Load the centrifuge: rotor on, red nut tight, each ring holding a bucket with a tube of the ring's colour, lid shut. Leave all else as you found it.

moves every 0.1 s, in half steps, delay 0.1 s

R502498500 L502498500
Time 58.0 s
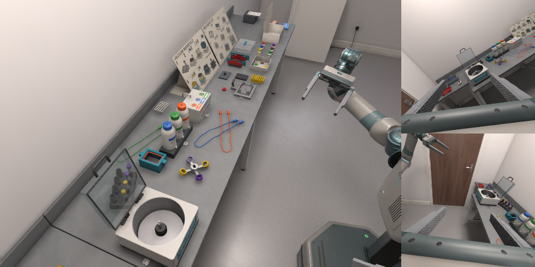C545 R622679465442542430421489560128e690721549 L579661294419530551559532574128e665711224

R502494500 L502494500
R502486500e500488500 L502486500e500486500
R502472500e500474500 L504472500e498476500
R504458502e502460500 L504458500e494462500
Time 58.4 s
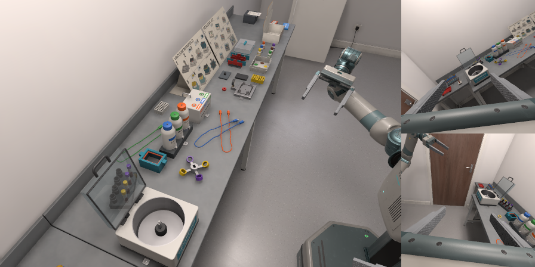C545 R622677465442542430421490560128e690719549 L579659294419530551559532574128e665709224

R504444502e498448500 L504444502e502444500
R504432502e494438498 L502432502e516424497
R502428500e490434499 L504426500e522416497
R502432500e492438498 L504430500e518424497
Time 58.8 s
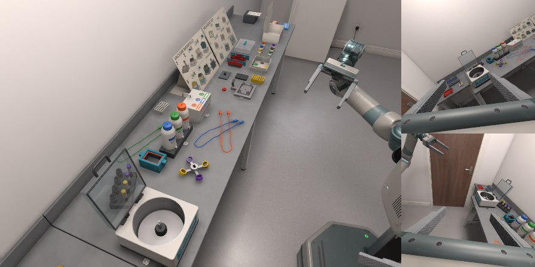C545 R622667465442542430421490560128e689709549 L579649294419530551559532574128e667698224

R502438500e496442498 L502438500e508434500
R502442500e498444500 L502442500e500442500
R502444500e500444500 L502442500e498446500
R502444500e500446500 L502442500e498446500
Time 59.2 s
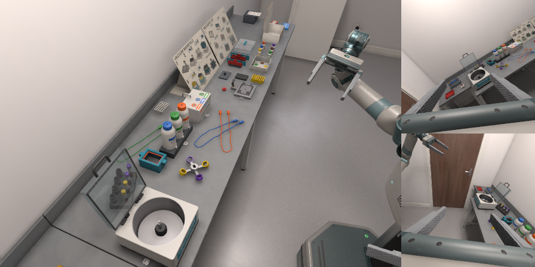C545 R622657465442542430421490560128e689700549 L579639294419530551559532574128e668688224

R504444500e502446500 L502444500e496448500
R504442500e500446500 L502442500e498444500
R502440500e498442500 L502440502e500442500
R502440500e500442500 L504440500e500442500
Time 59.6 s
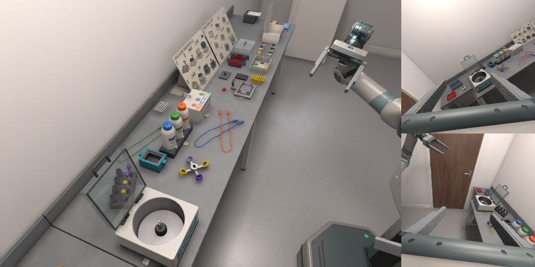C545 R622648465442542430421490560128e689690549 L579630294419530551559532574128e667679224

R502442500e500444500 L504442500e498444500
R504448500e504448500 L504446500e492454500
R502456500e508454502 L502456500e478468503
R502470502e508468502 L502470502e484480505
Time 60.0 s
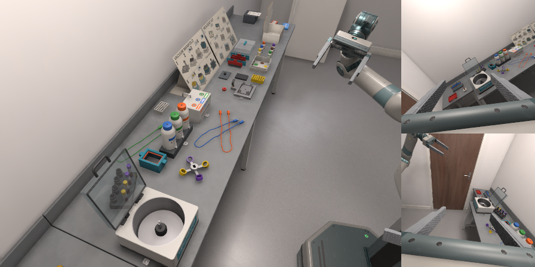C545 R622640465442542430421490560128e689683549 L579622294419530551559532574128e667672224

L502484502e488490503
Le500494500
hold
R504496500
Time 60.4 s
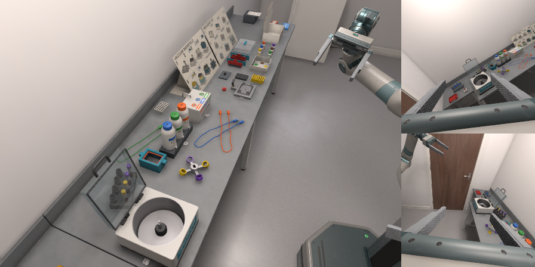C545 R622638465442542431421490560128e690679550 L579620294419530551559532574128e664670224

hold
hold
hold
B503500501
B511499504
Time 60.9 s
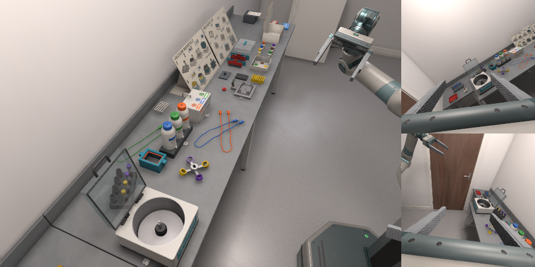C545 R622638465442542430421489560128e690679550 L579619294419530551559532574128e665670224

B520497508
B529496512
B537496516
B545496518
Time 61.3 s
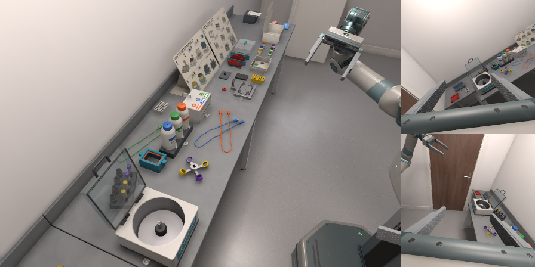C545 R611637465444542429419489558128e679679551 L573619293418530549557532576128e661669225

B551495521
B555494523
L502498500 B559494525
B563494526
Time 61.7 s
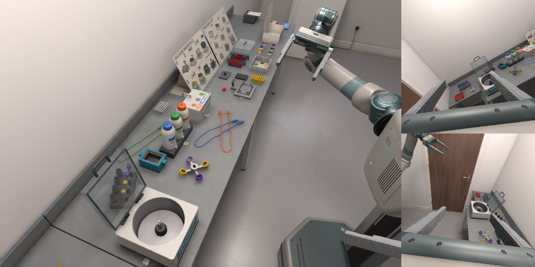C545 R580638464449542425415490552128e639679555 L554619289415530543551532580128e647669229

B565494527
B565494527
B563494526
B561494525
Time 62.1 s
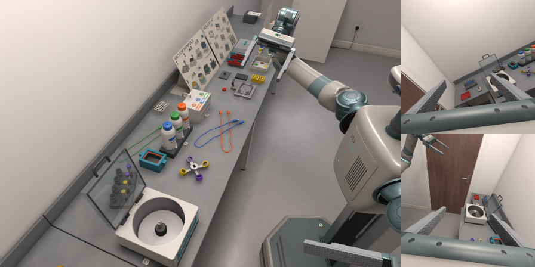C545 R546638460456542421411490545128e598679555 L535619284411530536544532584128e633670231

B558494524
B553494522
B547495520
B540496517
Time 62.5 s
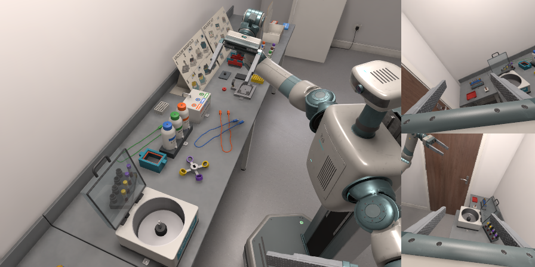C545 R519638454461542418408490538128e565679553 L520619278409530530539532587128e620670232

B533497514
B524497510
B516498506
hold
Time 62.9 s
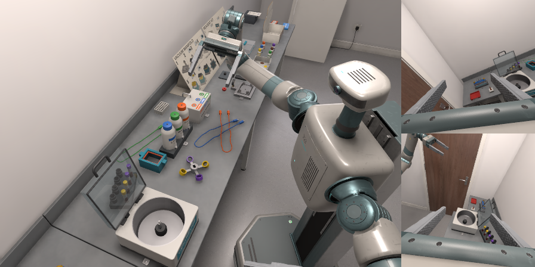C545 R506638451464542417407490535128e548679551 L512619275408530527536532588128e614670232

hold
hold
hold
hold
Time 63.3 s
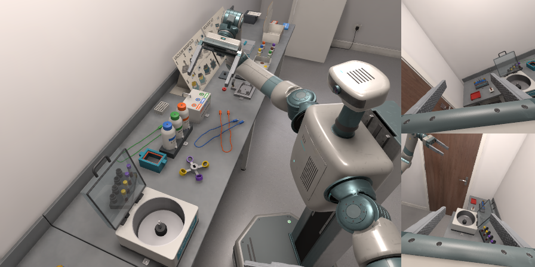C545 R507637451463542417407489535128e548679551 L513619275408529527536532588128e615670232

hold
hold
hold
hold
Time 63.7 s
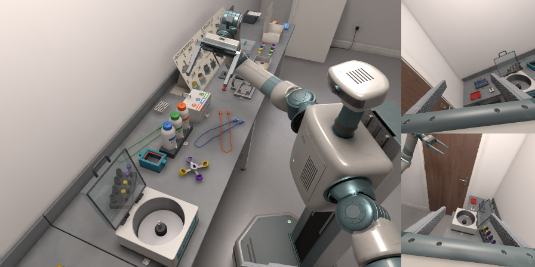C545 R506638451464542417407490535128e548679551 L512619275408530527536532588128e615670232

E493506
E471524
E438550
E407576
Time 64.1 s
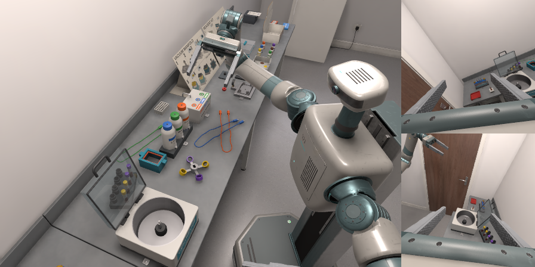C545 R506638451464542417407490535128e548679551 L513619275408530527536532588128e615670232

E388591
E389591
E408574
E442547
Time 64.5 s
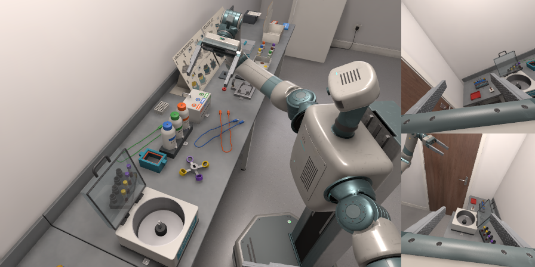C545 R506638451464542417407490535128e548679551 L513619275408530527536532588128e615670232

hold
hold
hold
hold
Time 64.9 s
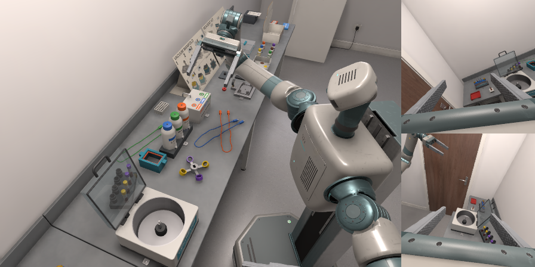C545 R506638451464542417407490535128e548679551 L513619275408530527536532588128e615670232

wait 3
R500502500
R492508497
R483520492501502497500e503502501
R471532489503504496500e506502504
R461548487504504494500e508498503
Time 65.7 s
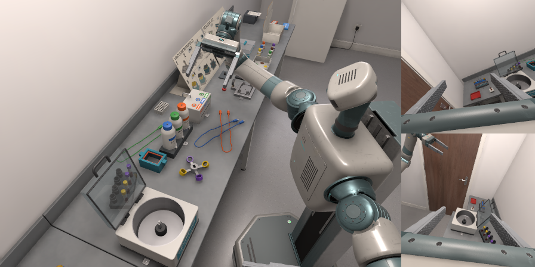C545 R504639450464543417407490536128e548679551 L513619275408530527536532588128e614670232

R453564484506506493500e509506505
R445580482507506492500e512504507
R439598482509506491500e515502508
R438614485509506491500e517504508
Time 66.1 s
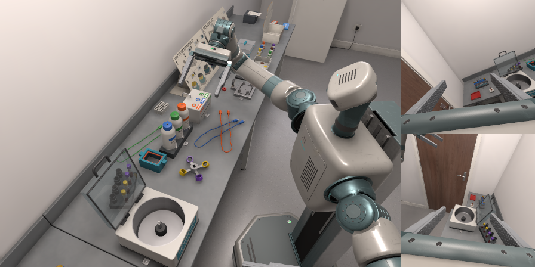C545 R496650447463547420408493538128e550680552 L513619275408530527536532588128e614670232

R439632489511508490500e520508510
R443648491512508492500e523510511
R452662496514506491500e522508510
R461670501514506491500e522512510
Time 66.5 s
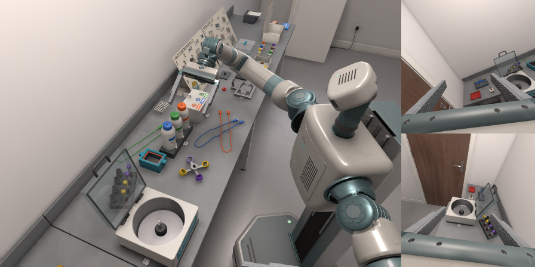C545 R486672445463554424409495541128e554681554 L513619275408530527536532588128e614670232

R473678508515504491500e526510512
R486682513515504491500e525508510
R502682519515502491500e527506511
R515678522514500491500e527510510
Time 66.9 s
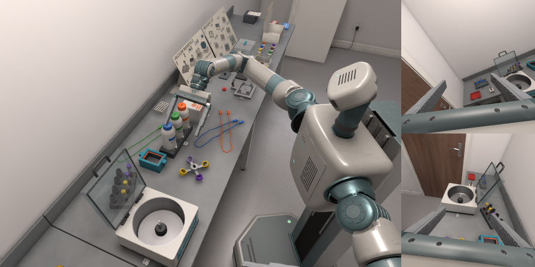C545 R481702446464562430410497543128e558683556 L513619275408530527536532588128e614670232

R527670525514500491500e527506511
R536658525512498492500e527508511
R543642526512498492500e525504510
R545626525510498493500e521506508
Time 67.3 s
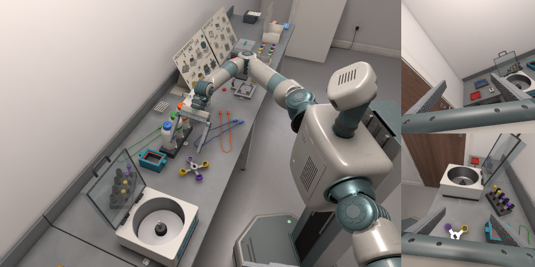C545 R485729449468568434409498542128e563684558 L513619275408530527536532588128e615670232

R546608523508498494500e519502507
R544590519506498495500
R538570515505498496500
R530550512505498496500
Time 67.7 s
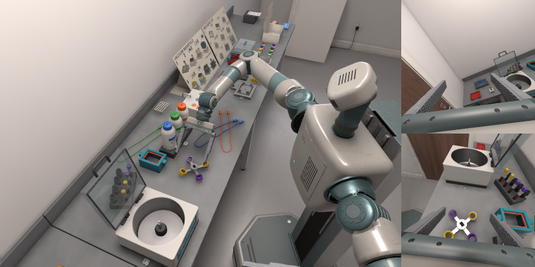C545 R492747453471572437409499541128e566685559 L513619275408530527536532588128e615670232

R519528509
hold
R505504502
hold
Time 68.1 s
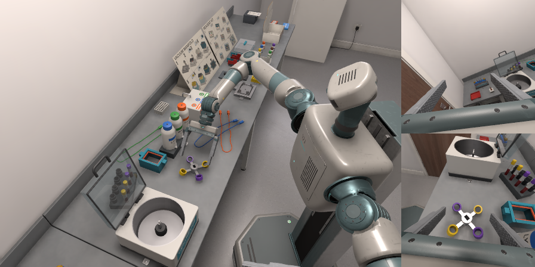C545 R495752454472573438408500540128e567685559 L513619275408530527536532588128e615670232

hold
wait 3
R503496501
hold
hold
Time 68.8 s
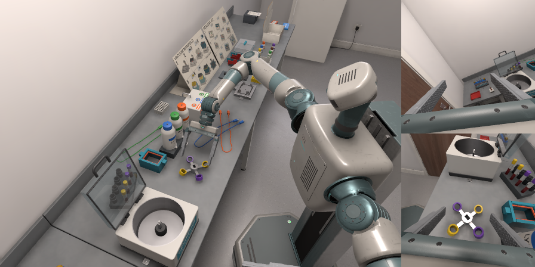C545 R495752454473573438408500540128e567685559 L513619275408530527536532588128e615670232

hold
R498514496500500500460
R497532493500500500460
R495546489500500500460
R495548489500500500465
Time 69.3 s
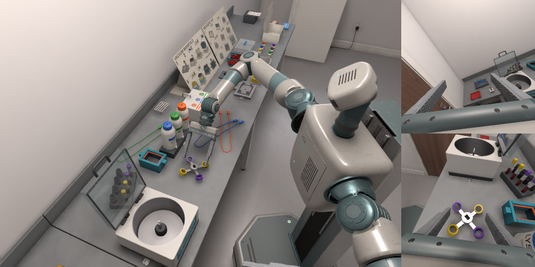C545 R494754453473573438408500540088e566686559 L513619275408530527536532588128e615670232

R496544491
R497538493
R500526496
hold
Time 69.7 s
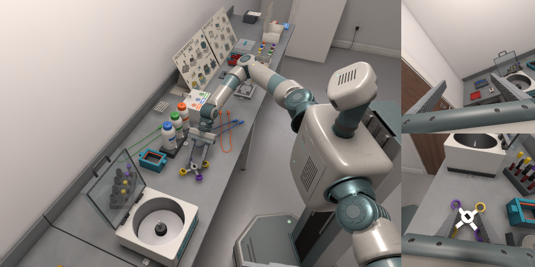C545 R493763452473573438408500540053e563690557 L513619275408530527536532588128e615670232

hold
hold
hold
R502498499498500501460
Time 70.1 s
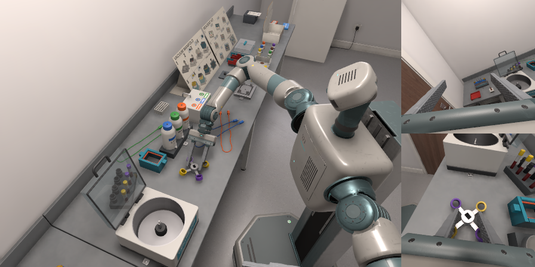C545 R493764451473573438408500540053e563690557 L513619275408530527536532588128e615670232

R502498499498500501460
R501498502500500500463
hold
R501488502e496490500
R501468502
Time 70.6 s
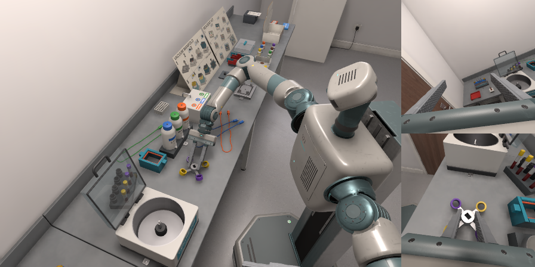C545 R493764451473573438408500540037e563690557 L513619275408530527536532588128e615670232

R499438498498504501500
R497410495500508500500
R493390481498516501500
R483380464500522500500
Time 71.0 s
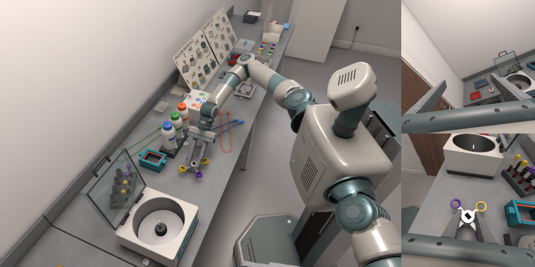C545 R493754451471573438410500543037e564686558 L513619275408530527536532588128e615669232

R473386438500528500500
R461402412500532500500
R454426391498534501500e371520428
R450446378498534501500e352526406
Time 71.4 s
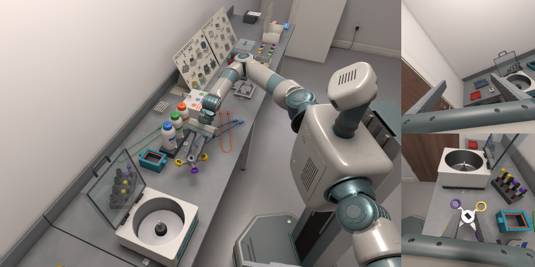C545 R488737441462574444417500556037e550687552 L513619275408530527536532588128e615669232

R449460372498534501500e345528385
R448470370498534501500e347530366
R448474370498534501500e356528353
R448474370499532503500e367520343
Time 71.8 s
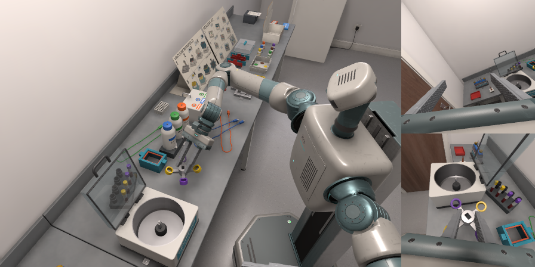C545 R480731422454574451428500569037e531690538 L512619275408530527536532588128e615669232

R450474369499532503500
R450476369498532501500
R450476369498532501500
R451476371498532501500e423494322 L504498503
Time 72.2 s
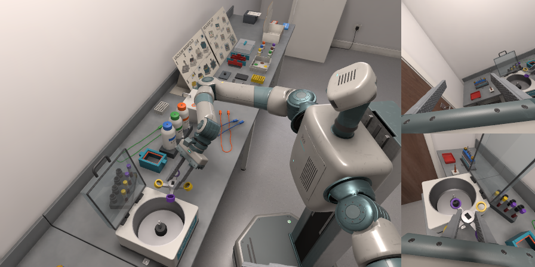C545 R470727398444574462444500583037e506693504 L512619274408530527536532588128e615669232

R451488377500532500500
R455510389501532502500
R466534414500528500500
R482552451498520501500
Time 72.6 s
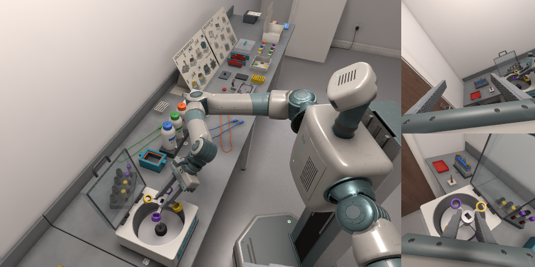C545 R462727378438574473460500591037e498694477 L513620274408530527536532588128e614670232

R493550481
hold
R502514504
hold
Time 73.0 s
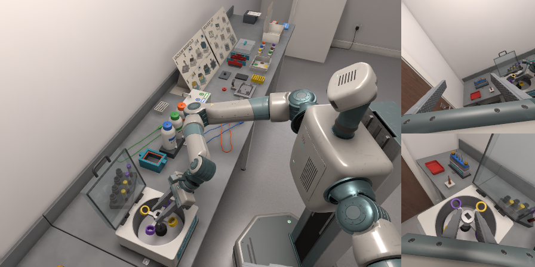C545 R460734373436573476466501594037e498698473 L513619275408530527536532588128e615669232

hold
hold
R501510502
R498522501
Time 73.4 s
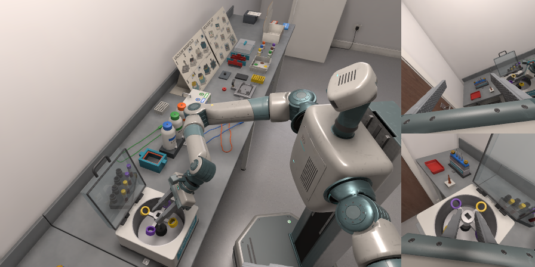C545 R460735373437574476466501594037e498699473 L513620274408530527536532588128e614670232

R498534501
R499536503
R501532502
R502526504
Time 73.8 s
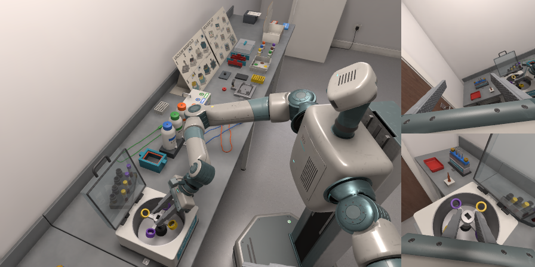C545 R460740373437574476466501594037e500703473 L513619274408530527536532588128e614670232

hold
R504506503
hold
hold
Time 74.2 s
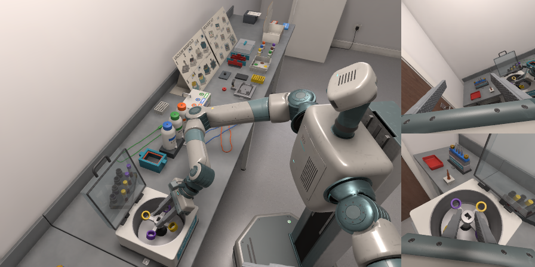C545 R460743373437574476466501594037e500704474 L513619274408530527536532588128e614670232

hold
R503510501
R503522501e503510496
R503532501e504514498
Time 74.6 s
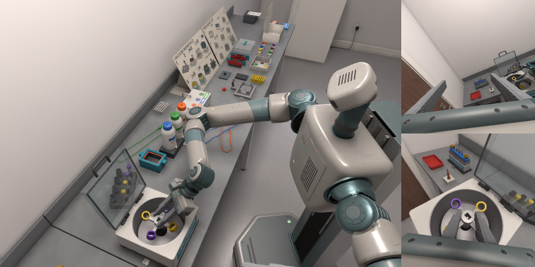C545 R460745373437574476466501594037e500705473 L513619274408530527536532588128e614670232

R501532502
R502526504
R502520504
hold
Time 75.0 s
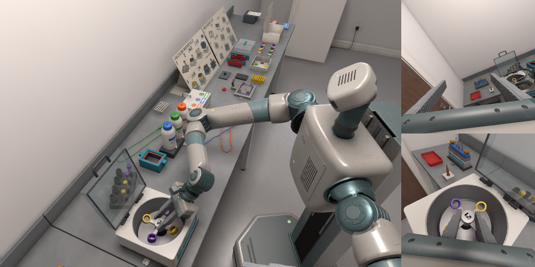C545 R460750373437574476466501594037e501707474 L512619274408530527536532588128e615669232

R501504502
hold
hold
R501504502500500500513
hold
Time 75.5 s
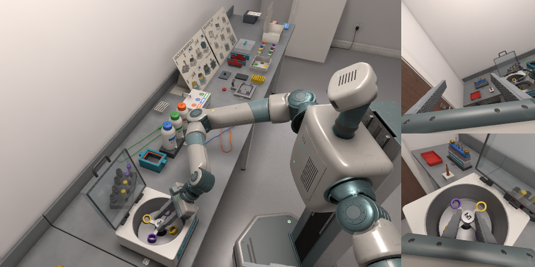C545 R460750373436573476466500594037e501707474 L513619275408530527536532588128e615669232

hold
hold
R504494503
R504474503
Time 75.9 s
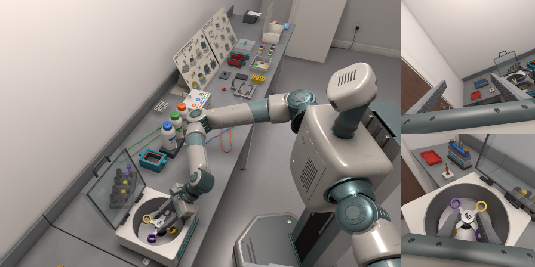C545 R459751373436573476466500594050e501708474 L513619274408530527536532588128e615669232

R503450505
R505422515504500498500
R512412534505500497500
R525428568506498495500e495446551
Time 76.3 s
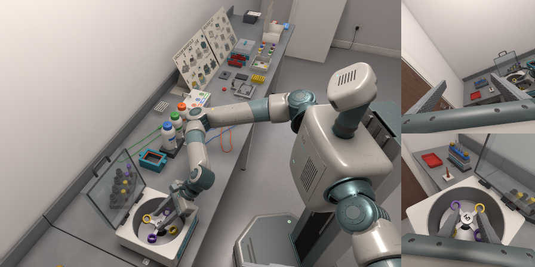C545 R460743374436574477465500594050e499702475 L512620274408530527536532588128e615669232

R535456603507494492500
R542482628509492491500
R546494640508492489500
R548500641508492489500
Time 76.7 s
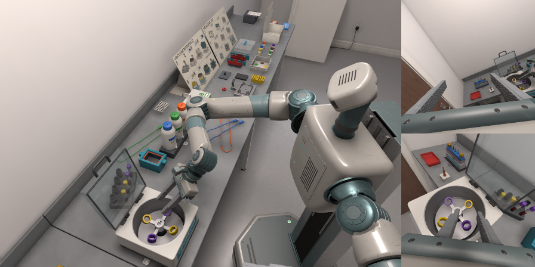C545 R465736390440577478463497593050e502697491 L513619275408530527536532588128e614670232

R548500641508494489500e552480635
R548500641507494490500e562474637
R548500641507494490500
R549502643508492489500
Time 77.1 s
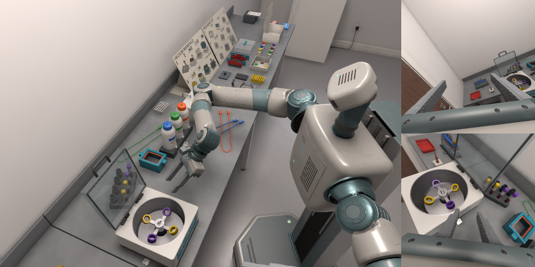C545 R472736413445581479459495591050e512693514 L513619274408530527536532588128e614670232

R548502641508492489500
R548502641508492489500
R548500641508492489500e609464619
R548500641508492489500e620464614
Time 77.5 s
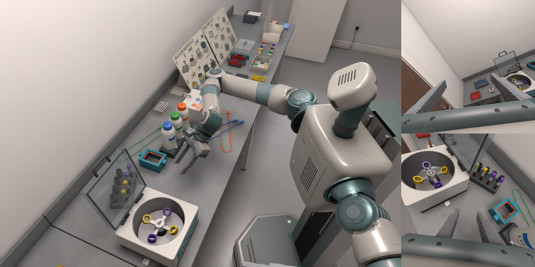C545 R480736436450585480454494589050e528689535 L513619275408530527536532588128e614670232

R548500641508492489500e628462608
R548500641508494489500e635464600
R548500641507494490500e638460588 Le504494498
R547500639507494490500
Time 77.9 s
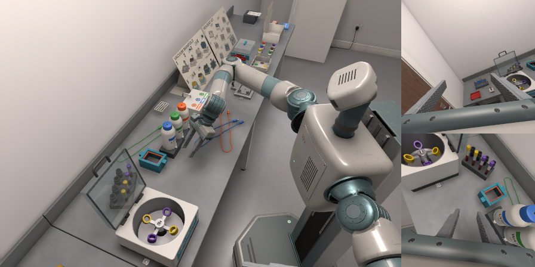C545 R488736459456588482450493586050e550683552 L513619275408530527536532588128e614670232

R547500639507492490500
R548500641508492489500
R548500641508492489500
R548500641508494489500
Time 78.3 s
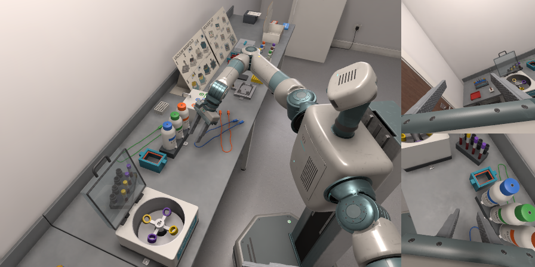C545 R495737482462591484446492584050e574676562 L513619275408530527536532588128e614670232

R547500639508494489500
R547500639507494490500
R548498641507492490500
R548498641508492489500e603476507
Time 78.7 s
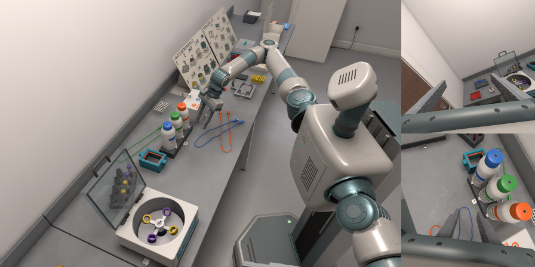C545 R503737504468594486442492581050e594670566 L513619275408530527536532588128e614670232

R548498641508492489500e589480501
R547500639508492489500
R547500639508492489500
R548500641509492491500
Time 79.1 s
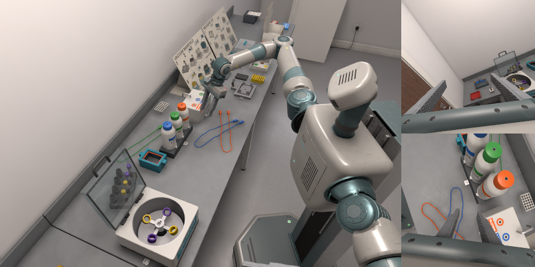C545 R510737527474596488438492578050e608667566 L513619275408530527536532588128e614670232

R550500640509492491500
R550500640509494491500
R548498641508494489500e535490495
R548498641508494489500e527500496
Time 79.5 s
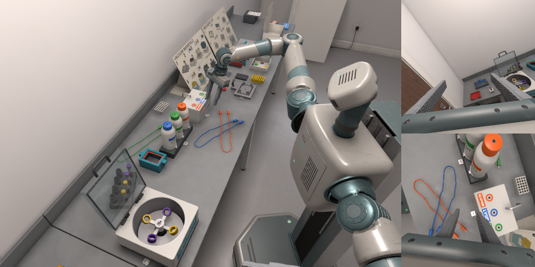C545 R518737550479597492434492575050e617663564 L513619275408530527536532588128e614670232

R548498641508492489500
R547498639508492489500
R548500641509492491500
R547500639509492491500
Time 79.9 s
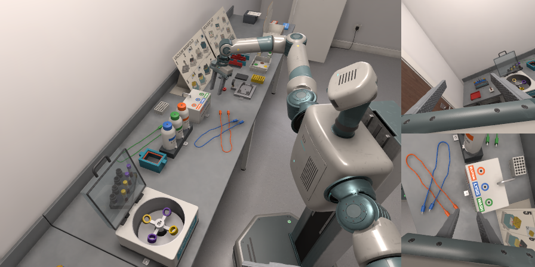C545 R525737574485599495431494572050e619663564 L513619275408530527536532588128e614670232

R548498641509494491500
R547500639508494489500e478504504
R547506639508492489500e471510505
R547524633508492489500e461516507
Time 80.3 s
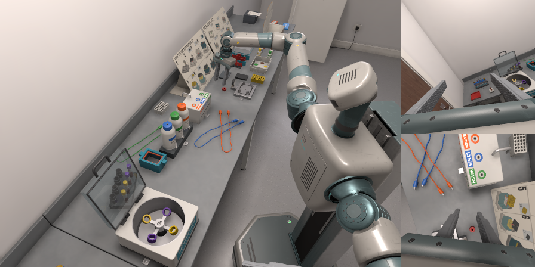C545 R533737597490600498428495569050e616664565 L513619275408530527536532588128e614670232

R543544626508492489500
R536574605506492489500
R528598579504492489500
R519602551502492490500
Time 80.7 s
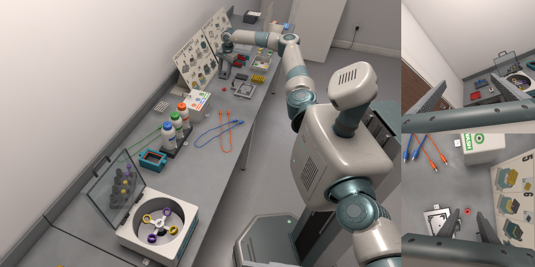C545 R540745616496600500424497565050e608667566 L513619275408530527536532588128e614670232

R513588527
R507556510501496497500
hold
hold
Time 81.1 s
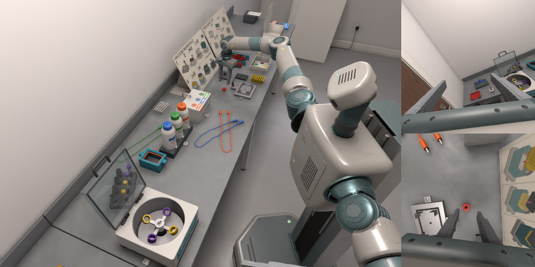C545 R541759621500600500422500563050e602669566 L512619275408530527536532588128e614670232

R502500499
hold
hold
R501514493500500500494
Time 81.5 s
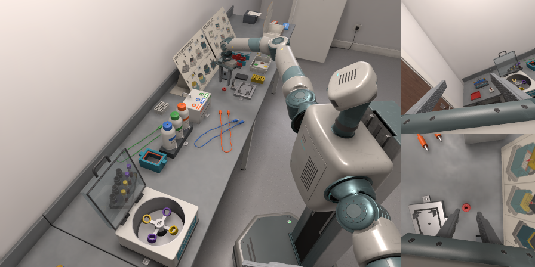C545 R541760621500600500422500562050e602669566 L513619275408530527536532588128e614670232

R503530488
R502544486
R503548488
R502544490
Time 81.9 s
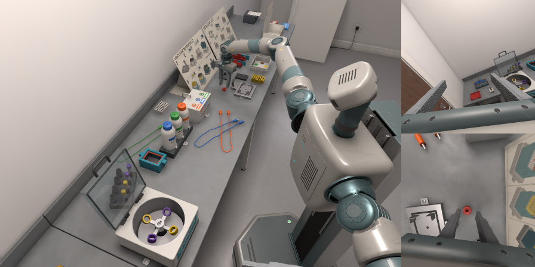C545 R541766619500600500422500562044e601670566 L513619275408530527536532588128e614670232

R502538495
R503524496
hold
hold
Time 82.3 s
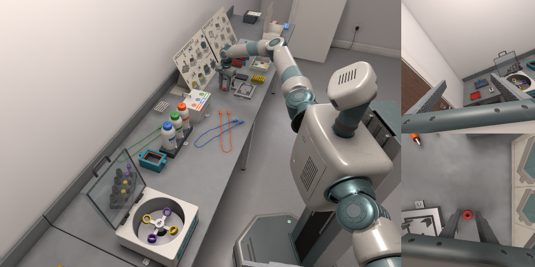C545 R542771619500600500422500562044e600671566 L512619275408530527536532588128e614670232

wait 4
R499496498
hold
hold
R501498497
hold
hold
hold
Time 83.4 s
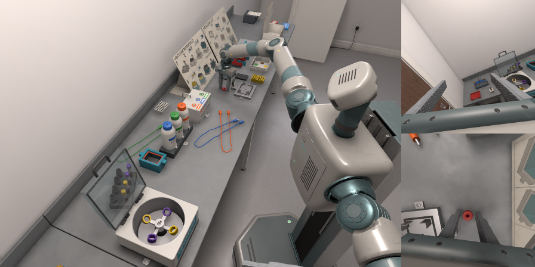C545 R541771618500600500422500562044e600671566 L513619275408530527536532588128e614670232

R502498499500500500460
R502498499500500500460
R502498499500500500460
R502498499500500500490
R502486499500500500490
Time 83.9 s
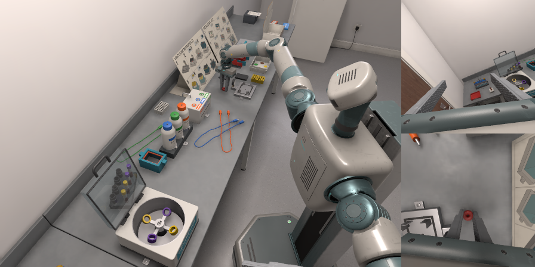C545 R541771618500600500422500562026e600671566 L513619275408530527536532588128e614670232

R502466499500500500490
R499450483500494500500
R496444453500484500500e546482499
R491452418500472500500e556484498
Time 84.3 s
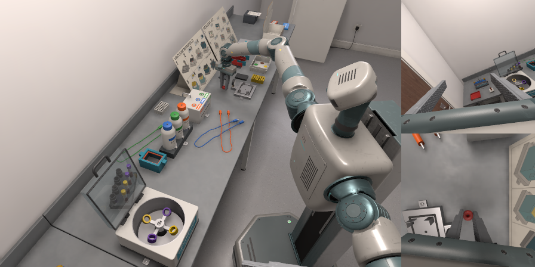C545 R541765616500600500420500560026e603669566 L512619275408530527536532588128e614670232

R487462387500462500500
R484474366500456500500
R481480356498454501500
R480482353498454501500
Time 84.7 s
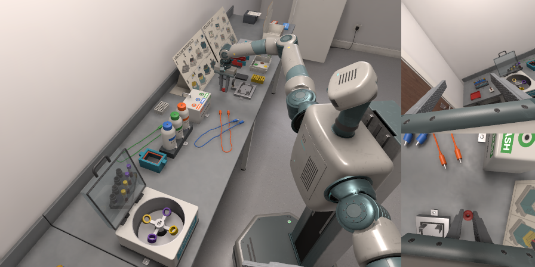C545 R538760597500600501408499540026e613665565 L513619275408530527536532588128e614670232

R482482352497454499500
R482482352497454499500e508494498
R482482352497454499500e500502500
R479482351497454499500e492504502
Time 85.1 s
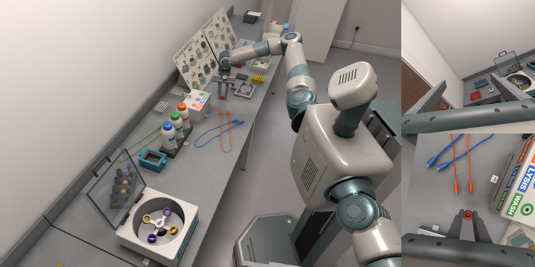C545 R535757573500600501401500515026e615664565 L512619275408530527536532588128e614670232

R481484350497454499500e479508503
R480484353498454501500e469512504
R478484354498454501500
R476484354498452501500
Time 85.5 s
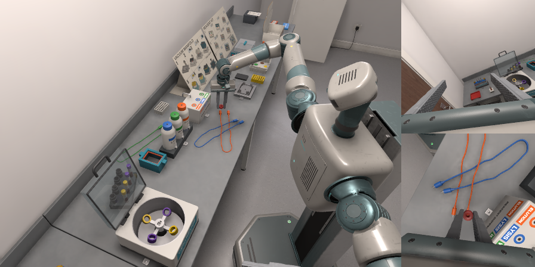C545 R531755549500600501401500489026e611665565 L513619275408530527536532588128e614670232

R473482353497452499500
R472482354499454498500
R470482355499454498500
R468484356500454500500
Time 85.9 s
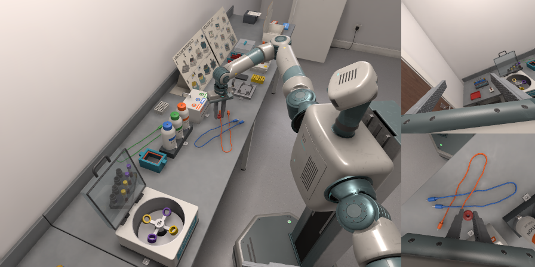C545 R526752525500600501407501463026e598669566 L513619275408530527536532588128e614670232

R464484358498454501500
R464482358498454501500
R463482359498454501500
R461482359498452501500
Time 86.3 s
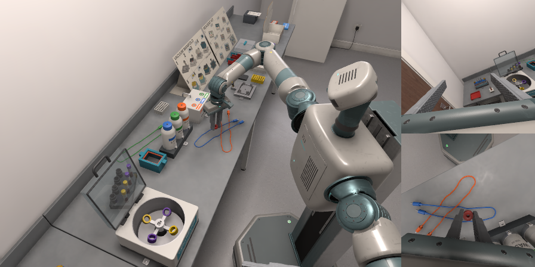C545 R520750501500600501420500440026e578676563 L513619275408530527536532588128e614670232

R459482360499452498500e341540444
R454482360499452498500e342536435
R453482361500454500500e342528422
R451482362500454500500e348526412
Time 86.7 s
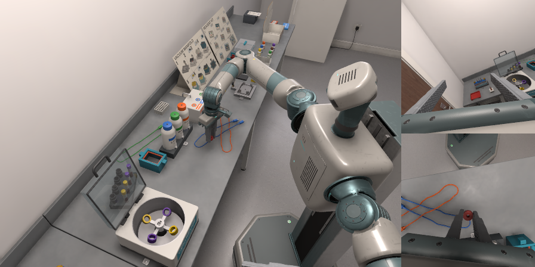C545 R512747478500600500439501421026e552683553 L512619275408530527536532588128e614670232

R449482363498454501500e355518402 Le504496498
R447482364498454501500
R448482365498454501500
R445482364498452501500
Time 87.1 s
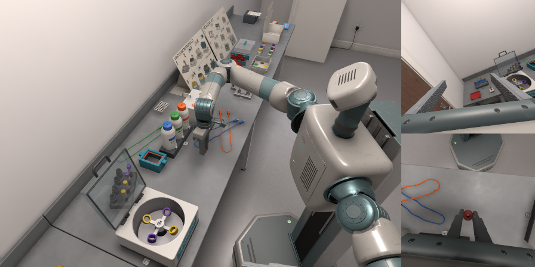C545 R504745459501600500458500409026e534685541 L512619275408530527536532588128e614670232

R442482366500452500500
R440482367501454502500
R438482368499454503500
R437482370499454503500
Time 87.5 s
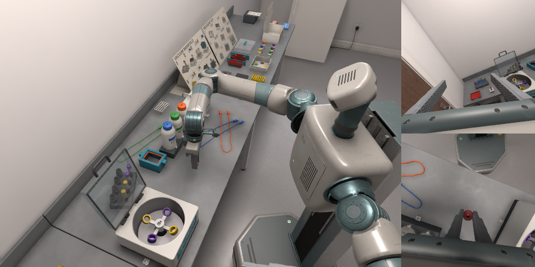C545 R493742434501600501487501401026e511686515 L512619274408530527536532588128e614670232

R435482371498454501500
R434482372498454501500
R433482370498454501500
R433482370499454503500
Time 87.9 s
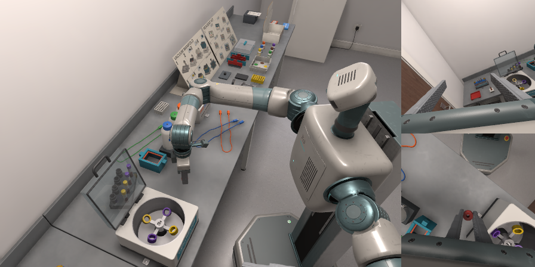C545 R482739412501600501514501401026e501684494 L513619274408530527536532588128e614670232

R433482370499454503500
R432482373497454504500
R432482373497454504500
R433486377497456504500
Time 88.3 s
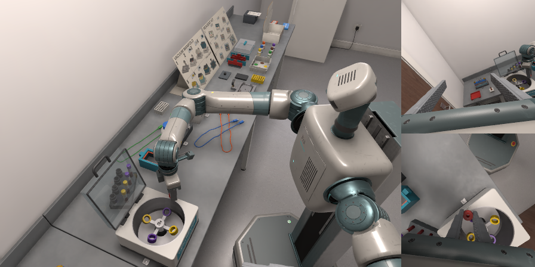C545 R471736391501600501539500408026e495681471 L513619274408530527536532588128e615669232

R437492384499458503500
R451504408499464503500
R470520446499476503500
R485534478
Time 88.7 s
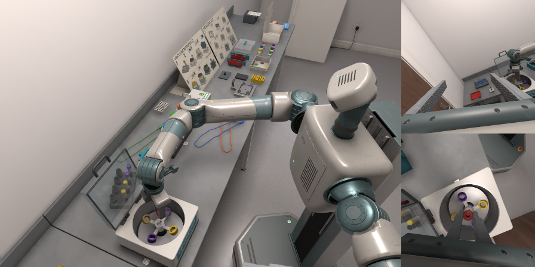C545 R462737374501600501558501418026e495678452 L513620274408530527536532588128e615669232

R495538498498496501500
R499532503
hold
hold
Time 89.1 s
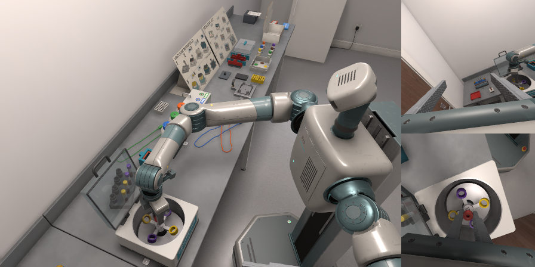C545 R461742374500600500559500419026e495682452 L513619275408530527536532588128e615669232

hold
hold
hold
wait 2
R502498504
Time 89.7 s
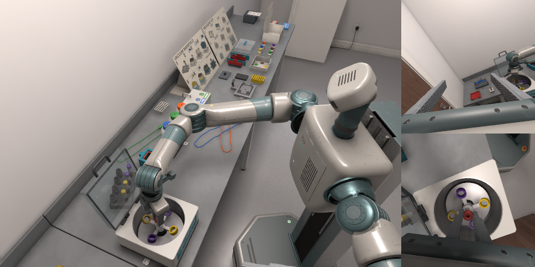C545 R462743373500600500559500419026e495682452 L513619274408530527536532588128e615669232

R503498505
hold
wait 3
R504506503
R505512502
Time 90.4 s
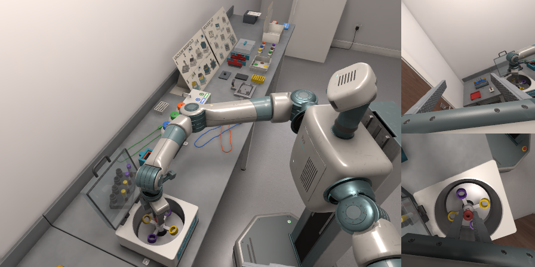C545 R462743374500600500559500419026e495682452 L513619274408530527536532588128e615669232

R505516502
R504514503
R502510504
hold
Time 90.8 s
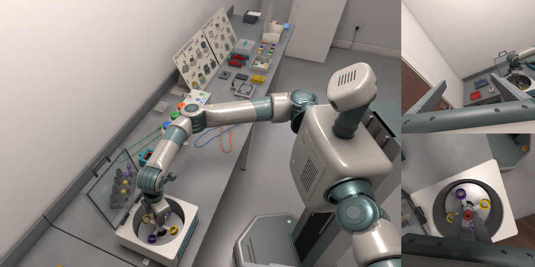C545 R462745374500600500559500419026e495684452 L513619274408530527536532588128e615669232

hold
hold
R503504501
R503510501500506500500
R503510501500542500500
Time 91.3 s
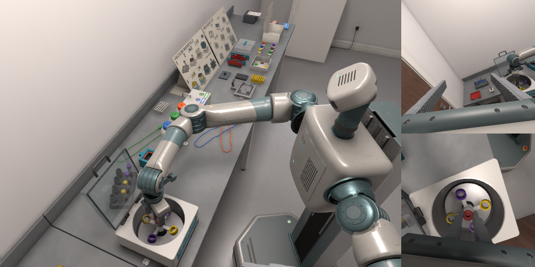C545 R462746374500600500559500419026e495684452 L513619274408530527536532588128e615669232

R503506501500584500500
R503502501500616500500
R503502501500630500500
R503502501500634500500
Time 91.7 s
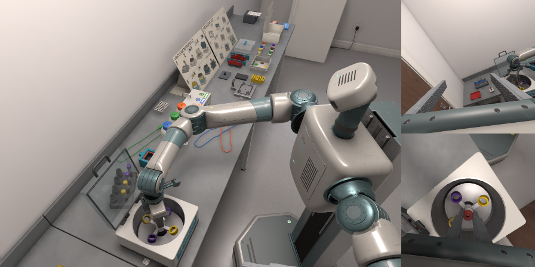C545 R462747374500600500518500402026e495685452 L513619275408530527536532588128e615669232

R503502501500636500500
R501502502500636500500
R501502502500636500500
R501502502500636500500
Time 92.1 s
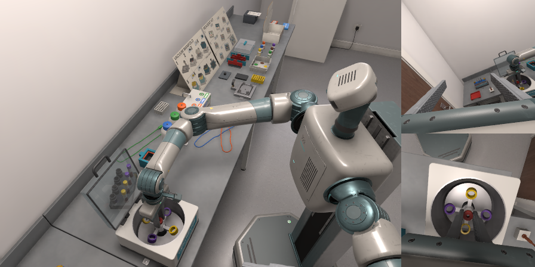C545 R462747374500600500446500416026e495687452 L513619274408530527536532588128e615669232

R501502502500638500500e504524489
R501502502500638500500
R501502502500638500500
R501502502500636500500
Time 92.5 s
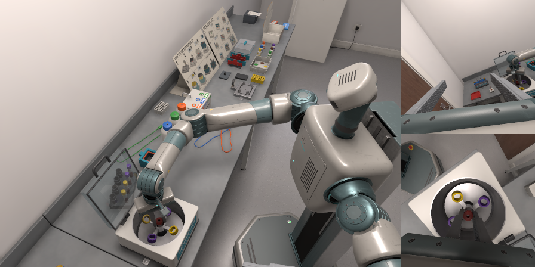C545 R462747373500600500403500478026e496690451 L513620274408530527536532588128e614670232

R501502502500636500500
R502502504500636500500
R502502504500638500500
R502502504500638500500e501508493
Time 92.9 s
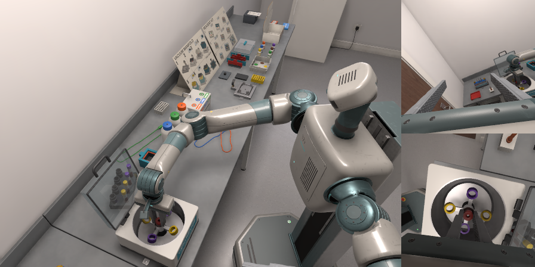C545 R462747373500600500414500551026e496692451 L513619274408530527536532588128e614670232

R502502504500638500500e500500496
R502502504500636500500
R502502504500636500500
R502502504499636498500
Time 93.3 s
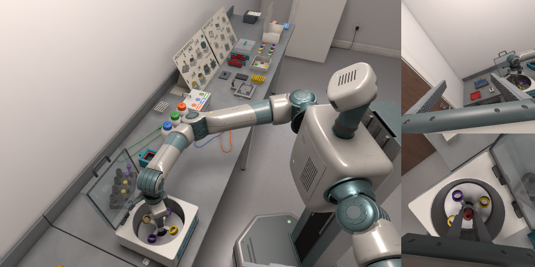C545 R461747374500600500474500597026e496693451 L513619274408530527536532588128e614670232

R502502504499638498500e500496500
R504502503500638500500
R504502503500638500500
R504502503500636500500
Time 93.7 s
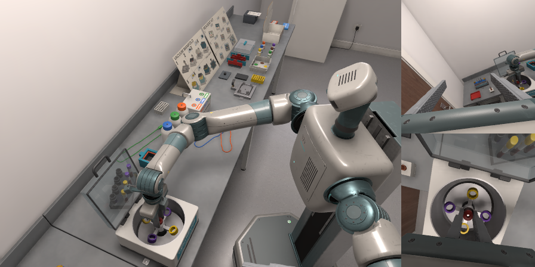C545 R461747374500600500548500587026e496693451 L513619275408530527536532588128e614670232

R504502503500636500500
R504502503500636500500
R504502503500630500500
R504502503500594500500
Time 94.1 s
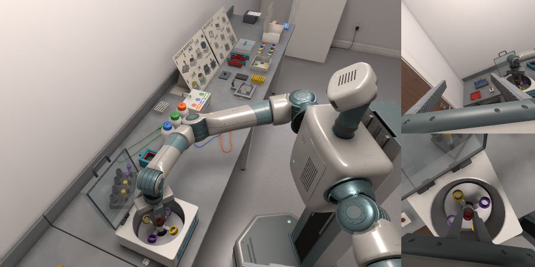C545 R462747374500600500592500539026e497695450 L513619274408530527536532588128e614670232

R504502503500554500500
hold
hold
hold
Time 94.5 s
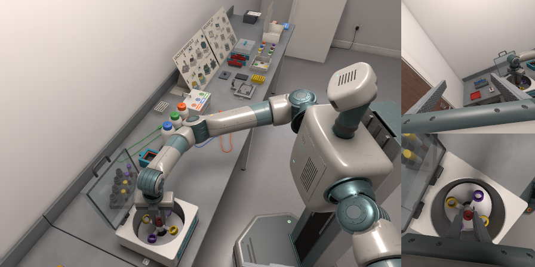C545 R462747374500600500600500498026e497696450 L513619274408530527536532588128e614670232

hold
R504502503500500500511
hold
hold
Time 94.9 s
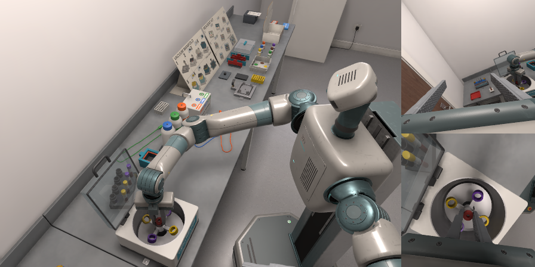C545 R462748374500600500600500498037e497697450 L513619274408530527536532588128e614670232

R501498502
R501498502500478500500
R501498502500436500500
R501498502500400500500
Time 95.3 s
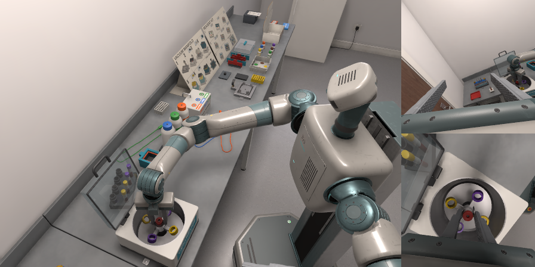C545 R462748374500600500600500504037e497696450 L513619274408530527536532588128e614670232

R501498502500378500500
R503496501498370501500
R503496501498366501500
R503496501498366501500
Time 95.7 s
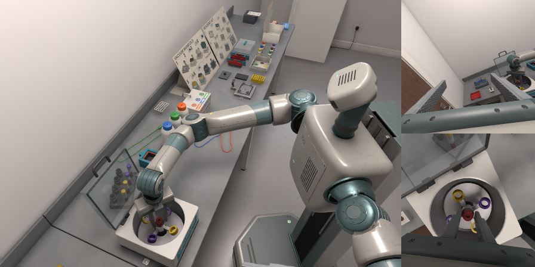C545 R462748374500600501582500557037e497694451 L513619274408530527536532588128e614670232

R502498504500366500500
R501496502500366500500
R503498501500366500500
R503498501500366500500
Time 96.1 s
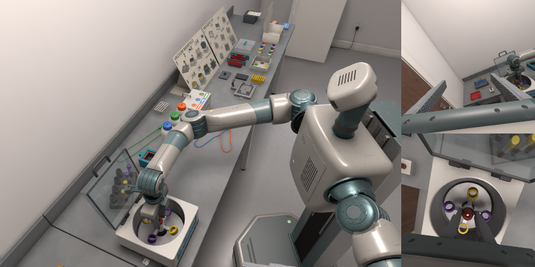C545 R462748374500600500511500599037e496689452 L513619274408530527536532588128e614670232

R503498501500366500500
R501496502500366500500
R502498504500366500500e499492498
R502498504499366498500
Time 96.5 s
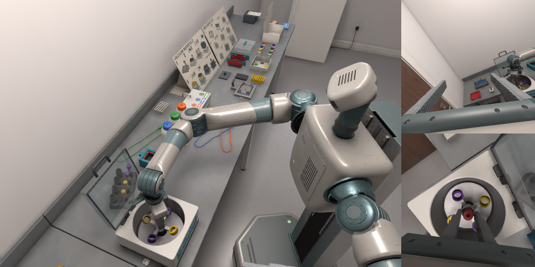C545 R462748374500600501439499579037e495687452 L513619274408530527536532588128e614670232

R503498501499366498500
R501496502498366501500
R503496501498366501500
R503496501500364500500
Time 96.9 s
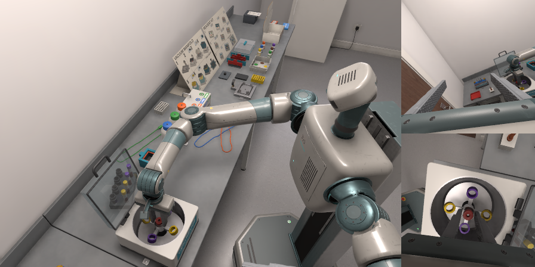C545 R462748374500600500401500516037e495685453 L513619274408530527536532588128e614670232

R503498501500366500500
R501498502500366500500
R502498504500366500500
R502496504500366500500
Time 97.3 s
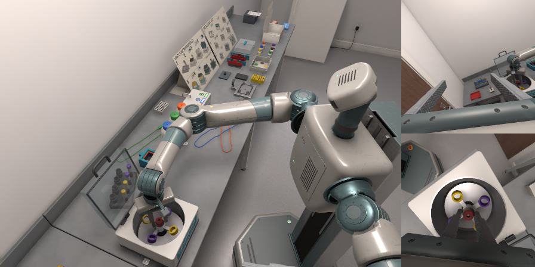C545 R462748374500600500418500443037e495683453 L513619274408530527536532588128e614670232

R502496504500366500500
R501498502500388500500
R501498502500428500500
hold
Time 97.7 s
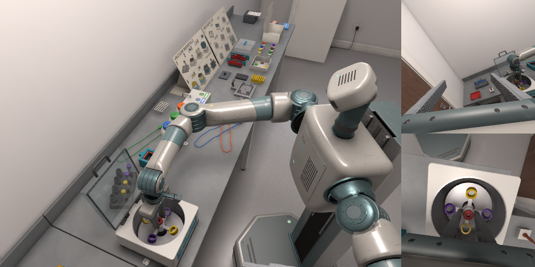C545 R462747374500600500468500405037e495682453 L513619275408530527536532588128e614670232

R503498501
hold
hold
R503498501500500500463
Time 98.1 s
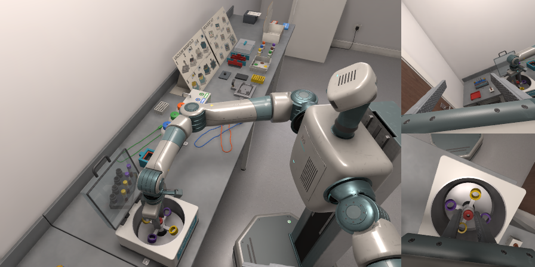C545 R462747374500600500482500402037e495682453 L513619274408530527536532588128e614670232

hold
hold
hold
R502498504500508500500
R502498504500542500500
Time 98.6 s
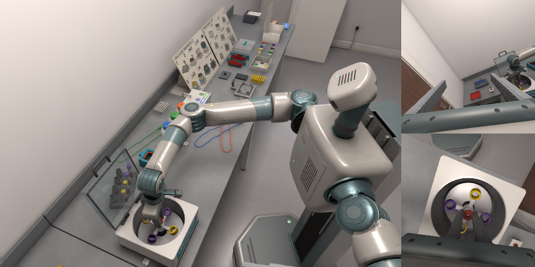C545 R462747374500600500482500402025e495682452 L513619275408530527536532588128e614670232

R502498504500582500500
R502498504500614500500e502516495
R502498504500628500500
R502498504500632500500
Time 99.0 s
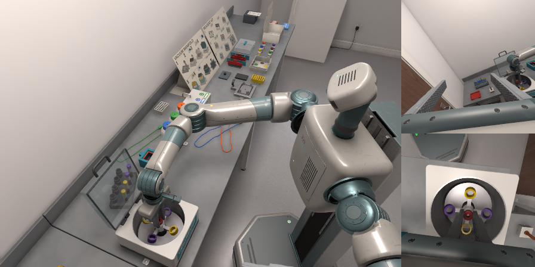C545 R462747374500600500441500419025e495683452 L513620274408530527536532588128e614670232

R502498504500634500500
R502498504500634500500
R502498504500634500500
R502498504500634500500
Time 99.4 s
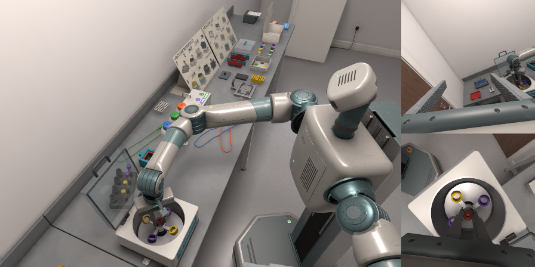C545 R462747374500600500402500481025e495685452 L513620274408530527536532588128e615669232

R502498504500636500500
R504498503500636500500
R504498503500634500500
R504498503500634500500
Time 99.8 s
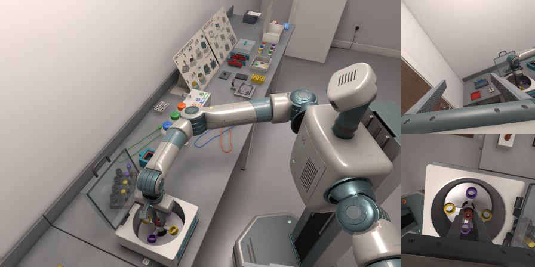C545 R462748374500600500416500554025e495687452 L513620274408530527536532588128e615669232

R504498503500634500500e503518492
R504498503500634500500
R504498503500634500500
R504498503500634500500
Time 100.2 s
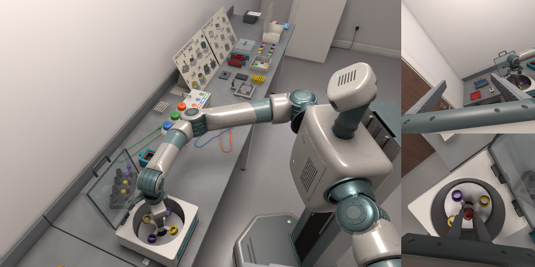C545 R462748374500600500476500597025e496689452 L512620274408530527536532588128e615669232

R504498503500634500500
R504498503500634500500
R504498503500634500500
R504498503500634500500e505524487
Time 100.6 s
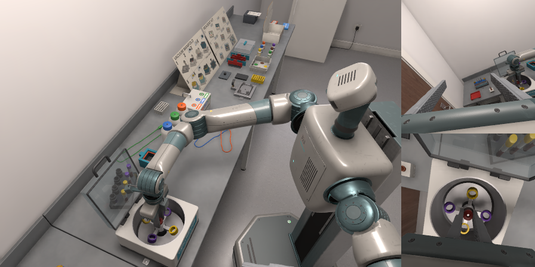C545 R462748374500600500550500587025e496692451 L513620274408530527536532588128e615669232

R504498503500634500500
R504498503500634500500
R504498503500628500500
R504498503500594500500
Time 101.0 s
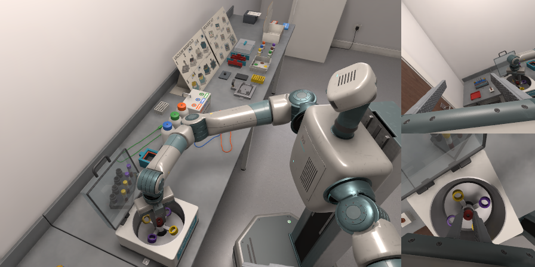C545 R462748374500600500596500529025e497695450 L512620274408530527536532588128e615669232

hold
hold
hold
hold
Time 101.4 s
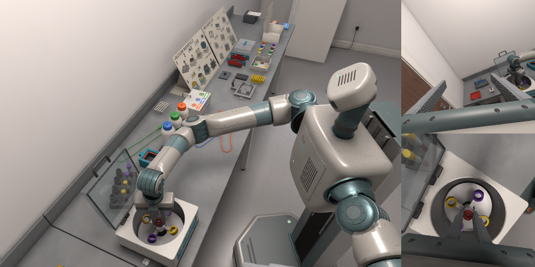C545 R462748374500600500600500498025e497696450 L512620274408530527536532588128e615669232

hold
R503498501500500500512
hold
R501498502
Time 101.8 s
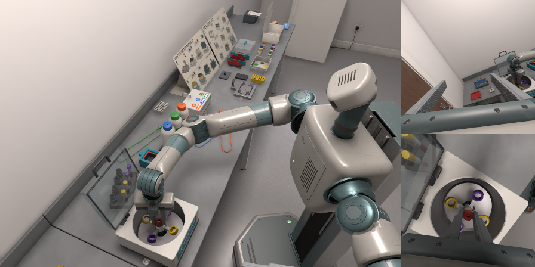C545 R462748374500600500600500497037e497696450 L513619275408530527536532588128e615669232

hold
R501498502500476500500
R503498501500436500500
R504498503500398500500
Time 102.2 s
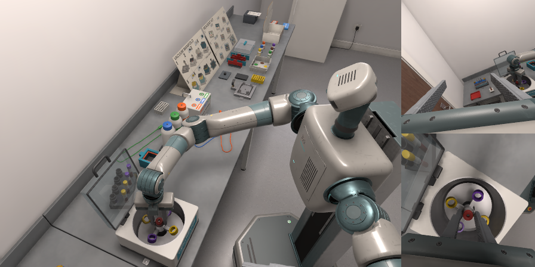C545 R462748374500600500600500504037e497696450 L513619274408530527536532588128e615669232

R502498504500376500500
R502496504498368501500
R501498502498366501500
R503498501500366500500
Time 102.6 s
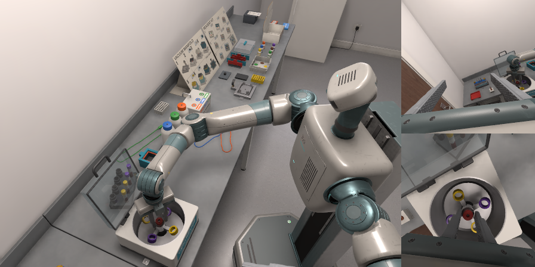C545 R462748374500600500576500565037e496692451 L513619274408530527536532588128e615670232

R503498501500366500500
R503496501500364500500
R502498504500364500500
R502498504500364500500
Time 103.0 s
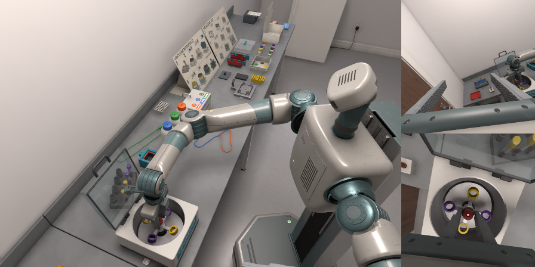C545 R462748374500600500509500600037e496689452 L513620274408530527536532588128e614670232

R501498502500366500500
R501498502499366498500
R503498501499366498500
R503498501499364498500
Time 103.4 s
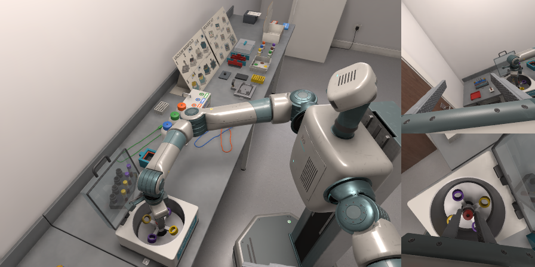C545 R462748374500600501438500578037e495687452 L513619274408530527536532588128e614670232

R503496501498364501500
R502498504498364501500
R502498504498366501500
R502498504500366500500e500498496
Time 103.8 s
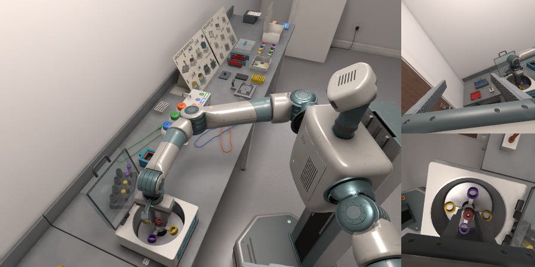C545 R462748374500600500401500513037e495685453 L513619274408530527536532588128e614670232

R501498502500366500500
R503498501500364500500
R503498501500364500500
R502498504500364500500
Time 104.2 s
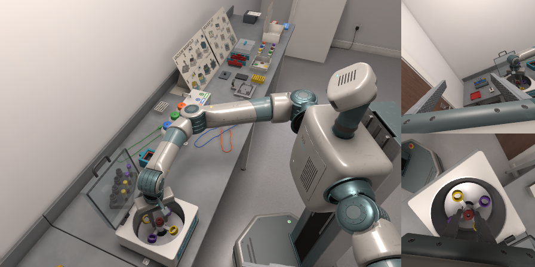C545 R462748374500600500419500441037e495684453 L513620274408530527536532588128e615670232

R502498504500366500500
R502498504500388500500
R501498502500428500500
hold
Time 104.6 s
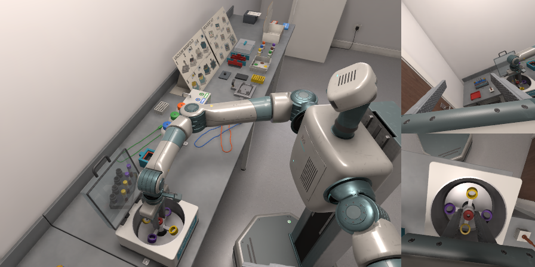C545 R462748374500600500476500403037e495682453 L513619275408530527536532588128e615669232

hold
hold
hold
R504498503500500500463
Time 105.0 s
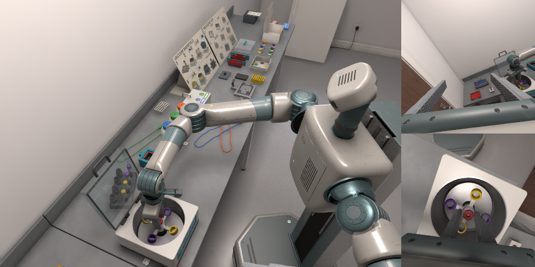C545 R462748374500600500485500401037e495682453 L513619274408530527536532588128e615669232

hold
hold
hold
R504498503500508500500
R504498503500542500500
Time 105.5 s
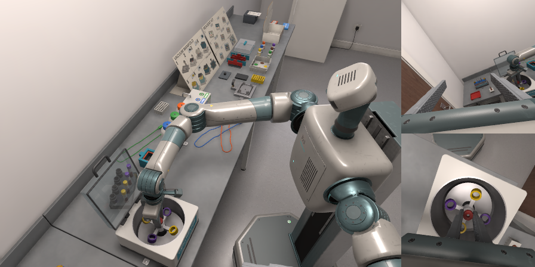C545 R462748374500600500485500401026e495682453 L513620274408530527536532588128e615669232

R504498503500584500500
R504498503500616500500
R504498503500630500500
R504498503500634500500
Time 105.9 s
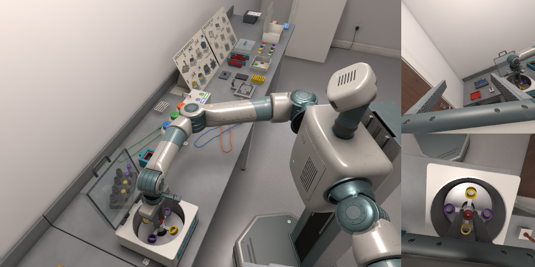C545 R462748374500600500444500417026e495683453 L512620274408530527536532588128e615669232

R504498503500636500500
R504498503500636500500
R504498503500636500500e502520490
R504498503500636500500
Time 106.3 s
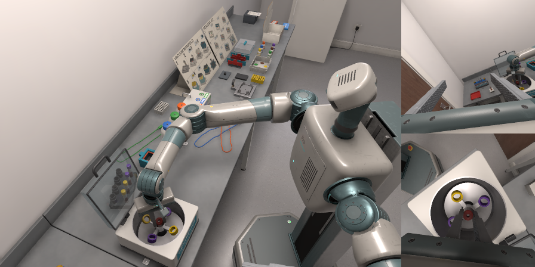C545 R462748374500600500402500479026e495685452 L513619274408530527536532588128e614670232

R504498503500638500500
R504498503500638500500
R504498503500636500500
R504498503500636500500
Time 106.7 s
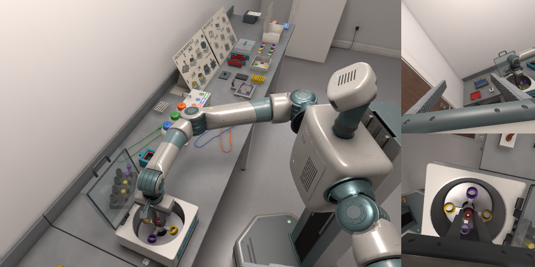C545 R462748374500600500415500553026e495687452 L513620274408530527536532588128e614670232

R504498503500636500500
R504498503500636500500
R504498503500636500500
R504498503500636500500
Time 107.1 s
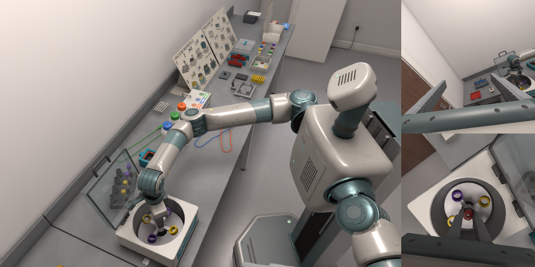C545 R462748374500600500475500597026e496689452 L513619274408530527536532588128e614670232

R504498503500636500500
R504498503500634500500
R504498503500634500500
R504498503500636500500
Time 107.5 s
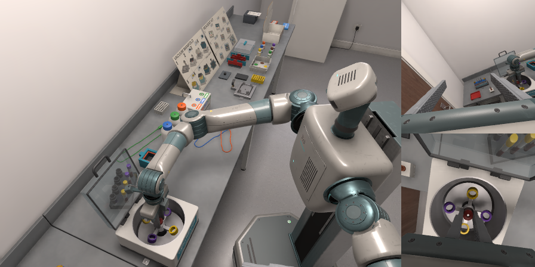C545 R462748374500600500541500591026e496691452 L513620274408530527536532588128e614670232

R504498503500636500500
R504498503500636500500
R504498503500628500500e507526486
R504498503500592500500
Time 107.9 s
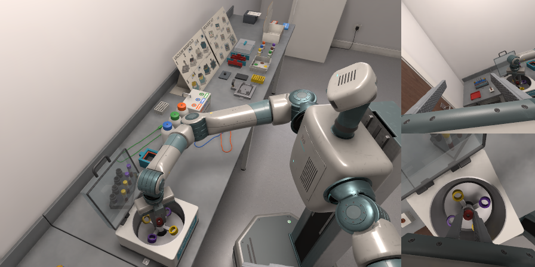C545 R462748374500600500596500529026e497695450 L512620274408530527536532588128e614670232

R504498503500552500500
hold
hold
hold
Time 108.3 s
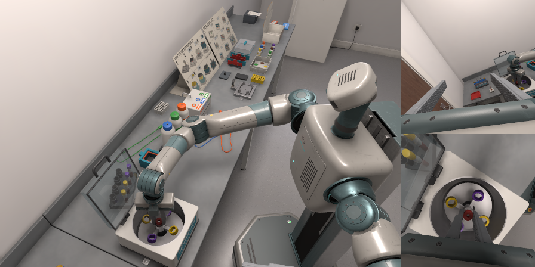C545 R462748374500600500600500497026e497697450 L512620274408530527536532588128e614670232

hold
R504498503500500500511
hold
hold
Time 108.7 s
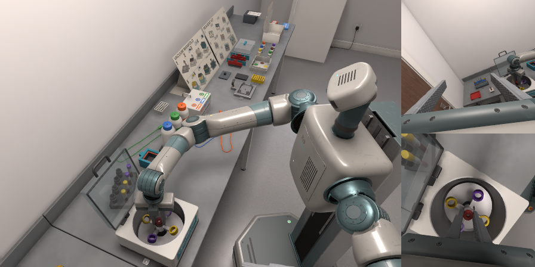C545 R462748374500600500600500497037e497697450 L513619275408530527536532588128e614670232

hold
R501498502500474500500
R501498502500432500500
R501498502500392500500
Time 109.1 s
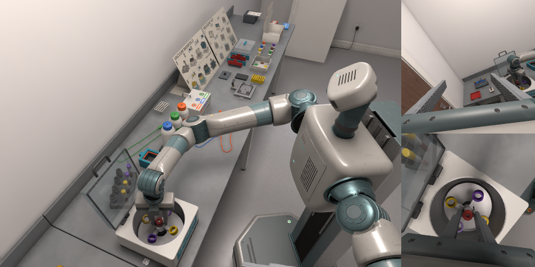C545 R462748374500600500600500510037e497696450 L513620274408530527536532588128e614670232

R502498504500368500500
R502496504500360500500
R501496502500356500500
R503498501500356500500
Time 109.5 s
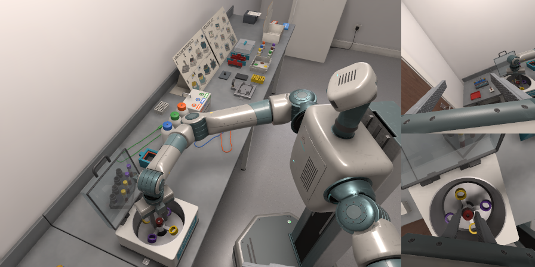C545 R462748374500600501565500576037e496692451 L513619275408530527536532588128e614670232

R501498502500356500500
R503498501499356498500
R503498501499356498500
R503498501499356498500
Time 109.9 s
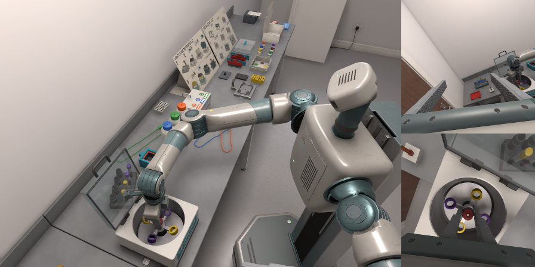C545 R462748374500600501500499600037e496690451 L513619274408530527536532588128e614670232

R501496502498356501500
R502498504498356501500
R504498503498356501500
R501498502500356500500
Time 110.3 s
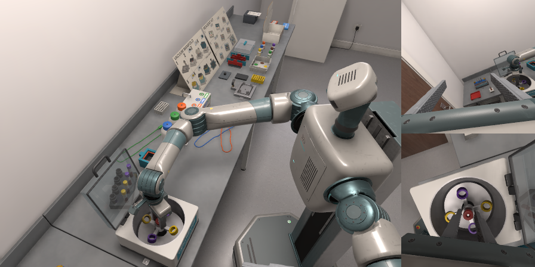C545 R462748374500600500421500561037e495686452 L513619274408530527536532588128e614670232

R501498502500356500500
R501498502500356500500
R503498501500356500500e500498496
R502498504500356500500
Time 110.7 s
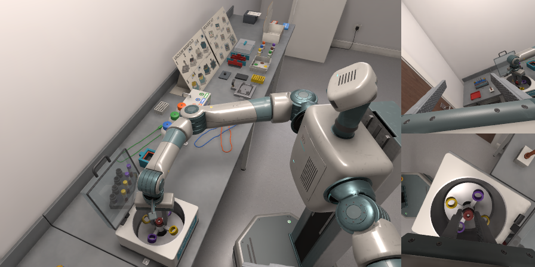C545 R462748374500600500401500484037e495684452 L513619274408530527536532588128e614670232

R502498504500356500500
R502498504500356500500
R503498501500356500500
R503496501500356500500
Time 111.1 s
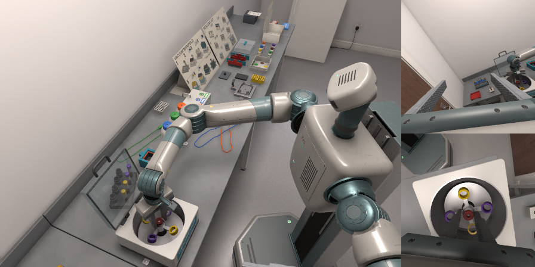C545 R462748374500600500444500417037e495683453 L513619274408530527536532588128e614670232

R503498501500356500500
R501498502500356500500
R502498504500356500500
R502498504500380500500
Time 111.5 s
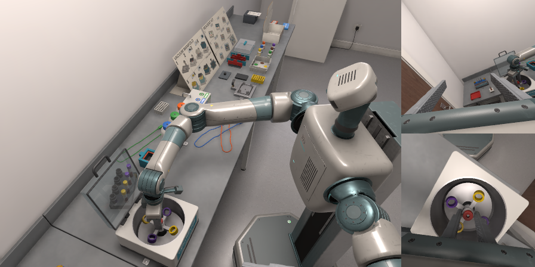C545 R462748374500600500522500402037e495681453 L513619274408530527536532588128e614670232

R502498504500422500500
hold
hold
hold
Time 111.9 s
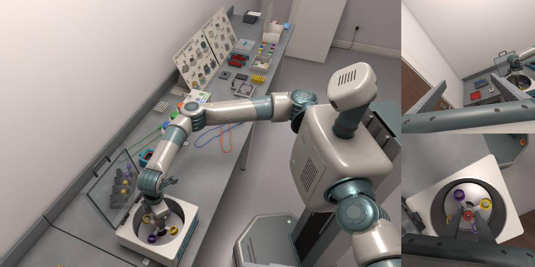C545 R462748374500600500553500415037e495681453 L513619274408530527536532588128e614670232

R503498501
hold
hold
R503498501500500500463
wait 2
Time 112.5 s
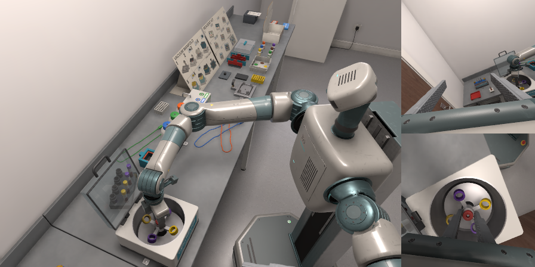C545 R462748374500600500553500415027e495681453 L513619275408530527536532588128e614670232

hold
R501498502500524500500
R501498502500564500500
R501498502500602500500
R501498502500626500500
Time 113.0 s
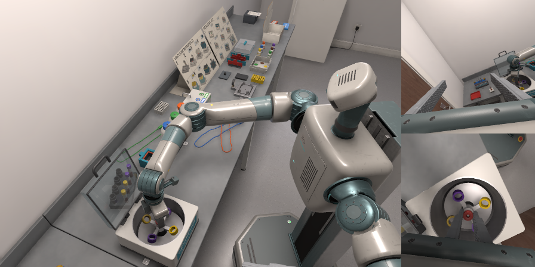C545 R462748374500600500536500407027e495681453 L513619275408530527536532588128e614670232

R501498502500634500500
R501498502500636500500
R502498504500638500500e501516493
R502498504500638500500
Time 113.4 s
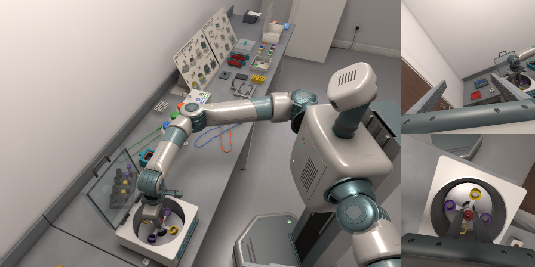C545 R462748374500600500463500407027e495682452 L513619274408530527536532588128e614670232

R502498504500638500500
R502498504500638500500
R502498504500638500500
R502498504500638500500
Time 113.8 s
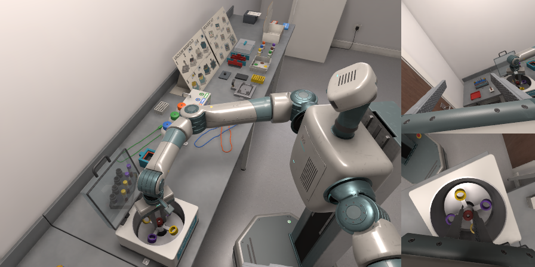C545 R462748374500600500408500460027e495685452 L513620274408530527536532588128e614670232

R502498504500638500500
R504498503500638500500
R504498503500638500500
R504498503500638500500
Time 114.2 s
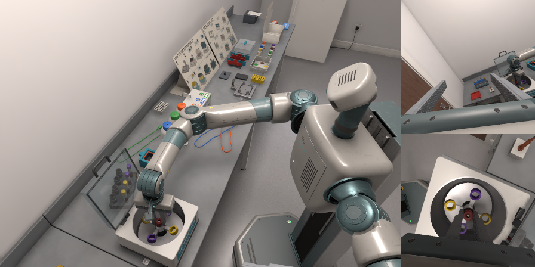C545 R462748374500600500407500536027e495686452 L513620274408530527536532588128e614670232

R504498503500636500500
R504498503500636500500
R504498503500638500500e504518494
R504498503500638500500
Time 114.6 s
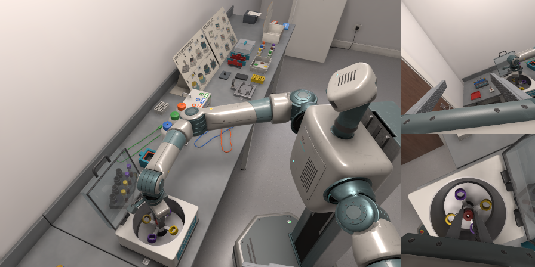C545 R462748374500600500458500591027e496688452 L512620274408530527536532588128e614670232

R504498503500638500500
R504498503500638500500
R504498503500638500500
R504498503500638500500
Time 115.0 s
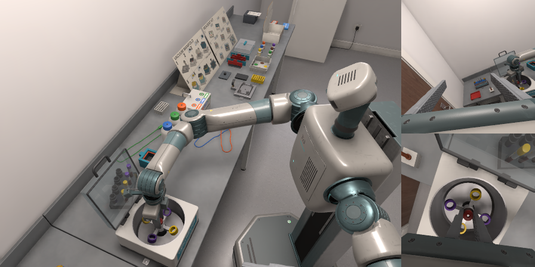C545 R462748374500600500534500594027e496691452 L513620274408530527536532588128e614670232

R504498503500614500500e504520489
R504498503500574500500
hold
R502498504500514500500
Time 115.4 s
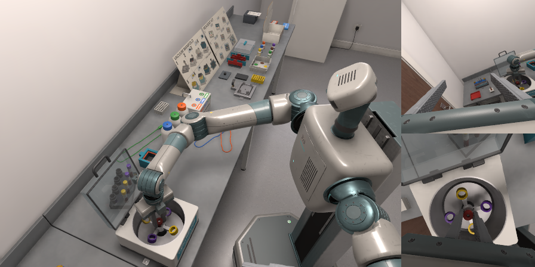C545 R462748374500600500580500560026e497693451 L513619274408530527536532588128e615669232

hold
hold
R504498503500532500500
R504498503500558500500
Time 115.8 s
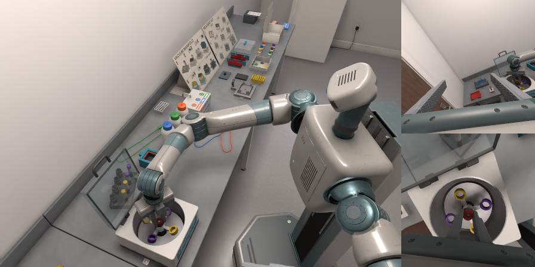C545 R462748374500600500582500557026e497694451 L513619274408530527536532588128e615669232

R504498503500556500500
hold
R502498504
hold
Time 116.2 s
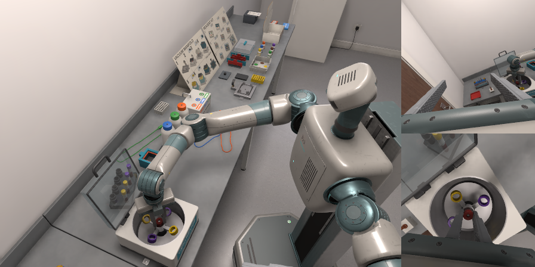C545 R462748374500600500594500535026e497694451 L512620274408530527536532588128e615669232

hold
hold
R502498504500506500512
hold
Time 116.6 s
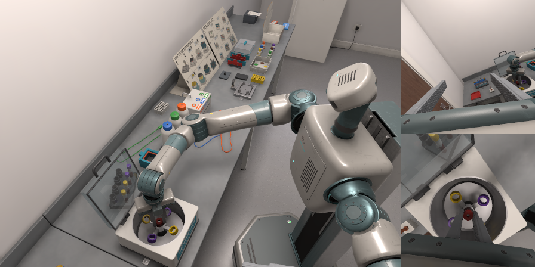C545 R462748374500600500594500534028e497694451 L513620274408530527536532588128e615669232

hold
hold
R503484501
R503462501500500500500
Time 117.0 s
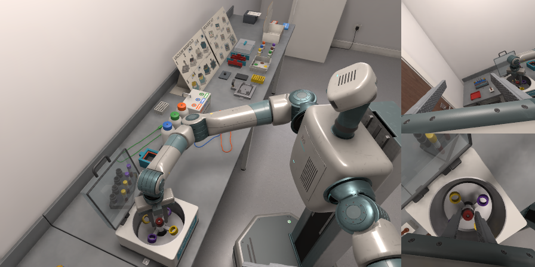C545 R462748374500600500595500532038e497694451 L513619275408530527536532588128e615669232

R501438513502494504500e490444507
R500422533507484510500e486412526
R496426566511474515500e487404557
R495450597514466520500e492430583
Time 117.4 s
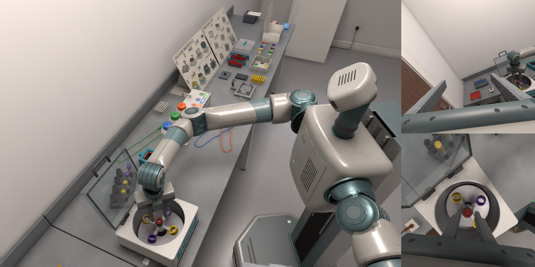C545 R461738378495600503592503539038e495683455 L513620274408530527536532588128e614670232

R493474622516462521500e501462606
R492488634516460521500
R492492638516460521500
R492494638516462521500
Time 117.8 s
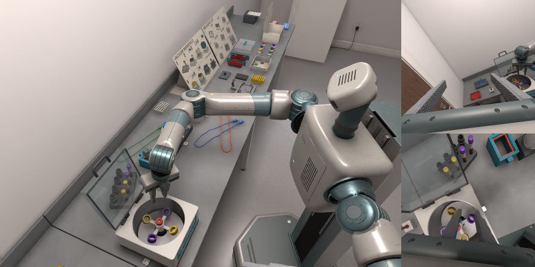C545 R460734398481598509581510558038e496678474 L513619275408530527536532588128e614670232

R493494636519462522500
R492494634519462522500
R487494628517460523500
R476492619517460523500
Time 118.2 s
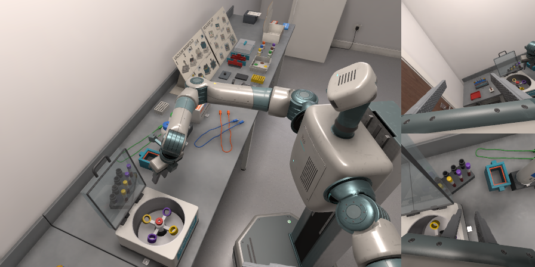C545 R458734420466593513564513576038e500676494 L513619274408530527536532588128e614670232

R466492606517460523500
R455492592517462523500
R441492576517462523500e534490568
R429490562517462523500
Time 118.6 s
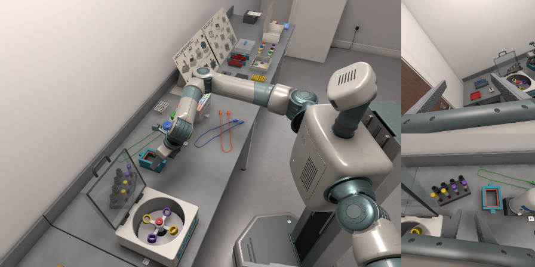C545 R451733436452587512544512589038e507675509 L513619275408530527536532588128e614670232

R416490546517460523500
R403488532517460523500
R394494519517460523500
R386500507515462524500e499508498
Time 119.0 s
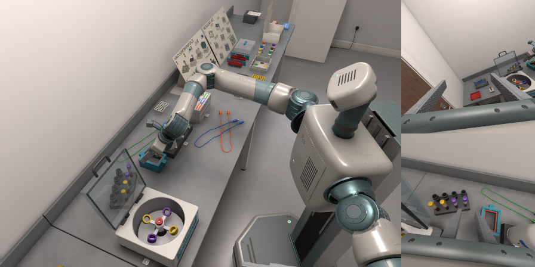C545 R436731442439579508521507597038e510675514 L513619275408530527536532588128e614670232

R400516498515466522500e497516495
R429534495511472519500e497524495 Le504496498
R463540495509480514500
hold
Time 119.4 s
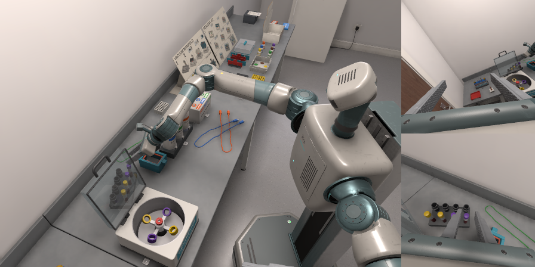C545 R422736441431572503504500600038e510677514 L512620274408530527536532588128e614670232

hold
R501502502
hold
hold
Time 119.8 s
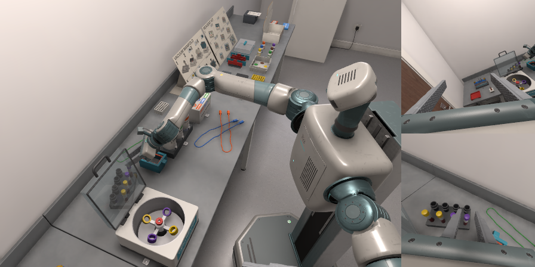C545 R421737441429571502502500600038e510679514 L513619274408530527536532588128e614670232

hold
hold
R496514502498500501492
R492528502
R489542501
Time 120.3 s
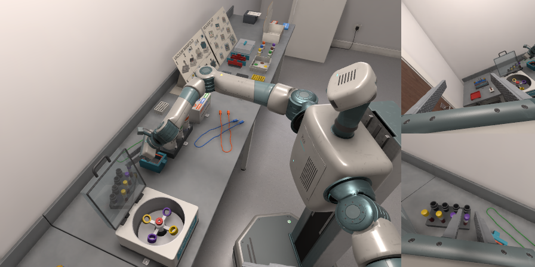C545 R421739441429571502502500600030e510680514 L513619274408530527536532588128e614670232

R487544501
R489542501
R494536501
R497522499
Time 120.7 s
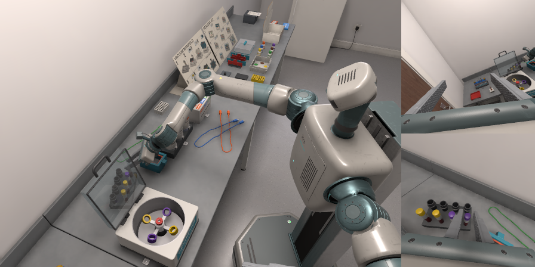C545 R419746441429571501502500600030e509684512 L512619274408530527536532588128e614670232

hold
R501504502
hold
hold
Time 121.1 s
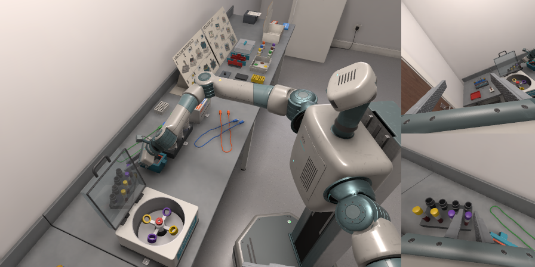C545 R418748441429571501502500600030e509685512 L513619274408530527536532588128e614670232

hold
R502498504500500500484
hold
hold
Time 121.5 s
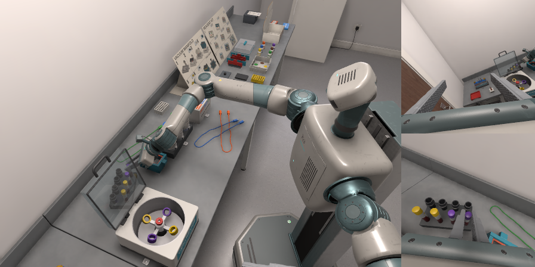C545 R418748441429571501502500600017e509685512 L513619274408530527536532588128e614670232

hold
R503486501500500500495
R503464501e499478503
R499438503e496460500
R495416503
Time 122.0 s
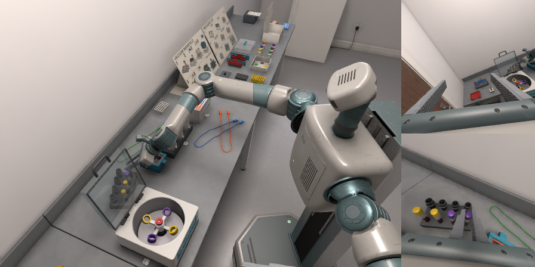C545 R418745441429571501502500600017e509683512 L512619275408530527536532588128e614670232

R476406500
R449408500
R434430500
R434462500
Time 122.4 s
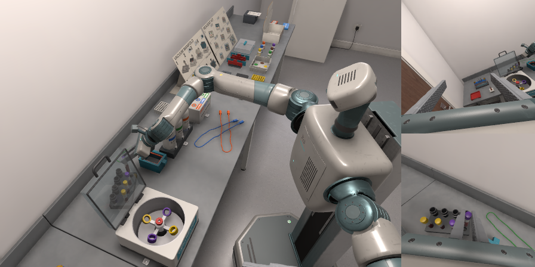C545 R413731441429571501502500600017e507675510 L513619275408530527536532588128e615670232

R453488502
R474498501
hold
hold
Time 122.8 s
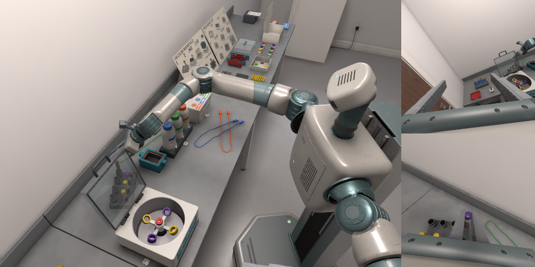C545 R406729441429571501502500600017e506675507 L512620274408530527536532588128e615670232

hold
hold
R503512501
R503526501
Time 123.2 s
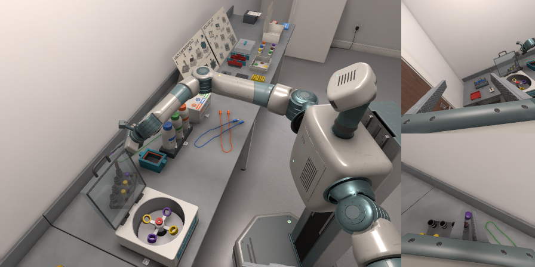C545 R405729440429571501502500600017e506675507 L513619274408530527536532588128e615670232

R503544501e501520497
R501556502e497526495 Le499498498
R501568502e498536492
R502574504e498542490
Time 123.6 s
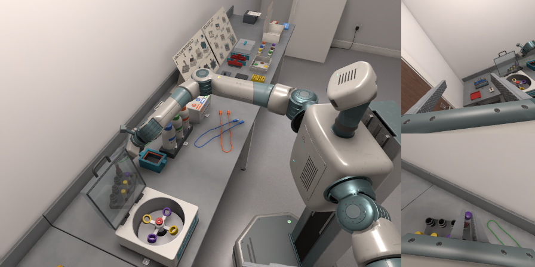C545 R405738440429571501502500600017e506679506 L512620275408530527536532588128e614670232

R504564503e498534492
R504548503
R503528501
hold
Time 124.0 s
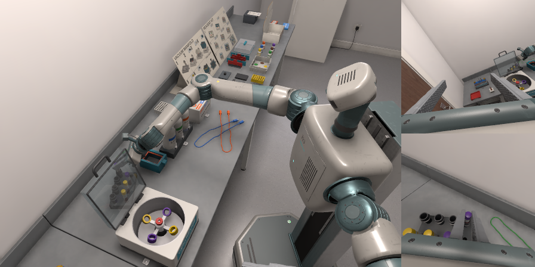C545 R406747440429571501502500600017e506684505 L513619275408530527536532588128e615670232

hold
hold
R502500504500500500518
hold
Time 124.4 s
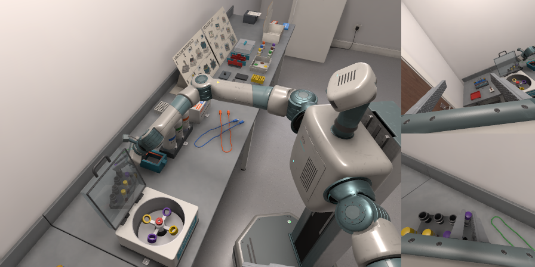C545 R405747440429571501502500600032e506684505 L513619274408530527536532588128e615670232

hold
hold
hold
R503502501500496496500
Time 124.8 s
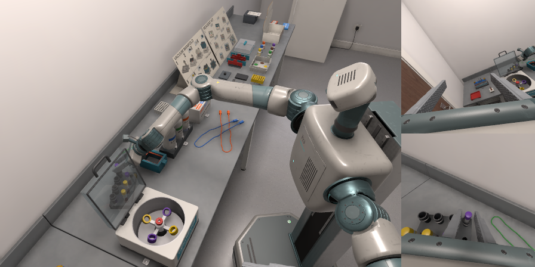C545 R405748441429571501502500600035e506684505 L513619275408530527536532588128e615670232

R503506501501494488500
R503512501501490479500
R503516501501486473500
R503520501501484469500
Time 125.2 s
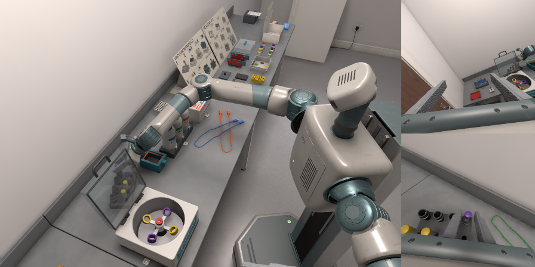C545 R406750441436577499497499600035e505682504 L513619275408530527536532588128e615670232

R504520500501484469500
R504524498500488476500
R504524500499492483500
R503520501
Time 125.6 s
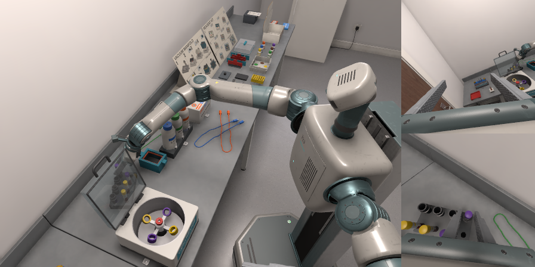C545 R406754440449586495490500599035e503682500 L512619274408530527536532588128e615670232

hold
hold
hold
hold
R503498501500500500465
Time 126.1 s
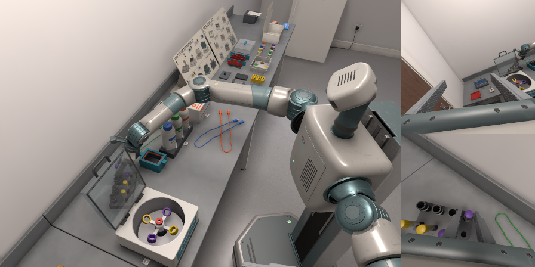C545 R406755440450587494489500599035e503683500 L513619275408530527536532588128e615670232

hold
hold
R502498504
R502484504
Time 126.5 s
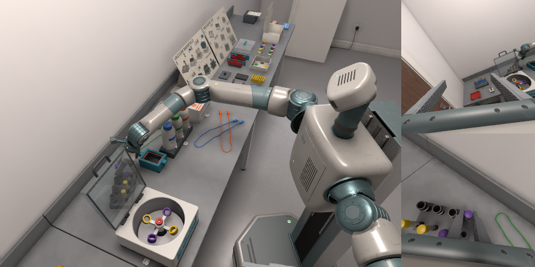C545 R406755440450587494489500599024e503682500 L513619274408530527536532588128e615670232

R502460504
R512430501
R531410501
R557398495498498501500e514444540
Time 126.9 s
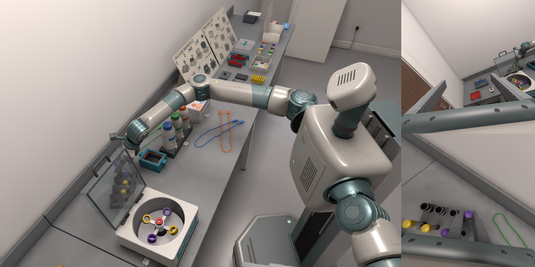C545 R407747440450586494489500599024e504678502 L512619274408530527536532588128e615670232

R583396492498496501500e524440551
R602402483497492504500
R614412471495488504500
R620426455492482506500
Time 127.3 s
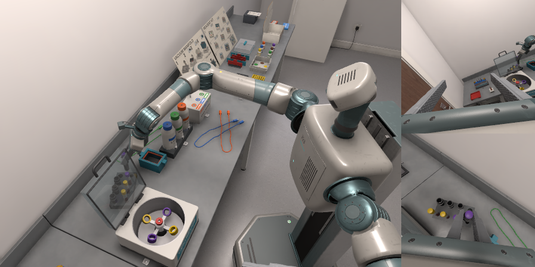C545 R422731437448585491486501599024e508669511 L513619275408530527536532588128e614670232

R622442436488478508500
R622458421486474509500
R618468407485472511500e512496516
R609476394485472511500 Le502496499
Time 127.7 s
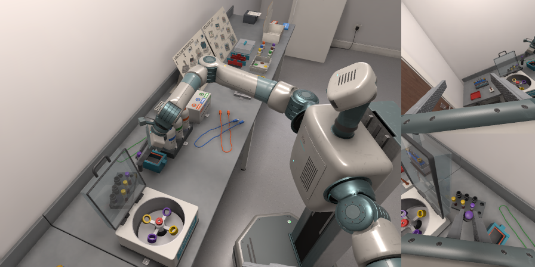C545 R441722426446581479473506596024e512667518 L513619275408530527536532588128e615670232

R596484380485472511500
R580490368484470512500
R561502357483466515500
R545510351479462516500e468548442
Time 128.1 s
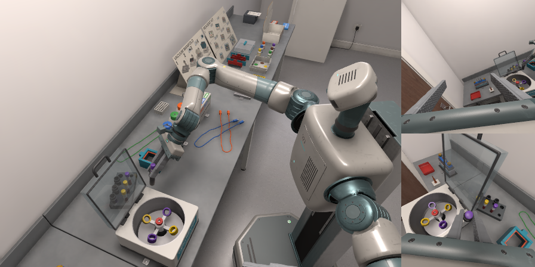C545 R454721405445575464457511589024e509669513 L513619274408530527536532588128e614670232

R533516348477460517500e468556436
R523526350478460519500e470566435
R515540354480462518500e471578429
R508552375483468515500e478578433
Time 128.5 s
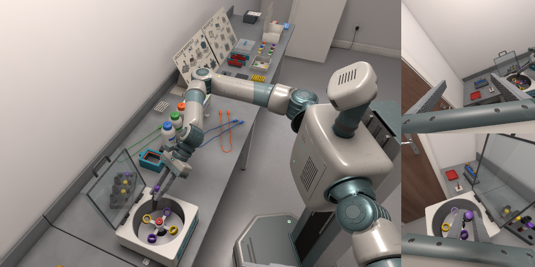C545 R459725380448564444437516576024e504679502 L513620275408530527536532588128e614670232

R501558407487478510500e485572445
R496550444e492552464
R496532473
hold
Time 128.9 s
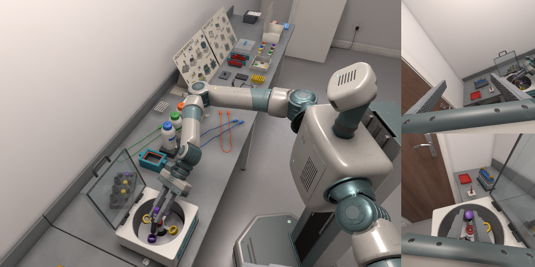C545 R458733367451559436429517569024e502688495 L512620274408530527536532588128e615669232

hold
hold
hold
R498510496
R496520491
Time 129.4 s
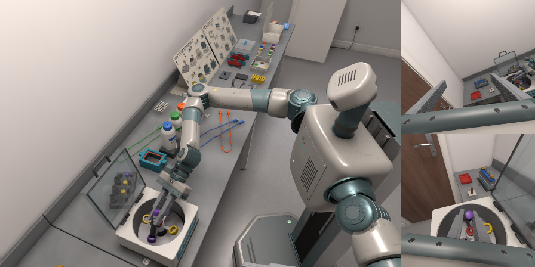C545 R458734367451559436429517569024e502689494 L513619274408530527536532588128e615669232

R493534486
R492542482
R491550480
R492554479e500540471
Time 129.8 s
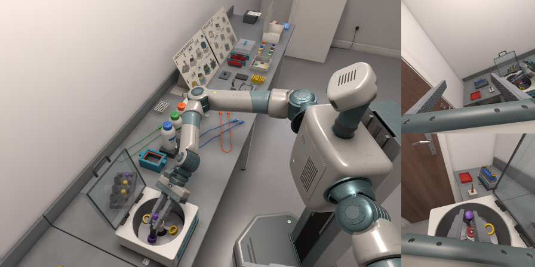C545 R457740364451559436429517569024e502694491 L513619274408530527536532588128e615669232

R493546481e499530474
R496534486
R497520495
R501508497
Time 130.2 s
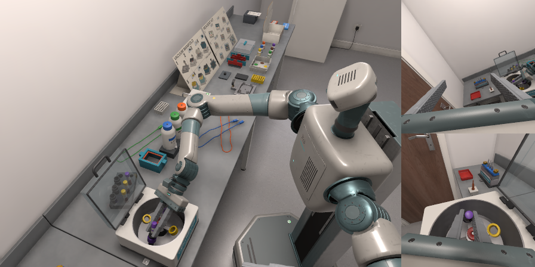C545 R455747361451559436429517569024e502698488 L512620274408530527536532588128e615669232

hold
hold
hold
R503500501500500500511
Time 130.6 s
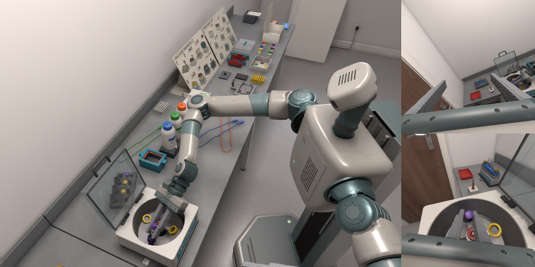C545 R455748361451559436429517569024e502699488 L513619275408530527536532588128e615669232

hold
hold
hold
R502494504
R506476513
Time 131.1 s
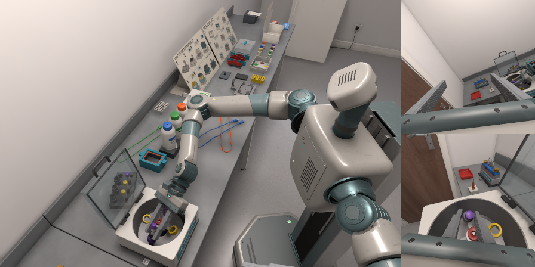C545 R455748361451559436429516569035e502699488 L513619274408530527536532588128e615669232

R511452524
R519430542501498502500e502450543
R526424561e507436558
R534442588503496501500
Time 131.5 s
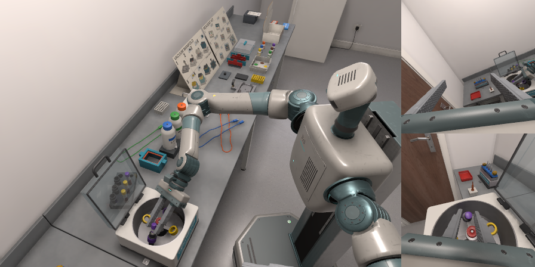C545 R458739366451559436429516568035e502692494 L513619274408530527536532588128e615669232

R539468612504494500500
R535490632507492501500e552462621
R526498640507490501500e561458622
R509500642507490501500e566450617
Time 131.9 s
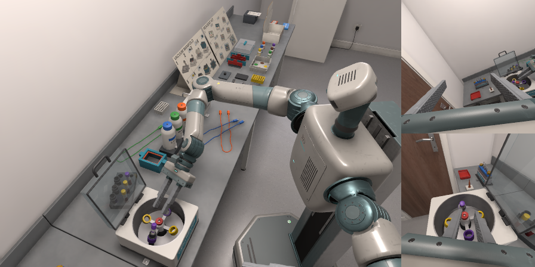C545 R463735385453561436426513566035e510686512 L513619275408530527536532588128e615670232

R492502643507490501500e569446609
R472502639507492501500 Le502498499
R458502637509492500500
R442500631507492501500
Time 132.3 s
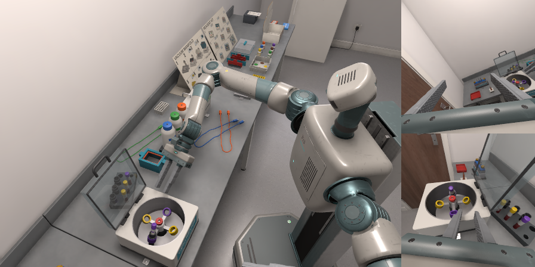C545 R460736408456563436423510563035e520677529 L513619275408529527536532588128e615670232

R430502623507492501500
R417502616507492501500
R407502603510492502500
R393502574511490504500
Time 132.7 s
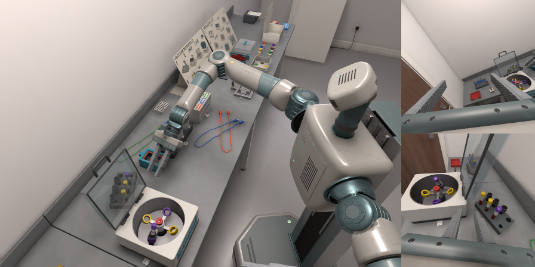C545 R447737427459566437420507560035e526670534 L513619275408530527536532588128e614670232

R383502537511488504500
R387502484512486503500
R400502441512488501500
R425500420510490502500
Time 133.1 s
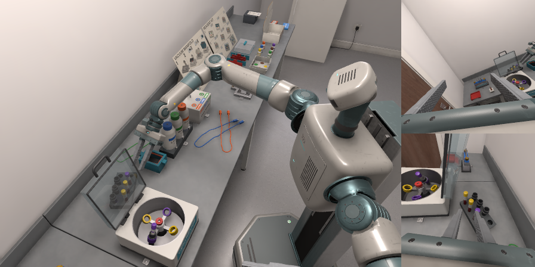C545 R428738429463569438416502554035e517673525 L512619275408530527536532588128e615670232

R451498424
R474496448
hold
R498498492501500502500
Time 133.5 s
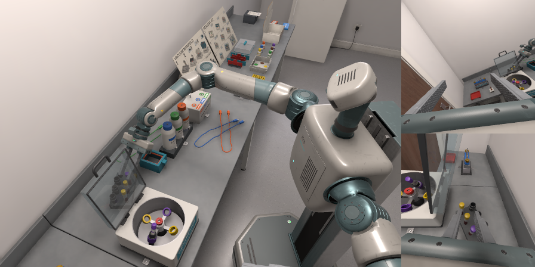C545 R421738419464571439414501552035e510673514 L512620274408530527536532588128e614670232

hold
hold
hold
hold
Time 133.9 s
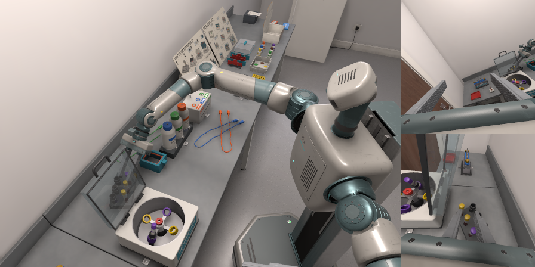C545 R421738418463571439414500552035e510673514 L513619274408530527536532588128e614670232

R500512500500500500495
R496528497
R495540494
R496544491e488522479
R497540493
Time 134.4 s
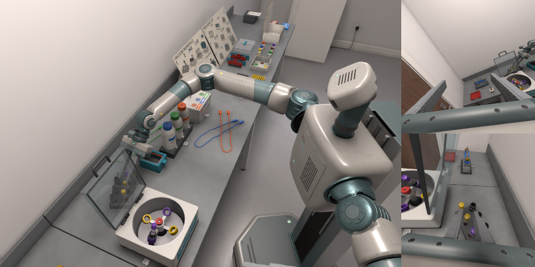C545 R420742418464571439414500552030e509676512 L513619275408530527536532588128e614670232

R497534495
R501524497
hold
hold
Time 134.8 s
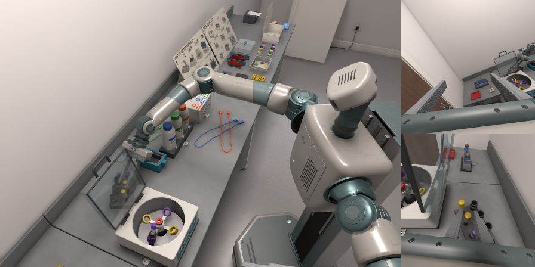C545 R420748416464571439414500552030e508679510 L513619274408530527536532588128e615670232

hold
hold
R501496502500500500484
hold
hold
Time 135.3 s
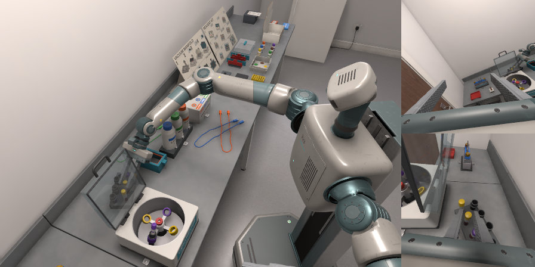C545 R420748416464571439414500552017e508679510 L513619274408530527536532588128e615670232

hold
R504486503
R504466503500500500495
R499438503
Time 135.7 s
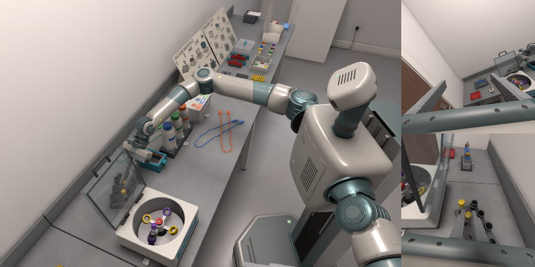C545 R420746416464571440414500552017e508677511 L512619275408530527536532588128e615670232

R496416502
R477406502
R450408501
R434430500
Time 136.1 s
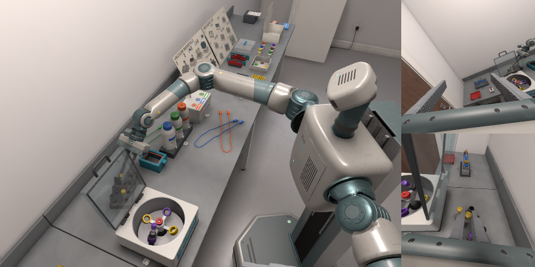C545 R416733417464571440414500552017e507672510 L513619275408530527536532588128e614670232

R435464497
R452490501
hold
hold
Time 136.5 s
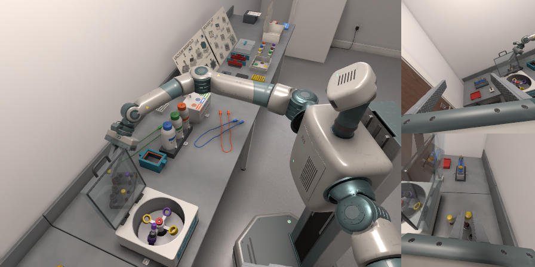C545 R407729416464571440414500551017e504672502 L512620274408530527536532588128e615670232

hold
hold
R501498502
R501500502
R500512500
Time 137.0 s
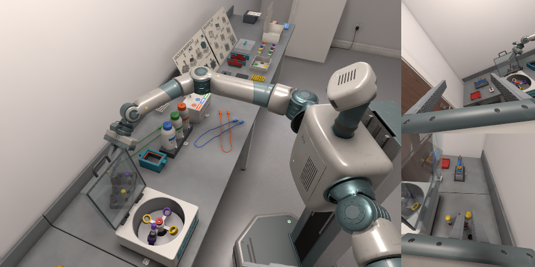C545 R407729416464571440414500552017e504673502 L513619275408530527536532588128e615670232

R500526500
R501542502
R503554501
R503568501
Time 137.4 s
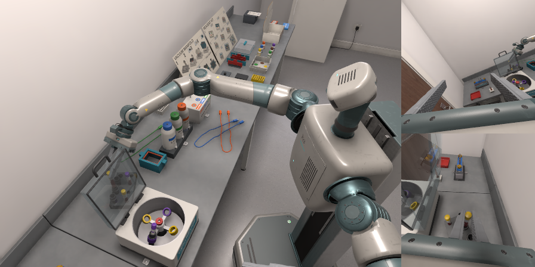C545 R407733416464571440414500552017e503676502 L513619274408530527536532588128e615670232

R503574501
R503566501
R504550503
hold
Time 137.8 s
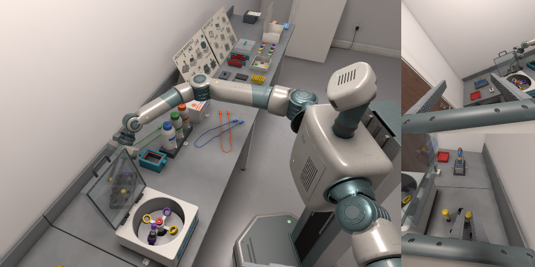C545 R407745416464571439414500551017e503683500 L512619275408530527536532588128e615670232

R504512503
hold
hold
R501500502500500500518
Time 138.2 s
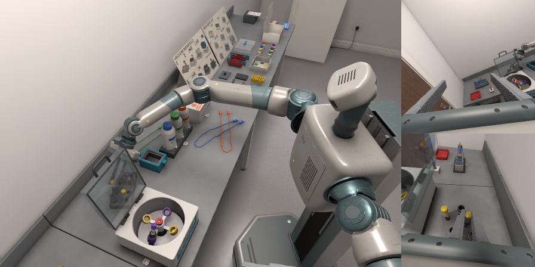C545 R407747416464571439414500552017e503684500 L513619274408530527536532588128e614670232

hold
hold
hold
hold
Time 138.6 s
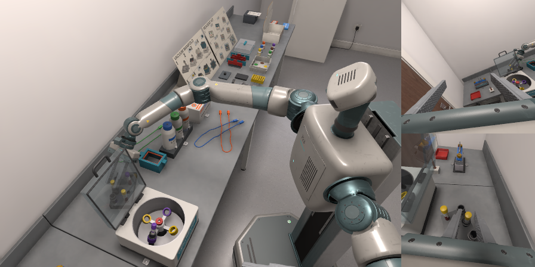C545 R407748416464571440414500552035e503684500 L512619275408530527536532588128e615670232

R503500501506496499500
R503504501515490495500
R503510501524484491500
R504514503533482485500
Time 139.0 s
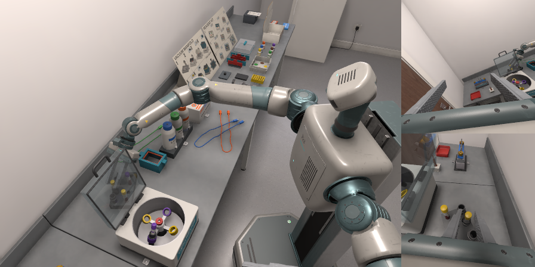C545 R407748416468576443412499548035e502682496 L513619275408530527536532588128e615670232

R505518502536480483500
R506516504539478484500
R505514506539478484500
R505514506539478484500
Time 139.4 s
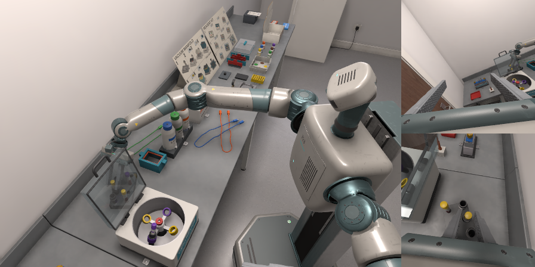C545 R407752416482588457407498536035e497679480 L512619274408530527536532588128e615670232

R504518505532482487500
R506522504523488492500
R506518504514494496500
R504510505
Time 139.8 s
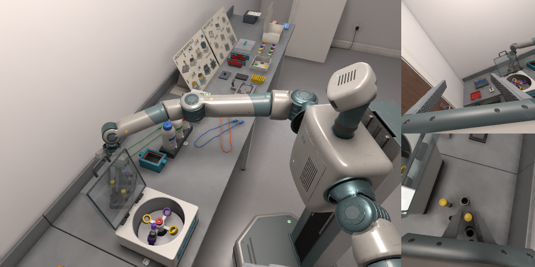C545 R407755417490595469404500528035e495680463 L512620274408530527536532588128e615670232

hold
hold
hold
hold
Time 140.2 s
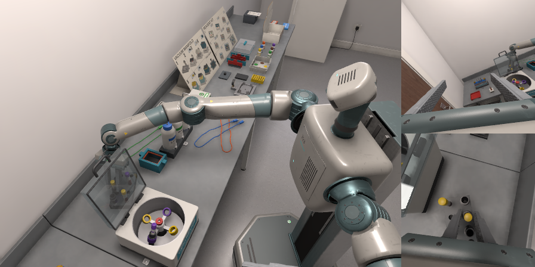C545 R407756417491595470404499528035e495680462 L513619275408530527536532588128e615669232

hold
hold
R505498502
hold
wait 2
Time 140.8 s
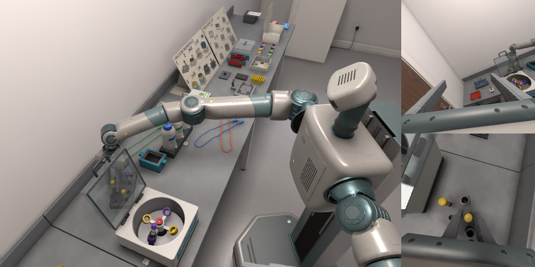C545 R407756417491595470404499528035e495680462 L513619275408530527536532588128e615670232

R505498502500500500465
hold
hold
hold
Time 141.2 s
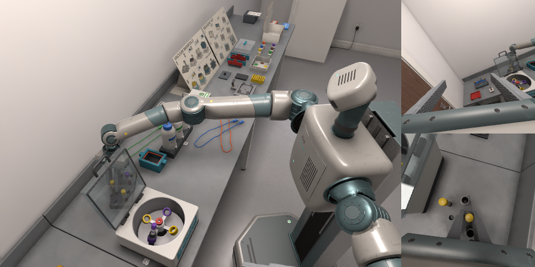C545 R407756417491595470404499528023e495680462 L513619274408530527536532588128e615670232

R505484502
R505460502
R504428505500502500500
R507400510504508498500
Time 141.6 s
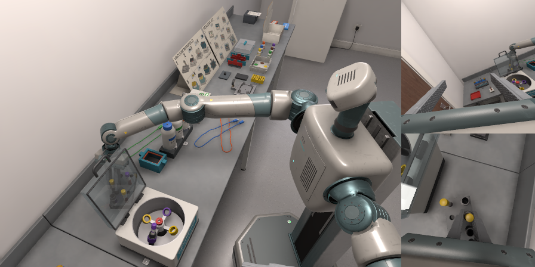C545 R407751417491595471404499528023e495677464 L512620274408530527536532588128e615670232

R514394531505518497500
R528402560507528497500e510416579
R540426594510536498500e524420617
R551456619510540498500
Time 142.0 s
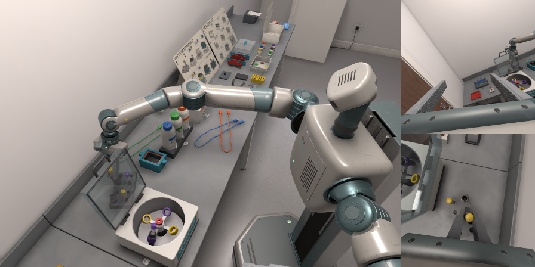C545 R410735424488596476409499541023e496664476 L512620274408530527536532588128e615670232

R562480632508542498500
R566494632509544500500
R569496624508546503500
R569496609508548503500
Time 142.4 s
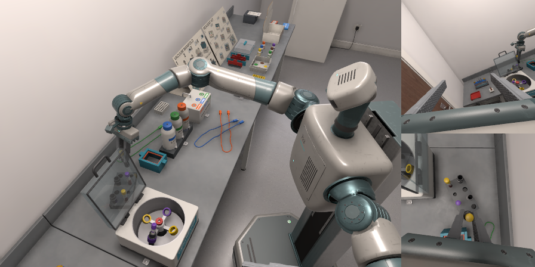C545 R420733445482597485422495562023e504655500 L512619275408530527536532588128e614670232

R566494590507550506500
R565494573505550506500
R562492553503550507500e540464552
R560492534502550508500e535460537
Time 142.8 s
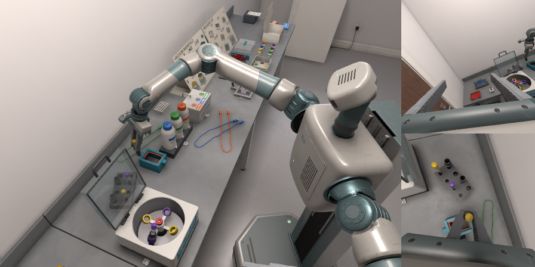C545 R430732458475597494442490581023e513649514 L513619275408530527536532588128e614670232

R556490511501550511500e525462519
R555488490501548513500
R554486468500548513500
R551486448498548514500
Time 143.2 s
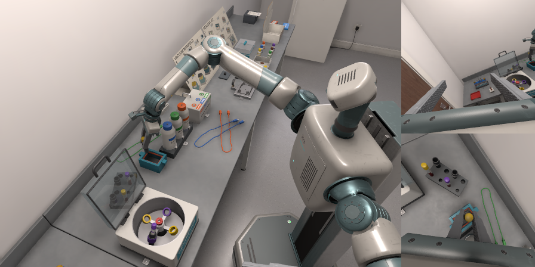C545 R439731458468595502467487594023e516643516 L513619275408530527536532588128e615670232

R548486429497548517500
R545484408496548520500
R544482391496546520500
R539482376494544520500e455470389
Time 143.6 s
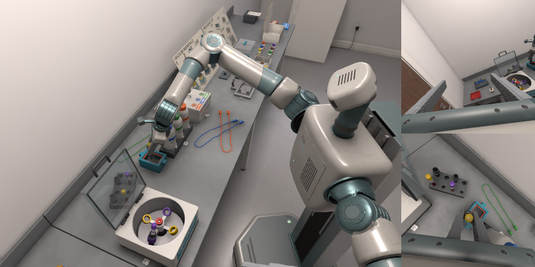C545 R446728444460591510495486599023e513638507 L513619275408530527536532588128e615669232

R536482369494540520500e453474372
R533482363494538520500e456476359
R530482362494536520500e462484352
R530484362492536521500e467488345
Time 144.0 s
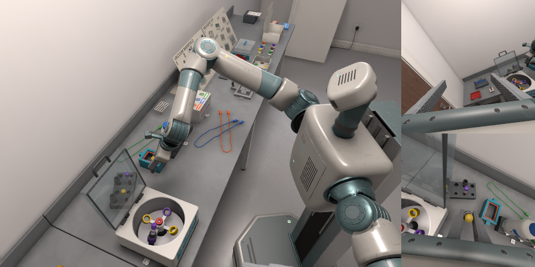C545 R452726422453587518518490598023e506633485 L512620274408530527536532588128e615670232

R530484362492536521500e475494342
R530482362492534521500e483498336
R530482362494534520500e493504333
R529484363494534520500e502510329
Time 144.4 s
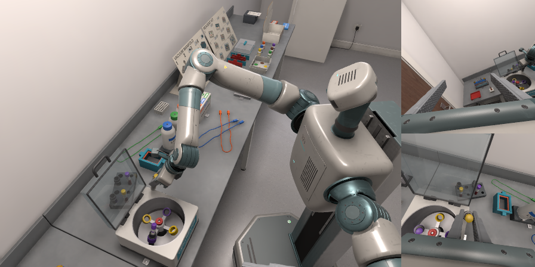C545 R456723399448582525538497592023e502632459 L512620274408530527536532588128e615669232

R521498371493536523500
R507528388490536527500
R492556417490532525500
R481570454491522519500
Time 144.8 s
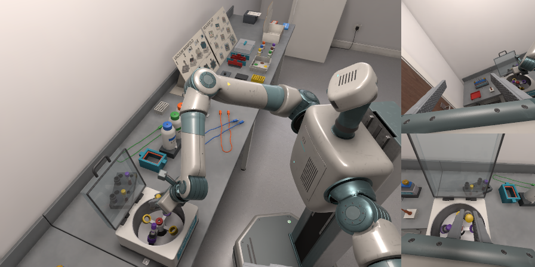C545 R458726379443576533556506583023e503638434 L513620274408530527536532588128e615669232

R479560483494512511500
R487538500496504506500
hold
hold
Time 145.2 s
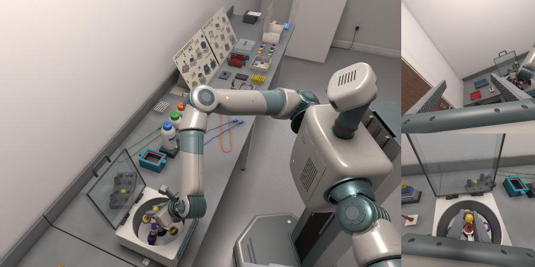C545 R455734377441573534560511579023e502645430 L512620275408530527536532588128e615669232

R501498502
hold
hold
hold
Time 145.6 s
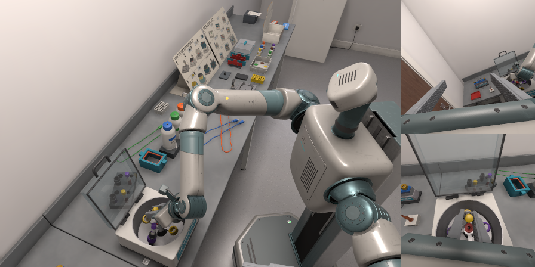C545 R455735377441573534560511579023e502645430 L513620274408530527536532588128e615669232

hold
R501496502
hold
hold
R501498502
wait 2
R496510506500502500500
R491522509502502499500
R485536511
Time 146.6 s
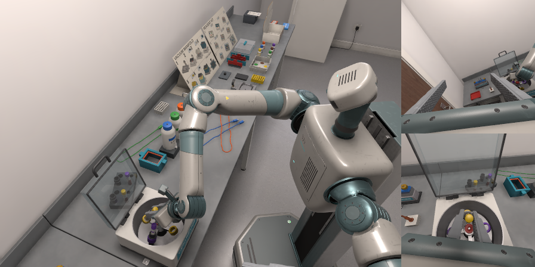C545 R454735377441573534560511579023e502646430 L513619274408530527536532588128e615669232

R483544510
R479550512
R479552512
R482546513
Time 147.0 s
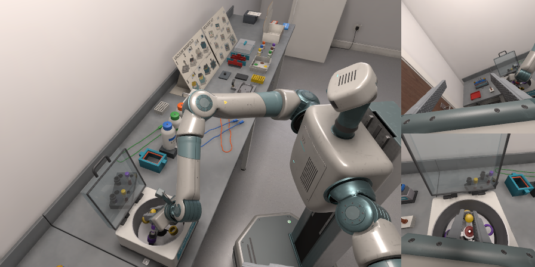C545 R451743379442573535561510579023e501652429 L513620274408530527536532588128e615669232

R487534510
R494520507
R497508504e501506493
hold
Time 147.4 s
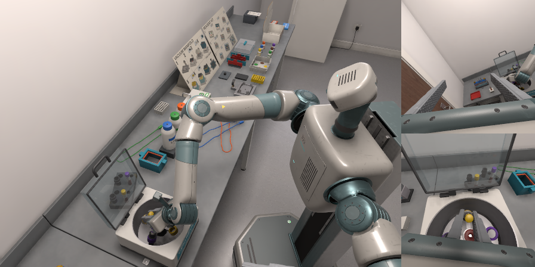C545 R449748380442573535560510579023e500655429 L513619274408530527536532588128e615669232

hold
hold
R501500502498500501512
hold
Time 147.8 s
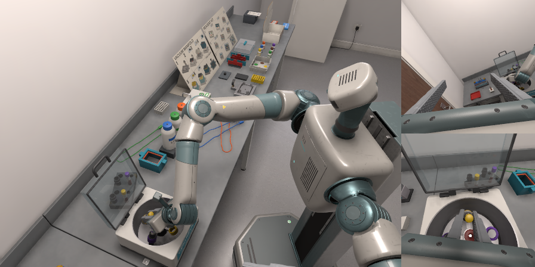C545 R449748380442573535561510579023e500655429 L513619274408530527536532588128e615669232

hold
hold
R503492501
R513474499
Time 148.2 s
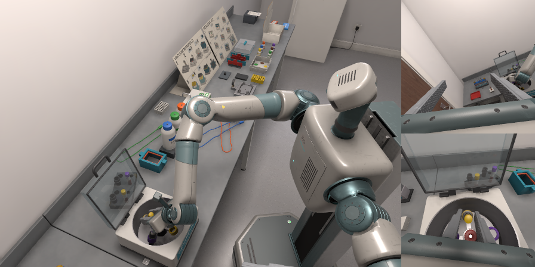C545 R448749380442573535560511579035e500655429 L512620274408530527536532588128e615669232

R523450493
R534420488500496500500
R545402488503492501500
R555398510504482503500
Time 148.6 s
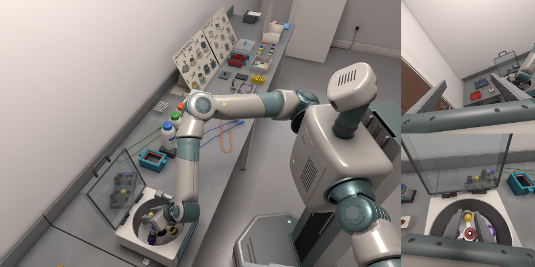C545 R452740379441573534560511580035e501647430 L512620274408530527536532588128e615669232

R562406539504474505500e515408559
R561436579506468504500e509416591
R553464608506464504500e505434615
R533492628506462504500e501456634
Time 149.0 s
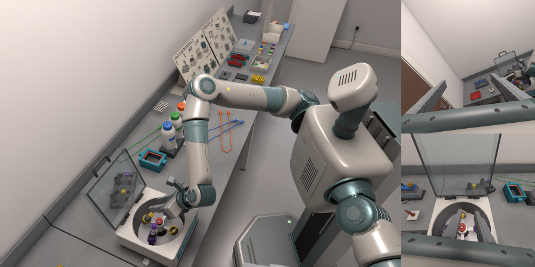C545 R461727385435571527547510588035e503633443 L513619274408530527536532588128e615669232

R514504635506458504500e502472651
R486514630508456503500e499504673
R460520622509454505500e501532683
R428524606507454506500e506560687
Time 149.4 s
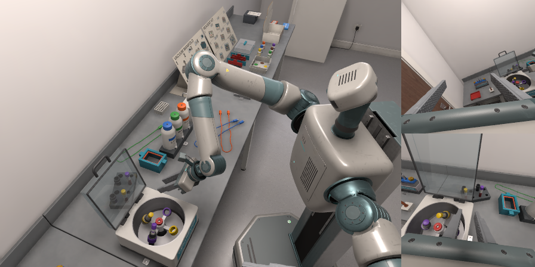C545 R462727406428568512524508597035e503632470 L513619275408530527536532588128e615669232

R405526591507456506500e511588685
R387528575507460506500e516594662
R378528564507462506500e520594632
R372528557505464506500e521580603
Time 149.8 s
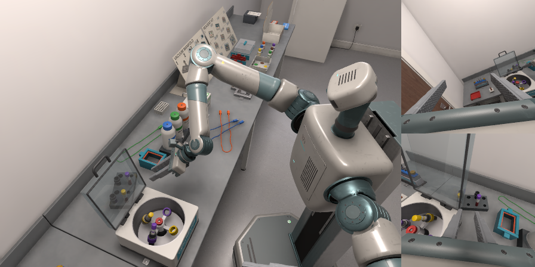C545 R447732420425567497500504600035e505645497 L513619275408530527536532588128e615670232

R376526551505466506500e519572579
R391522545503470505500e516568563
R413516536503476505500e510552540
R445508524e506530522
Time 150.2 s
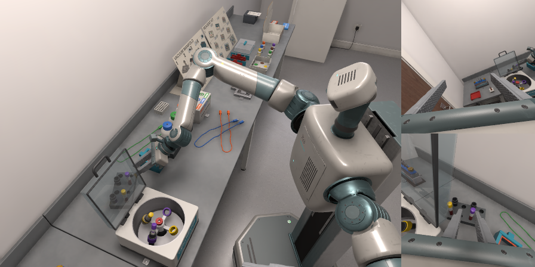C545 R427737428425565485481500598035e508656509 L513619274408530527536532588128e614670232

hold
hold
hold
hold
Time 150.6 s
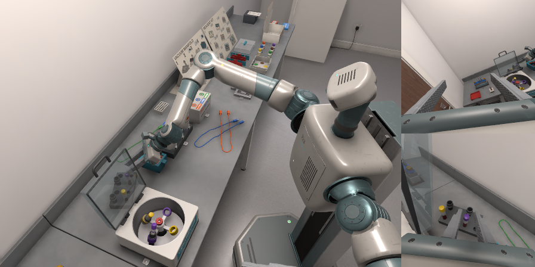C545 R422737430425564482477500597035e509657510 L512619275408530527536532588128e614670232

hold
hold
R503500501500498500500
R502500499
hold
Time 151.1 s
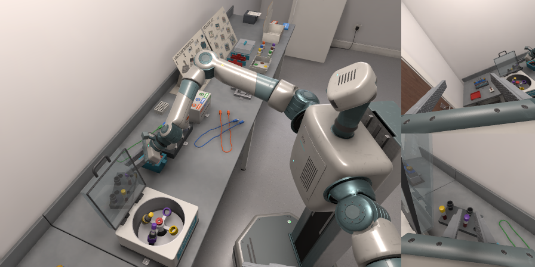C545 R422738430425564482476500597035e509658510 L513619274408530527536532588128e614670232

hold
hold
R498514501500500500495
R493528499
R488540499
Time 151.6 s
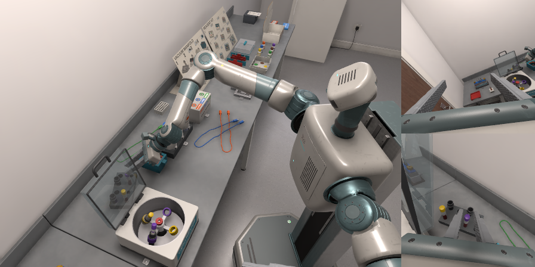C545 R421740430426564482476500597030e508659510 L513619275408530527536532588128e614670232

R487542500e489528485
R491540500
R493534499
R497522499
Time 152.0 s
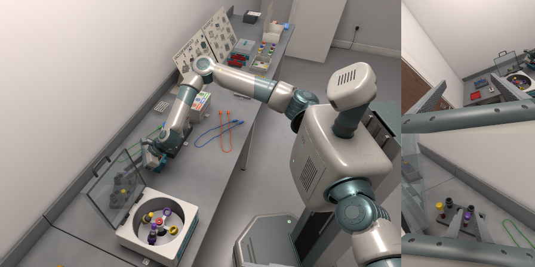C545 R419746429426564482476500597030e507664508 L512619274408530527536532588128e615670232

hold
hold
hold
R501498502500500500483
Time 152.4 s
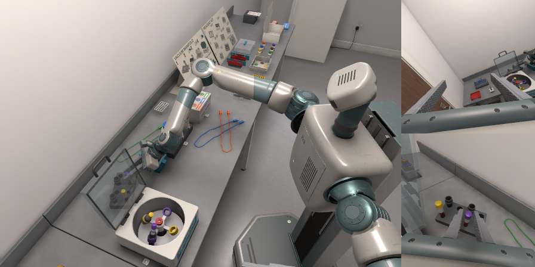C545 R419748429426564482476500597030e506665507 L513619275408530527536532588128e615670232

hold
hold
hold
R501494502500500500496
R501476502
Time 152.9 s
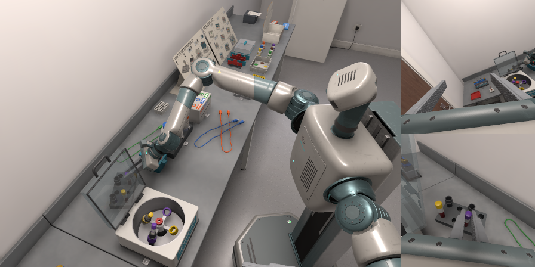C545 R419748429426564482476500597017e506665507 L513619274408530527536532588128e615670232

R501452502
R499426503e507448501
R490410502e507436497
R463406502e503434483
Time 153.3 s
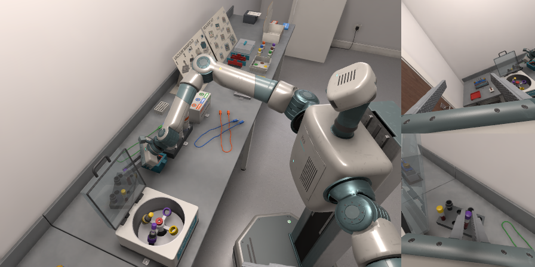C545 R418738429426564482476500597017e508658508 L513619275408530527536532588128e615670232

R438416500e497442470
R432446501e489466463
R441476501498502501500e487488467
R465496501
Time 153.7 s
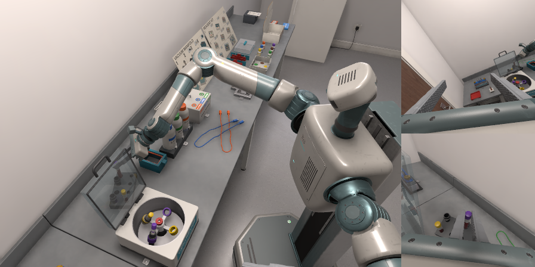C545 R408728429426565482476500597017e507651503 L512620274408530527536532588128e615670232

R484500503
hold
hold
hold
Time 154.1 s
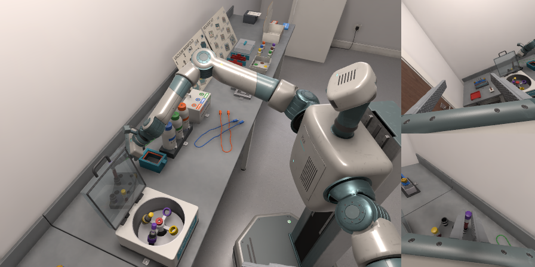C545 R406728429425564482477500597017e506651502 L513619275408530527536532588128e614670232

hold
R501512502
R501528502500498500500
R503544501
R501554502
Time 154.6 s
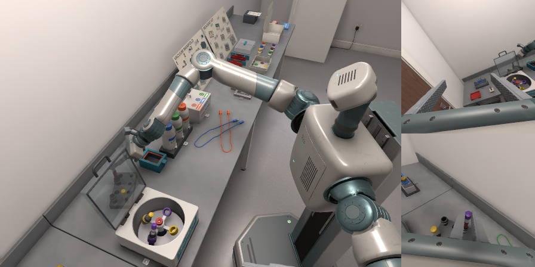C545 R406732429426564482476500597017e505654502 L513619274408530527536532588128e614670232

R503566501e486552489
R501572502e489550490
R503566501
R504550503
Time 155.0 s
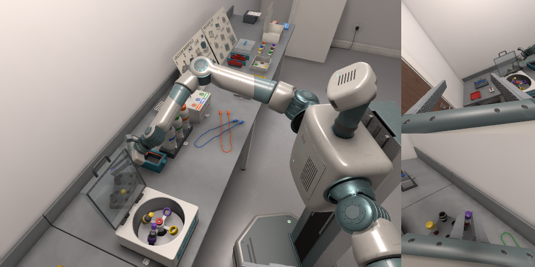C545 R406744429426564481476500597017e504662501 L512619274408530527536532588128e614670232

R504528503
hold
hold
hold
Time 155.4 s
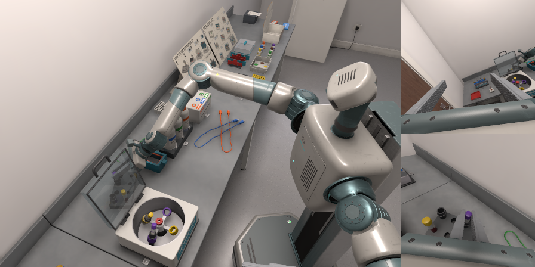C545 R406747429425564481476500597017e504665501 L513619275408530527536532588128e614670232

hold
R501500502500500500518
hold
hold
hold
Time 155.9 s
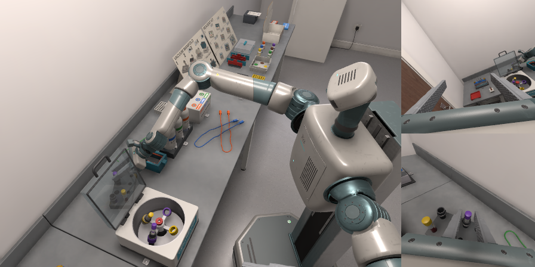C545 R406747429425564481476500597035e503665501 L512619275408530527536532588128e614670232

R503500501
R501512502501500493500
R501526502503500488500e492498477
R501534502504500485500e489514476
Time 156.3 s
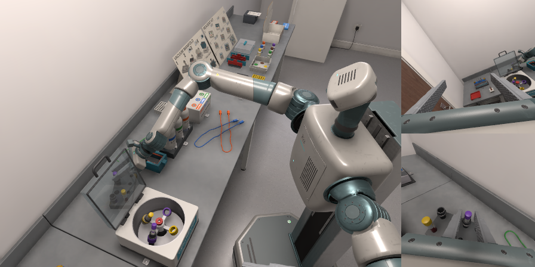C545 R406749429427565481476500597035e503665500 L513619275408530527536532588128e615670232

R501538502503500488500
R503528501
hold
hold
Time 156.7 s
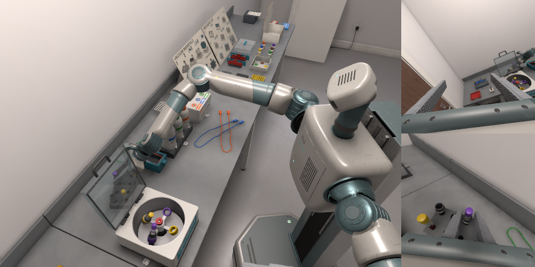C545 R406754429431570483476500597035e502668498 L512619274408530527536532588128e615669232

hold
hold
R501498502500500500465
hold
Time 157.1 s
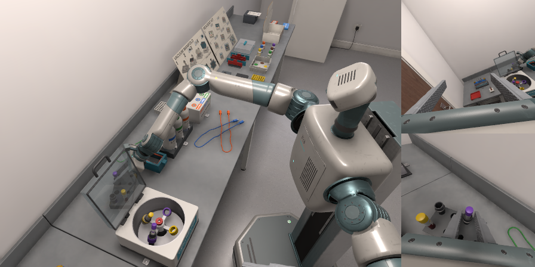C545 R406755429431571483476500597023e502668498 L513619274408530527536532588128e615670232

hold
hold
R501484502
R503462501
R508432503502500499500
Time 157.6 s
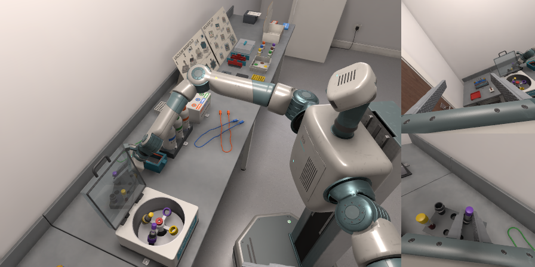C545 R405753429431571483476500597023e502666498 L512619275408530527536532588128e615670232

R517406503504498498500e511432508
R544404508506494495500e521416521
R582420515508490494500e532418540
R615442515511488490500
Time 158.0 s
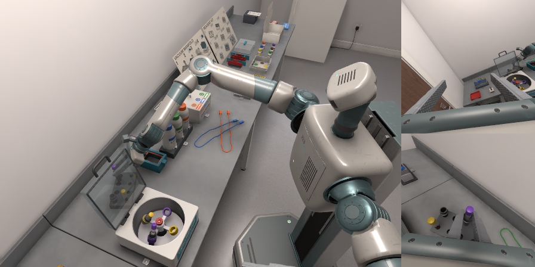C545 R411738429433572483473498596023e505654502 L513620274408530527536532588128e614670232

R635456510513486490500
R641462494515484489500e532440531
R639466472516482488500e522440510
R631468445518482487500e507434472
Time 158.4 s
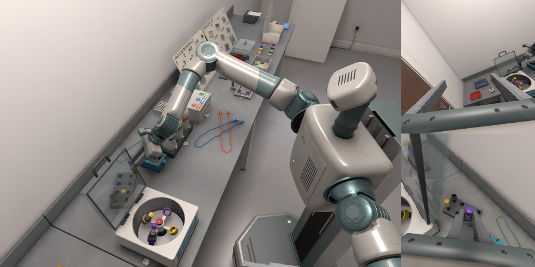C545 R433732429438577483465492593023e511645509 L513619275408530527536532588128e615670232

R618468421518482487500e494436445
R599470401517482485500e483440415
R579472386516484486500e475446395
R561474375515484489500e472454378
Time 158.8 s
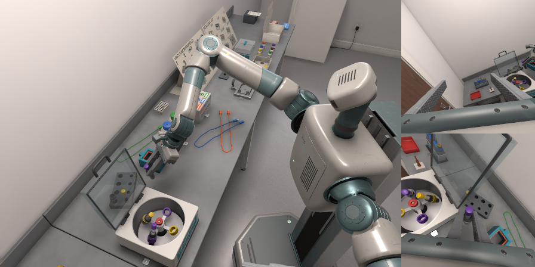C545 R450727414445582485455486588023e510635498 L513619274408530527536532588128e615670232

R546476366513486490500e471464368
R537478361511486490500e475472362
R532480361511486490500e480480357
R532498370512484492500
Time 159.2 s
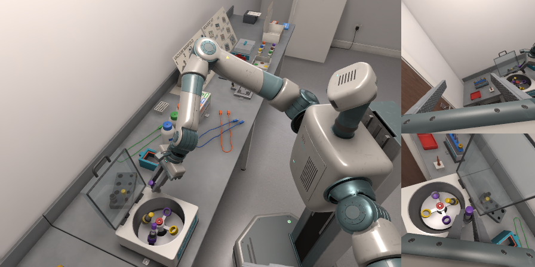C545 R456723392452587488447483583023e505629476 L512620274408530527536532588128e615669232

R535528391514484491500
R535556428512486492500
R530568470508490494500
R522558499
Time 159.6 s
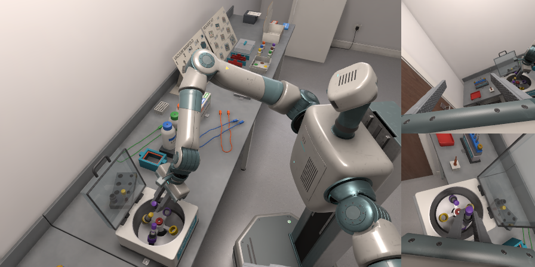C545 R461730377456590491440479577023e502632460 L513620274408530527536532588128e615669232

R513536509501496497500
hold
hold
hold
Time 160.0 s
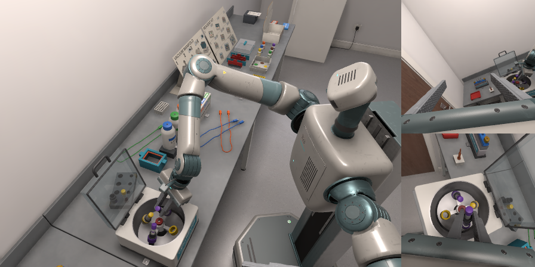C545 R463735378458590490439480576023e501635460 L513619275408530527536532588128e615669232

hold
R502510508501500502500
R504522514e496510497
R507536519e494516501
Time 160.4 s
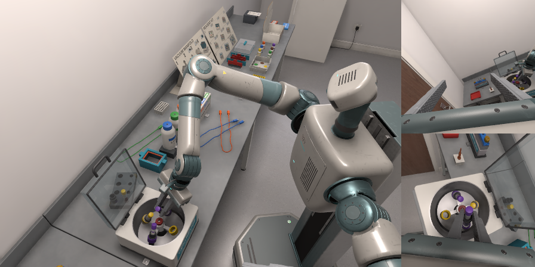C545 R463736379457590491439479576023e501636460 L513619274408530527536532588128e615669232

R510542522
R512550525
R512552525
R510546522
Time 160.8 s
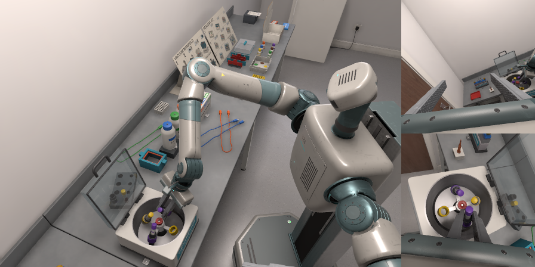C545 R464744382457590491439479576023e500640461 L513620274408530527536532588128e615669232

R508534518
hold
hold
hold
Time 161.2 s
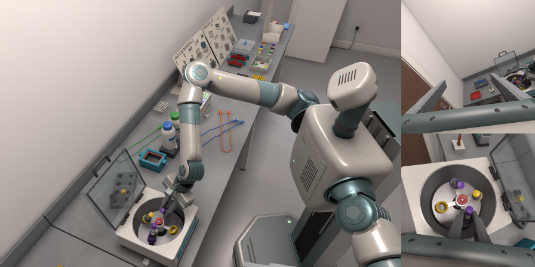C545 R465749384457590491439479576023e499642463 L513619275408530527536532588128e615670232

hold
hold
R504500503500500500512
hold
hold
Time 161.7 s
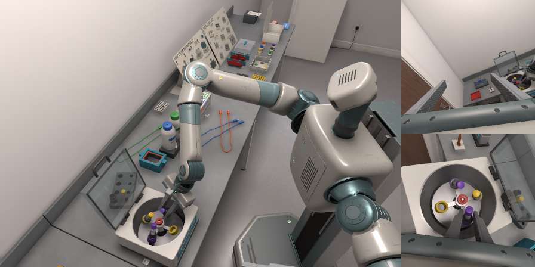C545 R465749384457590491439479576035e499643463 L513619275408530527536532588128e615670232

R501498502
R500494500
R496474491
R492450482e509470487
R490422474499496498500e516454486
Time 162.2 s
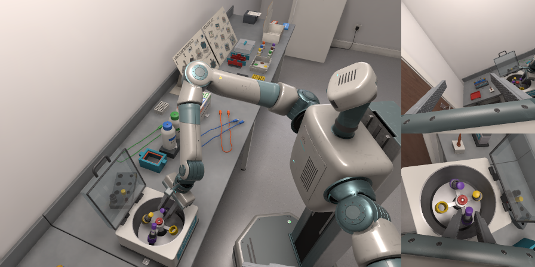C545 R464746383457590491439479576035e499641462 L512619275408530527536532588128e615670232

R493408477499492494500e518448500
R511422515496484486500e517462551
R531446563493478481500e519478606
R538476606490472478500e522502651
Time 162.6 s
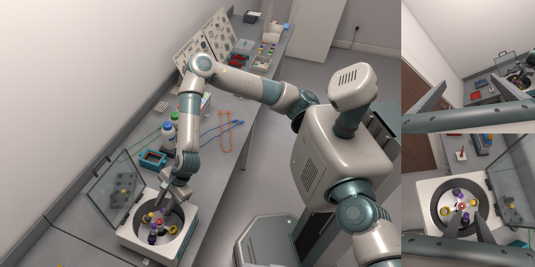C545 R464734382462592488434482573035e502634463 L513620274408530527536531588128e615669232

R532492626488468479500e528522673
R511502632485466483500e534544676
R489508627482466484500e538564672
R461512620479466488500e541576653
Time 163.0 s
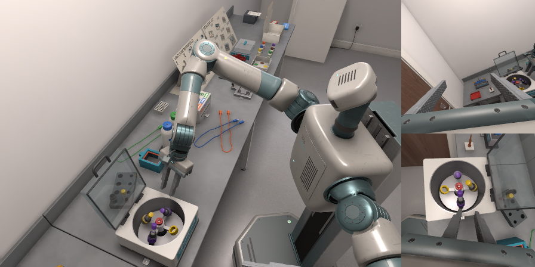C545 R468733404477594474419496559035e508639497 L513619275408530527536532588128e615670232

R440514612476468491500
R419514600474470497500
R405514589474472501500
R392514570471470505500
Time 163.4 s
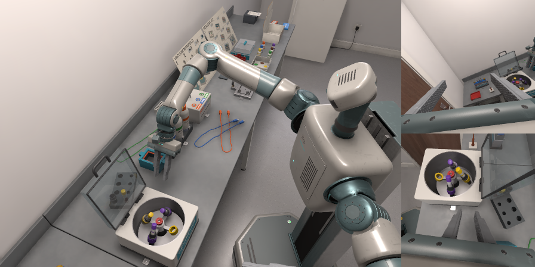C545 R456735420486590458410507544035e513653516 L513619275408530527536532588128e615670232

R383514548468470508500
R381510516464470512500
R383508482464472517500
R394502443464476521500
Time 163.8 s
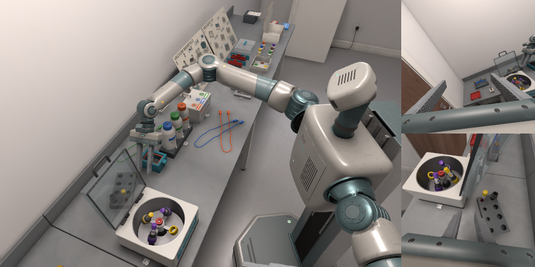C545 R439737426491581442405510529035e512666517 L513619275408530527536532588128e615670232

R407500413464480523500
R428496408471486522500
R450496417478490519500
R472496445
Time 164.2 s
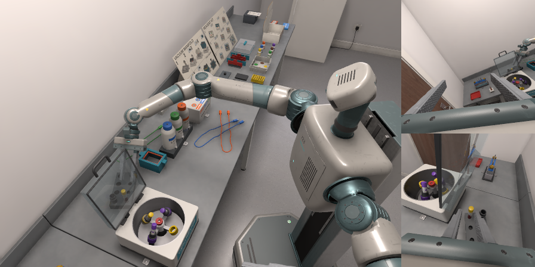C545 R423738412490567426401502516035e504682503 L512620274408530527536532588128e615670232

hold
R496496491
hold
hold
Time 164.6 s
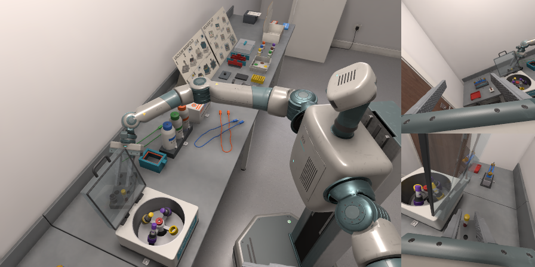C545 R421737408489565425401500515035e503684500 L513619275408530527536532588128e615670232

hold
R502512495498500501495e495502489
R502528490e495510485
R503540488e496522482
R501544488
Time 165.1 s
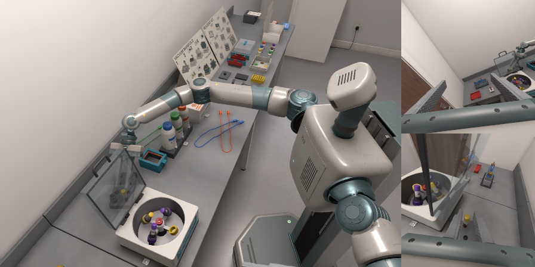C545 R421740407489564424401500515030e503685499 L513619274408530527536532588128e615670232

R502542490
R501536493
R503522496
hold
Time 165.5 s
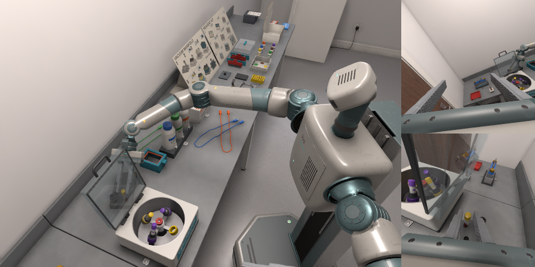C545 R421747405489564424401500515030e503689497 L512619275408530527536532588128e614670232

hold
hold
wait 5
R501496502500500500483
hold
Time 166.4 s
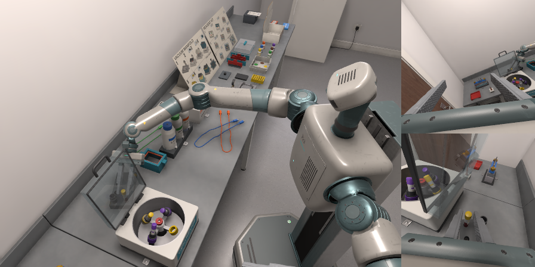C545 R421748405489564424401500515030e503689497 L513619275408530527536532588128e614670232

hold
hold
R504486503
R504466503500500500496
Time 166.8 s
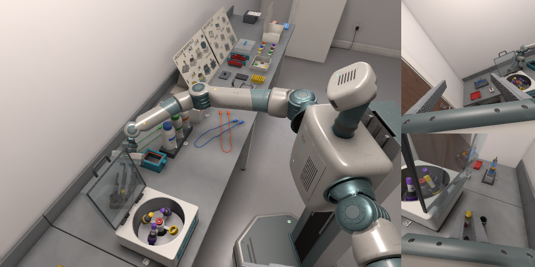C545 R421748405489564424401500515017e503689496 L512619274408530527536532588128e614670232

R499442503
R494422501
R475412498
R446410499
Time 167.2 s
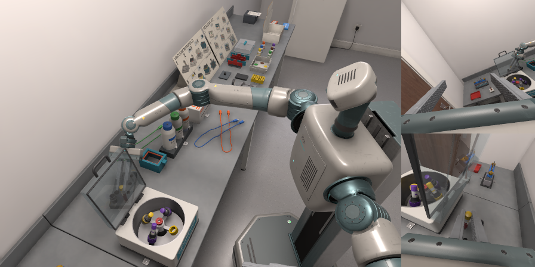C545 R419737405488564424401500515017e502683497 L513619275408530527536532588128e614670232

R433428498
R437458498
R458482500
R478494501
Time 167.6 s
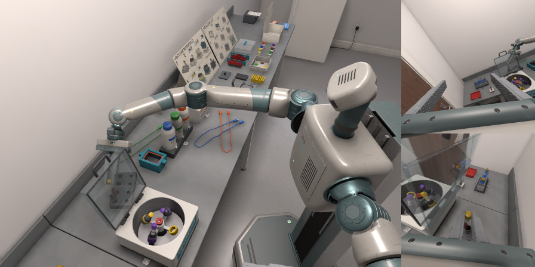C545 R409728404489564424401500514017e497680483 L512620274408530527536532588128e614670232

hold
hold
hold
hold
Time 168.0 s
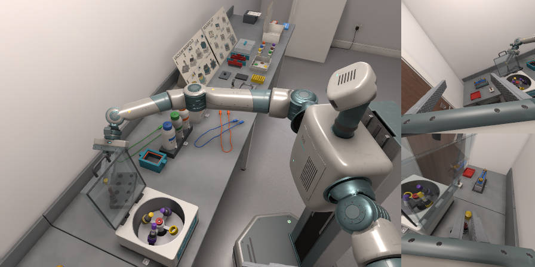C545 R408728405489564424401500515017e497680482 L513619275408530527536532588128e614670232

hold
hold
R504512503
R504526503
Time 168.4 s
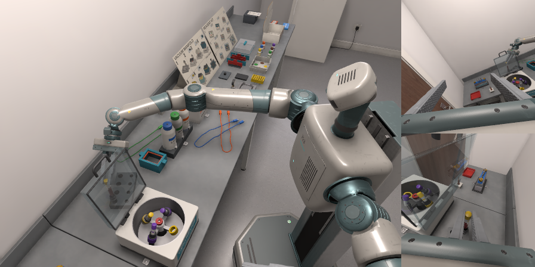C545 R408729404489564424401500515017e497680482 L513619274408530527536532588128e614670232

R503544501498502501500
R503554501
R503568501
R502572504
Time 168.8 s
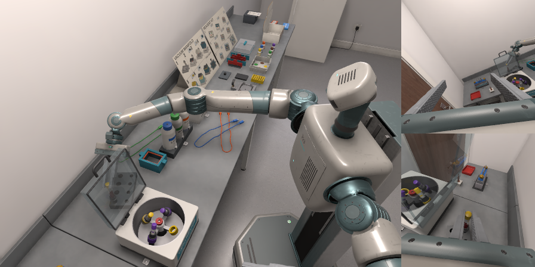C545 R408737404488564424401500515017e497685481 L513619275408530527536532588128e614670232

R504566503
R503550501
R503530501
hold
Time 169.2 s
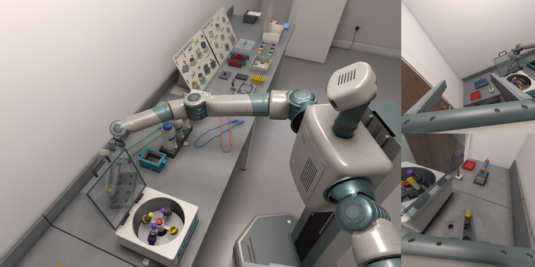C545 R408747405488564424401500516017e498691478 L512619275408530527536532588128e614670232

hold
hold
hold
R503500501500500500518
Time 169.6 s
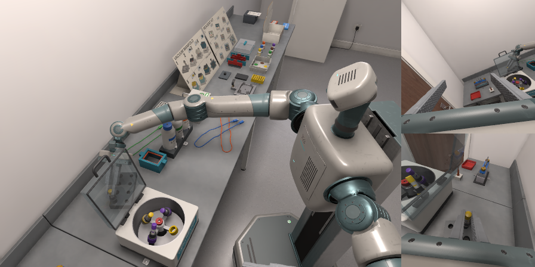C545 R408747405488564424401500516017e498691478 L513619275408530527536532588128e614670232

hold
hold
hold
R504498503
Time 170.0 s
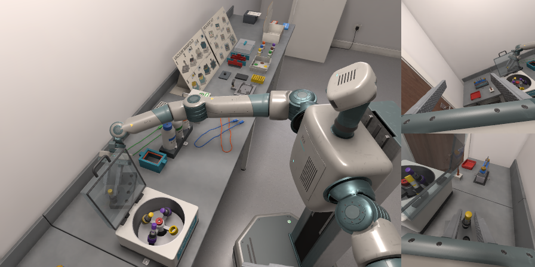C545 R408747404488564424401500516035e498691478 L512620274408530527536532588128e614670232

R504502503498508501500
R502510504495518503500
R503518505490532502500
R503522505486538504500
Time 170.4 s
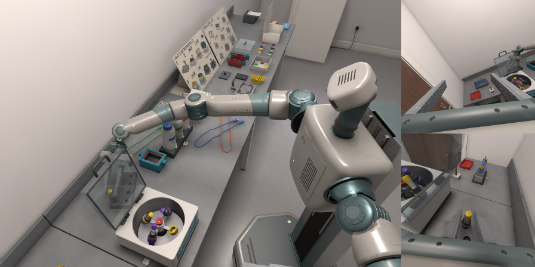C545 R407749404481562424403499524035e499693485 L512620274408530527536532588128e614670232

R503524505488534503500e525518568
R504526503490526502500e517516541
R503522501
hold
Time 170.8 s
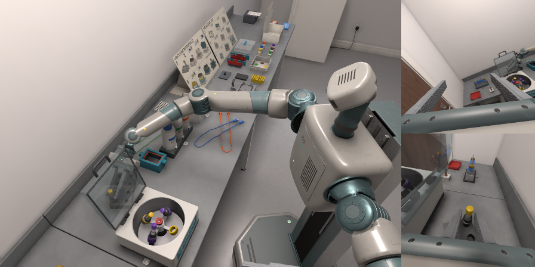C545 R408754405468558425408500539035e503695494 L513619275408530527536532588128e614670232

R503504501498502501500
R502498504
hold
hold
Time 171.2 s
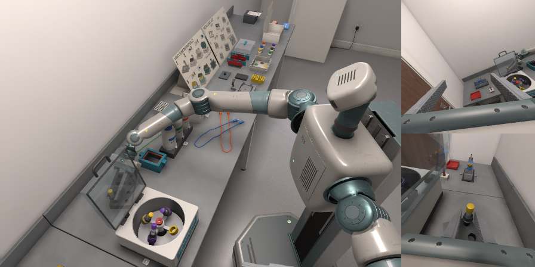C545 R408754405467557425408500540035e503696495 L513619275408530527536532588128e614670232

hold
R503498501500500500465
hold
hold
hold
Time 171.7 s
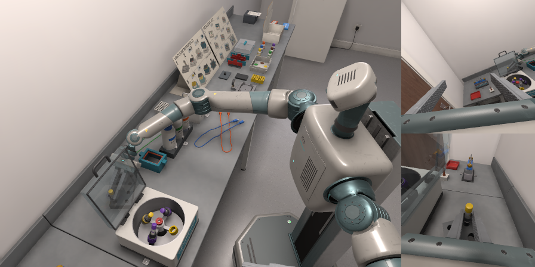C545 R408754405467557425408500540024e503695495 L513619275408530527536532588128e614670232

R501494502
R501474502
R502448504
R506422508501502497500
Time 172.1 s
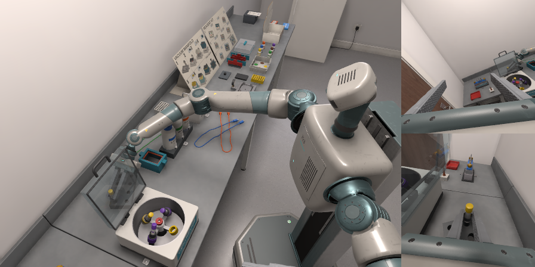C545 R407753405467557425408500540024e503694496 L512619275408530527536532588128e614670232

R512410521501504493500
R527424554504510485500
R544448585506514480500
R567468606508518474500
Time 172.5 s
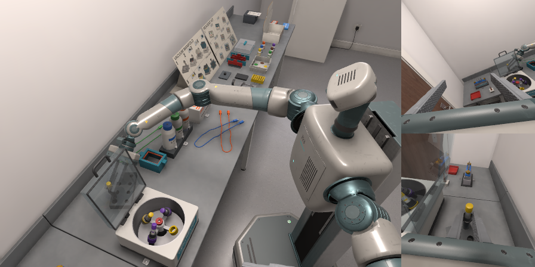C545 R410740409467560427410503544024e505682504 L513619274408530527536532588128e614670232

R586476603507522472500e549420596 Le503496501
R603470578507526472500
R616462545508528474500
R620454506509530476500
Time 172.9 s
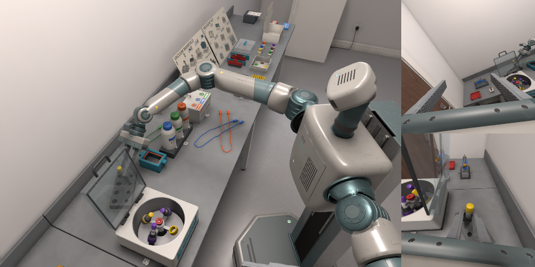C545 R421736424467567433417513554024e511672516 L512619275408530527536532588128e614670232

R619448475508528479500
R616444455508528483500
R612444441507526486500e517328441
R608444438507526486500e516330422
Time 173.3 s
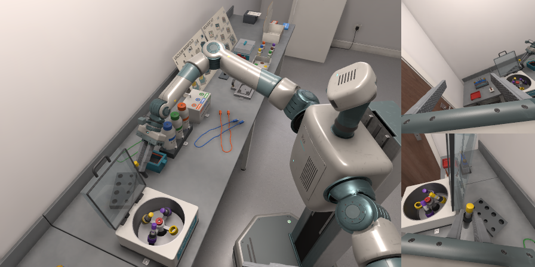C545 R442727421464574443430520569024e518642518 L513619275408530527536532588128e615670232

R606446439506526484500e515370429
R600448431504526485500e506424446
R589450421505530487500e489474459
R563454404502532490500e465510448
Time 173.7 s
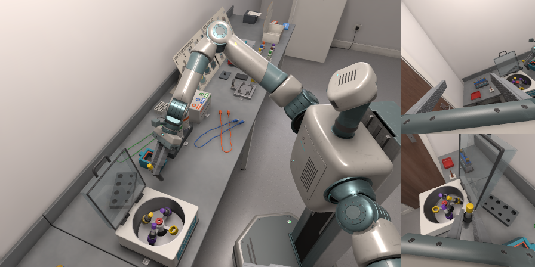C545 R458719410462578451442522579024e520625508 L513620274408530527536532588128e614670232

R534462389500534491500e451510415
R502474377499534494500
R478486373498534496500
R475514379497534499500
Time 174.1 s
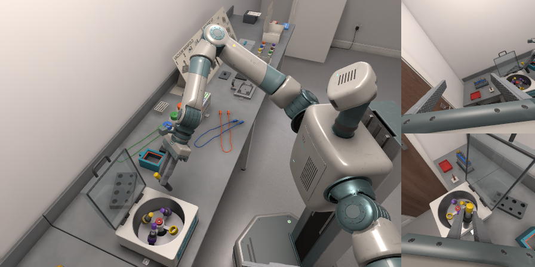C545 R463713392458581459459523588024e512625492 L512619275408530527536532588128e615670232

R480544392496532502500e449528363
R502576420495528504500e453550385
R523598445494524505500e457566412
R533596467495516504500
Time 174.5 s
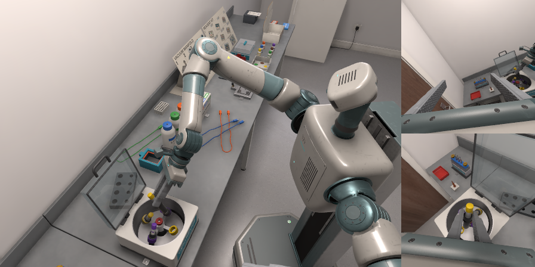C545 R460719376452581466474524594024e506628475 L513620274408530527536532588128e615669232

R535580479495510503500
R526550490
R514526496498504501500
R507508501500502500500
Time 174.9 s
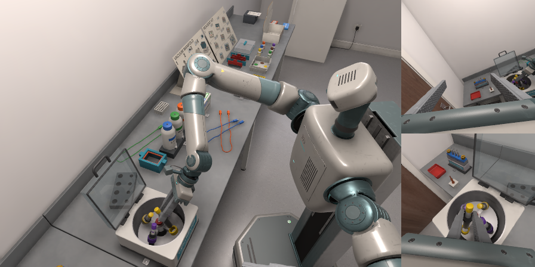C545 R465734371448579468481526595024e500640467 L513619275408530527536532588128e615669232

hold
hold
hold
R505510502
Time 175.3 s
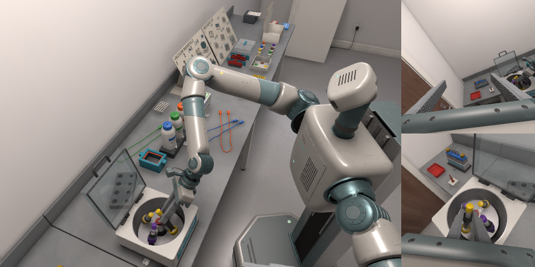C545 R466734371448579468481526595024e500640467 L513619274408530527536532588128e615669232

R511522499e495514489
R519536498
R522544494
R525550493
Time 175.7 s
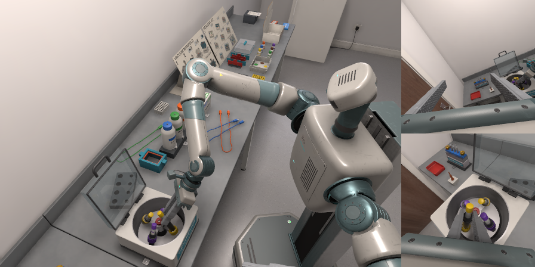C545 R468739370448579468481526595024e499643465 L513619274408530527536532588128e615669232

R525552493e487544477
R522546494
R517534494
hold
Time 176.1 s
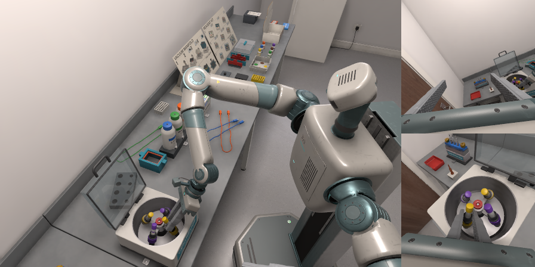C545 R471747369448579468481526595024e497649463 L513620274408530527536532588128e615669232

R506508499
hold
hold
hold
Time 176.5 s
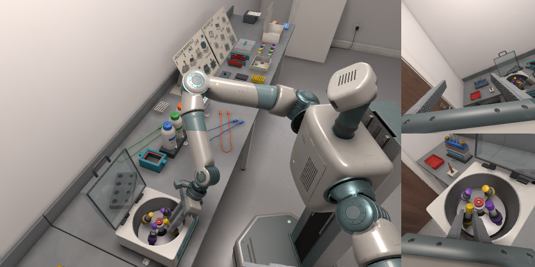C545 R471748368447579468481526595024e497651462 L513619275408530527536532588128e615669232

R504500503502500499511
hold
hold
hold
R495486504
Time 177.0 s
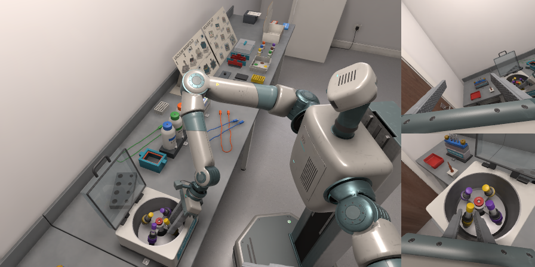C545 R472749368448579469482525595035e497651462 L513620274408530527536532588128e615669232

R486464509
R474436515500498500500e514448520
R465414519505494502500e522422523
R456400525514488507500e530402512
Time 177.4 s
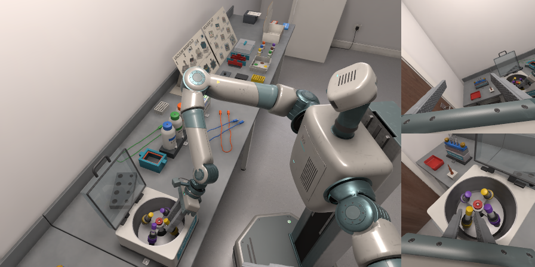C545 R469743370448579469481525595035e499644464 L512620274408530527536532588128e615669232

R451394527522482510500e538394502
R448396531530476512500e541396494
R446400532535474514500e541404489
R447404533536472516500e541416488
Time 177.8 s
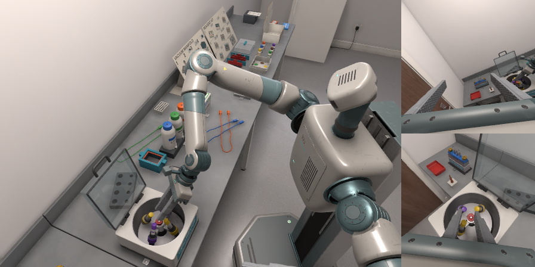C545 R461726374447580473470511595035e505627465 L513619274408530527536532588128e615669232

R445408534536472516500e538428487
R445410534535472514500
R445410533537474514500
R447410533538474515500
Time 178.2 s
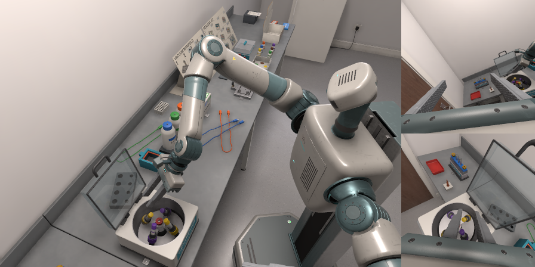C545 R451711379443580481455489589035e511616464 L513619274408530527536532588128e615669232

R446408532538472515500
R446408532536472516500e525464493
R445408533536472516500e523468493
R445408534536472516500e521472492
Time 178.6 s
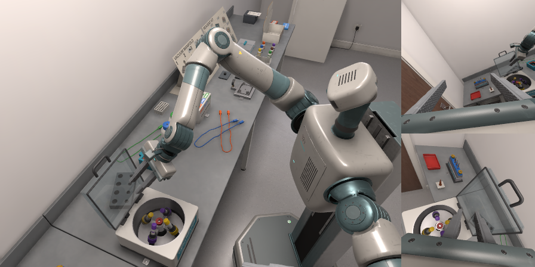C545 R442697384439578489444467576035e515609463 L513620274408530527536532588128e615669232

R445406534536472516500e517476494
R445408533536472516500e515480495
R445406533536472516500e513482494
R446414532538472515500
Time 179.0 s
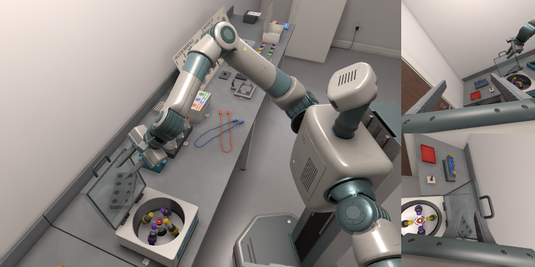C545 R433682389434575495437448558035e519605463 L513619274408530527536532588128e615669232

R450426530536472516500
R458456524534476515500
R471494518527480511500
R485516511519486509500e485518496
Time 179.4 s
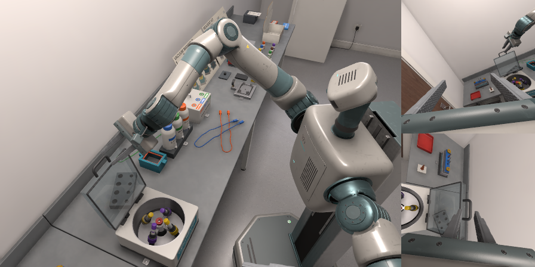C545 R425671393428570499435433536035e519604463 L513619275408530527536532588128e615670232

R494518507
hold
hold
hold
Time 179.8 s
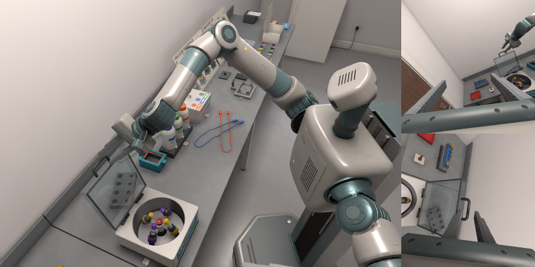C545 R423674394426568500435429529035e518606463 L512620275408530527536532588128e615669232

hold
R489510501500500500486
R474522501
R463532502
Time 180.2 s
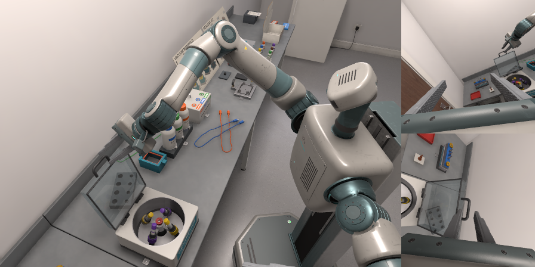C545 R422675394426568500435429528021e517607463 L513619274408530527536532588128e615670232

R461534501e466546489
R465532501e463552497
R471526500e469548499
R481516502
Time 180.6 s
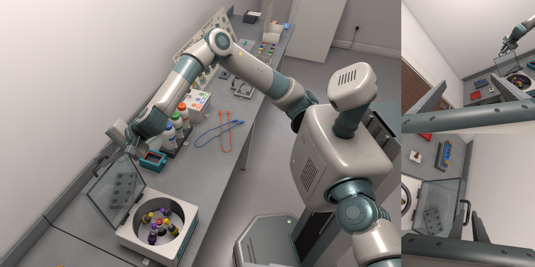C545 R416681393427568500435430528021e512614462 L512620274408530527536532588128e615669232

hold
hold
R502498504
R502498504
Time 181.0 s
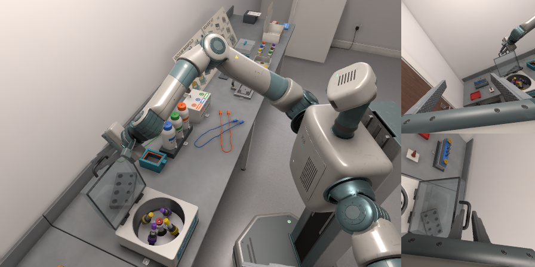C545 R414682393426568500435429528021e511616462 L513619274408530527536532588128e615669232

hold
hold
R504498503500500500479
hold
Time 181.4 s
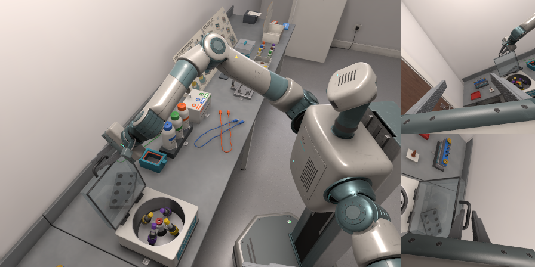C545 R414682393426568500435430529010e511616462 L513619275408530527536532588128e615669232

hold
hold
R505496502
R525490493
R551484481
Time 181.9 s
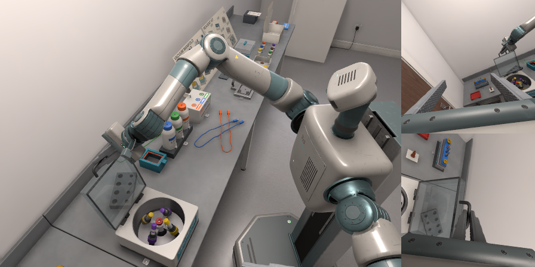C545 R414682393426567500436429529010e511616462 L512620274408530527536532588128e615669232

R584478467
R609480455
R623488451
R624498449e531458468
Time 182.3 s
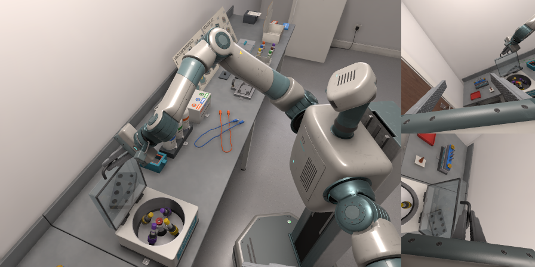C545 R429679387425566500436428529010e516609460 L513619275408530527536532588128e615670232

R622510450
R622520450
R622534450
R619544451
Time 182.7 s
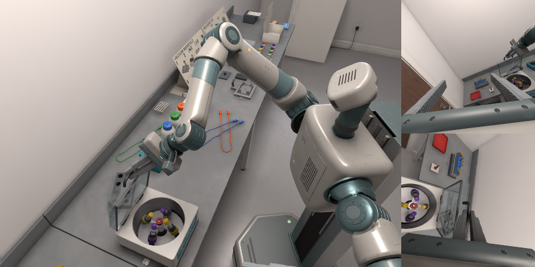C545 R448681379425566500437428529010e521603454 L513619275408530527536532588128e615669232

R613556454e513492439
R609566455
R604576458
R599584461
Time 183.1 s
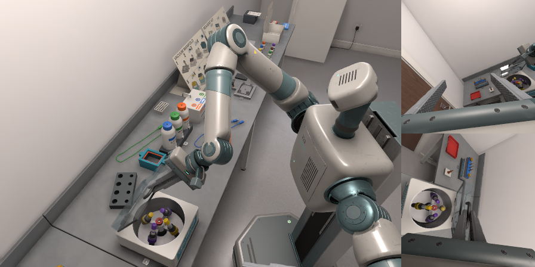C545 R464689372425566500436428528010e523601447 L513619274408530527536532588128e615669232

R591592464
R584598467e492538416
R576606469e490548412
R567610473
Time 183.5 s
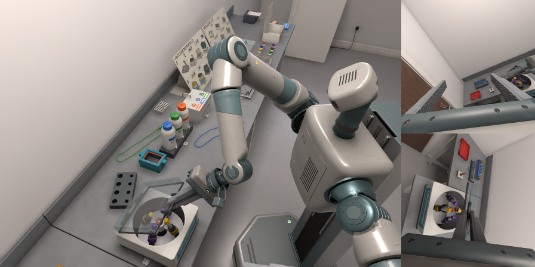C545 R480705365426567500436428528010e522606430 L513620274408530527536532588128e615669232

R558612477e467582429
R549610482e444612451
R538602487e435624471
R528592489e439626482
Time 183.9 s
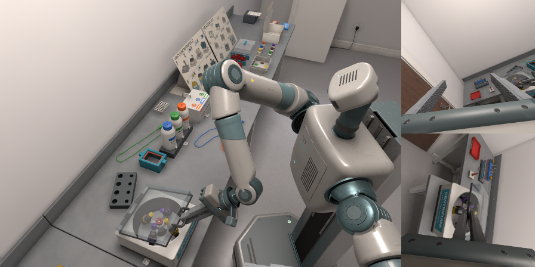C545 R488724361426567501435429527010e516622421 L513620274408530527536532588128e615669232

R521580492e448614489
R515570495e461596492
R512558497e466586498
R508550498e469578505
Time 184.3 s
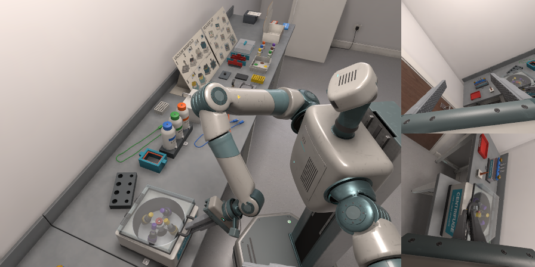C545 R490736360426567501435429527010e509638418 L513620275408530527536532588128e615669232

R506542499e476568505
R504540500
R504534500
R504522500
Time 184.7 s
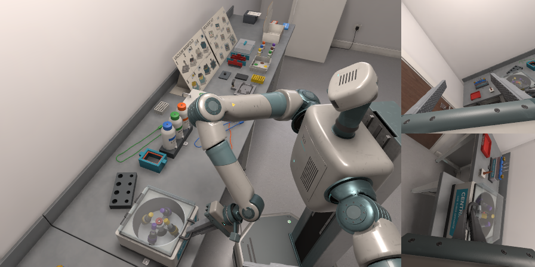C545 R491740360425566501437427527010e506645418 L513619275408530527536532588128e615669232

R504510500496500495500
R504498500
R504496500
hold
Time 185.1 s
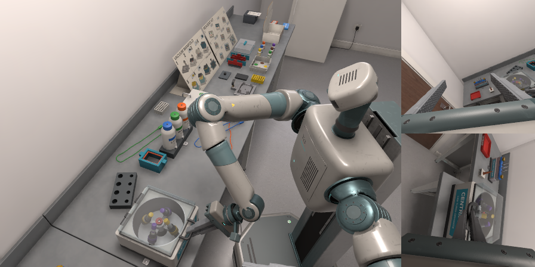C545 R491740360426567501436428527010e506645419 L512620274408530527536531588128e615669232

hold
hold
hold
hold
R504494500496500500520
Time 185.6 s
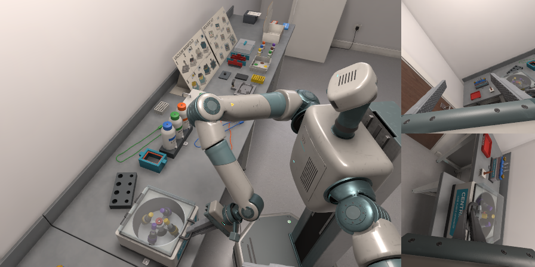C545 R491740360426567501435429527009e506645419 L513619274408530527536532588128e615669232

hold
hold
hold
R508492503
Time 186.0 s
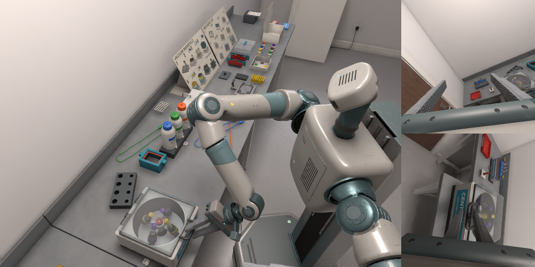C545 R491740360426567500435429528029e506645420 L513619274408530527536532588128e615669232

R521480503500500500500
R538462502
R550444499
R553424495
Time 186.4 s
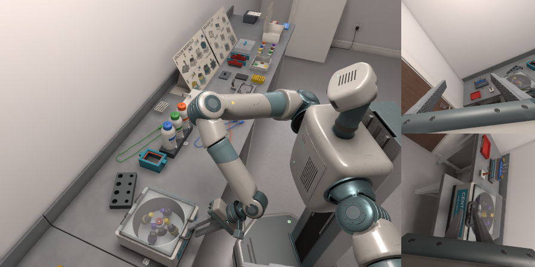C545 R496735360426567500435429528029e507642419 L513620274408530527536532588128e615669232

R549406491
R542394487e530426499
R539388484
R534396484
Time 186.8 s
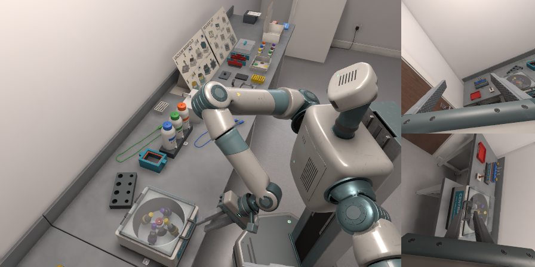C545 R502721358426567499435429528029e510634418 L513619274408530527536532588128e615669232

R529414486
R521440492
hold
hold
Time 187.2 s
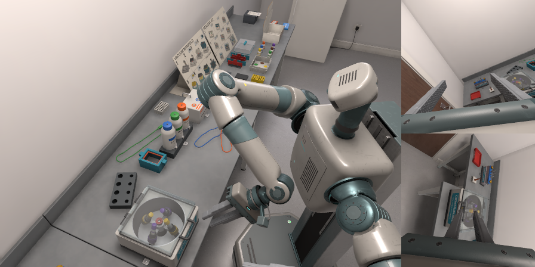C545 R507708355426567500435429528029e515624419 L513620274408530527536532588128e615669232

hold
hold
hold
hold
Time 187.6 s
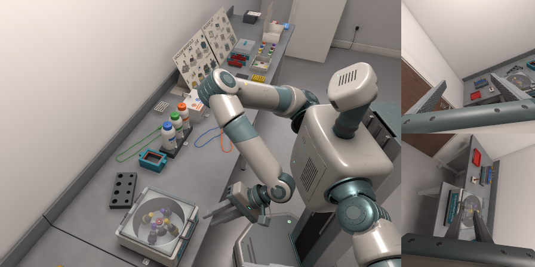C545 R507707355426567500435429528029e515623419 L513620274408530527536532588128e615669232

hold
hold
hold
hold
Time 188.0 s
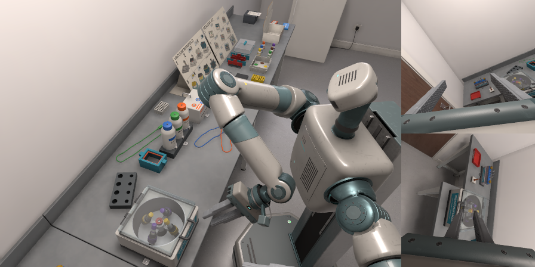C545 R507707355426567500435429528029e515623419 L513620274408530527536532588128e615669232

done
